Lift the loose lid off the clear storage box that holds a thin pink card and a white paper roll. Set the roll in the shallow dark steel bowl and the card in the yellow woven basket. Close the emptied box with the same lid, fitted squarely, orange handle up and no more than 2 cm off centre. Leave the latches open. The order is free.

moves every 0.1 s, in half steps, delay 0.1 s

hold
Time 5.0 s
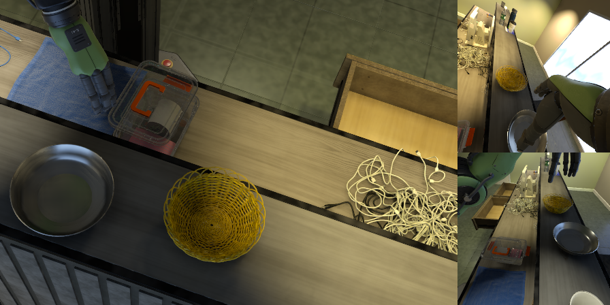C561 R470757430500600500559500419096t515488623i521606624m504606625r487607622e453756502

hold
hold
R500498500
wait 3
Rm500499500
Ri498500500m500488501r500494501
Ri496500500m500457488r500467498
Ri495500500m502442464r502439474
Rm502458455r502446453
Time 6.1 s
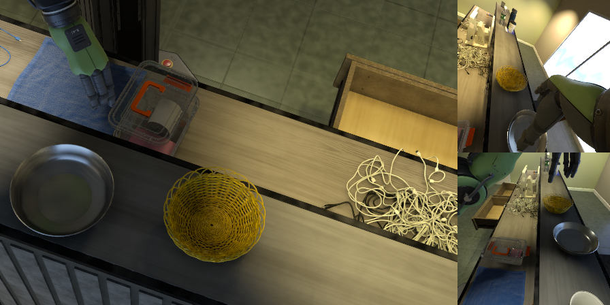C561 R470757430500600500559500419087t515488623i518605624m504574620r487583622e453756502

Ri498500500m502482466r504472451
Rr501493474
Rm500498493
Rr500500495
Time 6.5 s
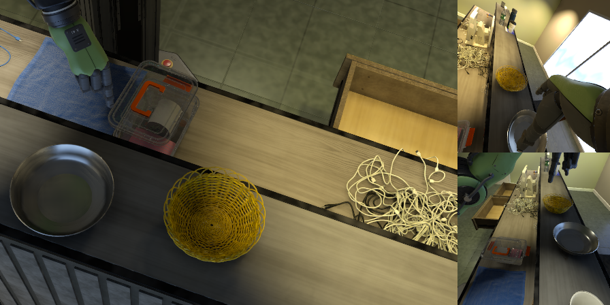C561 R470757430500600500559500419072t515488623i515605624m506544578r490540570e453756502

R504504496500502502500t500507501i500493501
R508514488498504506500t500512501i500489501
R514526478492508510500t500513501i500487501
R520538472486512514500t500511497i500487491
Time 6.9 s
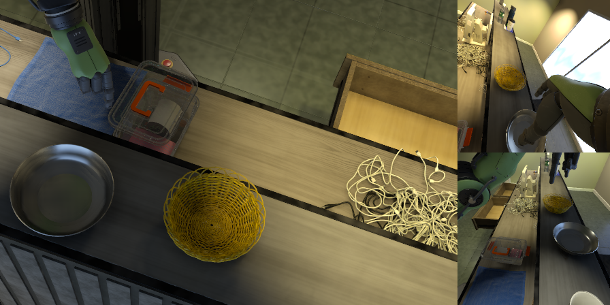C561 R471759428497600497556499417055t515499624i515594625m506543575r490540566e457761499

R522546472480514514500t500511491i500487486
R520550476474516512500t501513483i501489484
R518552484468516510500i501490491
R516556492464514510500t500511491i501489496
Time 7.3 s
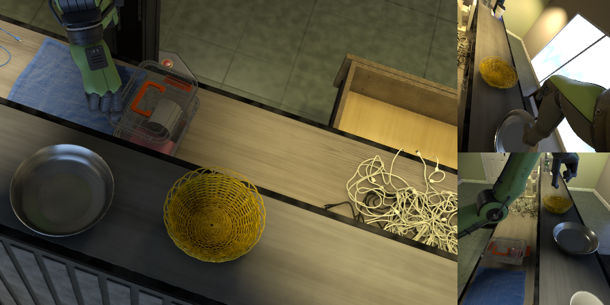C561 R474768422488598483548491413032t517513612i516578610m506543575r490540566e463778491

R516560498460514509500t501510497i501491499
R514566504456512507500t501509499
R514574512452510505500t500502500
R512582522450508503500t500499500i500499500
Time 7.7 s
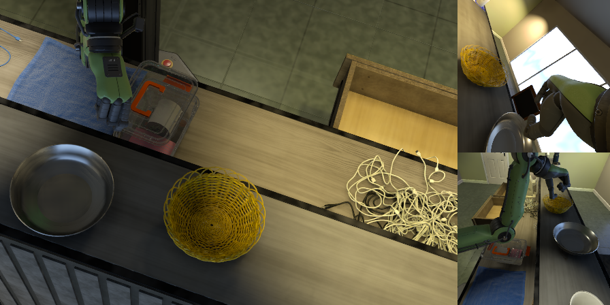C561 R477782421479586453541464416016t517525607i517568608m506543575r490540566e463816486

R512590534448502501500t500499500
R511594544450496499500t500499499i500499499
R509596552454490499500t500501500i500499500
R509598560460482501500t500502499i500498499m500500499
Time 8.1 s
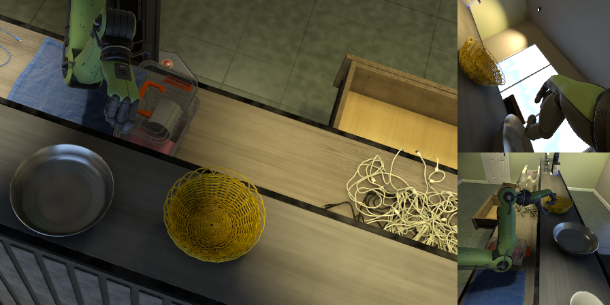C561 R479798427479566428541439432017t517523606i517568607m506543575r490540566e452841492

R509598566468474504500t500505499i500495499m500500497r500500498
R511598570478466510500t500501500i500499500m500501500r501500500
R513598574486460516500t500501501i500502501r500500501
R515600578496454524500m500500502r500500501
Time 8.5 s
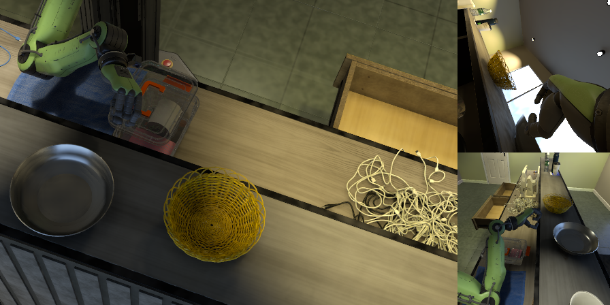C561 R481817440492548413556430456013t517526606i518566607m506543573r490540565e421857509

R517600580506452532500
R517596578516452538500
R519590574521456542500
R521586574525458544500
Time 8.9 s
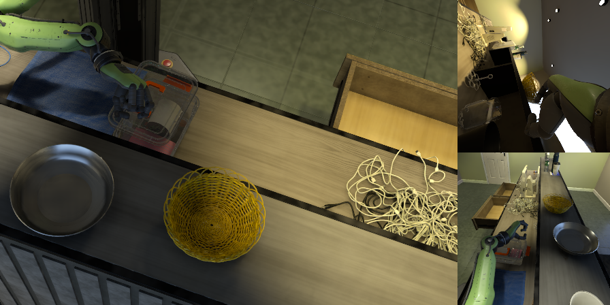C561 R486837457510553416582447476014t517527607i518568608m506543575r490540566e391834518

R521582574527460546500
R519580580529460550500
R517580586531462550500
R513570582534472538500
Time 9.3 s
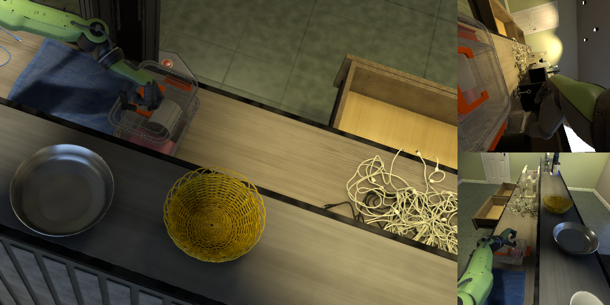C561 R490857476510573433599484498014t517527607i518568608m506543575r490540566e397787508

R507558572534484524500
R503548562532488516500
R499542556528486518500
R501530544516482526500
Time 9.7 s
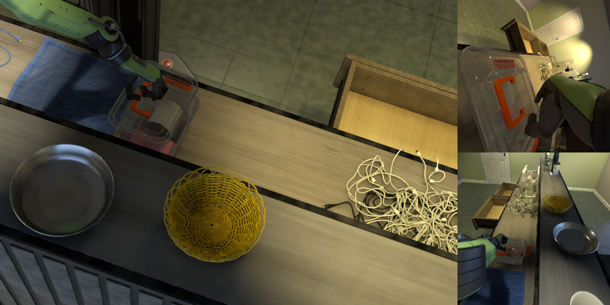C561 R491867489506586450600497506014t517527607i518568608m506543575r490540566e409776504

R502520532504476532500
R504512522498478528500
R502508514500484518500
R498506508502492508500
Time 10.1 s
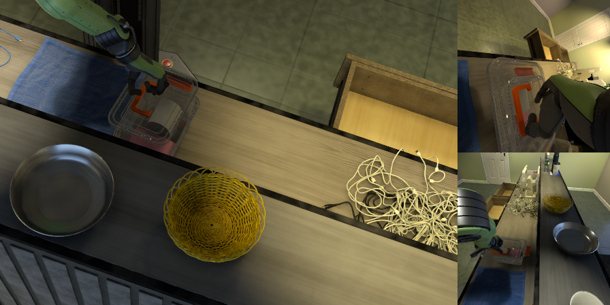C561 R491871496495588454596517522014t517527607i518568608m506543575r490540566e431762501

hold
hold
hold
hold
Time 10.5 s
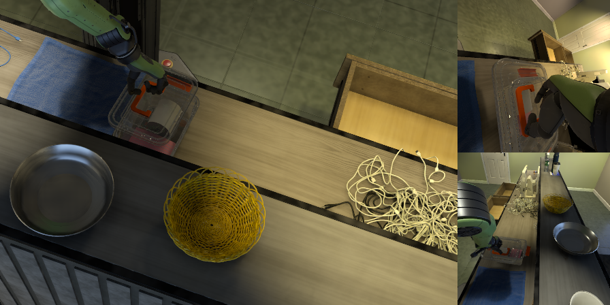C561 R490872496495589454596517523014t517527607i518568608m506543575r490540566e432762500

hold
R500498500
R500490500e506488500
R502476500e506474500
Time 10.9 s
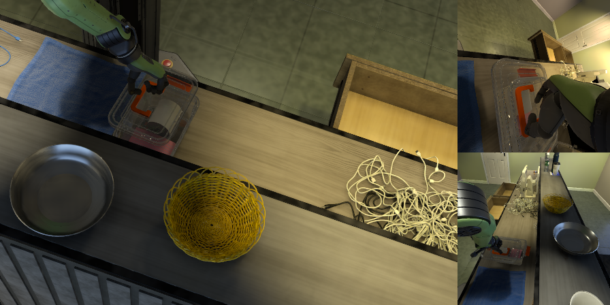C561 R490872496495589454596517523014t517527607i518568608m506543575r490540566e432762501

R500464500e504462500
R500454500e502454500
R498444500500500500500e504446504
R498442500e504444504
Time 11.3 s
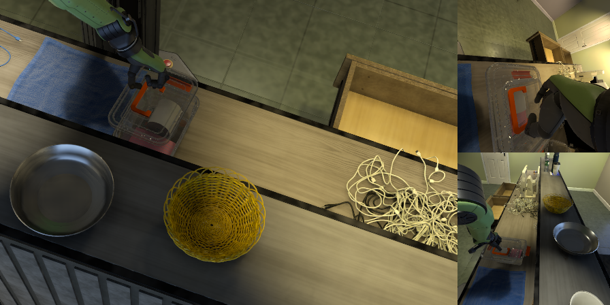C561 R491862496495589454596518523014t517527607i518568608m506543575r490540566e433752501

R498446500e502450502
R496450500e500452500
R496450500e502452500
R496452500e500454500
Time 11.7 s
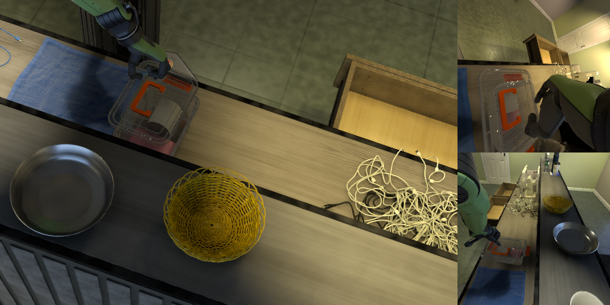C561 R491851496495589454596518522014t517527607i518568608m506543575r490540566e434741501

R496452500e500454500
R496450500e500452500
R496448500e502452502
R496450498e500452500
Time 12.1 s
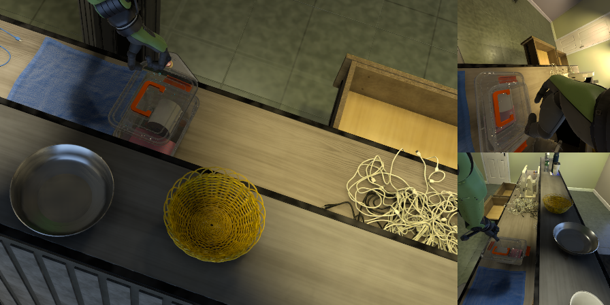C561 R491842496495589454596518522014t517527607i518568608m506543575r490540566e433734501

R496454498e498456498
R496464498e496464494
R496476500e496476496
hold
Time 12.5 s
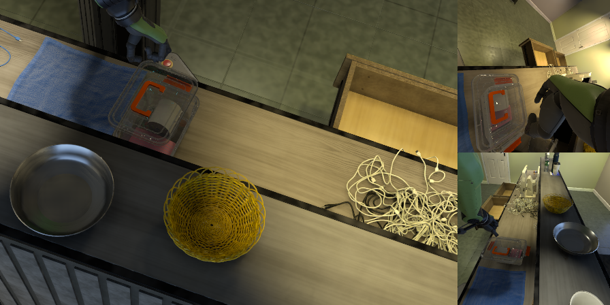C561 R490834496494589454596518523014t517527607i518568608m506543575r490540566e433724500

hold
hold
hold
hold
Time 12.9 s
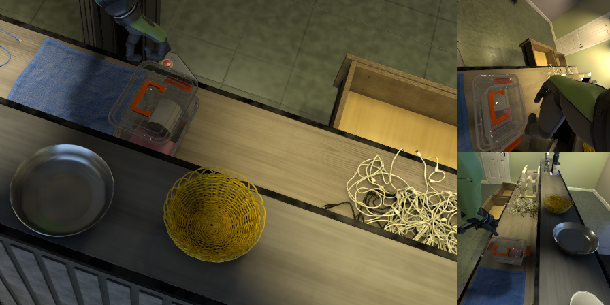C561 R490834496494589454596518523014t517527607i518568608m506543575r490540566e433724500

R496504498500502494500
R488512494498506486500
R478522492498514476500
R472528490498518470500
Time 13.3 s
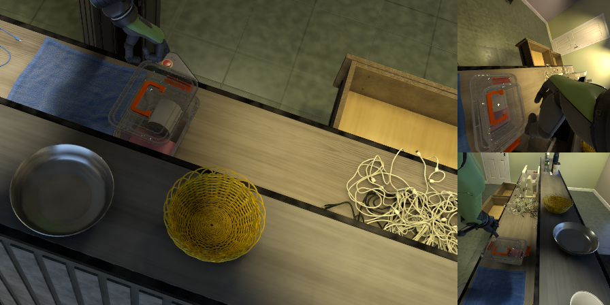C561 R489835496499589454597512520014t517527607i518568608m506543575r490540566e426729500

R470530492496522470500
R474530494494524472500
R478530498494526474500
R482530500492528476500
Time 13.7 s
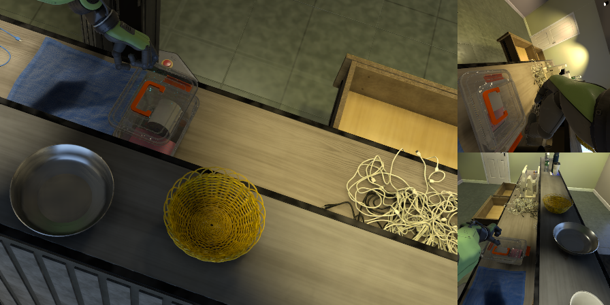C561 R483842494511586449599489502014t517527607i518568608m506543575r490540566e390768513

R482530500492530480500
R484532502492530484500
R490534502492532488500
R496536504494532492500
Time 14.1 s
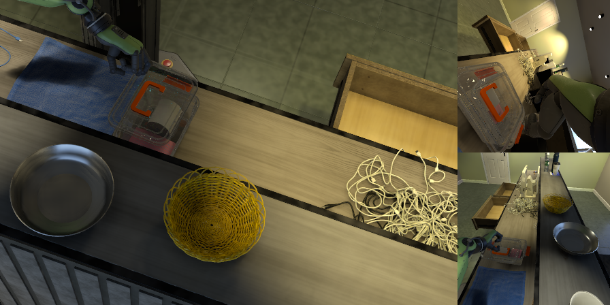C561 R480849493509581442595476482014t517527607i518568608m506543575r490540566e381803539

R502538504496532496500
R508544506498530504500
R518548506504528510500
R528558506510522518500
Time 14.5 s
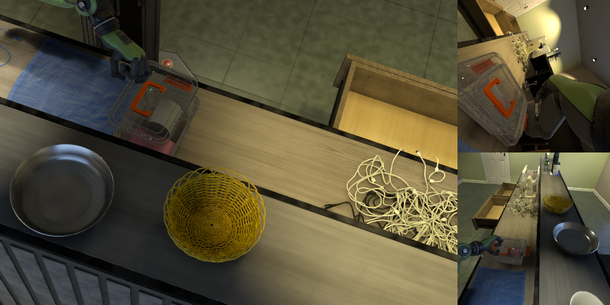C561 R481857494495580441590478462014t517527607i518568608m506543575r490540566e398834567

R536566508520514526500
R534560510522504524500
R528544508518498518500
R514524506510498510500
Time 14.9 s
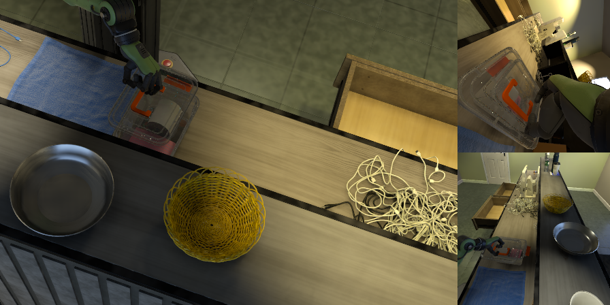C561 R487869496479585452589497455014t517527607i518568608m506543575r490540566e424848577

R504508504504498504500
R500502502
R500500500500500500500
hold
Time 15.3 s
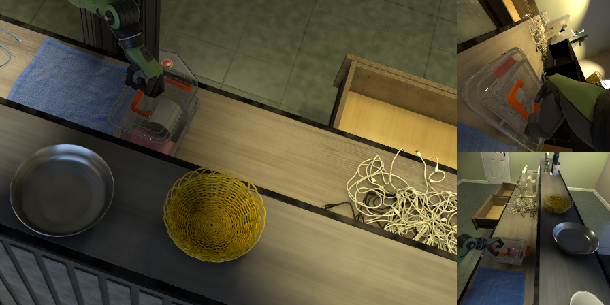C561 R487871496478586454590500456014t517527607i518568608m506543575r490540566e427849577

R500506498498500498500
R498518498496498498500
R496524500496498498500
R496520500496498498500
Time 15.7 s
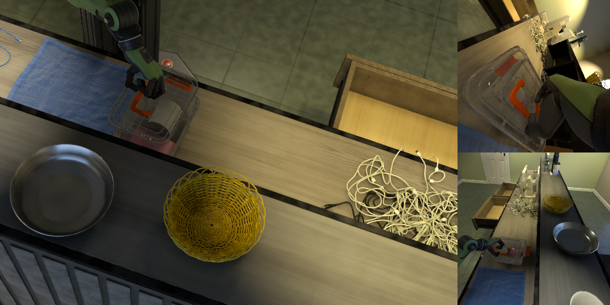C561 R487873496479585452590498457014t517527607i518568608m506543575r490540566e426849577

R498514500
R500512500
R500514500
R500514500500500500500
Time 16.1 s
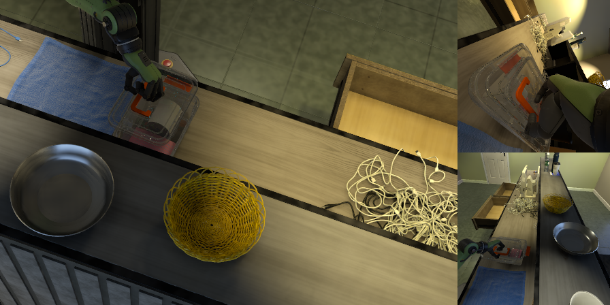C561 R487876496480585451590497457014t517527607i518568608m506543575r490540566e424848579

hold
R500508502
hold
Rt502499500
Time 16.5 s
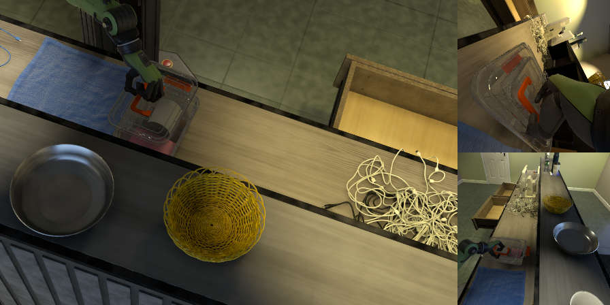C561 R487877496480585451590496457014t516527607i517568608m506543575r490540566e424848579

R500506500500500500500
Rt503499500
R498504498i499500500
R498502498
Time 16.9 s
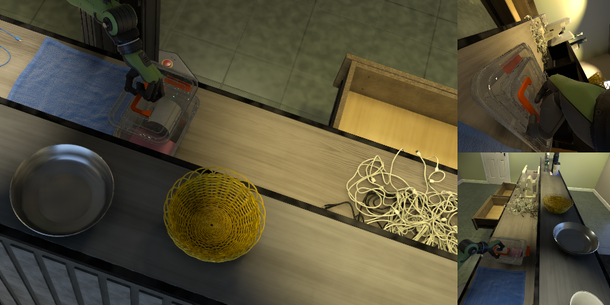C561 R487877496480585451591496458014t516526606i517567607m506543575r490540566e424848580

Rt504499500
hold
Ri499500501
R498504500
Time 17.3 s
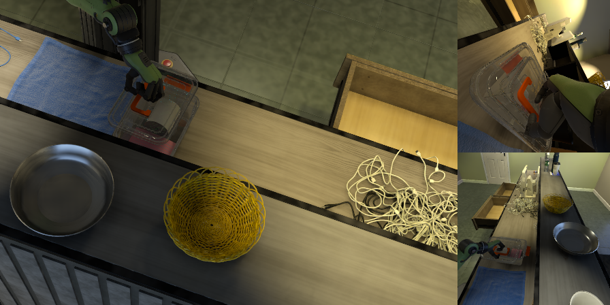C561 R487876496480585451591497458014t517526606i517567607m506543575r490540566e424848579

Rt502501501i500499501
Rt501504500i501495500
Rt501505500
Rt500503500i500495500
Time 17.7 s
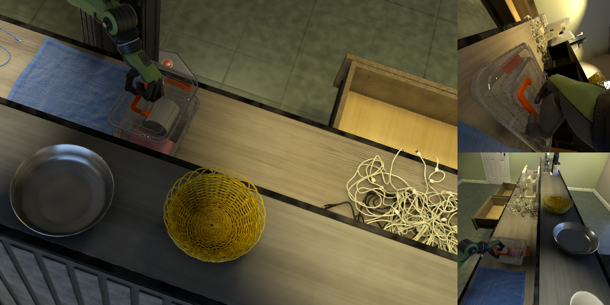C561 R487876496480585451591497458012t517527606i518565608m506543574r490540566e424848580

Rt500499500i500495500
Ri501495500
Ri501495500
Ri501495500
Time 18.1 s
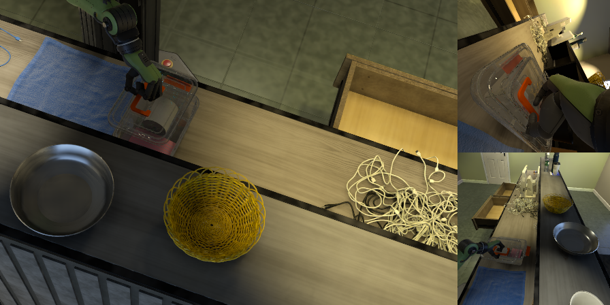C561 R487876496480585451590497457009t516527606i519558608m506543574r490540566e424848580

Ri500495500
Ri500495500
Rt501500500i500498500
Rt501503500i500499499m500501499r500500499
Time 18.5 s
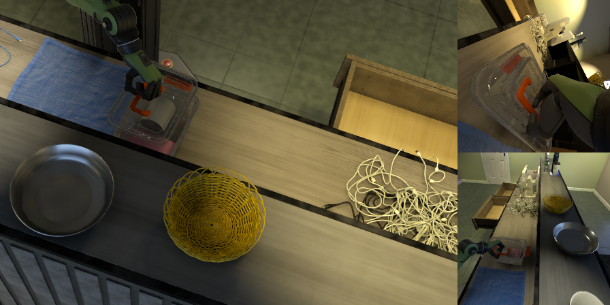C561 R487876496480585451590496457006t517527606i519553608m506543574r490540566e424848579

Rt501504499i500498498m500500497r500500497
Rm500500497
Rt501503499i501496499m500500497r500500497
Rm500500497r500500497
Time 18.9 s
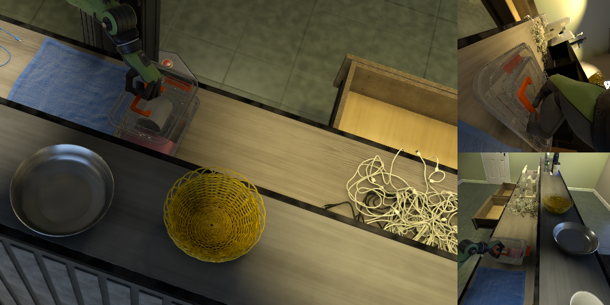C561 R486877496480585451590497458004t517530606i519554607m506543571r490540563e424848580

Rm500500497
Rm500500497r500500497
R500502498502500504500
R500498498506500508500m500500497r500501498
R502492498508500512500
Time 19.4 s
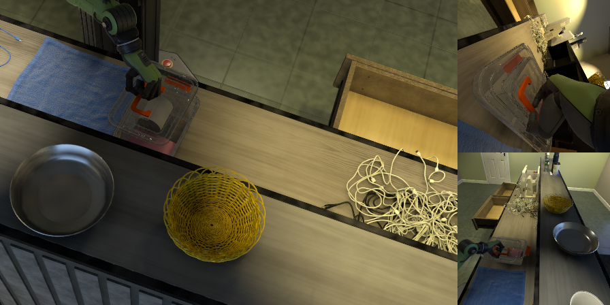C561 R486876496479585451591498458004t517530607i519554608m506544567r490540559e425849579

R502488498512500514500i500496498m500501498r500501499
R502486498512500516500t500500499i500497498m500501500r500501500
R502488498514502514500m500500501
R502488500514502514500m500500502r500500501
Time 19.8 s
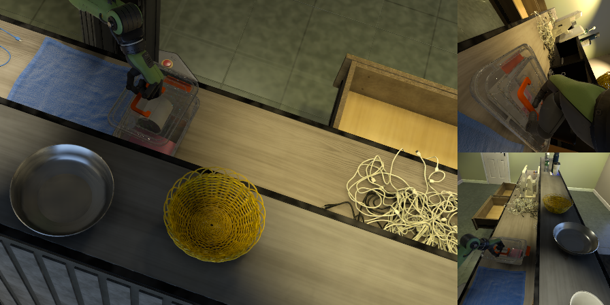C561 R486875496471586458590509458004t517530607i519554609m506544565r490541558e430850575

R504490498516502514500m500500502r500500502
R504492498514502512500
R502494498512502510500
R500496500508500506500
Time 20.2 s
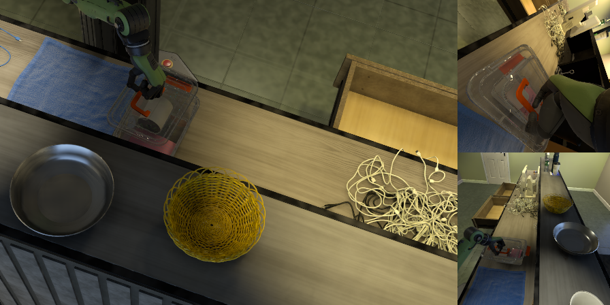C561 R487873496463587467588522458004t517529606i519554608m506544567r490542560e437852569

hold
hold
Rt500502499m500500501
Rt500501500i500499500
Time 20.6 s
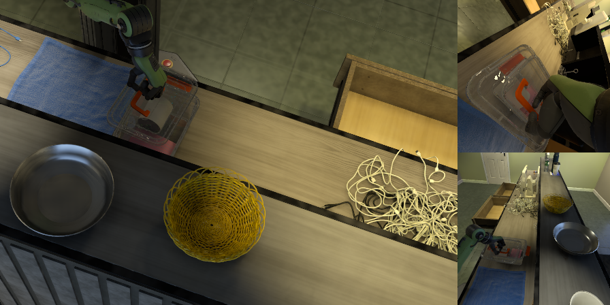C561 R487872496461587470588526459004t517529606i519554608m506544567r490542560e440852567

Rt500499500i500501500m500500499
Rt500497501i500502500m500500499
Rt500496500i500503500
Rt499493500i498513500m500500502r500499502
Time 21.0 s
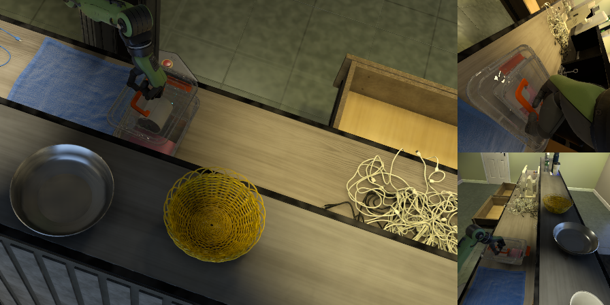C561 R487872496461587470588526459007t517528607i519555608m506544567r490542560e440852567

Rt499497500m500500505r500499504
Rt500501500m500500506r500499504
Rr500499503
Rm500500503r500500502
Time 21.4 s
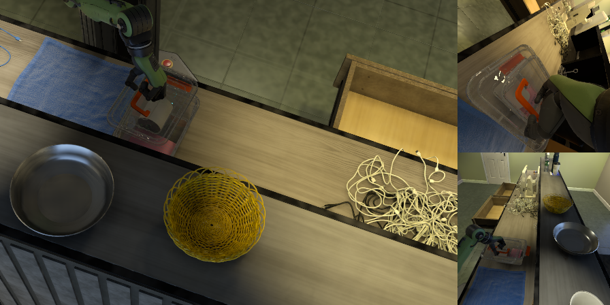C561 R487872496461587470588526459015t517525607i517567608m506544573r490540565e440852567

hold
Rr500500501
hold
R500490500
R500480500498500498500
R498474504492502492500
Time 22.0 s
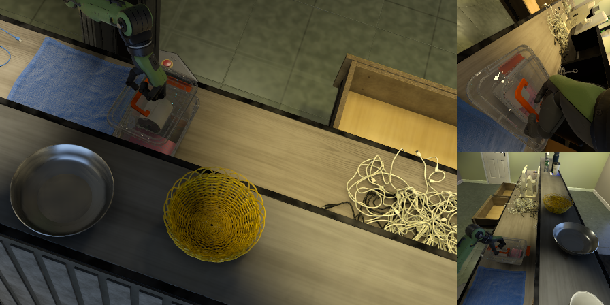C561 R487870496461587470588525459015t517526607i517568608m506544574r490540566e440852566

R494478508484502486500
R490484514478500478500
R488488516476500474500
R488492518476498474500
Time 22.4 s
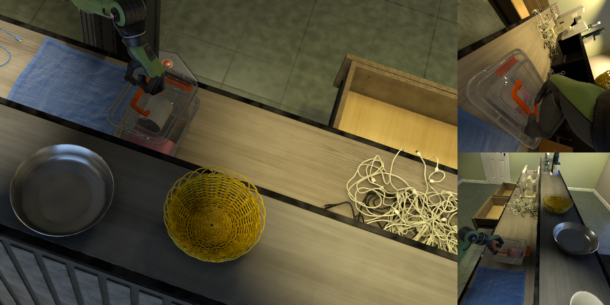C561 R486867498472586458589507456015t517526607i517568608m506544574r490540566e429850574

R490494516476494474500
R492496512482494478500
R494498510488494484500
R496498506492496492500
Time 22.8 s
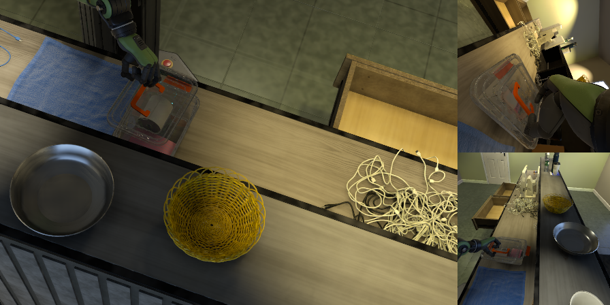C561 R484865500487583446590488459015t517526607i517568608m506544574r490540566e415844582

hold
hold
R502502500500500500500t499501502i501497501m499496499r500496499
Rt498508503i502496502m499499503r500500504
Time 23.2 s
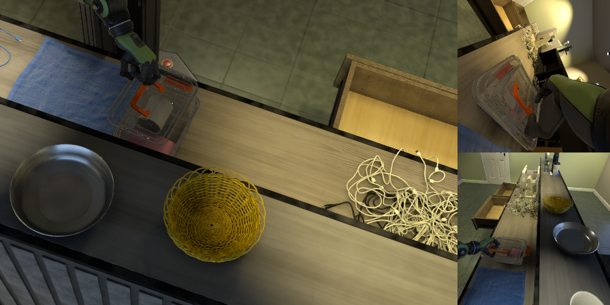C561 R484865501489582444591486461014t517526607i517568608m506544574r490540566e413843582

R500500500t498508503m500501505r499501505
Rt499509502i502499502m500502505r499501505
Rt500510501i502500502m500502505r499501505
Rt500510501m499502505r499501505
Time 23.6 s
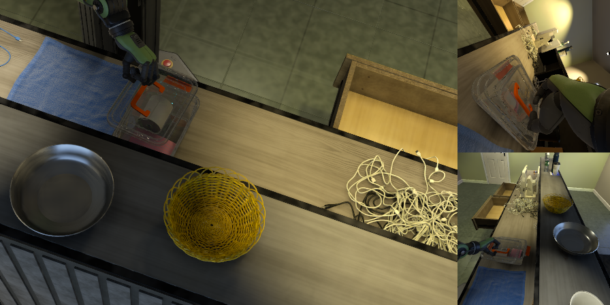C561 R484865501489582444591486461003t515535610i520564611m506543579r489539571e413843582

Rt500509501i501501502m500502505r499501505
Rt499506502i500502502m500503505r500502505
Rt499503503i500502502m500503505r500502505
Rt498501503i500502502m500503505r500502505
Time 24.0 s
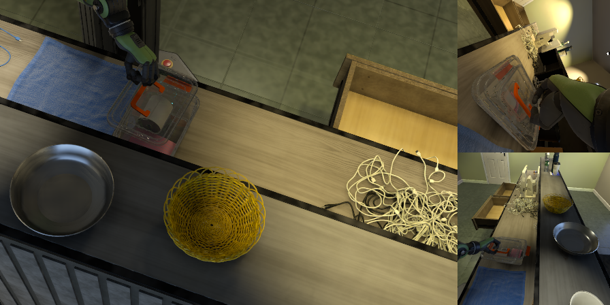C561 R484865501489582444591486461000t514546613i521566614m505547587r488542579e413843582

Rt498499503i500502502m500503505r500503505
Rt498499503i500502502m500504505r500503505
Rt499498504i500503503m499505507r500504507
Rt499498503m499506506r500505507
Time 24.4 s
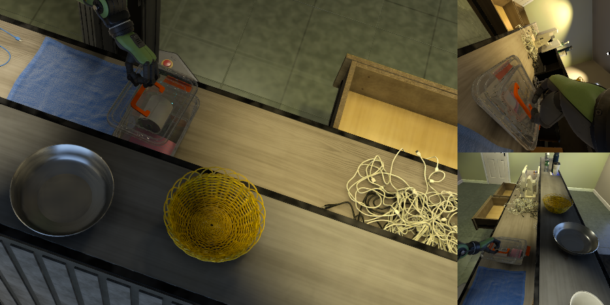C561 R484865501489582444591486461000t512545617i521569616m505551593r489544584e413843582

Rt499498503i500503502m499506506r500505507
Rt499497502i500503502m500507506r500506506
Rt499497502i500503502m500507506r500506506
Rt499496503i500503502m500508505r500507506
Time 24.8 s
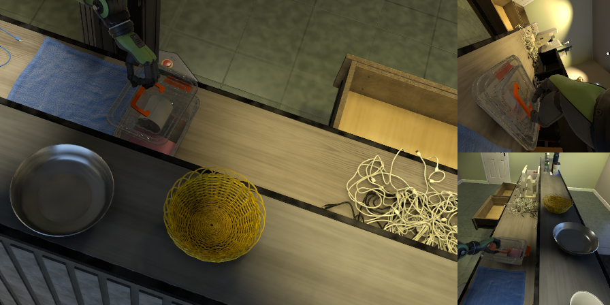C561 R484865501489582444591486461009t511542621i521573619m504559601r489551593e413843582

Rt499495503i500503502m500508505r500507506
Ri500503502m500508505r500507505
Ri500503502m500506504r500508505
R500502500i500503501m500503503
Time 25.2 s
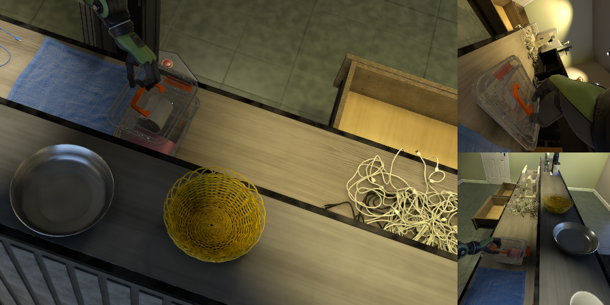C561 R484865501489582444591486461022t510536624i521577622m504569608r488560601e413843582

R500508500500500498500i500503501m500502502r500506503
R502518502500500496500i500503501m500502502r500504503
R502524502502502494500i500503501m500502502
R504528502502502494500i500503501m500501502r500502502
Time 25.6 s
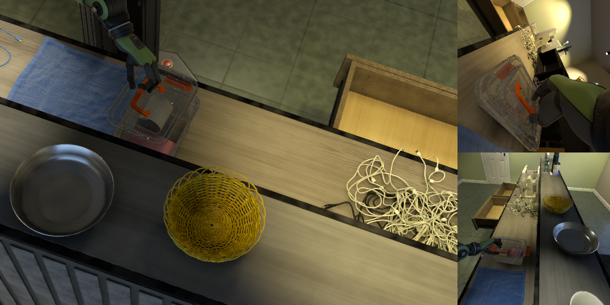C561 R485868501490583445590484460026t510536624i521581624m504573611r488567606e413843584

R510524500500502494500i500503501m500501502r500502502
R514518498i500503501m500501502r500502502
R518502494498500498500i500503501m500502502r500502502
R520490492i500503501m500502502r499502502
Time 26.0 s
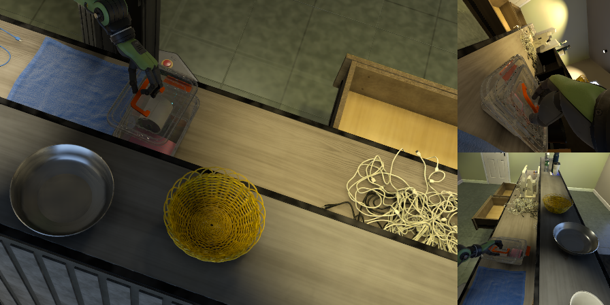C561 R487872500492583445589481459028t510536624i521585625m504574614r489569608e415843586

R518480494i500503500m500502502r499502502
R516476494500500502500m500502502r500502502
R516476494500500504500m500502502r500502502
R518478494502500504500m500502502r500502502
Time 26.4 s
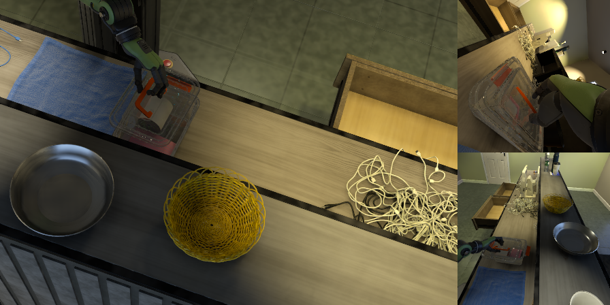C561 R490868499491583444590482459032t510536624i521588625m504577616r488572611e421846585

R522480492502500504500m500502502r500502502
R522482490502500504500m500502502r500502502
R522486490504500504500m500502502r500502502
R520490492m500502502r500502502
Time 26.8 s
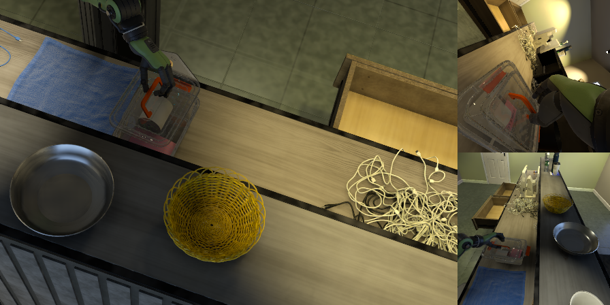C561 R495864497489583446590485459033t510536624i521588625m504580619r488575614e431850582

R514494496m500502502r500502502
Rm500502502r500502502
Rm500502502r500502502
Rm500502502r500502502
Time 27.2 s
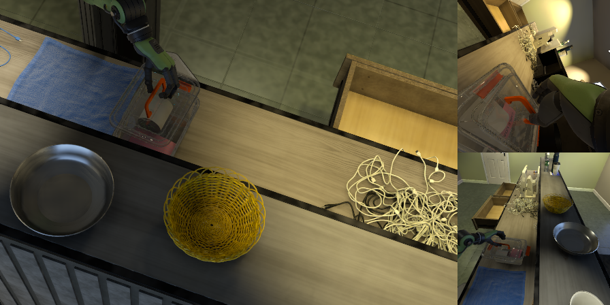C561 R496863496489584446590486459034t510536624i521588625m504582622r488577616e434851581

Rt502510498i500493500m500496502r499496502
Rt504518494i501493501m499496502r497496502
Rt504517494i503495501m499491498r498491498
Ri502491500m500491498r499492498
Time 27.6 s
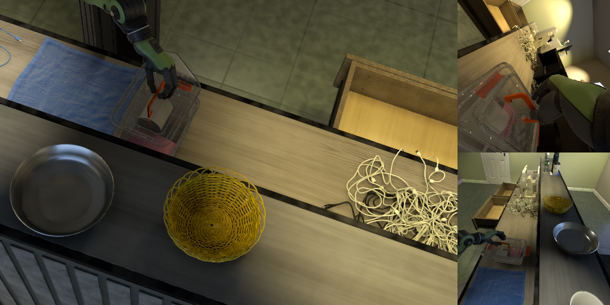C561 R496863496489584446590486459014t513551619i522582626m503578624r485573618e434851581

Ri501491499m500491498r501492498
Ri500491499m501492497r501493498
Rt501502499i500491498m500492497r501493498
Rt502504498i499491498m500492497r501494498
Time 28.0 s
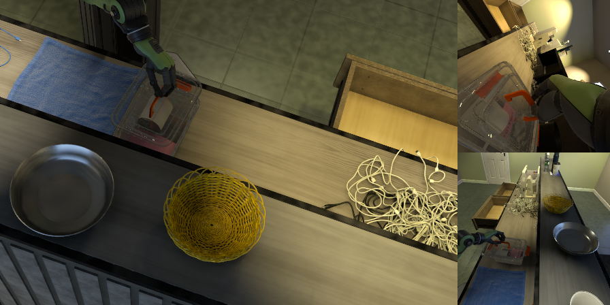C561 R496863496489584446590486459002t514553618i523571625m504570621r486563615e434851581

Rt503506497i499491498m500492497r501494499
Rt504508496i498491498m501492497r501494499
Rt505510495r501494499
Rt506513494i499491498r501494498
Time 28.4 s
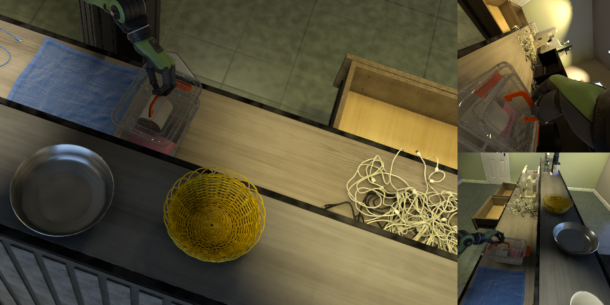C561 R496863496489584446590486459000t515552619i522567624m504567620r488555613e434851581

hold
hold
hold
hold
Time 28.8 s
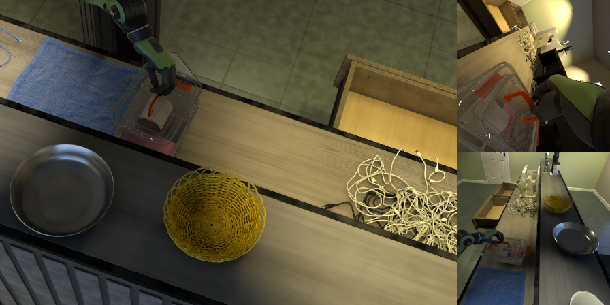C561 R497863496489584446590486459000t516553619i523568624m504568620r488551612e434851581

Rt498491504i498496500m500502500r500498501
Rt498485504i497496500m500503500r500508504
Rt499484504m500504500r500508504
Rt499487502i498496500m500502500r500508504
Rt498487502i501500501m500499500r500505503
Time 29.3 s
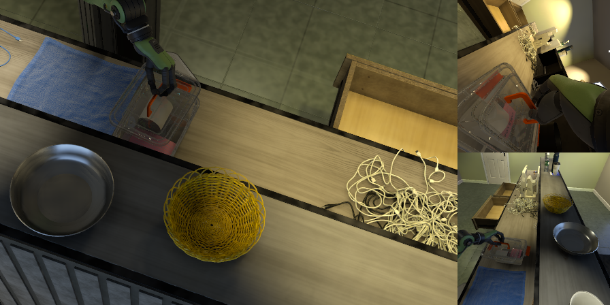C561 R496863496489584446590486459014t514539623i520564624m504571620r488558616e434851581

Rt498492501i501502501r499504502
Rt499497500m500498500r499504502
Rm500496501r500503502
Rm500496501r500502502
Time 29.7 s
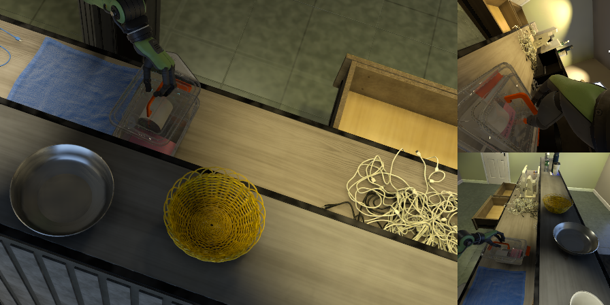C561 R496863496489584446590486459023t513530625i521565625m504569620r488563619e434851581

Rm500496501r500502502
Rm500497501r500502501
Rm500498501
R502500500502500502500m500500502
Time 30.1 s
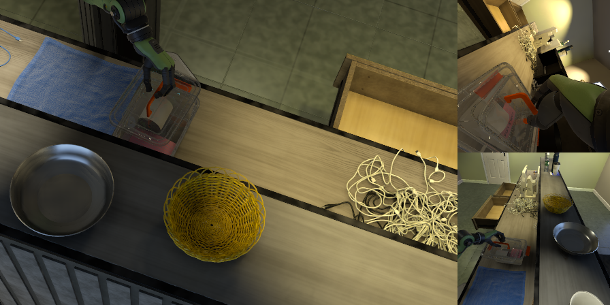C561 R496863496489584446590486459019t513530624i521566625m504564622r488566621e434851581

R506500498504500504500
R510502496508502504500m500501502
R512502494510502504500m500501502
R510500494510502506500m500501501
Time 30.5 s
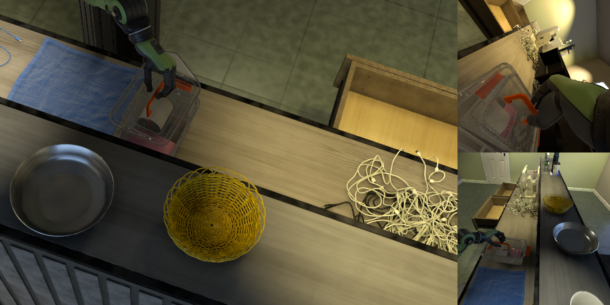C561 R497863496487585449590489458020t513530624i521566625m504565624r488567621e437852579

hold
R502500500
hold
hold
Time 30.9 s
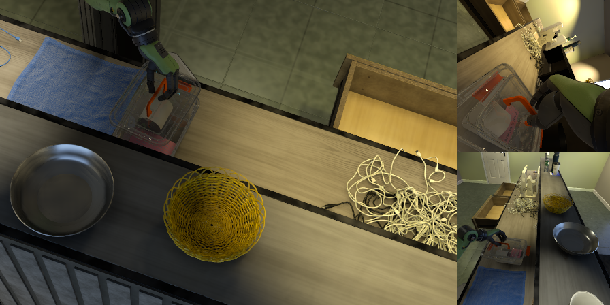C561 R498864495485587453590493457020t513530624i521566625m504566625r488567621e441852576

hold
hold
Rt502512498i501494499m500493498r499493499
Ri501491498m500491496r499491497
Rt502512498i501491497m500492496r500491497
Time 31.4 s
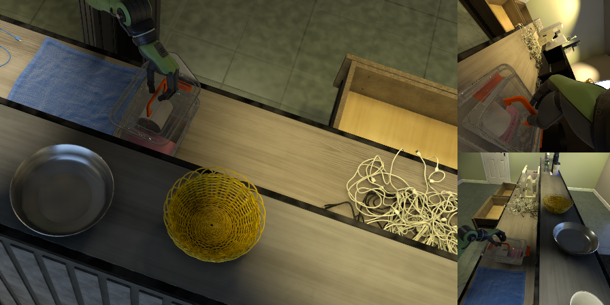C561 R498864495485587453590493457016t513533624i521564625m504564625r487565621e441852577

Rt502509498i500491497m501492496r501492497
Rt501511498i499491497m501492496r501492496
Rt502512497i499492496m501492496r501492496
Rt502514496m500492496r501492496
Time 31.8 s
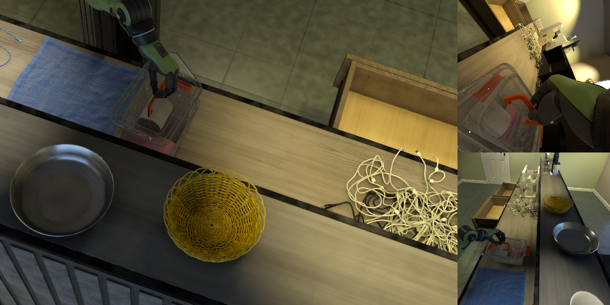C561 R498864495485587453590493457002t515540624i522556623m505557621r488552616e441852577

Rt502518493r501493495
Rt502519492r501493495
Rt502521491m500494496r501493495
hold
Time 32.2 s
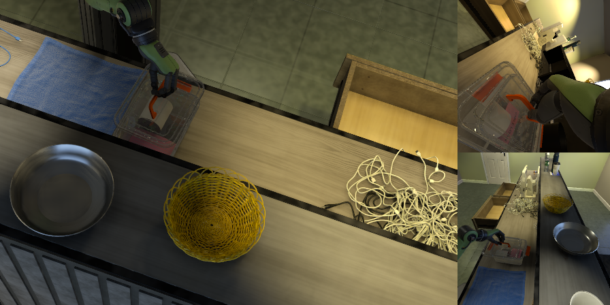C561 R498864495485587453590493457001t515541624i522557623m504556621r489543610e441852577

hold
R500488500
R500476500
R502466500
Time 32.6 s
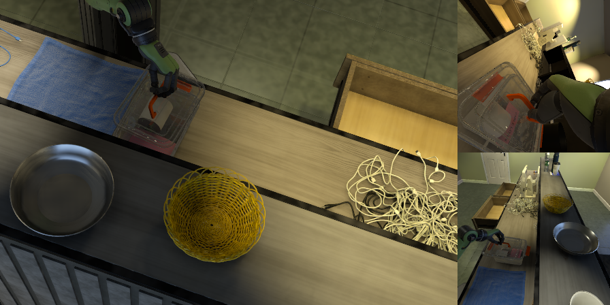C561 R498863495485587453590493457001t515542624i522558623m504557621r490539608e441852576

R502462502
R500462500
R500470500
R500482500
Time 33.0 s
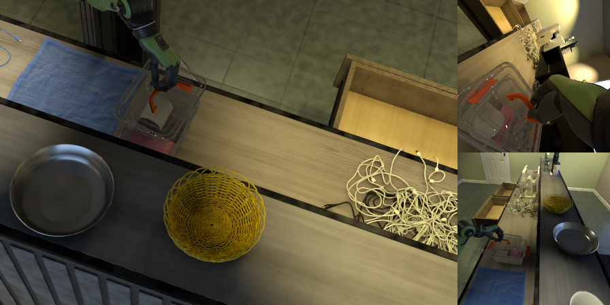C561 R498855495484587453590493457001t515542624i522558623m504557621r490539608e444853572

hold
hold
hold
R512500494500500498500
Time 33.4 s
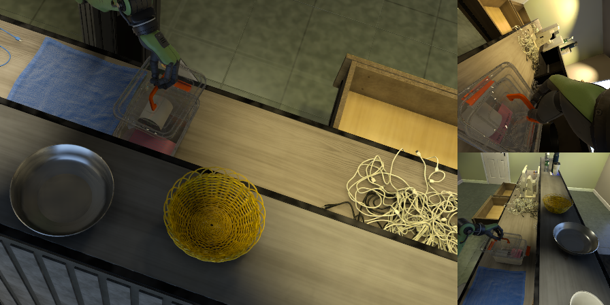C561 R499853495484587453590493457001t515542624i522558623m504557621r490539608e445853571

R528500486500498496500
R550500473500496494500
R568500465502494494500
R581500459502494492500
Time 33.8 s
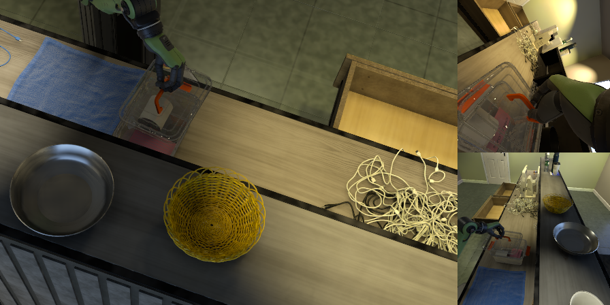C561 R506854492488587453591490459001t515542624i522558623m504557621r490539607e454853568

R587498457502492492500
R589498459502490494500
R591498459502490496500
R593498461502490496500
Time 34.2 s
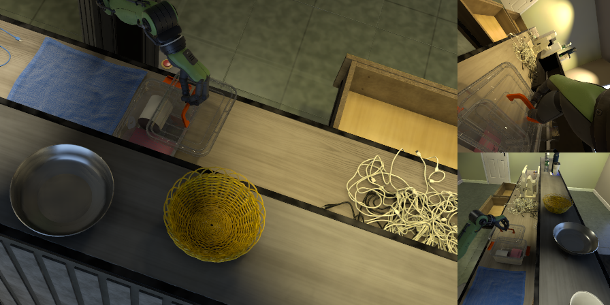C561 R521854484493588454592488463001t515542624i522558623m504557621r490539607e466852562

R593498461502490496500
R593498461500488498500
R572500471
R536498488500496500500
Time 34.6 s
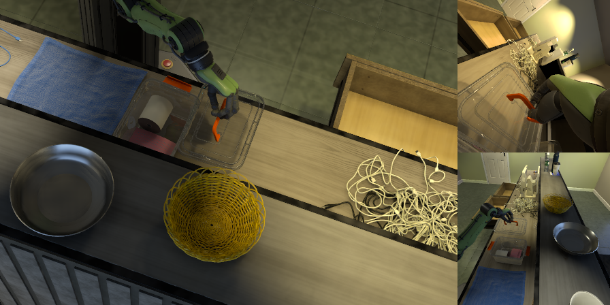C561 R540854475498589455594486470001t515542624i522558623m504557621r490539607e481847554

hold
R498498504
hold
R502502500
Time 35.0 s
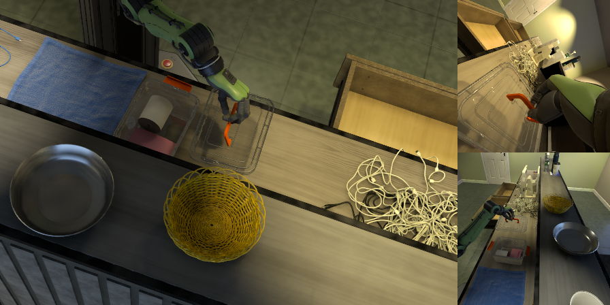C561 R545853473499589455595486472001t515542624i522558623m504557621r490539607e484845552

R508512494
R512524488
R518542480500498502500
R526560472500498504500
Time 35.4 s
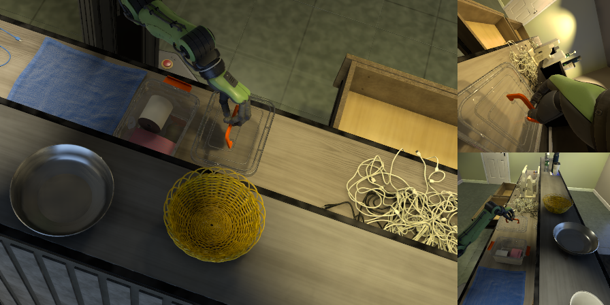C561 R546857471499589455595487471001t515542624i522558623m504557621r490539607e484845550

R530582468500498504500
R528594472498498504500
R518592482
R508582492498500502500
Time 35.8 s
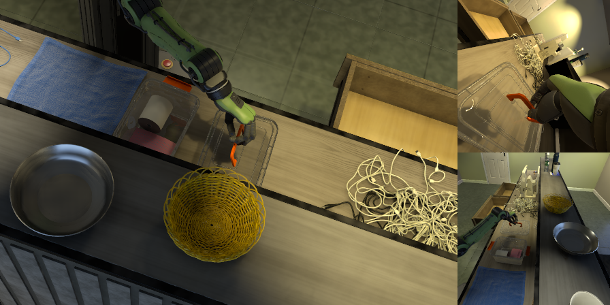C561 R552874465496589454596490472001t515542624i522558623m504557621r490539607e484843547

R502562500
R500544502
R502530502
R500524502
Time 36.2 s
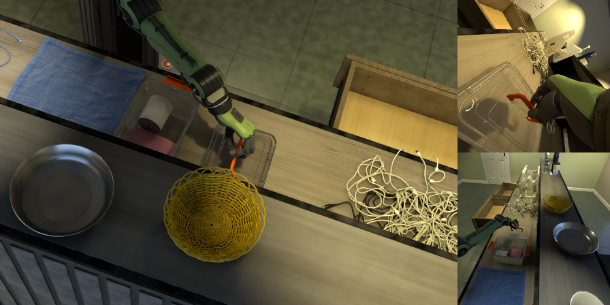C561 R552885464495589454596490472001t515542624i522558623m504557621r490539607e484844547

R500520502
R500520500
R500518500500500500500
R500514500
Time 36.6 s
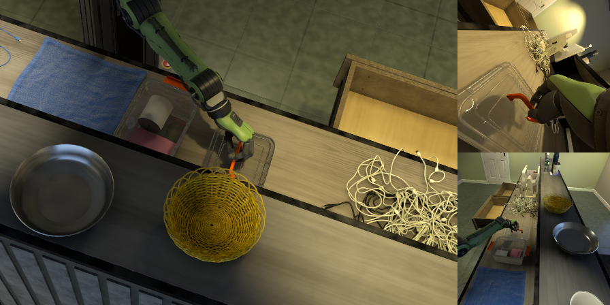C561 R552890465495589454596491472001t515542624i522558623m504557621r490539607e484844546

hold
hold
R500502502t500506498r500498497
Rt499500500i500499501m500496498r500499497
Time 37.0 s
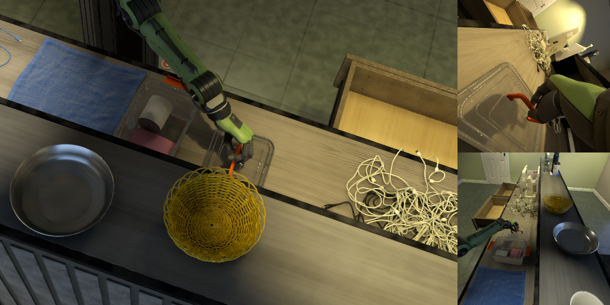C561 R552892465495588454596491472001t515542624i522558623m504557621r490539607e484844546

Rt499483503i500517505m500510503r500508506
Rt500465502i502537504m500529507r499524515
Rt501456499i499539501m500542506r498552517
Rt501464496i499527497m500539501r498553510
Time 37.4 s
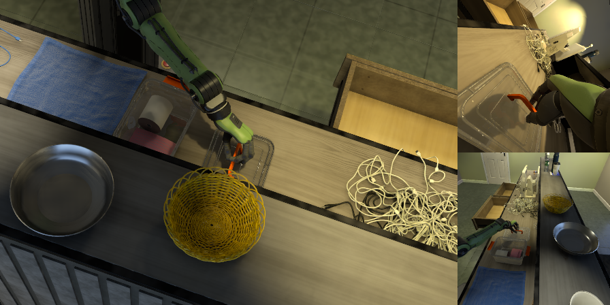C561 R552892465495589454596491472032t514525627i522576628m504568624r489547614e484844546

R500504500t500479496i498515496r499539503
Rr500521498
Ri500506498r500512497
Rr500507498
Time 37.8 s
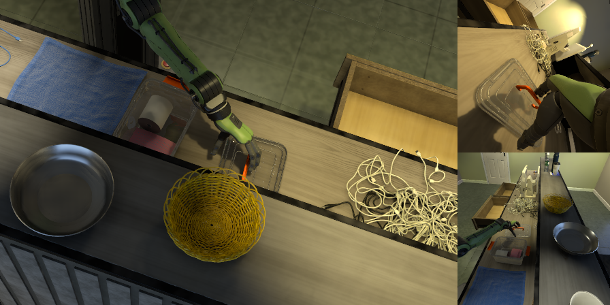C561 R552892465495589454596491472096t515488623i521602626m504606625r488603623e484844546

Rr500502499
hold
hold
hold
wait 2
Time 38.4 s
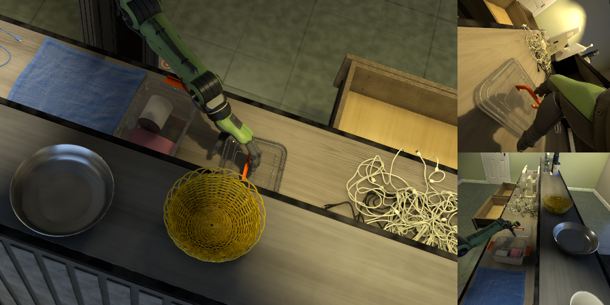C561 R552892465495589454596491472096t515488623i521604625m504606625r488607621e484844546

hold
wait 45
R498486500t500507502i500495501m500495500r500495500
R498468502i500495501
R494444504t500506501i500497500m500495500r500495500
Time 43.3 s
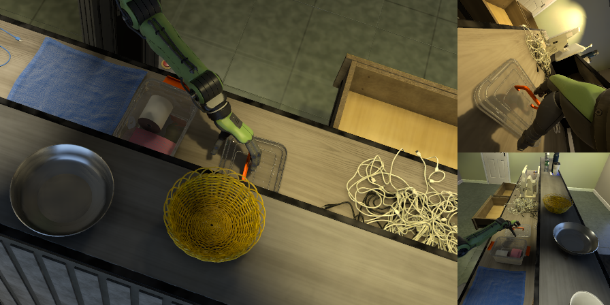C561 R552889465495589454596490472093t515492624i521597627m504602625r488603621e483844547

R488424506502500500500m500496500r500497500
R466412514508502504500
R442414529514502510500i500506498m500499500
R419428541520504516500t500505501i500505499m500499500
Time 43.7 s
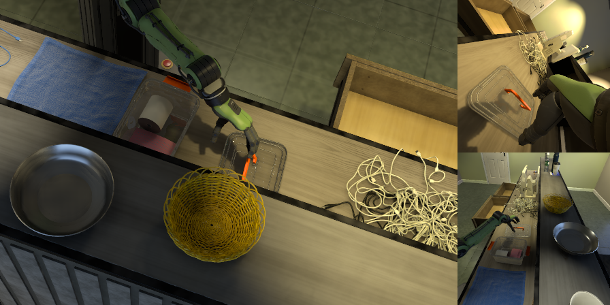C561 R546873468492590458596495471087t515495624i521596627m504599625r488600621e482845549

R405444549522508520500t500499500i500506498m500499500
R395458555524510522500t500499500i500502499m501500500
R393472557524510522500i500501499m500501500
R393486559522510526500
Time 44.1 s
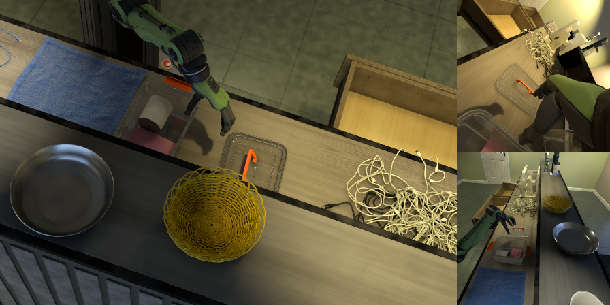C561 R528864479480594471594510467087t515495625i520596627m504598625r488600621e477847550

R395498557524510528500
R407510551524508528500
R425518543520506526500t500502500i501508498m500499500
R444520531516504520500t500506501i501505499m500498500
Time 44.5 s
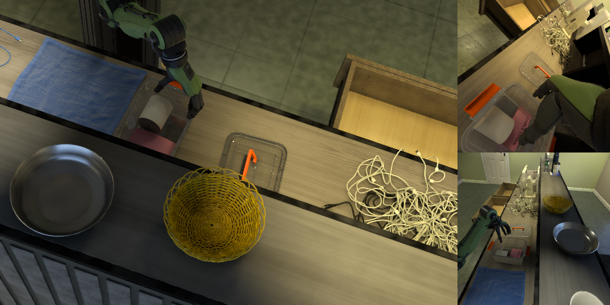C561 R508864491463592488588531465087t515495625i520595627m504599625r488600621e468849550

R466514518512502514500t500511502i500501500m500496501
R484508508t500497499i500499499m500501500
R494502502t500494499m500502500
R498500500
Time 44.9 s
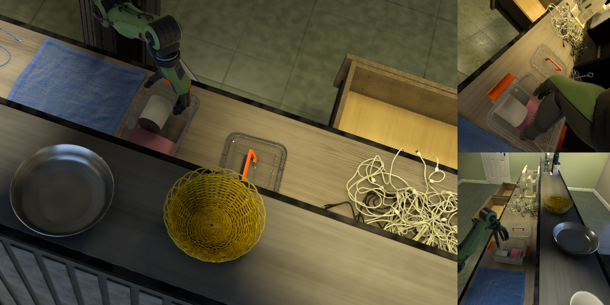C561 R501866495455589494585541466083t515500625i521598626m504598626r488600621e464850551

hold
R500502500t500504500i500495500m500496500r500495500
R500514500
R498528500t500502500i500499500m500501500r500496500
R496546500500500500500t500506501i500496501m500498500
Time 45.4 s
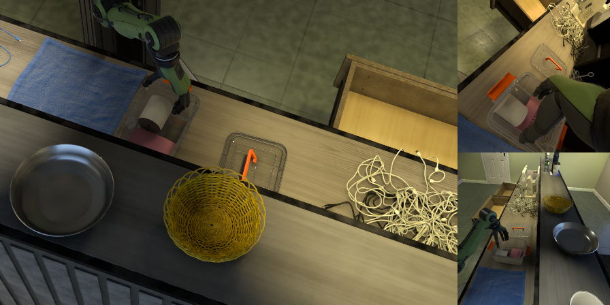C561 R501868495455589495585541466081t515499625i521594625m504596625r488595621e463851552

R494560500t500501500i500499500
R494564500500500500500t500504500i500496500m500498500
R496558500t500509500i500494500m500498500
R498552500t500498500i500501500m500499500
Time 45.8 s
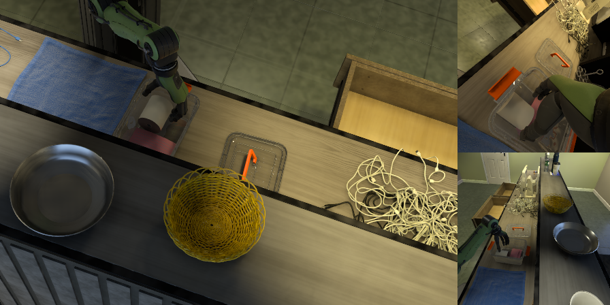C561 R500880495454589495584541466075t515503625i521592625m504595625r488595621e459852556

R500550500
R500544500t500494499
R500540502i500502500
R500534502
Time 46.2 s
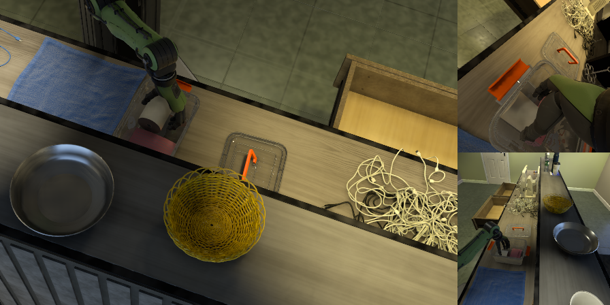C561 R500889495454589494584541466078t515501625i521593626m504594625r488595621e458852559

R500528502
R500516500
hold
hold
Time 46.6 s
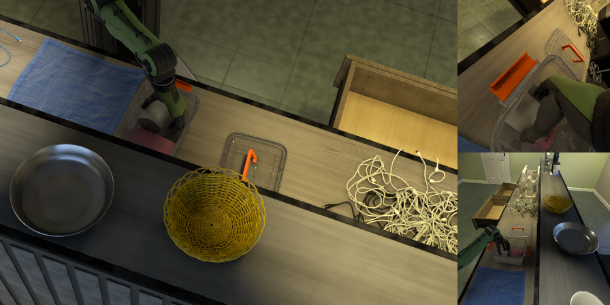C561 R499894495455589494585541466079t515499624i521594626m504594625r488595621e457853559

hold
R502502500t500501501i500496500m500495500r500495500
R502504500t500501500
R502506500i500496500m500495500r500495500
R500506500t501500500i500496500m500495500r500495500
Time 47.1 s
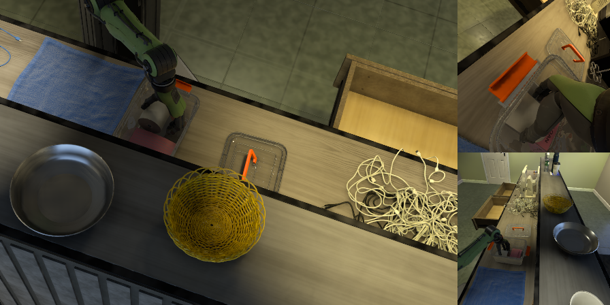C561 R500895495455589494585541466076t514499624i521591626m504590625r488591621e457853559

Ri500496500m500495500r500495500
R500502500i500496500m500495500r500495500
Ri500496500m500495500r500495500
Ri500496500m500495500r500495500
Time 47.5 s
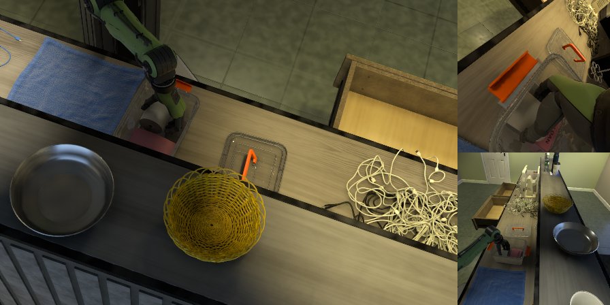C561 R500895495455589494585541466070t515499624i521586626m504583626r488584621e457853560

Ri500496500m500495500r500495500
Ri500495500m500499500r500495500
Ri500495500r500495500
Ri500495500r500495500
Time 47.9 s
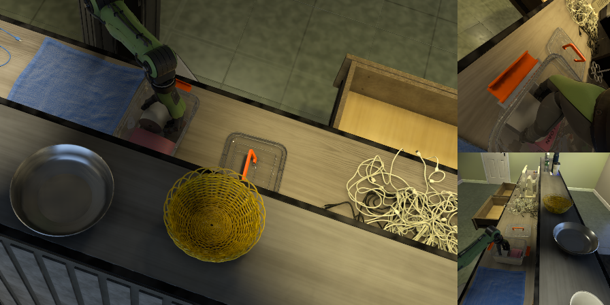C561 R500895495455589494585541466067t515499624i521580626m504580626r488578621e457853560

R500498502i500495500r499500500
R500484500t500505501i500499500m500498500r499500500
R500468500t500512501i500496499m500497499r500499500
R500444500t500519501i500492499m500495499r501498500
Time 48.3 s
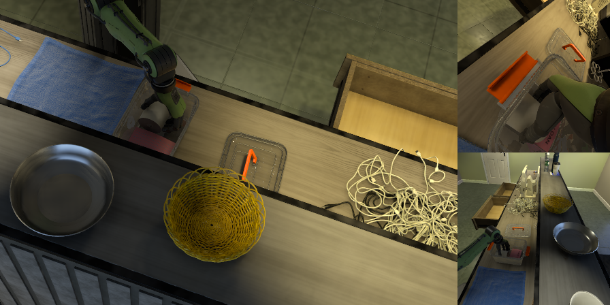C561 R500894495455589494585541466064t516500625i521578626m504579626r487577622e457852559

R500426500t500516500i500490498r501497500
R500408498500500502500t500514498i500490498m500494499
R500402498500500500500t500513497i500489498m500489499r500498500
R498400490494504498500t499502500i500502502m500499501r500497500
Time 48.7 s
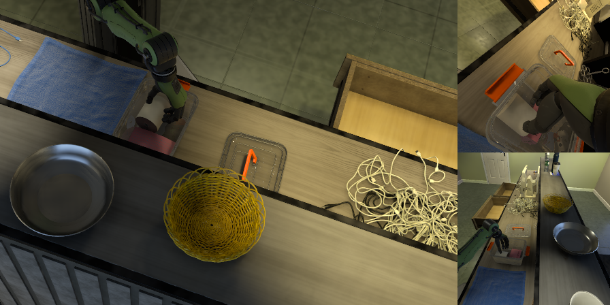C561 R500877495455589494585541466035t516520624i521566623m504573624r488574622e460851555

R494400476488508496500t499502501i500501502m500497501r500495500
R485402452478516492500t500501501i500500502m500497501r500495500
R479404432470522490500t500505500i500496500r500495500
R475406422466526488500t500506500i500495500m500495500r500495500
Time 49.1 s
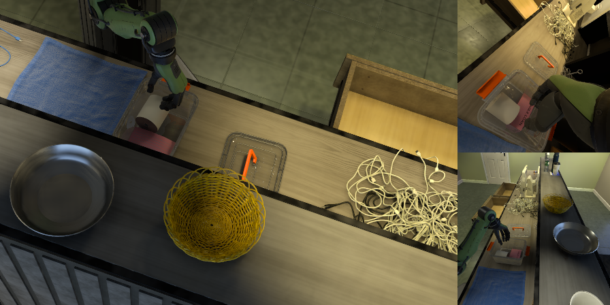C561 R499859490457590488584535457029t515523625i521566625m504568625r488569622e461850547

R473406418466526486500t500505500i500494500m500495500r500495500
R471404420466528484500t500505500i500495500m500495500r500495500
R471404422468528484500t500505500i500494500m500495500r500495500
R469404422470528484500t500505500i500494500m500495500r500495500
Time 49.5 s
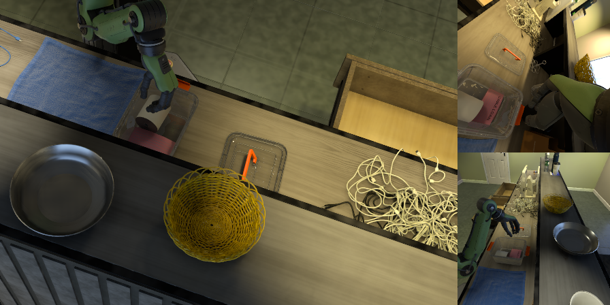C561 R493840473462589475576514436016t515530625i521559626m504562625r488563622e456844532

R465406420472528484500t500505500i500494500m500495500r500495500
R463408420472530482500t500505500i500495500m500495500r500495500
R459410421474530482500t500505500m500495500r500495500
R457412419476530482500t500505500m500495500r500495500
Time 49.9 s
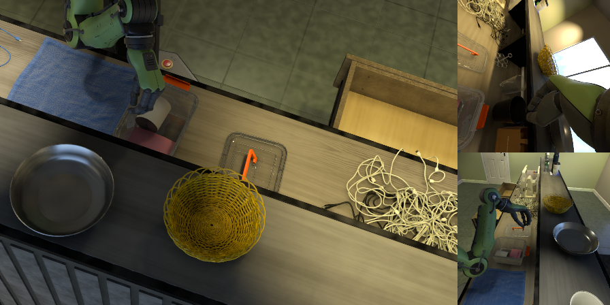C561 R486818454467587463559488420002t515536625i521552626m504555626r488556622e448832515

R453418415478530480500t500505500
R449428411478532478500t500504499i500497499m500499499
R443442405480530478500t500510497i500494498m500497499
R435464399484530480500t501514494i499491496m500496498
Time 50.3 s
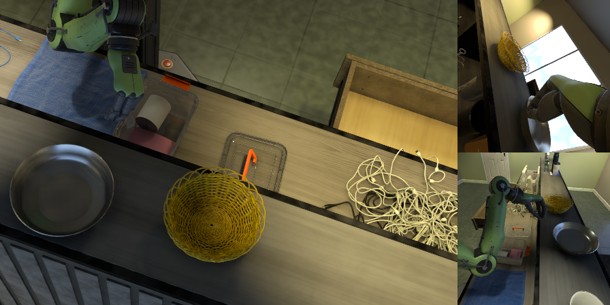C561 R478803439469585457540471413000t515540625i521551626m504551625r488552622e442824507

R431486397488528480500t501508497i499494498m500498499
R431510399490526482500t501502499i499497499m500499500
R433526405492522484500t501502499
R439532419494518484500i500497499
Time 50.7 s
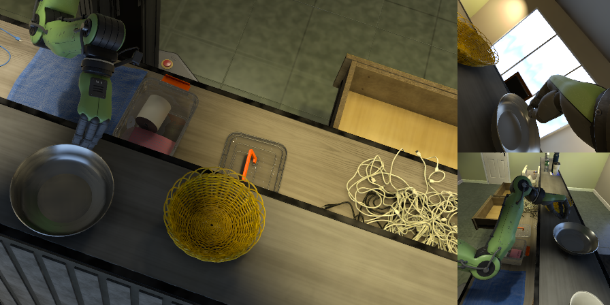C561 R462800415473585456514458410000t515541624i521551626m504550625r488551622e433814501

R449532435494514486500
R463526452494510490500
R476518470496506494500
R488510486
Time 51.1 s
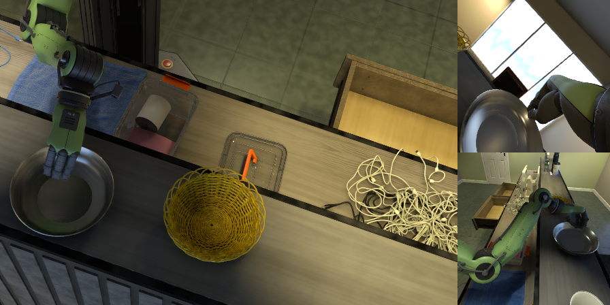C561 R453805402477586455501454411000t515540624i521550626m504549625r488551622e430812501

hold
R500502502500500500500t500504499i500499499
hold
R502498502t500503499i500502500m500501500
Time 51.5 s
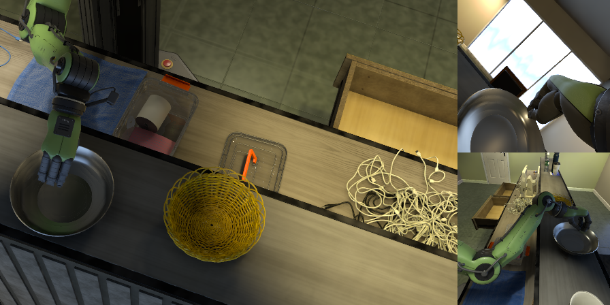C561 R452806401477586455500453412000t514540624i521549625m504549625r488551622e430812501

R512494508500496502500t500493501i501512502m499512502r499510502
R526490520500492504500t500472502i501532504m499531503r498527503
R548488535502486508500t501462500i501542501m500540500r500537501
R569486551502480512500t501466499i500534499m501528499r501527499
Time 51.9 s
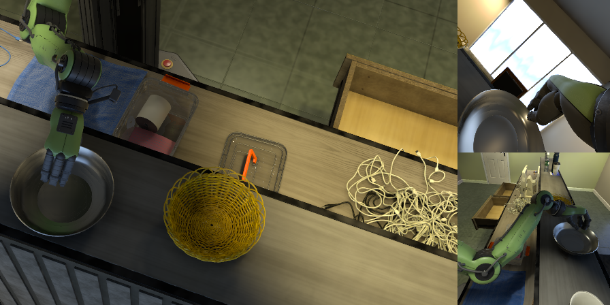C561 R454805403477586454503453412015t514531626i522559628m503563627r487563624e430813501

R585494567502474514500t500481498i499520497m501514498
R595506579502470514500i499512497m500508499r500509498
R595526585502468514500t500499499i500509497
R589544587502466514500i500508497
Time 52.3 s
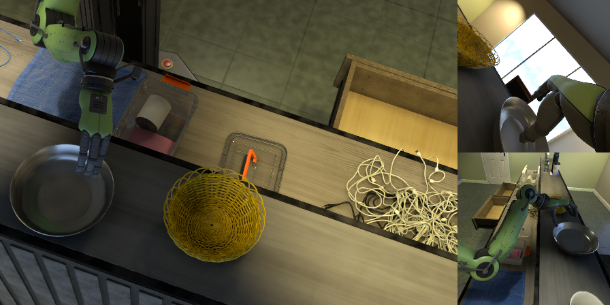C561 R473805418478584450525456414079t514498624i521591628m504594626r488593623e438822506

R579560589504466516500i500507497
R573568591506466516500i500506498
R567572593508466516500i500505498
R561578595510468516500i500504498
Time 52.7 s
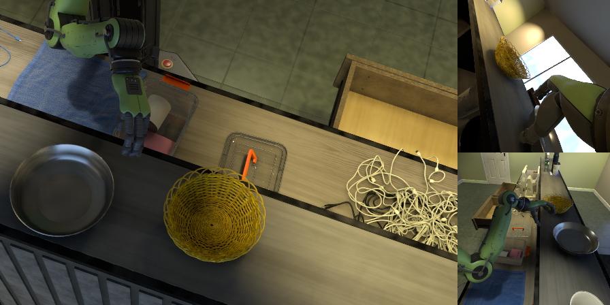C561 R488817436481583448550462422081t515499624i521594627m504596626r487595622e443834517

R551582595512470518500i500504498
R541586593514470518500i501504498
R533590594516472518500i501504498
R525592594518474518500i501504498
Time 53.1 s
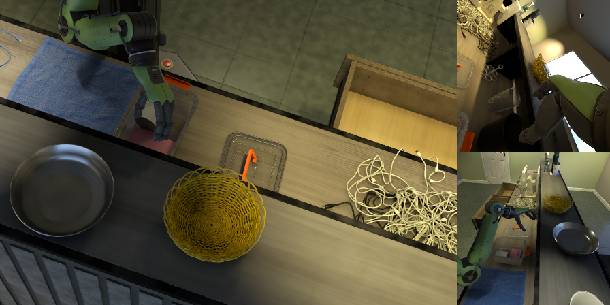C561 R498834455481585450570476433081t515499624i521594627m504596626r487595622e447845533

R519592594522474520500i500504498
R513592594522474522500i500504498
R507590594522474522500i500504498
R501584594522476522500i500504498
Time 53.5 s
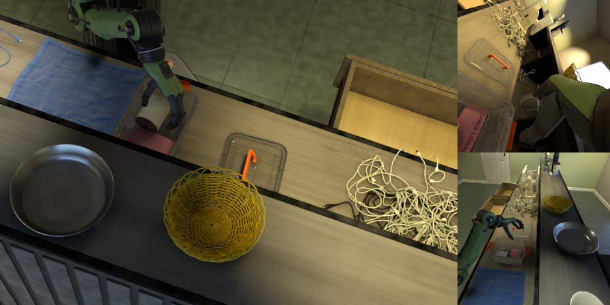C561 R501853475477588459584497445081t515499624i521594627m504596626r487595622e450851552

R497570586522478518500i500504498
R497558574520480516500i500504498
R499542554514486512500i500504498
R498530536510490508500i500504498
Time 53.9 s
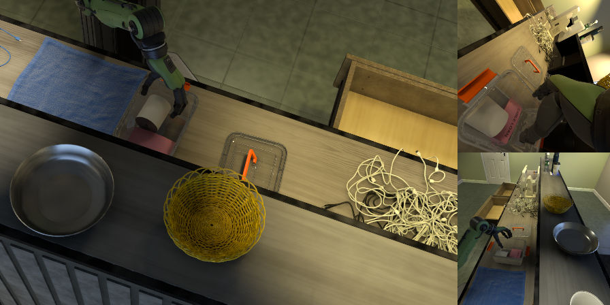C561 R500867492471590468590515459081t515499624i521594627m504596626r487595622e452853564

R500516518i500504498
Ri500504498
Ri501504498
Ri501504498
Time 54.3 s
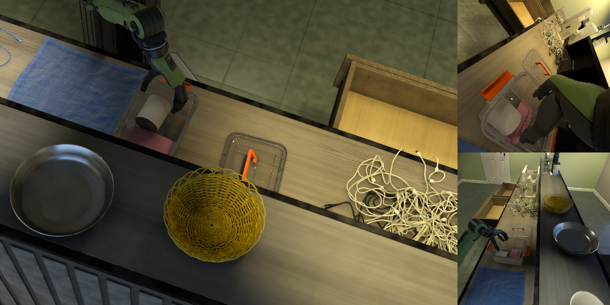C561 R500870495470590470591518463081t515499624i521594627m504596626r487596622e452853566

R500502500i500504498
R500516500498500500500i500504498
R498532498496500498500i500504498
R498554498494498498500i500504498
R498566496492498496500i500504498
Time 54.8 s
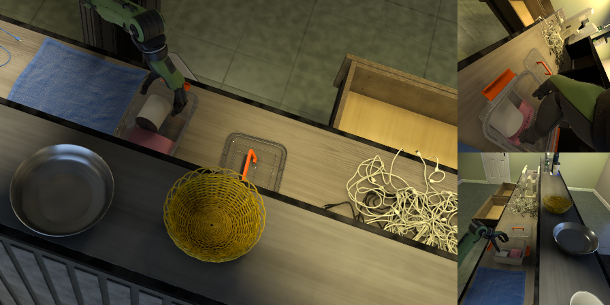C561 R500874495471590468591516463081t515499624i521594627m504596626r487596622e451853568

R498562498494498496500i500504498
R498550498i500504498
R500542498498500498500i501504498
R502536500i501504498
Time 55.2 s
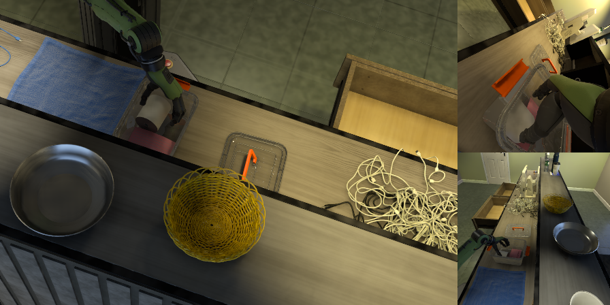C561 R500886494473590465592514463081t515499624i521594627m504596626r487596622e446853573

R508524498i500504498
R512510496502500498500i500504498
R516504496t501501501i500504498
R516502496t502501501i500504498
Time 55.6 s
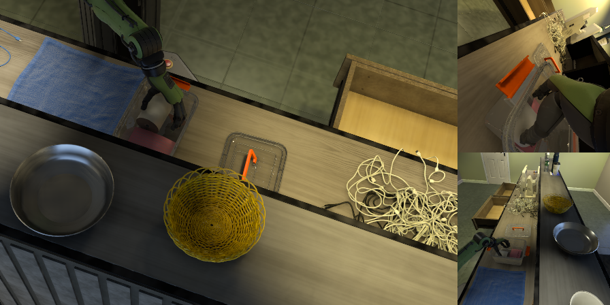C561 R501890493473590465592513463084t513496624i521594627m504596626r487596622e447853573

Ri500504498
Rt503505502i500504498
Rt503505501i501504498
Rt504506501i501504498
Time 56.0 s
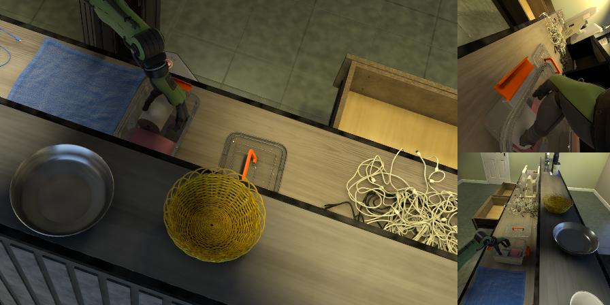C561 R502890493474590466592513463084t513495624i521594627m504596626r487596622e448853572

Ri500504498
Rt504505501i500504498
Rt504505501i500504498
Rt503503501i500506498m500496500r500497500
R504500500t502501500i500498498m500488500r500489500
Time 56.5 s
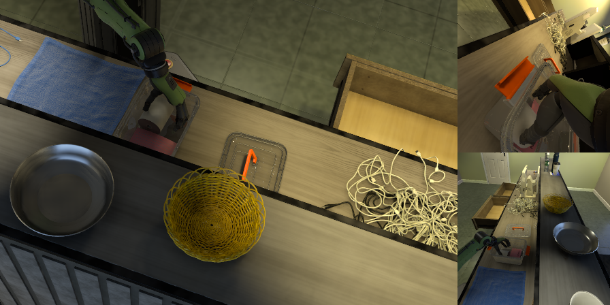C561 R502890493473590465592513463083t514497624i521595627m504595626r487595622e448853572

R504496500r500489500
Rt501501500i500495498m500488500r500489500
R502494502i500493499m500495500r500495500
R502494502500500500500i500489500m500496500r500496500
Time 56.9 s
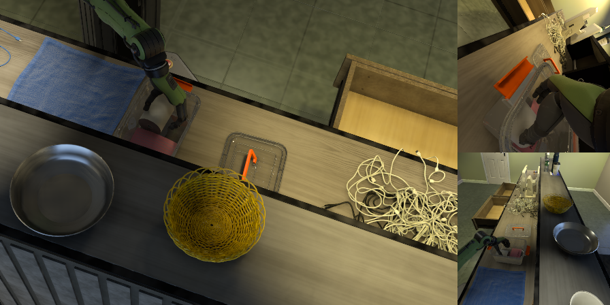C561 R503889493474590466592513463073t514497624i521589625m504581626r487582622e449853572

R502494500t501503501i501500500
R502494498t501512501i500499500m500496499
R502494498t500504500i500496500m500499500
R502496500t500498500i500496500
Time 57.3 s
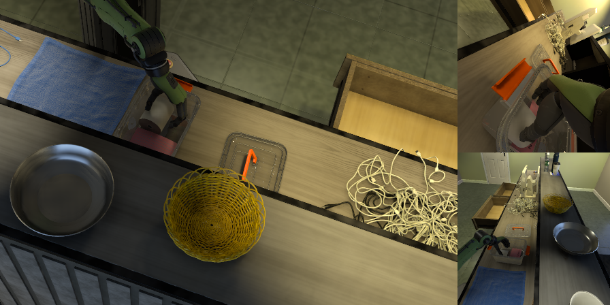C561 R503888493474590466592513463064t515503625i521585626m504578625r487580622e449853572

R502498500i500495500m500501500
R502498500t501510500m500498499
R504498500t501524499i500491499m500495499
R504494500t500499499i500499500m500501500
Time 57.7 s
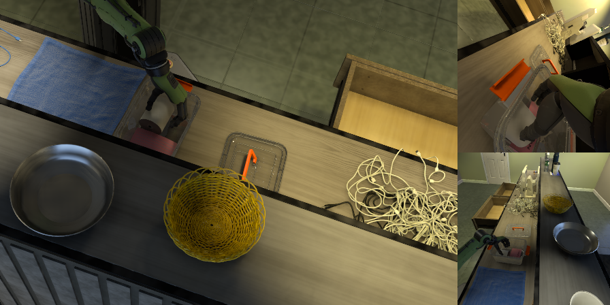C561 R503888493474590466592513463058t515505625i521579626m504577625r487580622e449853572

R502494500t500499500i500497500m500499500r500493500
R502494500500500500500t500501500i500503501m500503501r500499500
Ri500502500
hold
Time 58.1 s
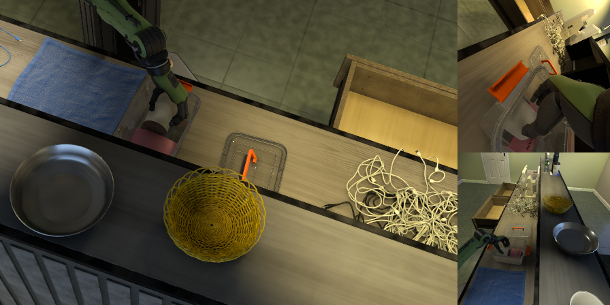C561 R504886492474590466592513463051t515511625i521577626m504577625r487577622e450853572

Rm500501500
Rt500497500i500504500m500505500r500505500
R498502502502502500500t500488500i500513500m500513500r500513500
R496502504t500485500i500515500m500515500r500515500
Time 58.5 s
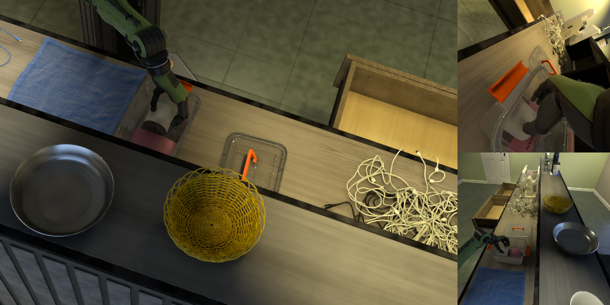C561 R504887493474590466592513463059t515510625i521584626m504584626r487584622e450853572

R494502504504502502500
R494502504
R496502504502502502500
R496502504502502502500
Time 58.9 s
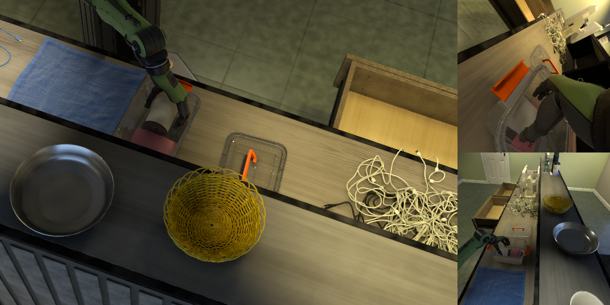C561 R502887494473591468591514462080t515499625i521594625m504594626r487595622e450853572

R496502504504502502500
R496502504
R498506504502500502500
R498512502504500502500
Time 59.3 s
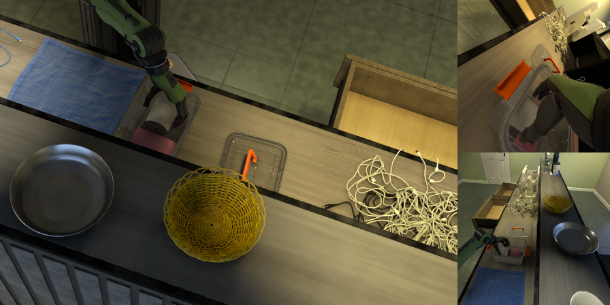C561 R502888494471591470591516462081t515499625i521594625m504594626r487595622e449853572

R500520500504502502500
R500526500504502502500
R500528500504500504500
R500526500504500504500
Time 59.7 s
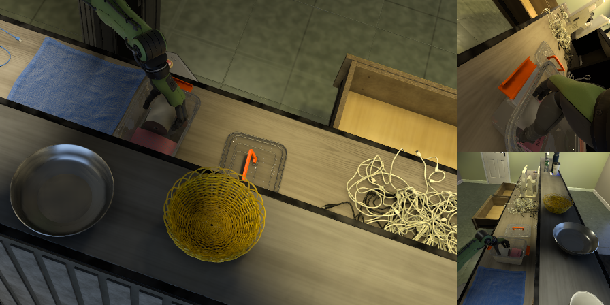C561 R501893495470592474590519462081t515499625i521594625m504594626r487595622e450853571

R502522500504500502500
R502520500504500502500
R500512500
R500506500
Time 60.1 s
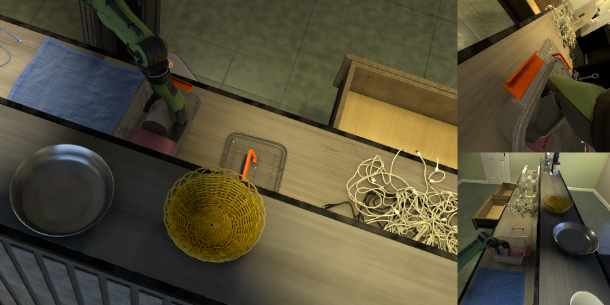C561 R502897495468592476590522462081t515499625i521594625m504594626r487595622e451853570

hold
hold
Rt500503500i500496500m500496500r500497500
Rt500504500i500495500r500496500
Rt500504500i500495500m500495500
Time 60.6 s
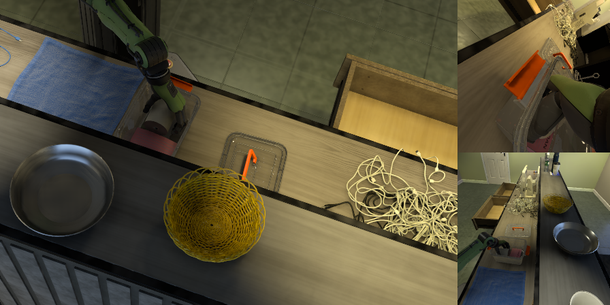C561 R502897495468592476590521462077t515500625i521592625m504592626r487593622e451853570

Rt500504500i500495500m500495500r500496500
Rt500501500i500495500m500495500r500496500
Rt500498500i500495500m500495500r500496500
Ri500495500m500495500r500496500
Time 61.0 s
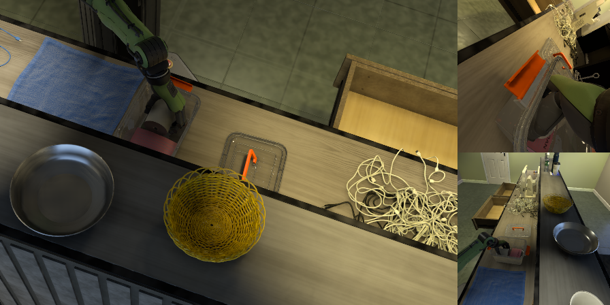C561 R501897495468592476590521462068t515503625i521585625m504586626r487588622e451853570

Ri500495500m500495500r500496500
Ri500495500m500500499r500495500
Rt500499500i500495500r500495500
Rt500504501i500498500m500498500r500493500
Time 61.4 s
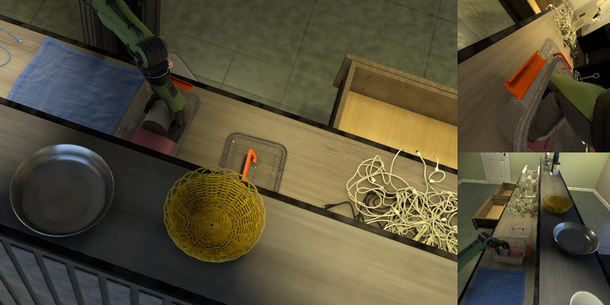C561 R502897495468592476590521462067t515500625i521581625m504583626r487583622e451853570

Rt500515500i500494499m500495499
Rt501526499i500489498m500492499r500497499
Rt501528498i500487498m500493499r500496499
Rt500527498i499484498m500491499
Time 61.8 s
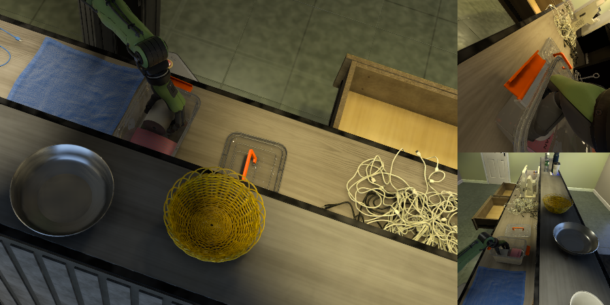C561 R502897495468592476590521462061t516505625i521579625m504582625r487581622e451853570

R500498500t499525498m500490499r501495499
hold
Ri500484497
hold
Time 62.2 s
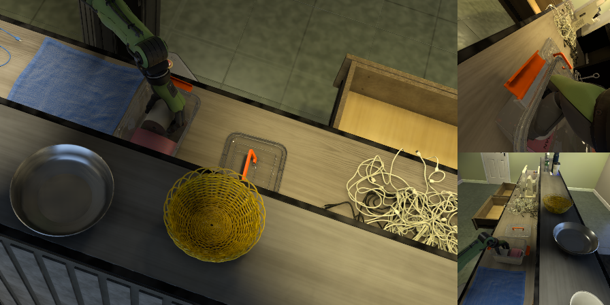C561 R502897495468592476590522462060t516505625i521578625m504581625r488580621e451853570

R500496500
R500486500
R500474500
R500462498t498526498m501491498
R500450496
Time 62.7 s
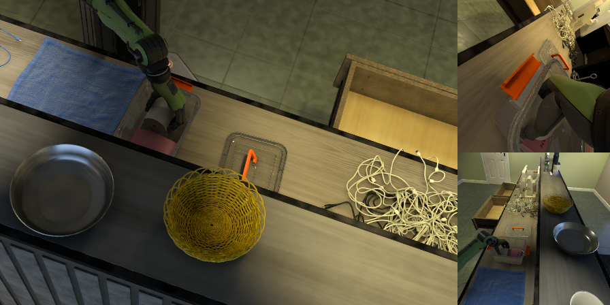C561 R501892495468592476590521462059t516505625i521578625m504580625r488579621e451853570

R500434494500500502500
R502420494
R502412492
R500416492500502500500
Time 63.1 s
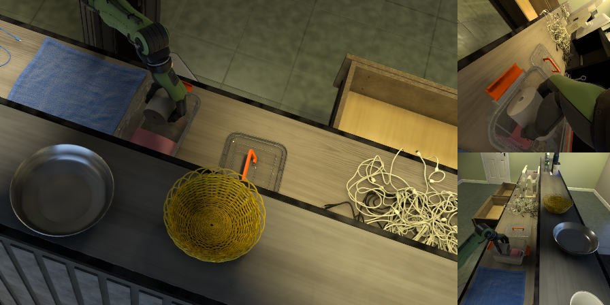C561 R502877493467591476590522462059t515505625i521578625m504580625r488579621e454853565

R500434494
R500456496500500500500
R500476498
hold
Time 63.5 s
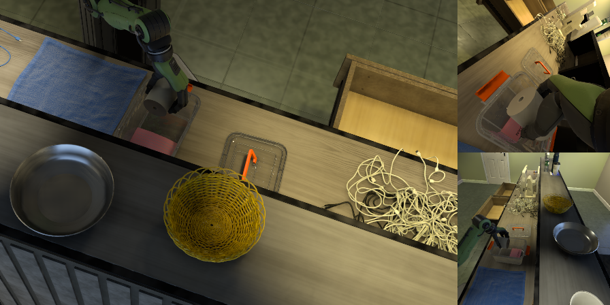C561 R502867492467591475590522461059t515505625i521578625m504580625r488579621e457853560

R500498500500500500500
R500500500
R500498498
R502490490496504498500
R502476476492508494500
R503456458488514490500
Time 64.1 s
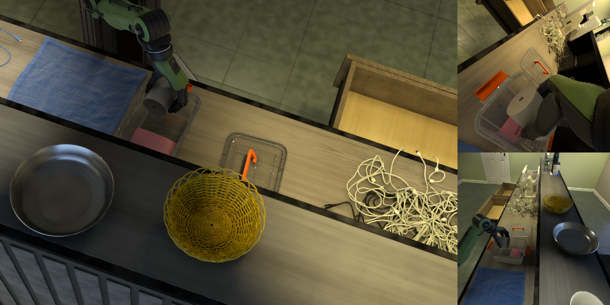C561 R502866492467591475589521461059t515505625i521578625m504580625r488579621e457853559

R505438442484518486500
R505420426478522480500
R503408418474524478500
R499400414474526476500
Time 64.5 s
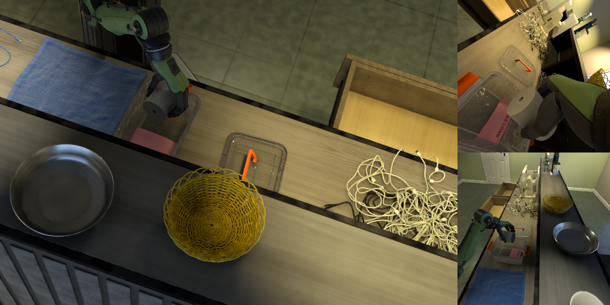C561 R503854480473591468585507448059t515505625i521578625m504580625r488579621e456851549

R495396416474526474500
R487396418476526474500
R479396420476526476500
R471400416478526478500
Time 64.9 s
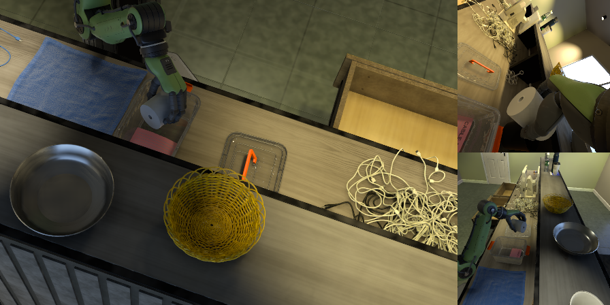C561 R502833462482588456573483434059t515505625i521578625m504580625r488579621e454845533

R463406414480526482500
R453414409482526484500
R445422407486528486500
R437430405488530488500
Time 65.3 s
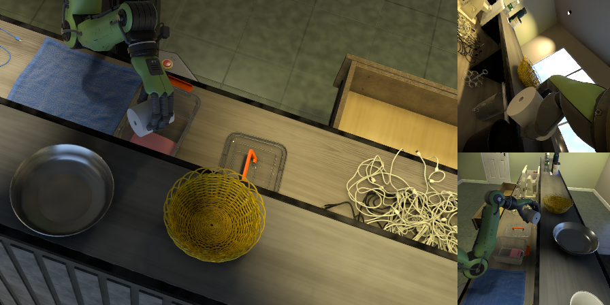C561 R494812442484583446554462425059t515505625i521577625m504580625r488579621e446832514

R427438405492530492500
R419448405496530494500
R413462407500530494500
R407484409502530494500
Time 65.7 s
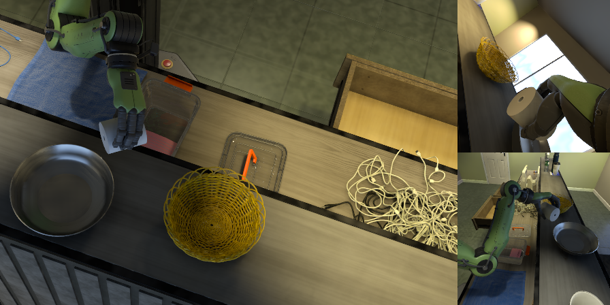C561 R480801424479582446537456418059t515505625i521577625m504580625r488579621e442822505

R403504415506530496500
R407526427510526498500
R421540441510520498500
R443556461508514500500
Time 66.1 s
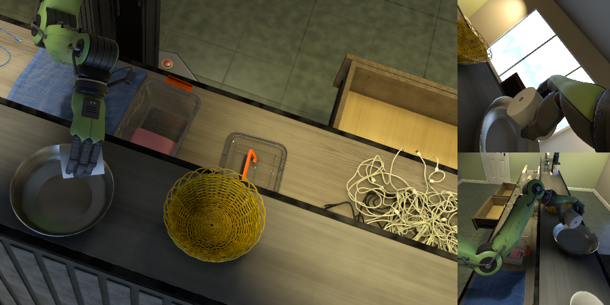C561 R459802406471585457515460410059t515505625i521577625m504580625r488579621e436812499

R466560478504508500500
R484556492502502500500
R496540500
R500522502t500525498r500497500
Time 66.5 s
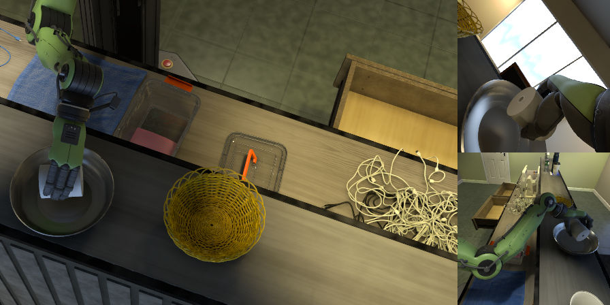C561 R452813401470587461511462408059t515505625i521577625m504580625r488579621e433814501

R502508502500500500500
hold
hold
hold
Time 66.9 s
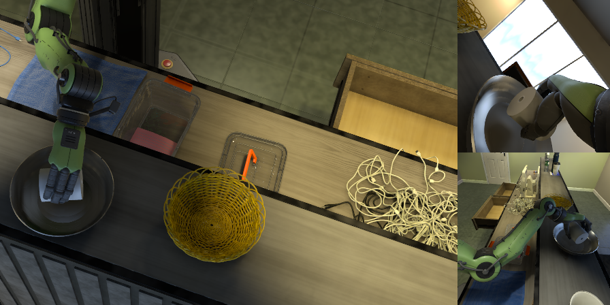C561 R452815401470587461511462408059t515505625i521577625m504580625r488579621e433814501

hold
R502498502
hold
R502498502
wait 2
R502512502500500500500
R502524502
R500530500
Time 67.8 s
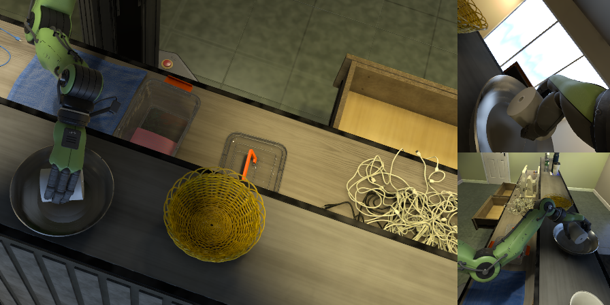C561 R453817402470587461511462408059t515505625i521577625m504580625r488579621e432815502

R500526500500500500500
R502522500
R502518502500500500500
R502514502500500500500
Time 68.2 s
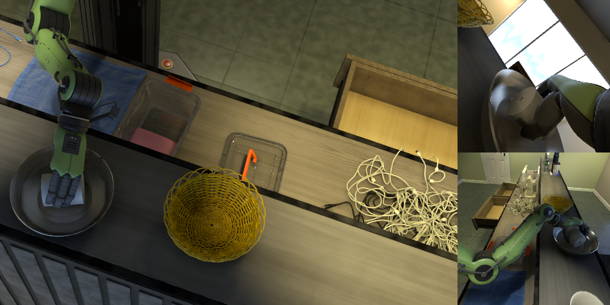C561 R453822401471587461512463408059t515505625i521577625m504580625r488579621e432817504

R500512502
R500506500500500500500
hold
hold
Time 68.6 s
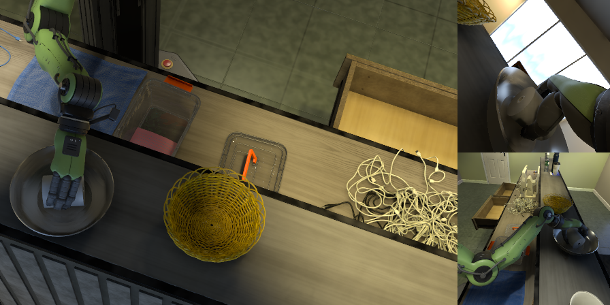C561 R453824401471587461512463408059t515505625i521578625m504580625r488580621e431817504

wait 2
Rt501513500i500493499m500496499r500498500
Rt501500500i500499500m500499500r500499500
Rt500499500i500501500m500501500r500502500
Rt499498500i500503500m500503500r500503500
Rt499498500i500504500m500504500r500504500
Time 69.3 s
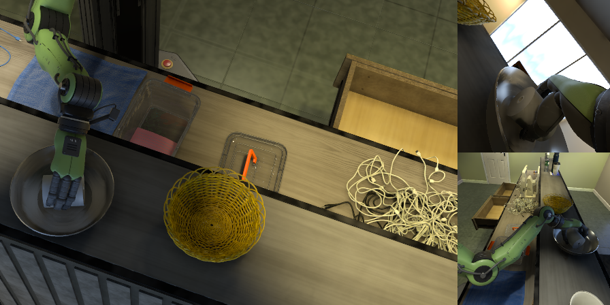C561 R453824401471587461512463408064t516502624i521580625m504582625r488581621e431817504

Rt500493500i500512500m500512500r500512500
Rt500489500i500518500m500515500r500516500
Rt500493500i500513500
Rt501495500i500507500
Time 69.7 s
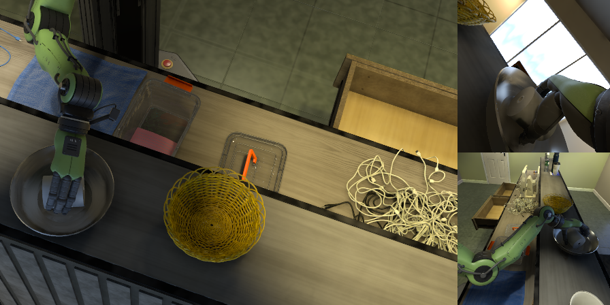C561 R453824401471587461512463408089t514493624i521597626m504597625r488597622e432817504

R500502500r500502500
R500502500
Rt501499500
hold
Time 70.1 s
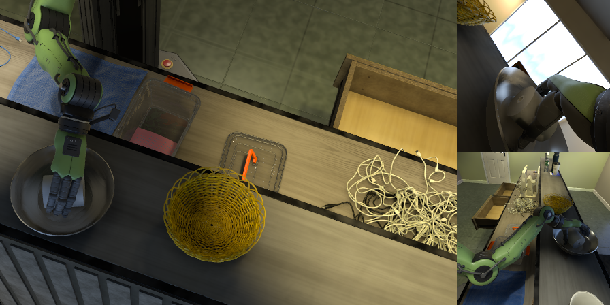C561 R453824402471587461512463408092t514492624i521599626m504598625r488599622e432817504

Rt503499500
Rt502500500
hold
R500496502
R502484504
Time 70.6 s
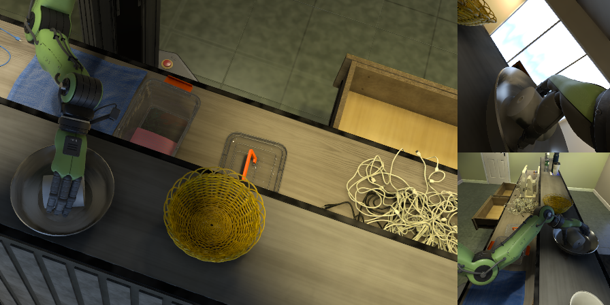C561 R453824402471588461512463408092t515492624i521599626m504598625r488599622e432817504

R504462506t501501500
R508442512498502502500t500503500
R510430516t499503500
R512426516
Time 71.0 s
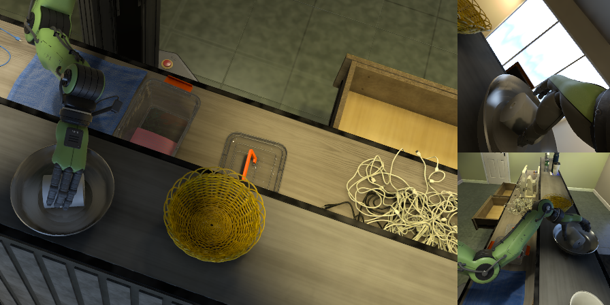C561 R454814404470587461511462408089t516495624i521599626m504598625r488599622e433815502

R510436514
R508454510
R504474506
hold
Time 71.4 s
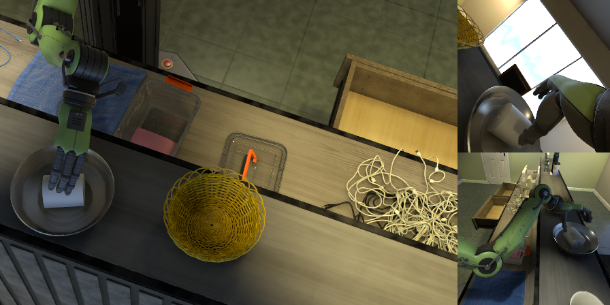C561 R456803406470587461511462408088t515495624i521599626m504598625r488599622e435811499

hold
R500500500
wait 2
Rt501509500i500499500m500493500r500493500
Rt502511500i500488502m500487500r499487501
Ri501487502m499492502r497487501
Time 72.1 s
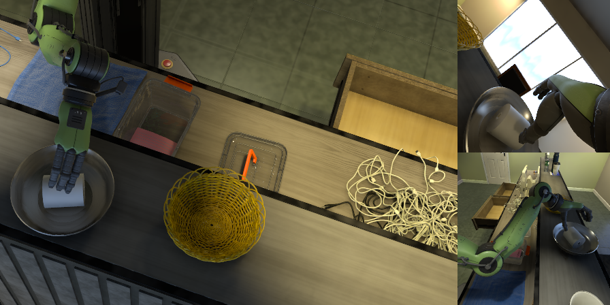C561 R456803406470587461511462408076t516503625i521596626m504591625r487592622e435811499

Ri502487502m499488499r497487500
Ri501487500m500488498r499487499
Ri500487500m501488498r500488499
Ri499487499m501488497r501488498
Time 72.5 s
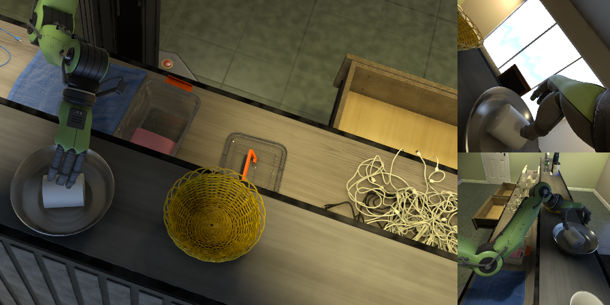C561 R456803406470587461511462408058t517506624i523579628m504578624r485577622e435811499

Ri499489499m500488496r501488497
Ri499489499m500489496r502489497
Ri499491498m500489495r502489496
Ri499492499m501490495r502489495
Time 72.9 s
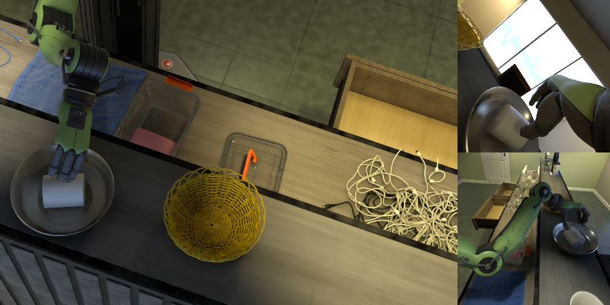C561 R456803406470587461511462408041t517506624i521563626m504562619r487560618e435811499

Ri500495499m501490494r501490495
R502500502m500490494r501490494
R510500512m500491493r501490494
R520502526498498498500m500491493r501491493
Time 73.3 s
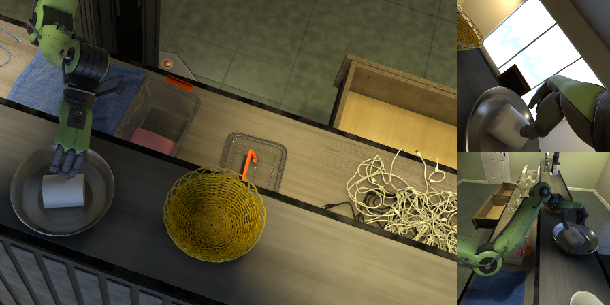C561 R456803406470587461511462408033t517506624i521558625m505551612r488549611e435811499

R537506546496494496500m501492493r501491493
R551512563496492494500m500492492r502492493
R563522581496488490500m500493492r502493492
R569534593498486488500m500493492r501493492
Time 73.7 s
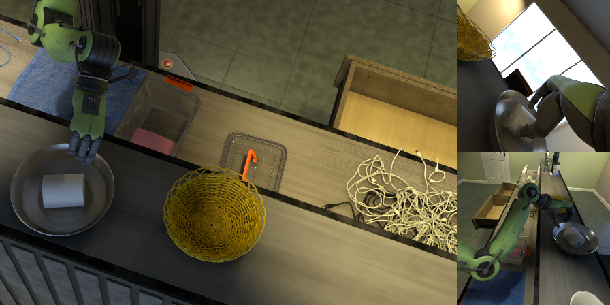C561 R466806418476587456515459410027t517506624i521558625m505539601r490536601e434818504

R569548597500486486500m500494491r501493492
R565558595504486484500m501495492r500494492
R561568593508486482500m500497493r500497494
R559574591510486482500m500499495r500499495
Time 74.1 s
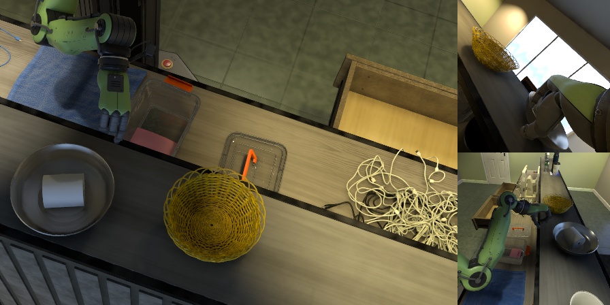C561 R480817438490589456519458411024t517506624i521558625m506532591r491529591e433830515

R555582587514488480500m500500496r500500496
R549586583520492480500m500501496r500500496
R545590579524494482500m500501496r500500496
R543594579526496484500m500501496r500500496
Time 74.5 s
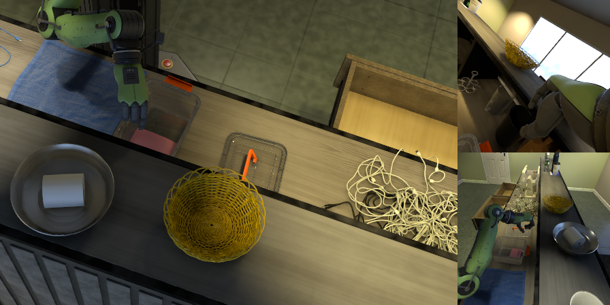C561 R489832453504593464520464409024t517506624i521558625m505532586r491529586e433838526

R541596577528498484500r500501496
R539596576530500484500r500501497
R537596576530502486500r500501497
R535594574532504486500r500501496
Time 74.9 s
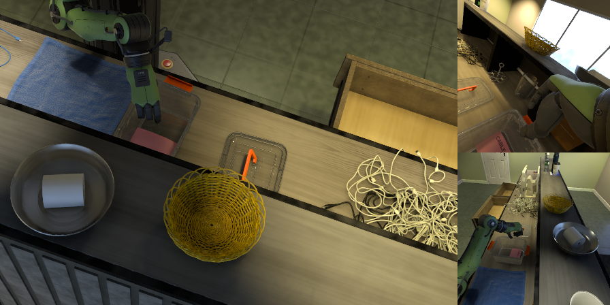C561 R499854472516598486517483403025t517506624i521558625m505533583r491530581e439849546

R531584566528504490500
R527568556524504492500
R519550540518504494500
R512534526512504496500
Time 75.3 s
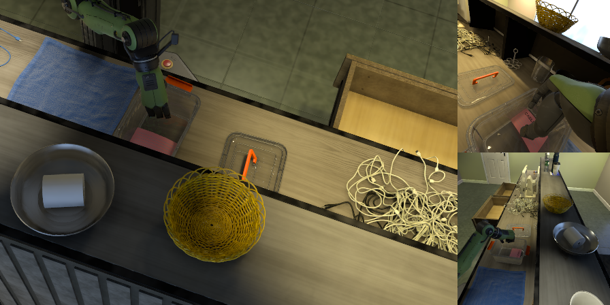C561 R504869484523597502513499401025t517506624i521558625m505533583r491530578e444852558

R506516514
R504506506502500500500
hold
hold
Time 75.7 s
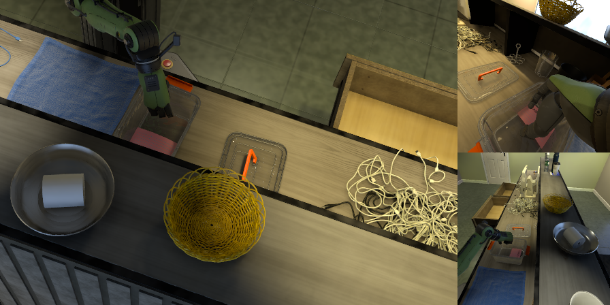C561 R505871486524597504513501401025t517506624i521558625m505533583r491530578e445852559

R500514500
R498532500500500500500
R498558500500498500500
R498574500498498498500
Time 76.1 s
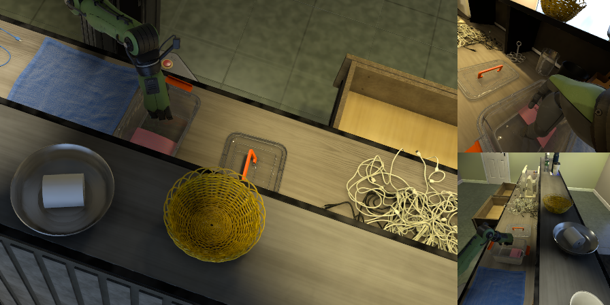C561 R505876486524597505513502401025t517506624i521558625m505533583r491530578e444852560

R498584502498498496500
R498582502
R498566502
R498548500498500498500
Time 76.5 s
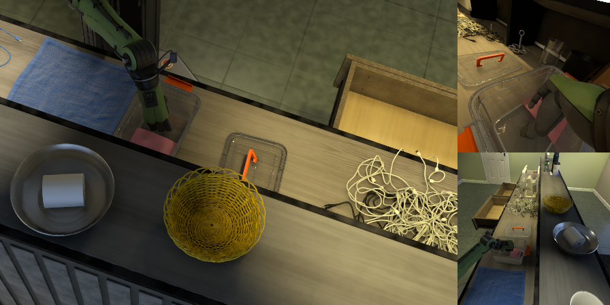C561 R505892486525597505514501401025t517506624i521558625m505533583r491530578e442853565

R498532500498500498500
R498526500
R500520500
R500520500500500500500
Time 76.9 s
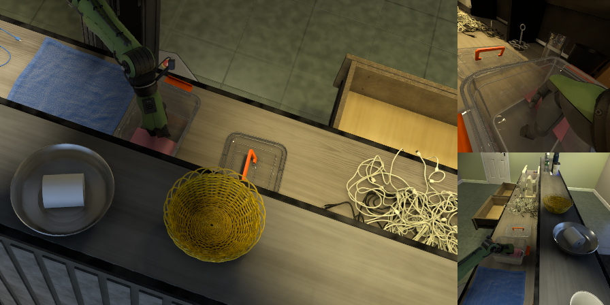C561 R505900486526596504515500401025t517506624i521558625m505533583r491530578e442853566

R500518500
R500514500
R500508500
R500508502500500500500t499502501
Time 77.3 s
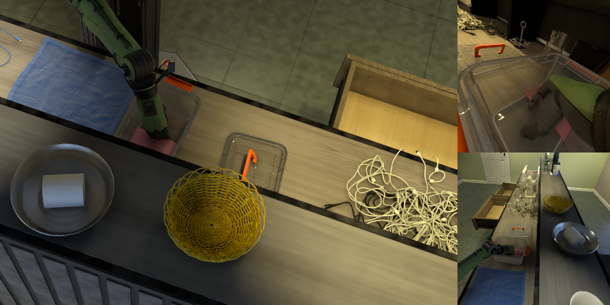C561 R505902486527596504515500401025t517506624i521558625m505533583r491530578e442853566

R498508500t498502501
hold
R496508498t497501500
R496506498t497500500
R496504498t497498500
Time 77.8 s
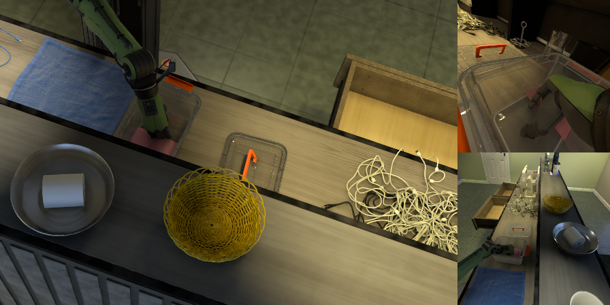C561 R505901486527596504515500401024t515507625i521558625m505533583r491530578e443853567

Rt496498500
Rt496497500
Rt496496499
Rt496496499
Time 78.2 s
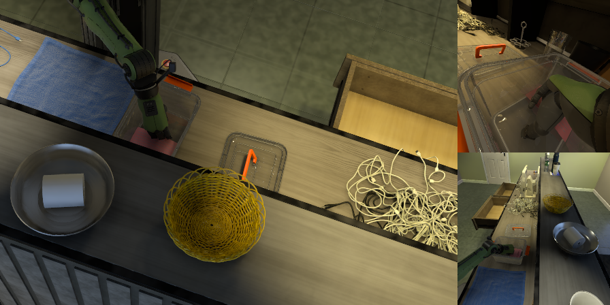C561 R505901486527596504515500401027t514504625i521558625m505533583r491530578e442853566

R496504500
Rt497500499i499506500
Rt498503500
Rt498507500i499508501
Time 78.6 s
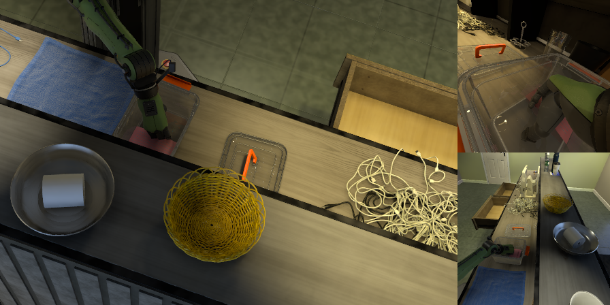C561 R505901486527596504515500401030t512502624i521562625m505533583r491530578e442853567

Rt499511500i499510501
Rt499513500i500510501
Rt500512501i500509501
Rt500508500i501509500
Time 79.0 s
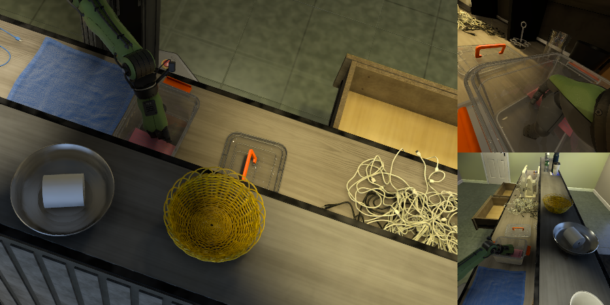C561 R505901486527596504515500401027t512511624i520572627m505533583r491530578e442853567

Rt499502501i501509500
Rt499497500i500508500
Rt499492499i500509499
Rt498486498i500508499
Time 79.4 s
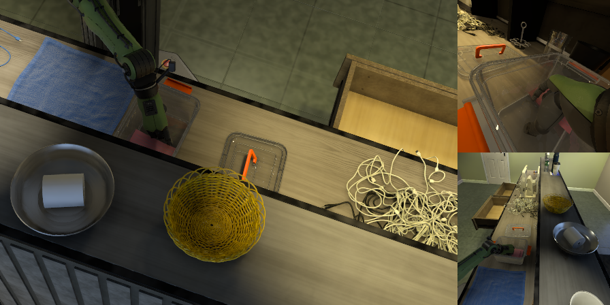C561 R505901486527596504515500401029t513513625i521581627m505533583r491530578e442853567

Rt499486498i500508499
Rt499489499i500510499
Rt500495500i500510499
Rt500499500i500511498
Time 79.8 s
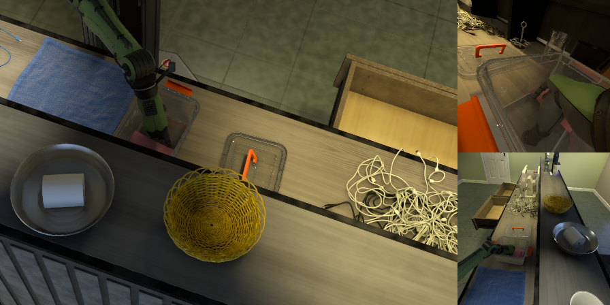C561 R505902486527596504515500401048t512499623i521590625m505533583r491530578e442853567

Ri500510498
Ri500507499
Ri500498500
Ri500493501
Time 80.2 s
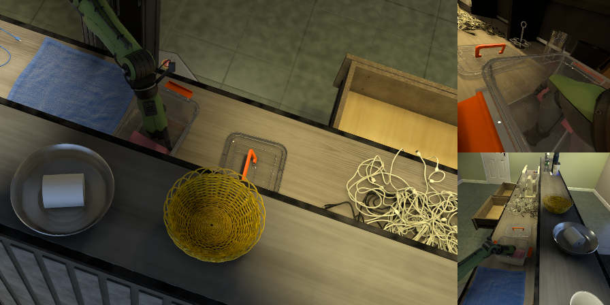C561 R505902486527596504515500401052t512499623i521599624m505533583r491530578e442853567

R500502500496498500500i500493501
R500502500496496500500i500494501
Ri500497501
hold
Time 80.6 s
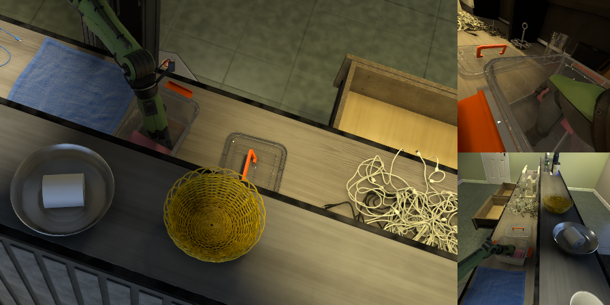C561 R505901486526596503517499401049t512498623i521591625m505533583r491530578e442853567

R498502500
hold
Ri500500501
hold
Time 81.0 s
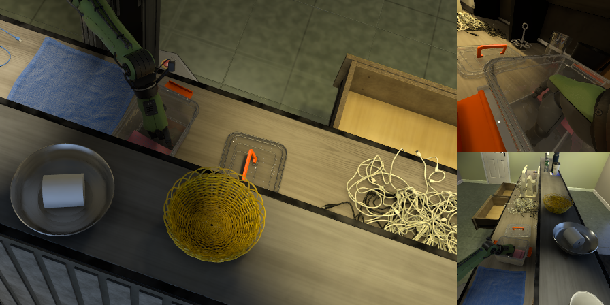C561 R505901486526596503517499401048t512499623i521590626m505533583r491530578e442853567

Ri500501501
Ri500503500
Ri500504500
Ri500504500
Ri500504500
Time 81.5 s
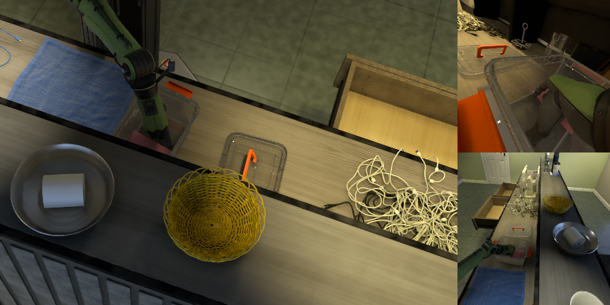C561 R505901486527596503517498401050t512499623i521594627m505533583r491530578e442853567

Ri500506499
Ri500507498
hold
hold
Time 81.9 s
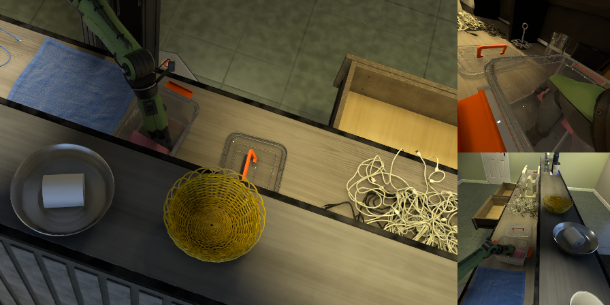C561 R505901486526596503517499401054t512499623i521602625m505533583r491530578e442853567

R498496500
R498490500
R500486500i500499500
R500484500
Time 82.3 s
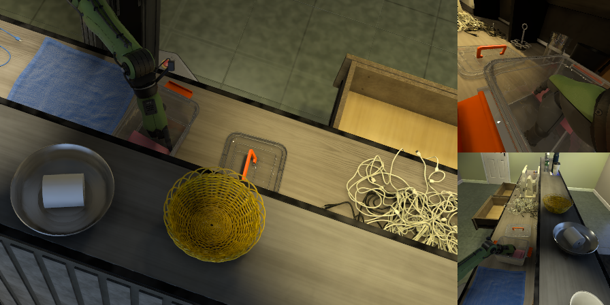C561 R505900486526596503517498401054t512499623i521602625m505533583r491530578e442853567

R500486500i500499501
R500486500i500498501
Ri500500501
hold
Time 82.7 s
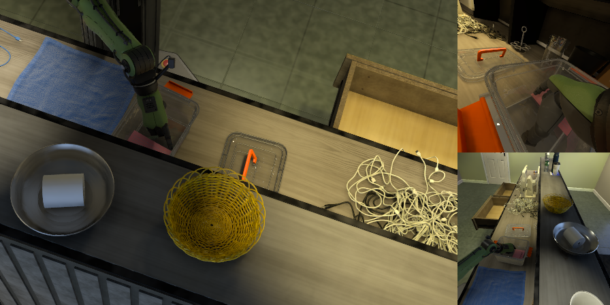C561 R505897486526596503516498401053t512499623i521601626m505533583r491530578e441853567

hold
hold
Ri500502499
R500500500500500500500
Ri500503499
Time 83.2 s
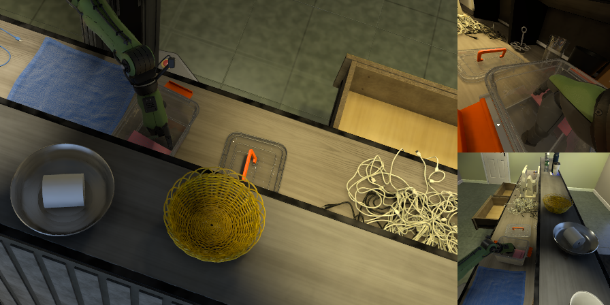C561 R505897486526596503516498401052t512499623i521599626m505533583r491530578e441853567

Ri500505499
hold
Ri500501500
Rt502503501i501502499m500502507r500502507
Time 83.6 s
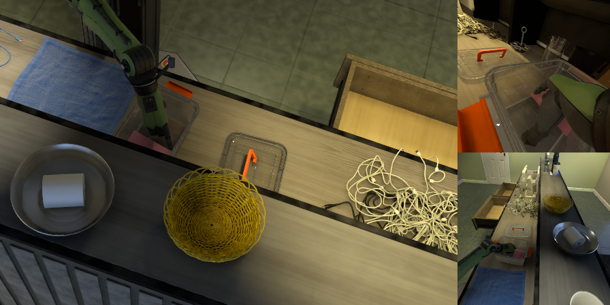C561 R505897486526596503516498401055t512499623i521603625m505533583r491530578e441853567

Rt505515501i501495501m500504508r499503508
Rt505515501m500504508r498504508
Rt504512501i501500500m500505508r498505508
Rm500505508r499505508
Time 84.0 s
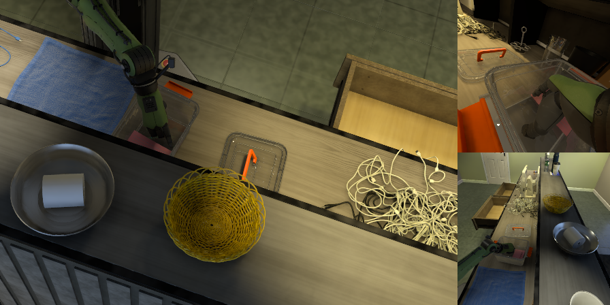C561 R505897486526596503516498401038t517513624i522595627m505538593r489535588e441853567

Rt501502500m500506508r500506508
Ri500503499m500507508r500506507
Rm499507508r500507507
Rm499508507r500507507
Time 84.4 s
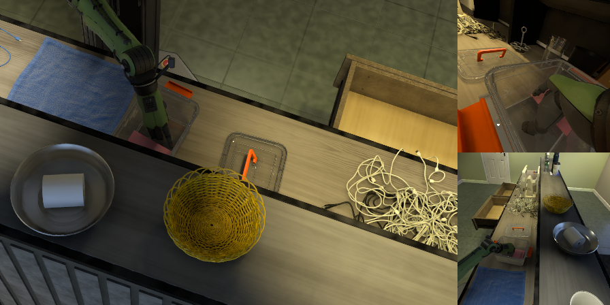C561 R505897486526596503516498401040t518515624i522596627m505545602r489541597e441853567

Rm499508507r500508507
Ri500504499m500509506r500508506
Rm500509506r499508506
Rm500510505r499509506
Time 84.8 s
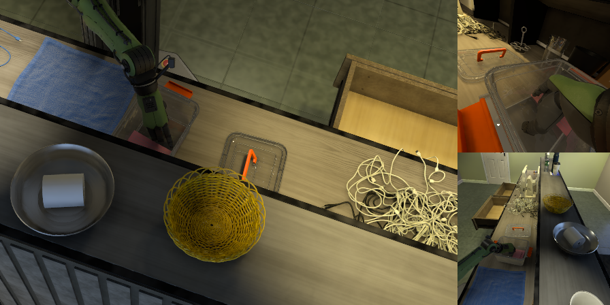C561 R505897486526596503516498401047t518515624i522597627m504557612r489552606e441853567

R500500498t497500500i499503499m500521513r499522514
R498500496496496502500i499494499r499523513
R494498492492490506500
R490498486488486510500i500494498
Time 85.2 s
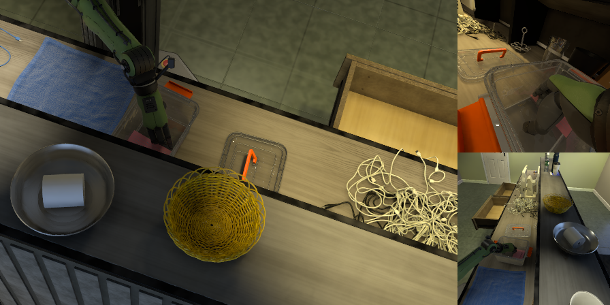C561 R505897485525597501518497402055t515515624i521594627m504577625r488575621e441853567

R488498478484482512500i500493499
R486498474480480514500i500490500
R484500472480480514500t500501500i500498500
R486502474484484510500t500507499i500500501m500498500
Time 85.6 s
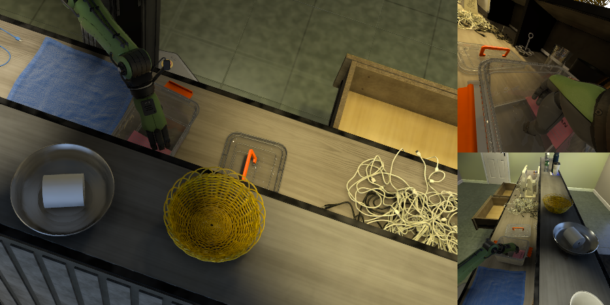C561 R501897480516598491533487407051t515515624i521584626m504578625r487578622e438852564

R490502480488490506500t500501500i500497500m499500500
R494502490492496502500t500499500i500496500
Rt500498500i500502499
R500500500500500500500t500498500i500496500
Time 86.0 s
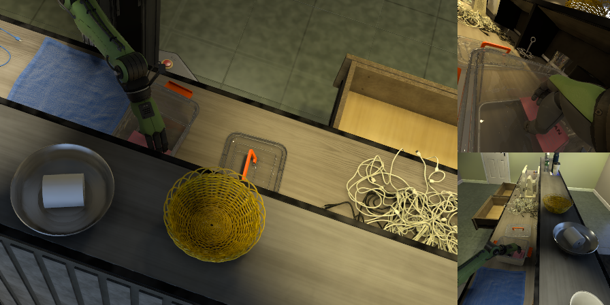C561 R499898477513598486538482409048t515517624i521583626m504578625r487578622e437852563

Ri500495500
hold
R500502500
R498506496
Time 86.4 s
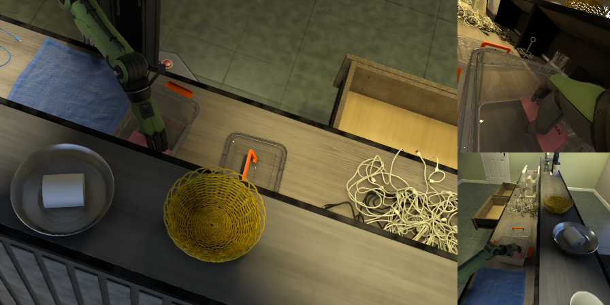C561 R500897477513598486538482409047t515516624i521578626m503578625r487578622e437852563

R498512494
R496512492
R496510492500500502500
R496504490
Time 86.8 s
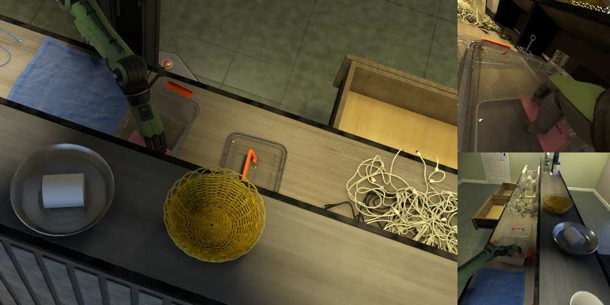C561 R499900476513598486538482409047t515516624i521578626m503578625r487578622e437852562

R496500490
R496496494498502498500
R498492496
R498488498498502496500
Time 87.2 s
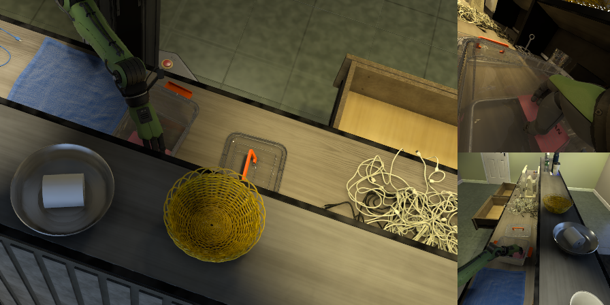C561 R498900474513598485537481409047t515516624i521578626m503578625r487578622e437851561

R498486498498502496500
R498486500496502494500
R496484498496502494500
R496484498496502494500
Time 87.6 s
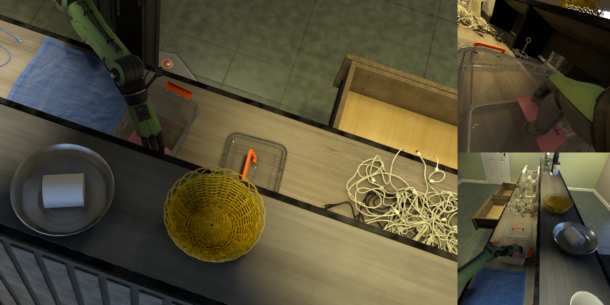C561 R498896474517597483535478409047t515516624i521578626m503578625r487578622e434851562

R496484496496502492500
R496484496496502492500
R494482494494502492500
R494484494494502490500
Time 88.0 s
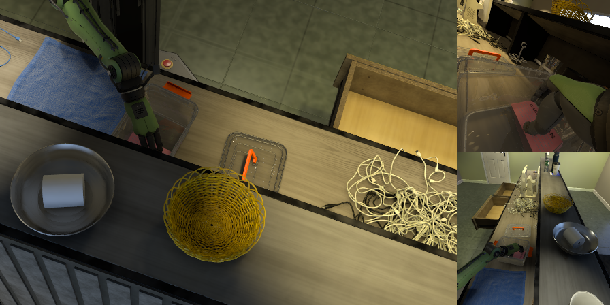C561 R497893473521596480532474409047t515516624i521578626m503578625r487578622e432851562

R494486494494502490500
R494486494496502490500
R494488496496502492500
R498492498
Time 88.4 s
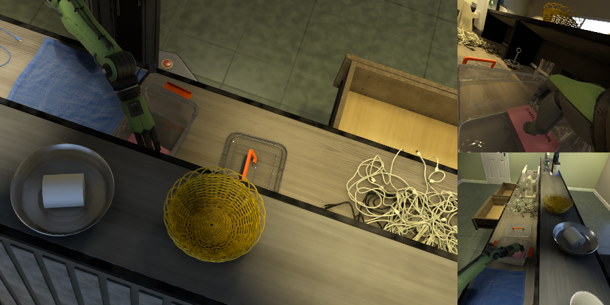C561 R496890472527593475529468410047t515516624i521578626m503578625r487578622e428849562

hold
hold
hold
R498506508500498506500
R498514516502494514500
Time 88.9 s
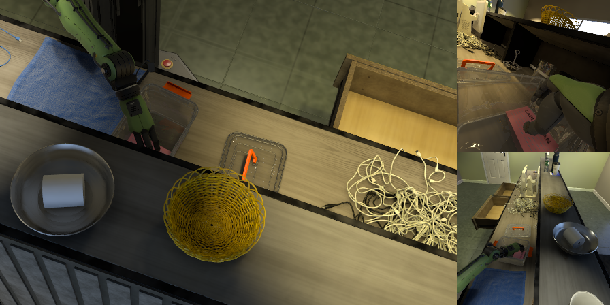C561 R496889471528593475529467410047t515516624i521578626m503578625r487578622e428849562

R498520526502490522500
R500524530504486526500
R498526526504486524500
R498524518502488520500
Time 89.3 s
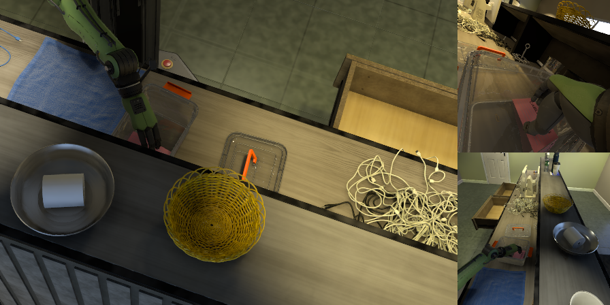C561 R495895477513597479542476412047t515516624i521578626m503578625r487578622e430850565

R496522510500490516500
R496522504500492514500
R496520500500494510500
R498514498500496506500
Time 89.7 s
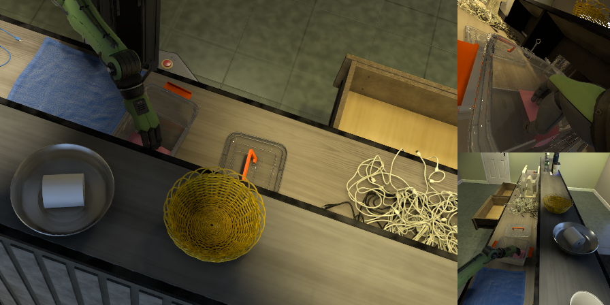C561 R494899478505598480549480415047t515516624i521578626m503578625r487578622e432851565

R498508496500498504500
R498502496
R496500494
R496498494498500500500
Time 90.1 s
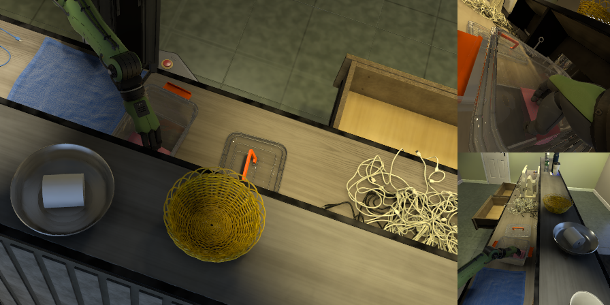C561 R493900478503598480550482415047t515516624i521578626m503578625r487578622e433851564

R498496494
R500492496498500498500
R500488496498502496500
R500488494496502494500
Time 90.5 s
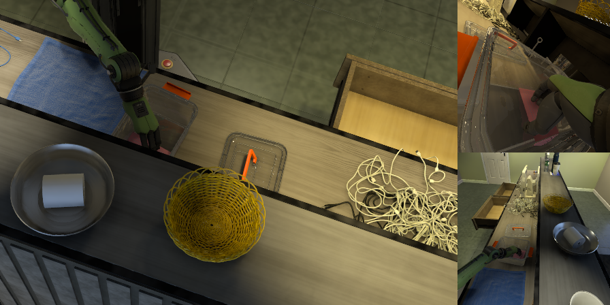C561 R493899477504598479550480416047t515516624i521578626m503578625r487578622e432851564

R500488492496502492500
R500486492498504492500
R500484490498506490500
R502484488496506488500
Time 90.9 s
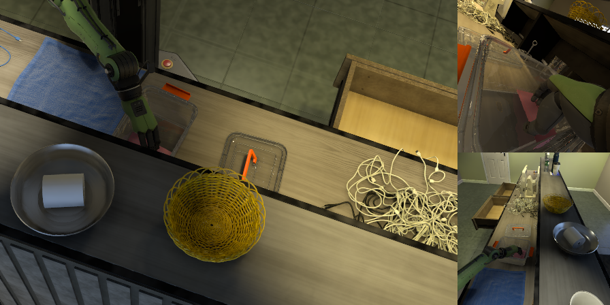C561 R493896475508597477547476415047t515516624i521578626m503578625r487578622e430850563

R502484486496506486500
R500484486496506486500
R500484484496506484500
R500484484494506482500
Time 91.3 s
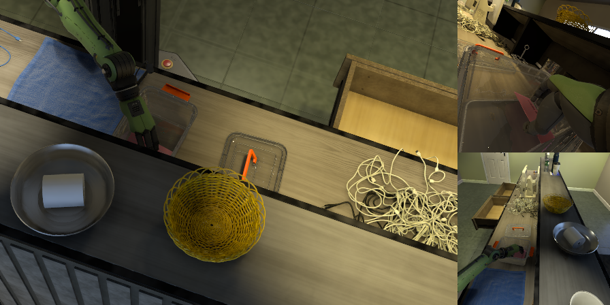C561 R494892472518595473539468414047t515516624i521578626m503578625r487578622e428849562

R500486482494504480500
R498488482494504480500
R498492484496504482500
R500492488496502484500
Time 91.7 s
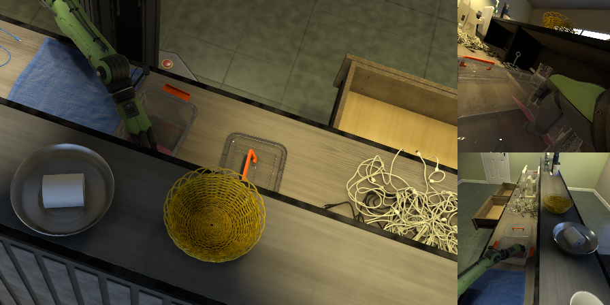C561 R494889468530590469532460414047t515516624i521578626m503578625r487578622e425848561

R500496492498502490500
hold
hold
hold
R502500498500500498500t500508500i500491500m501492500r500492500
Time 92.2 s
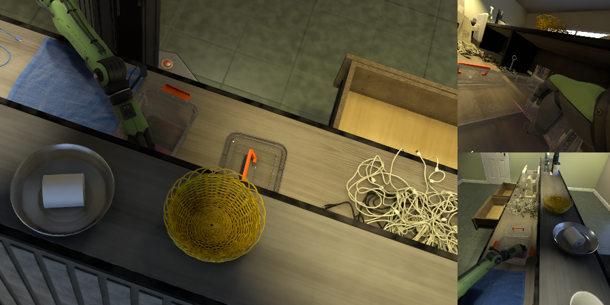C561 R494889467534588468529458414047t515516624i521578626m503578625r487578622e424848560

R502500496t500512500i500487500m501488500r500488500
R500502496500502496500t500511500i500487500m500488500r500488500
R500502496502502496500t500510500i500493500m500489500r500490500
Rt500505500i500494500m500495500r500495500
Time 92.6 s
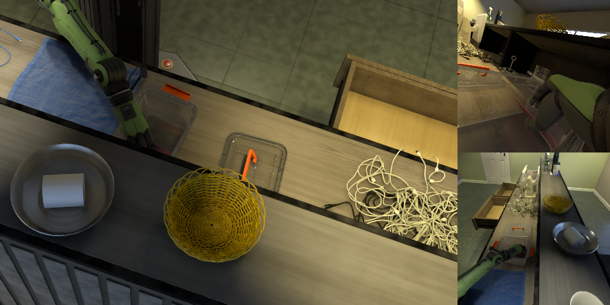C561 R494889466535588467528457414023t515527624i521565626m504566625r487566622e424848560

R500502498502502498500t500503500m500496500r500496500
R500502496t500503500
R500502496500502496500t500503499i500497499m500498499
Rt500502500i500500499m500499500
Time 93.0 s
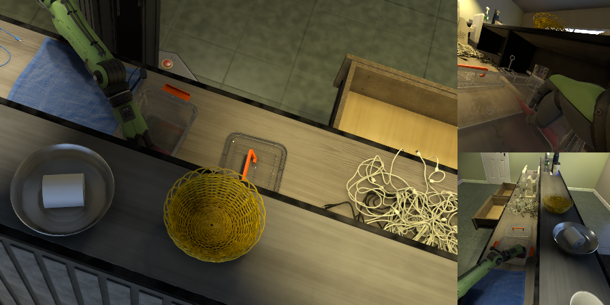C561 R494890466536588468526458413014t515531624i521560626m504561625r487561622e424848559

Rt500501500
Ri500501500
hold
Rt500504500i500498501m500496500r500496500
Ri500496500m500495500r500495500
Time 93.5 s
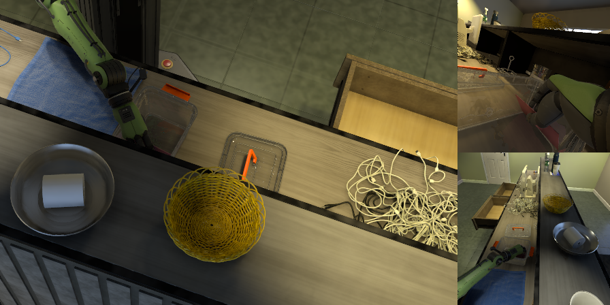C561 R494890466537587468525457413012t515533624i521560625m504560625r487560622e424848559

Rt500504500i500495500m500494500r500495500
Rt500504500i500494500m500494500r500494500
Rt499500500i500498500m500498500r500494500
Rt500502499i500499499m500500499
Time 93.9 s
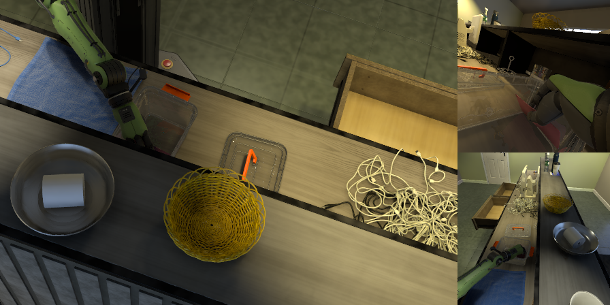C561 R494890466537587468525457413002t515537625i521556626m504552626r487553622e424848559

Rt500503499
Rt501505499i500497499m500499500r500497500
hold
hold
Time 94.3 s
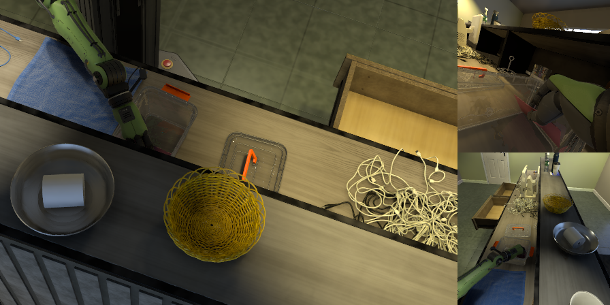C561 R494890466537587468525457413001t515538624i521556626m504552625r487549622e424848559

Rt500503499
Rt500505499i500496499m500498499
R502494504t500506499
R504488508t500506498
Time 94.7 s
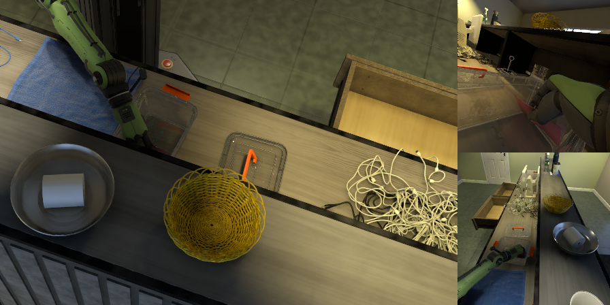C561 R494890466537587468525457413000t515538624i521555626m504552625r487548622e424848559

R504482512500500500500i499495498m500498499
R504482512
R504478512500500500500
R504474510
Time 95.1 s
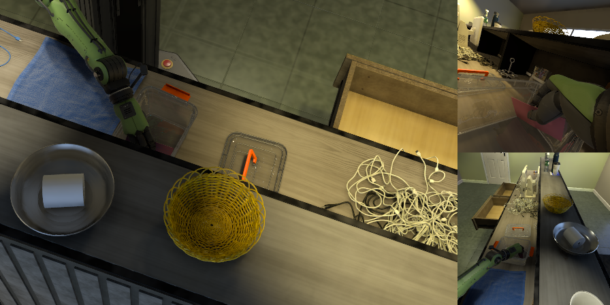C561 R495886468537587468525457413000t515539624i521554625m504552625r487548622e423848560

R504462508500500502500
R504448510
R506434512
R506426512
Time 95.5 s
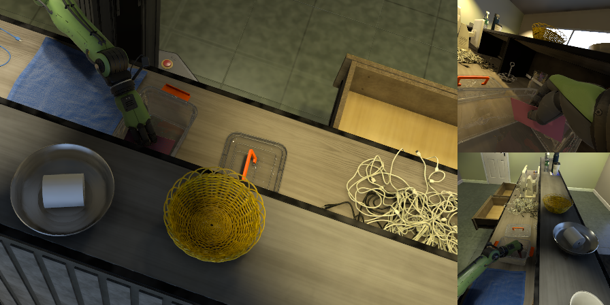C561 R496877470536588468526458413000t515539624i521554625m504552625r487548622e421847560

R506424512498502500500
R504428510
R504444510
R504460506
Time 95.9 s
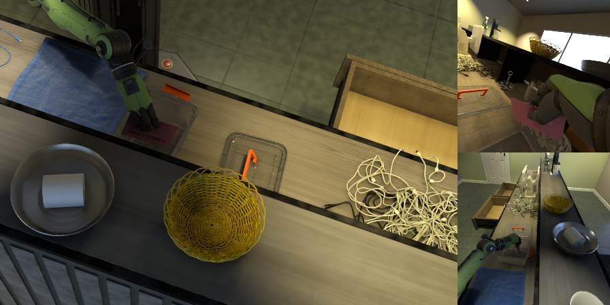C561 R497864472536587467525457413000t515539624i521554625m504552625r487548622e419846558

R502480504500500498500
hold
R500500500500500500500
hold
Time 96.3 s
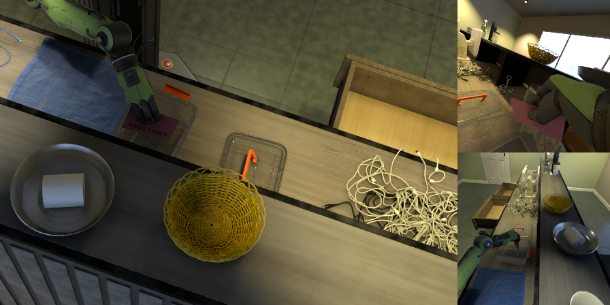C561 R497858473537587467524457413000t515539624i521554625m504552625r487548622e418845557

hold
R508488494496498496500
R518474488492498492500
R532454476486496486500
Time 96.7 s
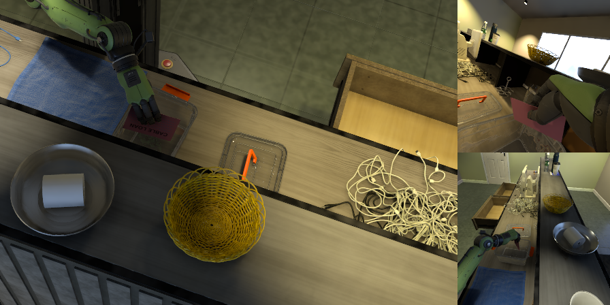C561 R499856471539585465524454415000t515539624i521554625m504552625r487548622e419845556

R544438467482496482500t502506499i500497499r500499499
R553420457478494478500
R559408453474494474500
R559398449474496474500
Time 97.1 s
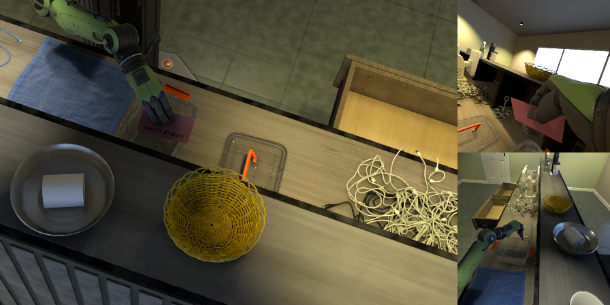C561 R509840463552572454519438424000t516539625i521555625m504552625r487547621e428847550

R557396447474496476500
R555394443474498480500
R553396437474500482500
R549398429478502486500
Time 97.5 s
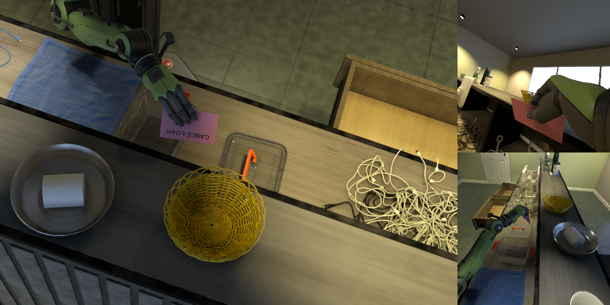C561 R521818451562554443510423437000t516540625i521555626m504552625r487547621e442847539

R543404421480504490500
R539412409484506494500
R535420400488508498500
R529438386494512504500
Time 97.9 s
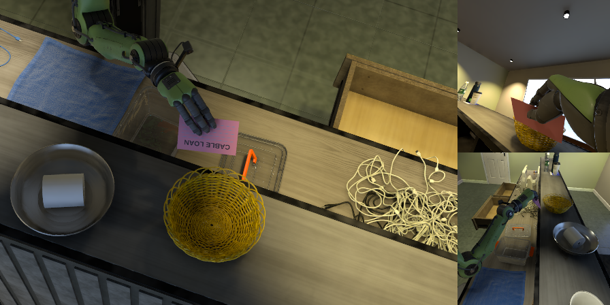C561 R529801435562545436504416446000t516540625i521555626m504552625r487547621e454842528

R522458376500512510500t500505498i500495498m500497498
R516482370508514510500
R510500370516514508500
R504516384522512504500
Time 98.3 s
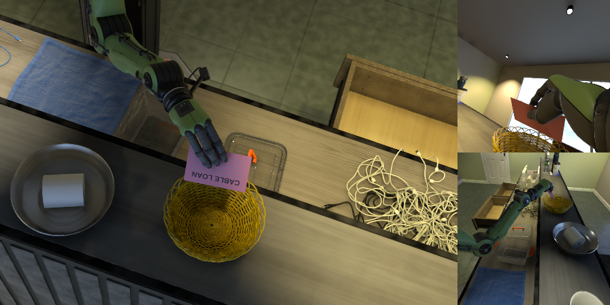C561 R533794407553551432504418442000t515539624i521554625m503551625r487547621e470823508

R501524402524510502500
R497524430522508500500
R495518454516506500500
R494510478
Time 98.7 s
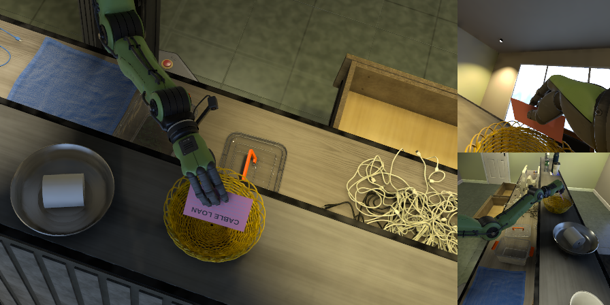C561 R534799391550560437500428431000t515539624i521554625m503551625r487547621e476810500

hold
hold
R498502500502500500500
hold
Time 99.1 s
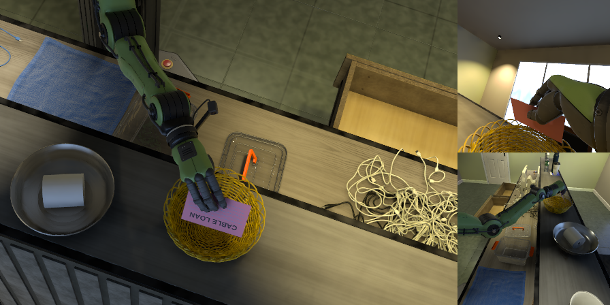C561 R533799391549561438500428430000t515539624i521554625m503551625r487547621e476809500

hold
R500512500
R500526500
R500546500
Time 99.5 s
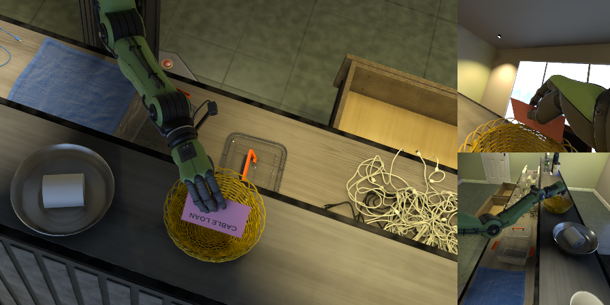C561 R533801390549561438500429430000t515539624i521554625m503551625r487547621e476809500

R500554500
R500554500500498500500
R500542500
R500532500
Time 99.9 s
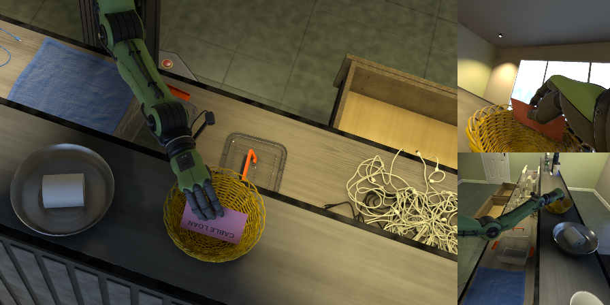C561 R533812390550561438500429430000t515539624i521554625m503551625r487547621e476812501

R500524502
R502520500
R502516500t500506498i499496499m501498500
hold
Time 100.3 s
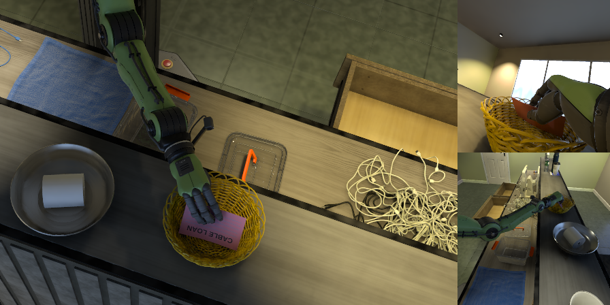C561 R533816390550561438501429430000t515539624i521554625m504551625r487547621e476813502

R500504500
hold
hold
Rt500505499i500497499m500499499
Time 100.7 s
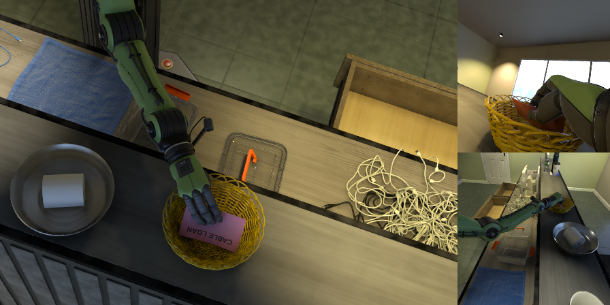C561 R533817390550561438501429430000t515539624i521554625m504551625r487547621e476813502

Rt500502500i500499500m500499500
Rt500499500i500501500m500501500r500501500
Rt500498500i500502500m500502500r500503500
Rt500497500i500503500m500504500r500504500
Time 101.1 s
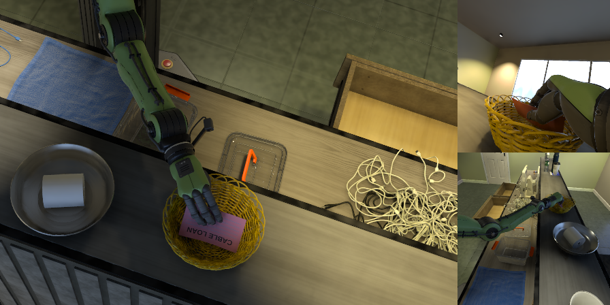C561 R533817390550561438501429430002t516537625i521556626m504552625r487549621e476813502

Rt500496500i500505500m500505500r500505500
Rt500489500i500511500m500511500r500514501
Rt500489500i500512500m500515500r500519501
Rr500514500
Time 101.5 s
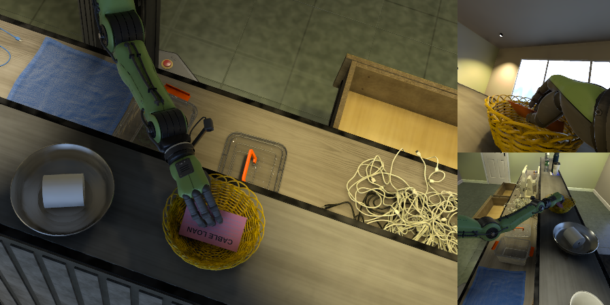C561 R533817390550561438501429430017t515530625i521564626m504560625r487559622e476813502

Rr500508499
hold
Rt500499500
hold
hold
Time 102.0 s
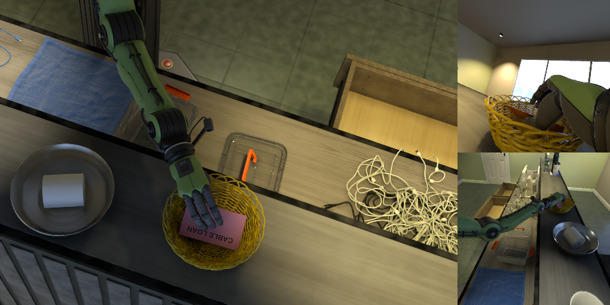C561 R533817390550561438501429430031t515524625i521570626m504570625r487571621e476813502

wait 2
R500498502
R498494506
R494488512
R492482518
R490478520
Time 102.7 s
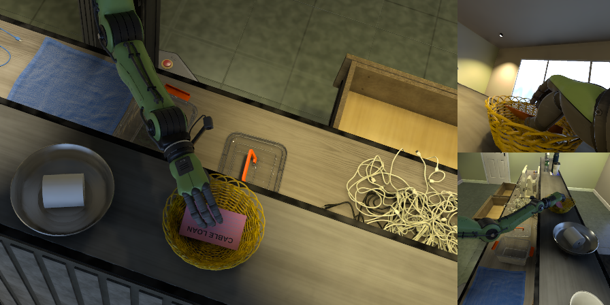C561 R533815392550561438501429430031t515524625i521570626m504570625r487571621e474815503

R490476520
R490474522
R488464528
R488454536498500502500
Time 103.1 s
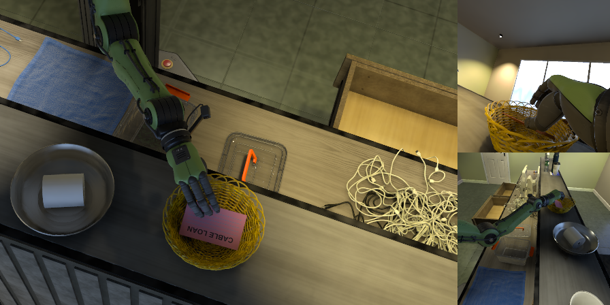C561 R531811396550561438500429430031t515524625i521570626m504570625r487571621e472818504

R495450554496498506500
R509456570492494510500
R537484586486488520500
R561518593480482528500
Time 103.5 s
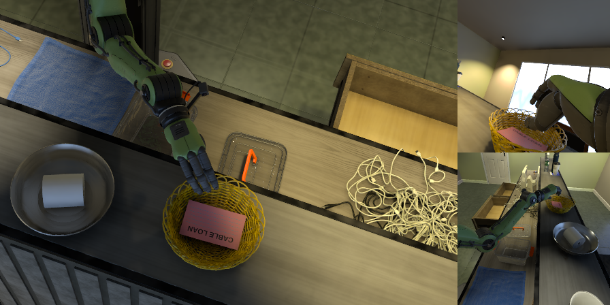C561 R530801408548561437506426433031t515524625i521570626m504570625r487571621e470825510

R569552593480480532500
R565572587482482534500
R557588577486484534500
R551598569488486536500
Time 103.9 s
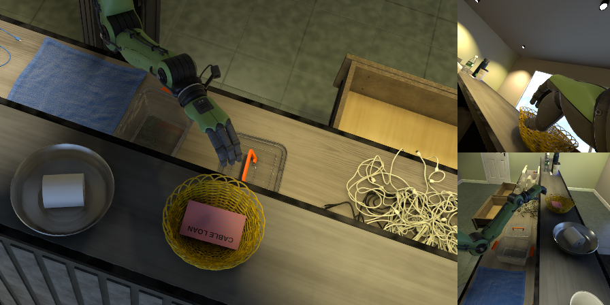C561 R543812426542564435532423445031t515524625i521570626m504570625r487571621e475835523

R543606561490486536500
R539612558492486536500
R535614554494486536500
R533616552494486536500
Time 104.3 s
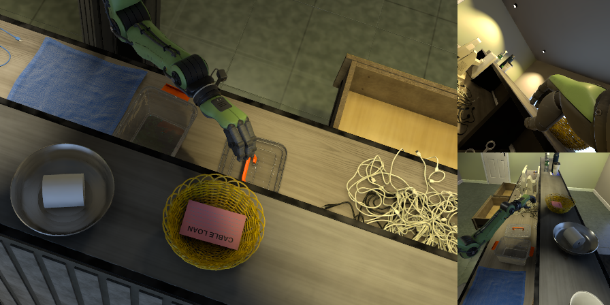C561 R550831437532568434554430453031t515524625i521570626m504570625r487571621e478840533

R529616552496486536500
R527616552496484536500
R525614552496484536500
R521610550496484534500
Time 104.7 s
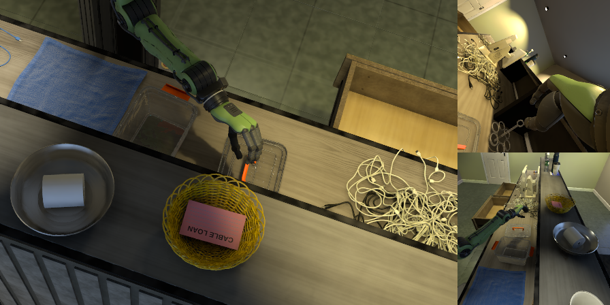C561 R556855447520573435574445462031t515524625i521570626m504570625r487571621e481843543

R517596546498484530500
R514580538500486524500
R512558528500490518500
R506538518500492512500
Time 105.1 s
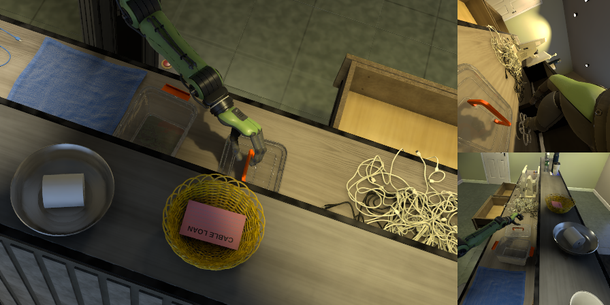C561 R559876457511575435588462472031t515524625i521570626m504570625r487571621e484844548

R504518510500496506500
R502506504
hold
hold
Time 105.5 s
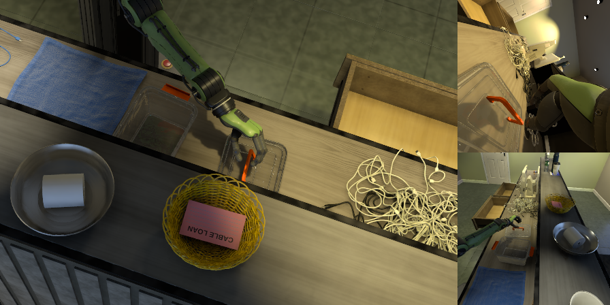C561 R560881459509576435591467475031t515524625i521570626m504570625r487571621e484844549

hold
R502510502
R504522504500502498500
R506532506500502496500
R508534506500502494500
R508532504
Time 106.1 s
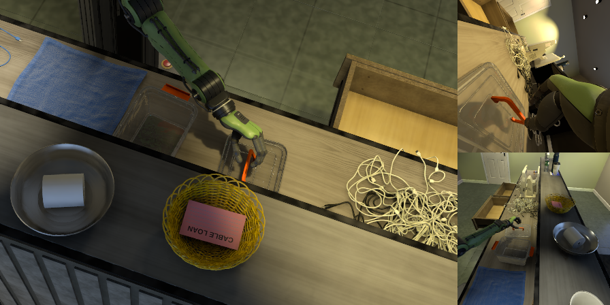C561 R561886460510576435590465474031t515524625i521570626m504570625r487571621e485844548

R506528504
R502524502
R500522502
R500512502
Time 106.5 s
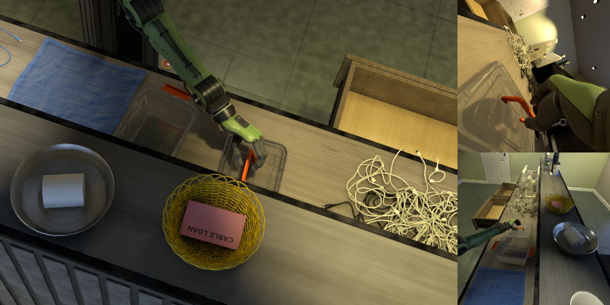C561 R562892460511575435590464474031t515524625i521570626m504570625r487571621e485843547

hold
hold
hold
Rt500505500i500495500m500496500r500497500
Rt500506500i500494500m500495500r500496500
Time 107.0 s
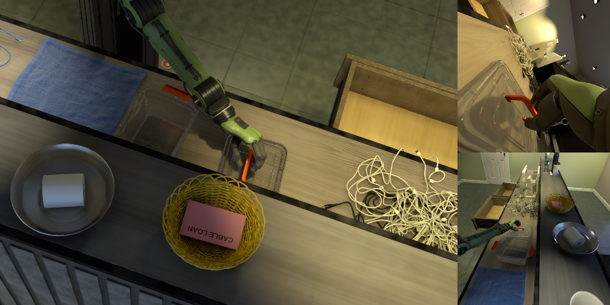C561 R562893460511575435590464474029t515525625i521569626m504569625r487570621e486843547

Rt500506500i500494500m500495500r500496500
Rt500505500i500494500m500495500r500496500
Rt500505500i500494500m500495500r500496500
Rt500505500i500493500m500495500r500496500
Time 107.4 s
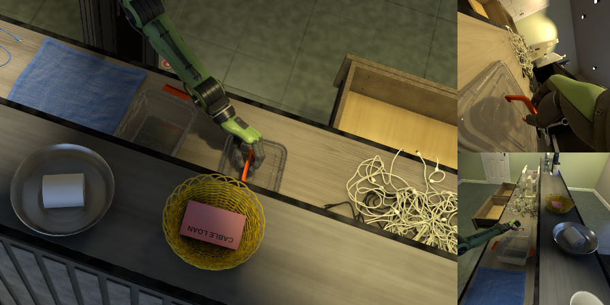C561 R562893461511575435590464474014t516532625i521561626m504562626r487565621e486843547

Rt499505500i500493500m500495500r500496500
Rt499505500i500493500m500495500r500496500
Rt500505500i500494500m500495500r500496500
Rt500501500i500497499m500494500r500496500
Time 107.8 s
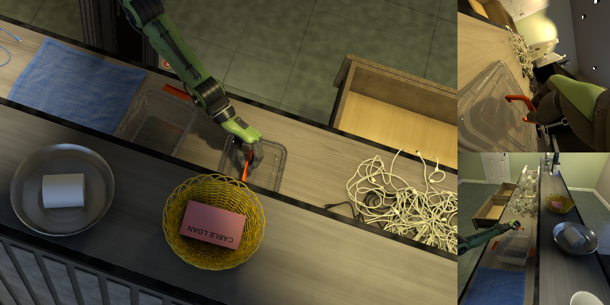C561 R562893461511575435590464474004t515537625i521555627m504557626r487560621e486843547

Rm500497500r500496500
Rt501512496i500493497m500499498r500489500
Rt502523492i500491496m500497497
Rt503529489i499488495m500496497
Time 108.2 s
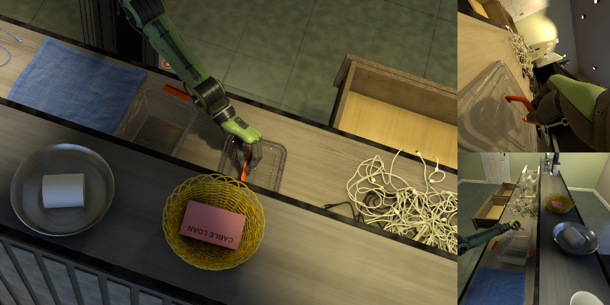C561 R562893461511575435590464474002t515535625i521551626m504553625r487552622e486843547

Rt503527489r501497500
Rt503526490r501496498
hold
Rr501495498
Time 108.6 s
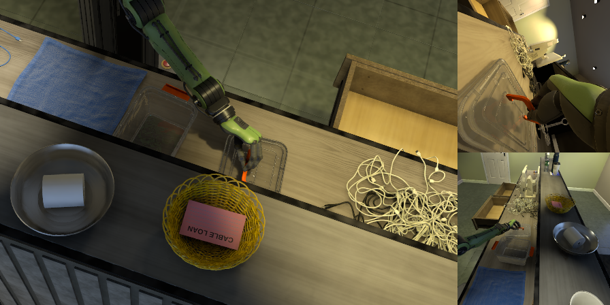C561 R562893460511575435590464474000t515538625i521552626m504553624r487549622e485843547

hold
Ri498486494
hold
hold
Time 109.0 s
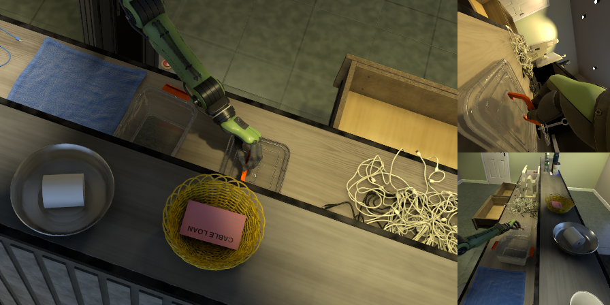C561 R562893460511575435590464474000t515538625i520553626m504553624r487547622e486843547

hold
hold
R496490500
R492478498
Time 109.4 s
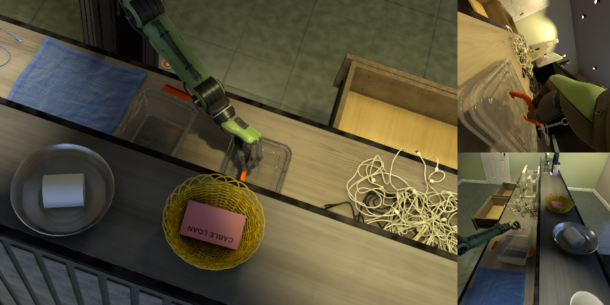C561 R561892460511575435590464474000t515539625i519553626m504553624r487546621e485843547

R486464498500502500500
R482456496
R480452496
R480454498500502500500t501523490i500484493
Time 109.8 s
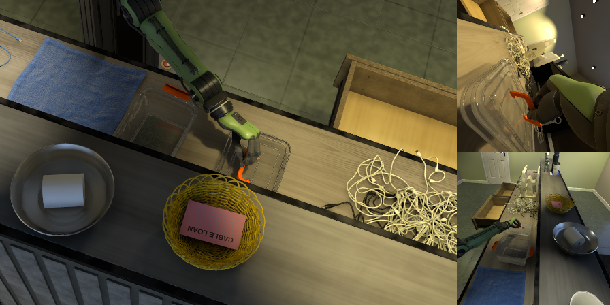C561 R558884460510576435589464473000t515539625i519553626m504553624r487546621e483845550

R484460498
R488472498
R494486498
hold
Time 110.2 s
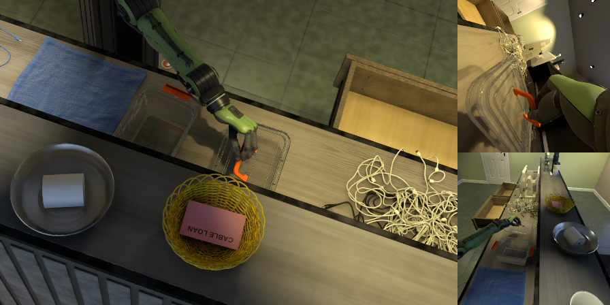C561 R556878460510576435589465472000t514539624i516553626m504553624r488545621e481846551

R500498498i503483494r501500500
hold
hold
hold
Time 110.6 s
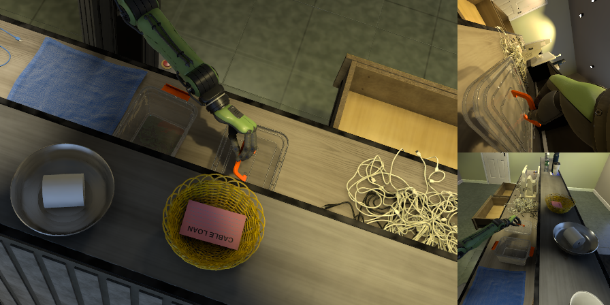C561 R556878460510576435589464472000t514538625i517552626m504553624r488546621e481846551

R498498500
hold
hold
hold
R494488502
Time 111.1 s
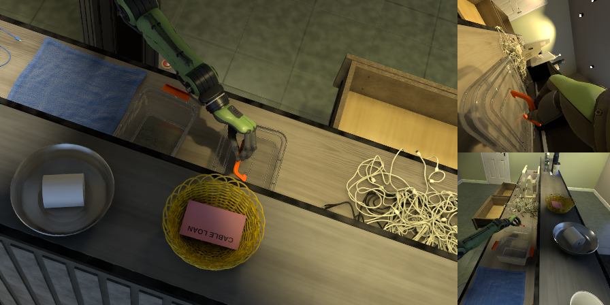C561 R555878459510576435589464472000t514538625i517552626m504553624r488546621e481846551

R490470504
R482448506500500500500
R474432508m500498499r499499499
R464426510500502502500
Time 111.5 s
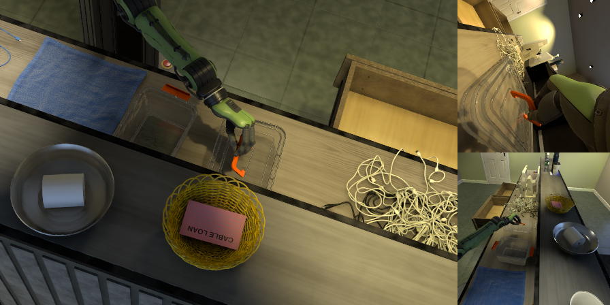C561 R552868461509576435589465472000t514538625i517552626m504553624r488546621e480847553

R454426513
R438438517502504504500r500500501
R422456523502506506500
R412474525502506510500
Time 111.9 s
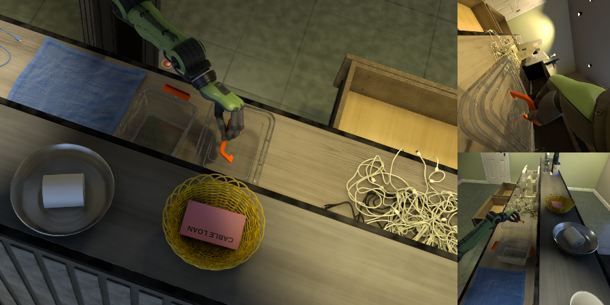C561 R540855464506576436589467469000t513538625i517552626m504553624r487547622e474849556

R406486527502506512500
R404492527502506514500
R406496525502506514500r500499499
R414498523502506512500
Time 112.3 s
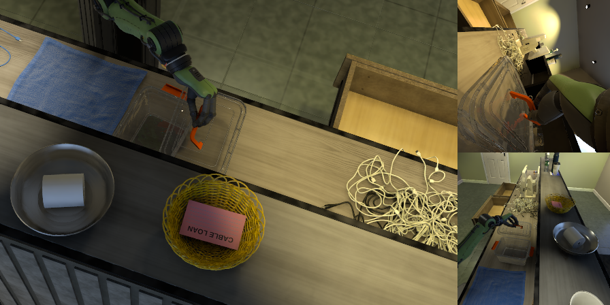C561 R521853471496577437591476465000t513538625i517552626m504553624r487547622e460852559

R422502521502506512500
R428504519500506510500
R432508519498506508500
R436512519498504506500
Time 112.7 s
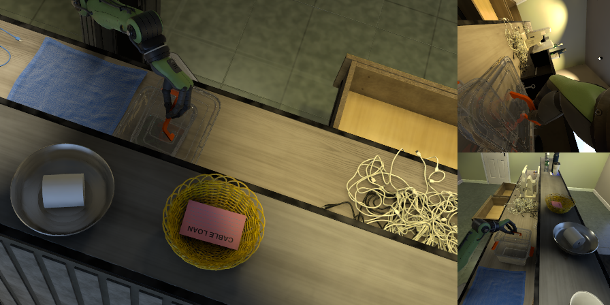C561 R507854475489577437591482462000t513538625i517552626m504553624r487547622e449853560

R440514517498504506500
R450512513
R464510508
R482506504500500502500
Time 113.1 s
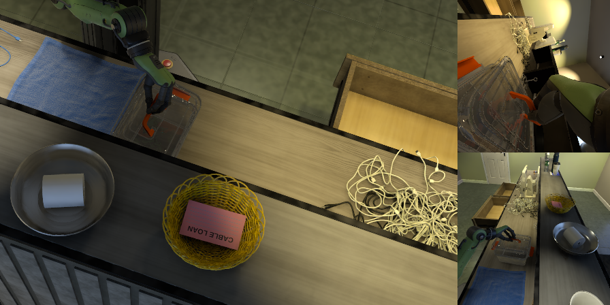C561 R496857478486576437590484460000t513538625i517552626m504553624r487547622e433851563

R494502502500500502500
hold
hold
R504502494500502498500
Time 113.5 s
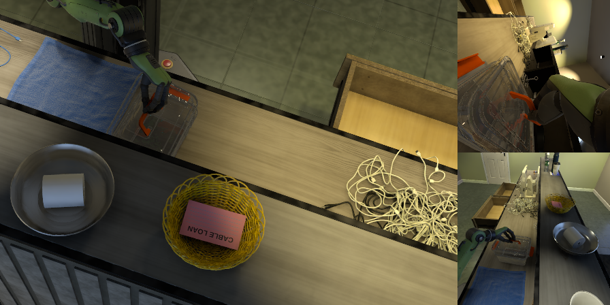C561 R494857479485576437590485460000t513538625i517552626m504553624r487547622e430850563

R506506488500502496500
R508510486500502496500
R506514490
R502516496
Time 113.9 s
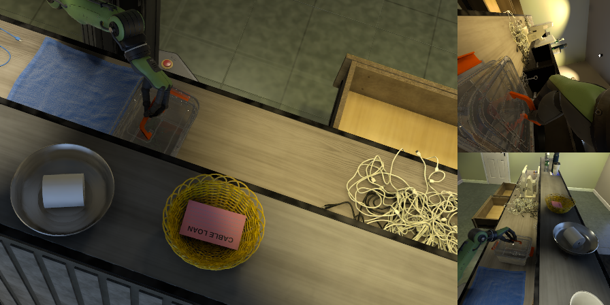C561 R495859476486576437590483459000t513538625i517552626m504553624r487547622e431850562

R500516500502500498500
R498514504
R498510506502500500500m500498500
R498508508
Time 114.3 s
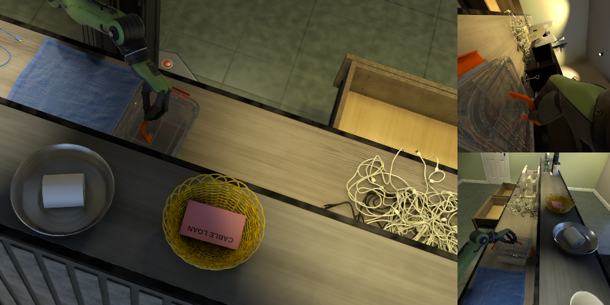C561 R495862476486577438589483459000t513538625i517552626m504553624r487547622e430850564

R496506510502500502500
R496508510
R498508508502500500500
R500510506502500500500
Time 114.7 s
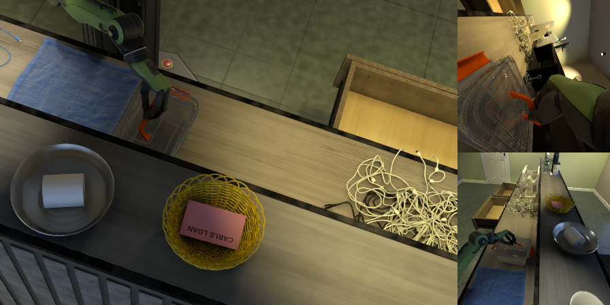C561 R494864478486578439590484459000t513538625i517552626m503553625r487547622e429850565

R500510504
R502510504
R502510504502500500500
R502512504
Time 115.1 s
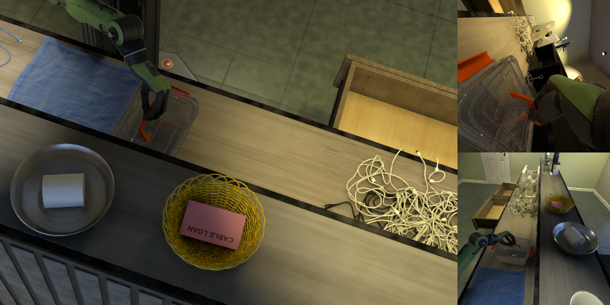C561 R494866479486578439590484459000t513538625i517552626m503553625r487547622e429850566

R500512504
R500512502500500498500
R502510502
R502508502502500500500
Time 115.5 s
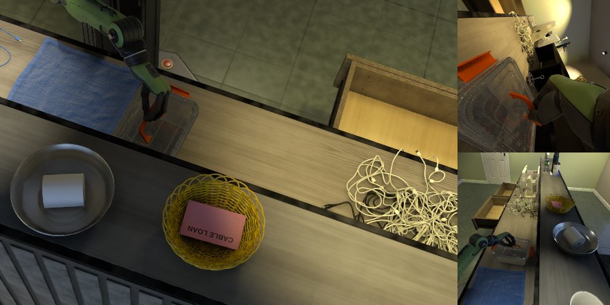C561 R494868479487579440590484459000t514538625i517552626m503553625r487547622e429850567

hold
hold
Rt501518493i503488495m500499499
Rt500506498i501496499m500499500
Rt500499500i499501500m500501500r500501500
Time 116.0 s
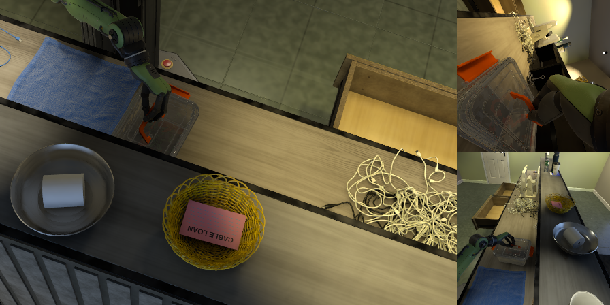C561 R495868479486579440590484458000t514537625i519551626m503553624r487546621e430850567

Rt500499500i498503501m500503501r500503500
Rt500498499i498504500m500504500r500504500
Rt500497500i498504500m500505500r500505500
Rt501489499i499517498m500511500r499519502
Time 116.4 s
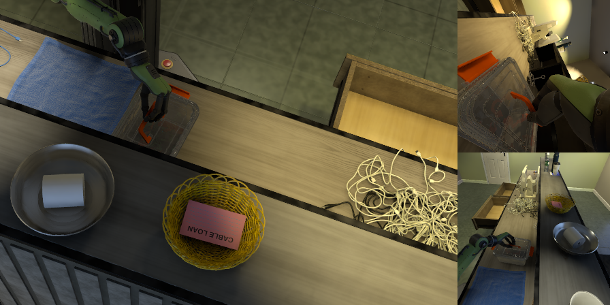C561 R495869479486579440589484458005t514534625i517553626m503556625r487549621e430850568

Rt501482499i501528498m500514500r499522501
Rt501487499i503520498m501513500r501516500
Rt501494500m501509500r501509499
Ri503500501r501506499
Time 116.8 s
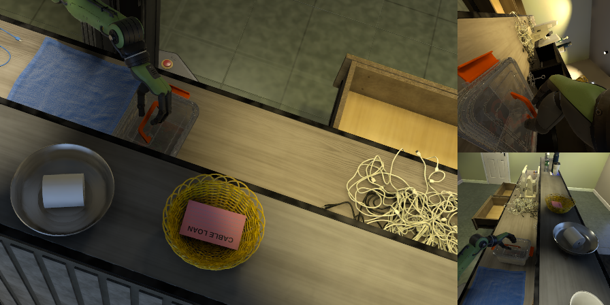C561 R495869479486579440590484458040t515518624i518576625m504571625r487571622e430850568

hold
hold
hold
hold
hold
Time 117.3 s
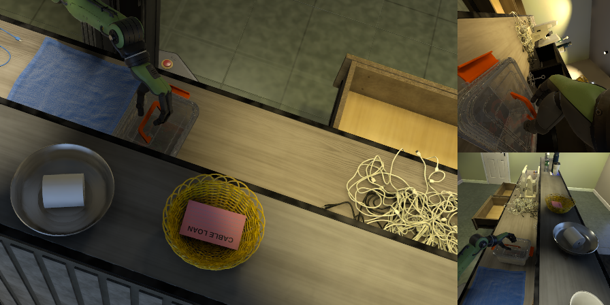C561 R495869479486579440589484458041t515518624i521575625m504575625r488576621e430850568

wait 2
R500498500
R496486502
R492472502498502500500
R490458504
R492448506498502500500
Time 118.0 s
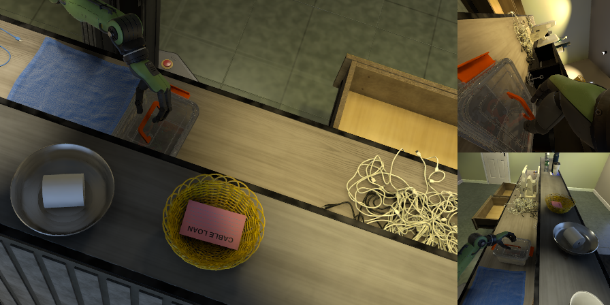C561 R494865480486579440589484458041t515518624i521575625m504575625r488576621e429850567

R500434504498502502500
R508426502
R516422502500502502500
R518426502500502500500
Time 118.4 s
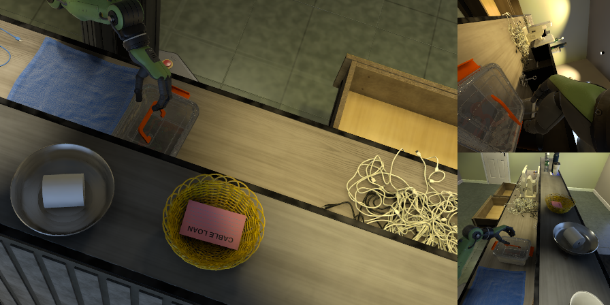C561 R494849481484578439589484457041t515518624i521575625m504575625r488576621e433851560

R516440500
R510460500
R504480500
hold
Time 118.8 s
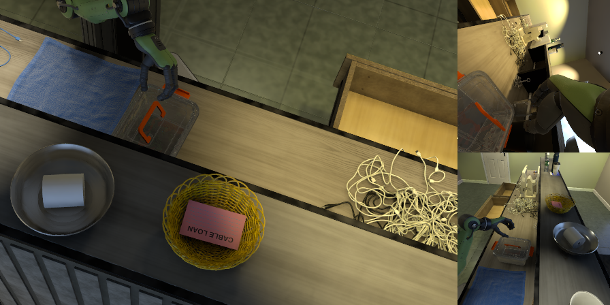C561 R497840481484578439589484456041t515518624i521575625m504575625r488576621e440851555

hold
R500500500
hold
hold
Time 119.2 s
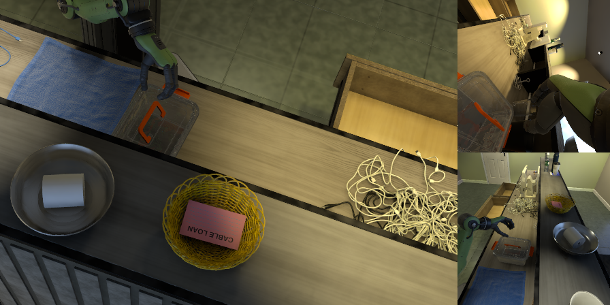C561 R497840481484578439589484456041t515518624i521575625m504575625r488576621e440851555

hold
hold
hold
hold
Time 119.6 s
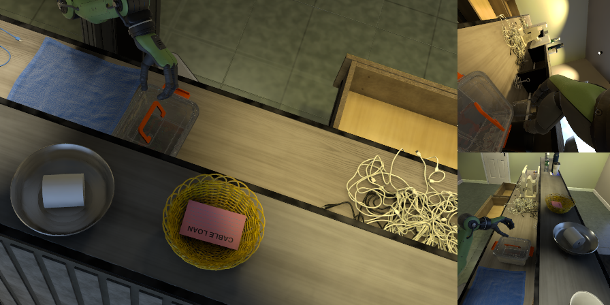C561 R497840481484578439589484456041t515518624i521575625m504575625r488576621e440851555

done
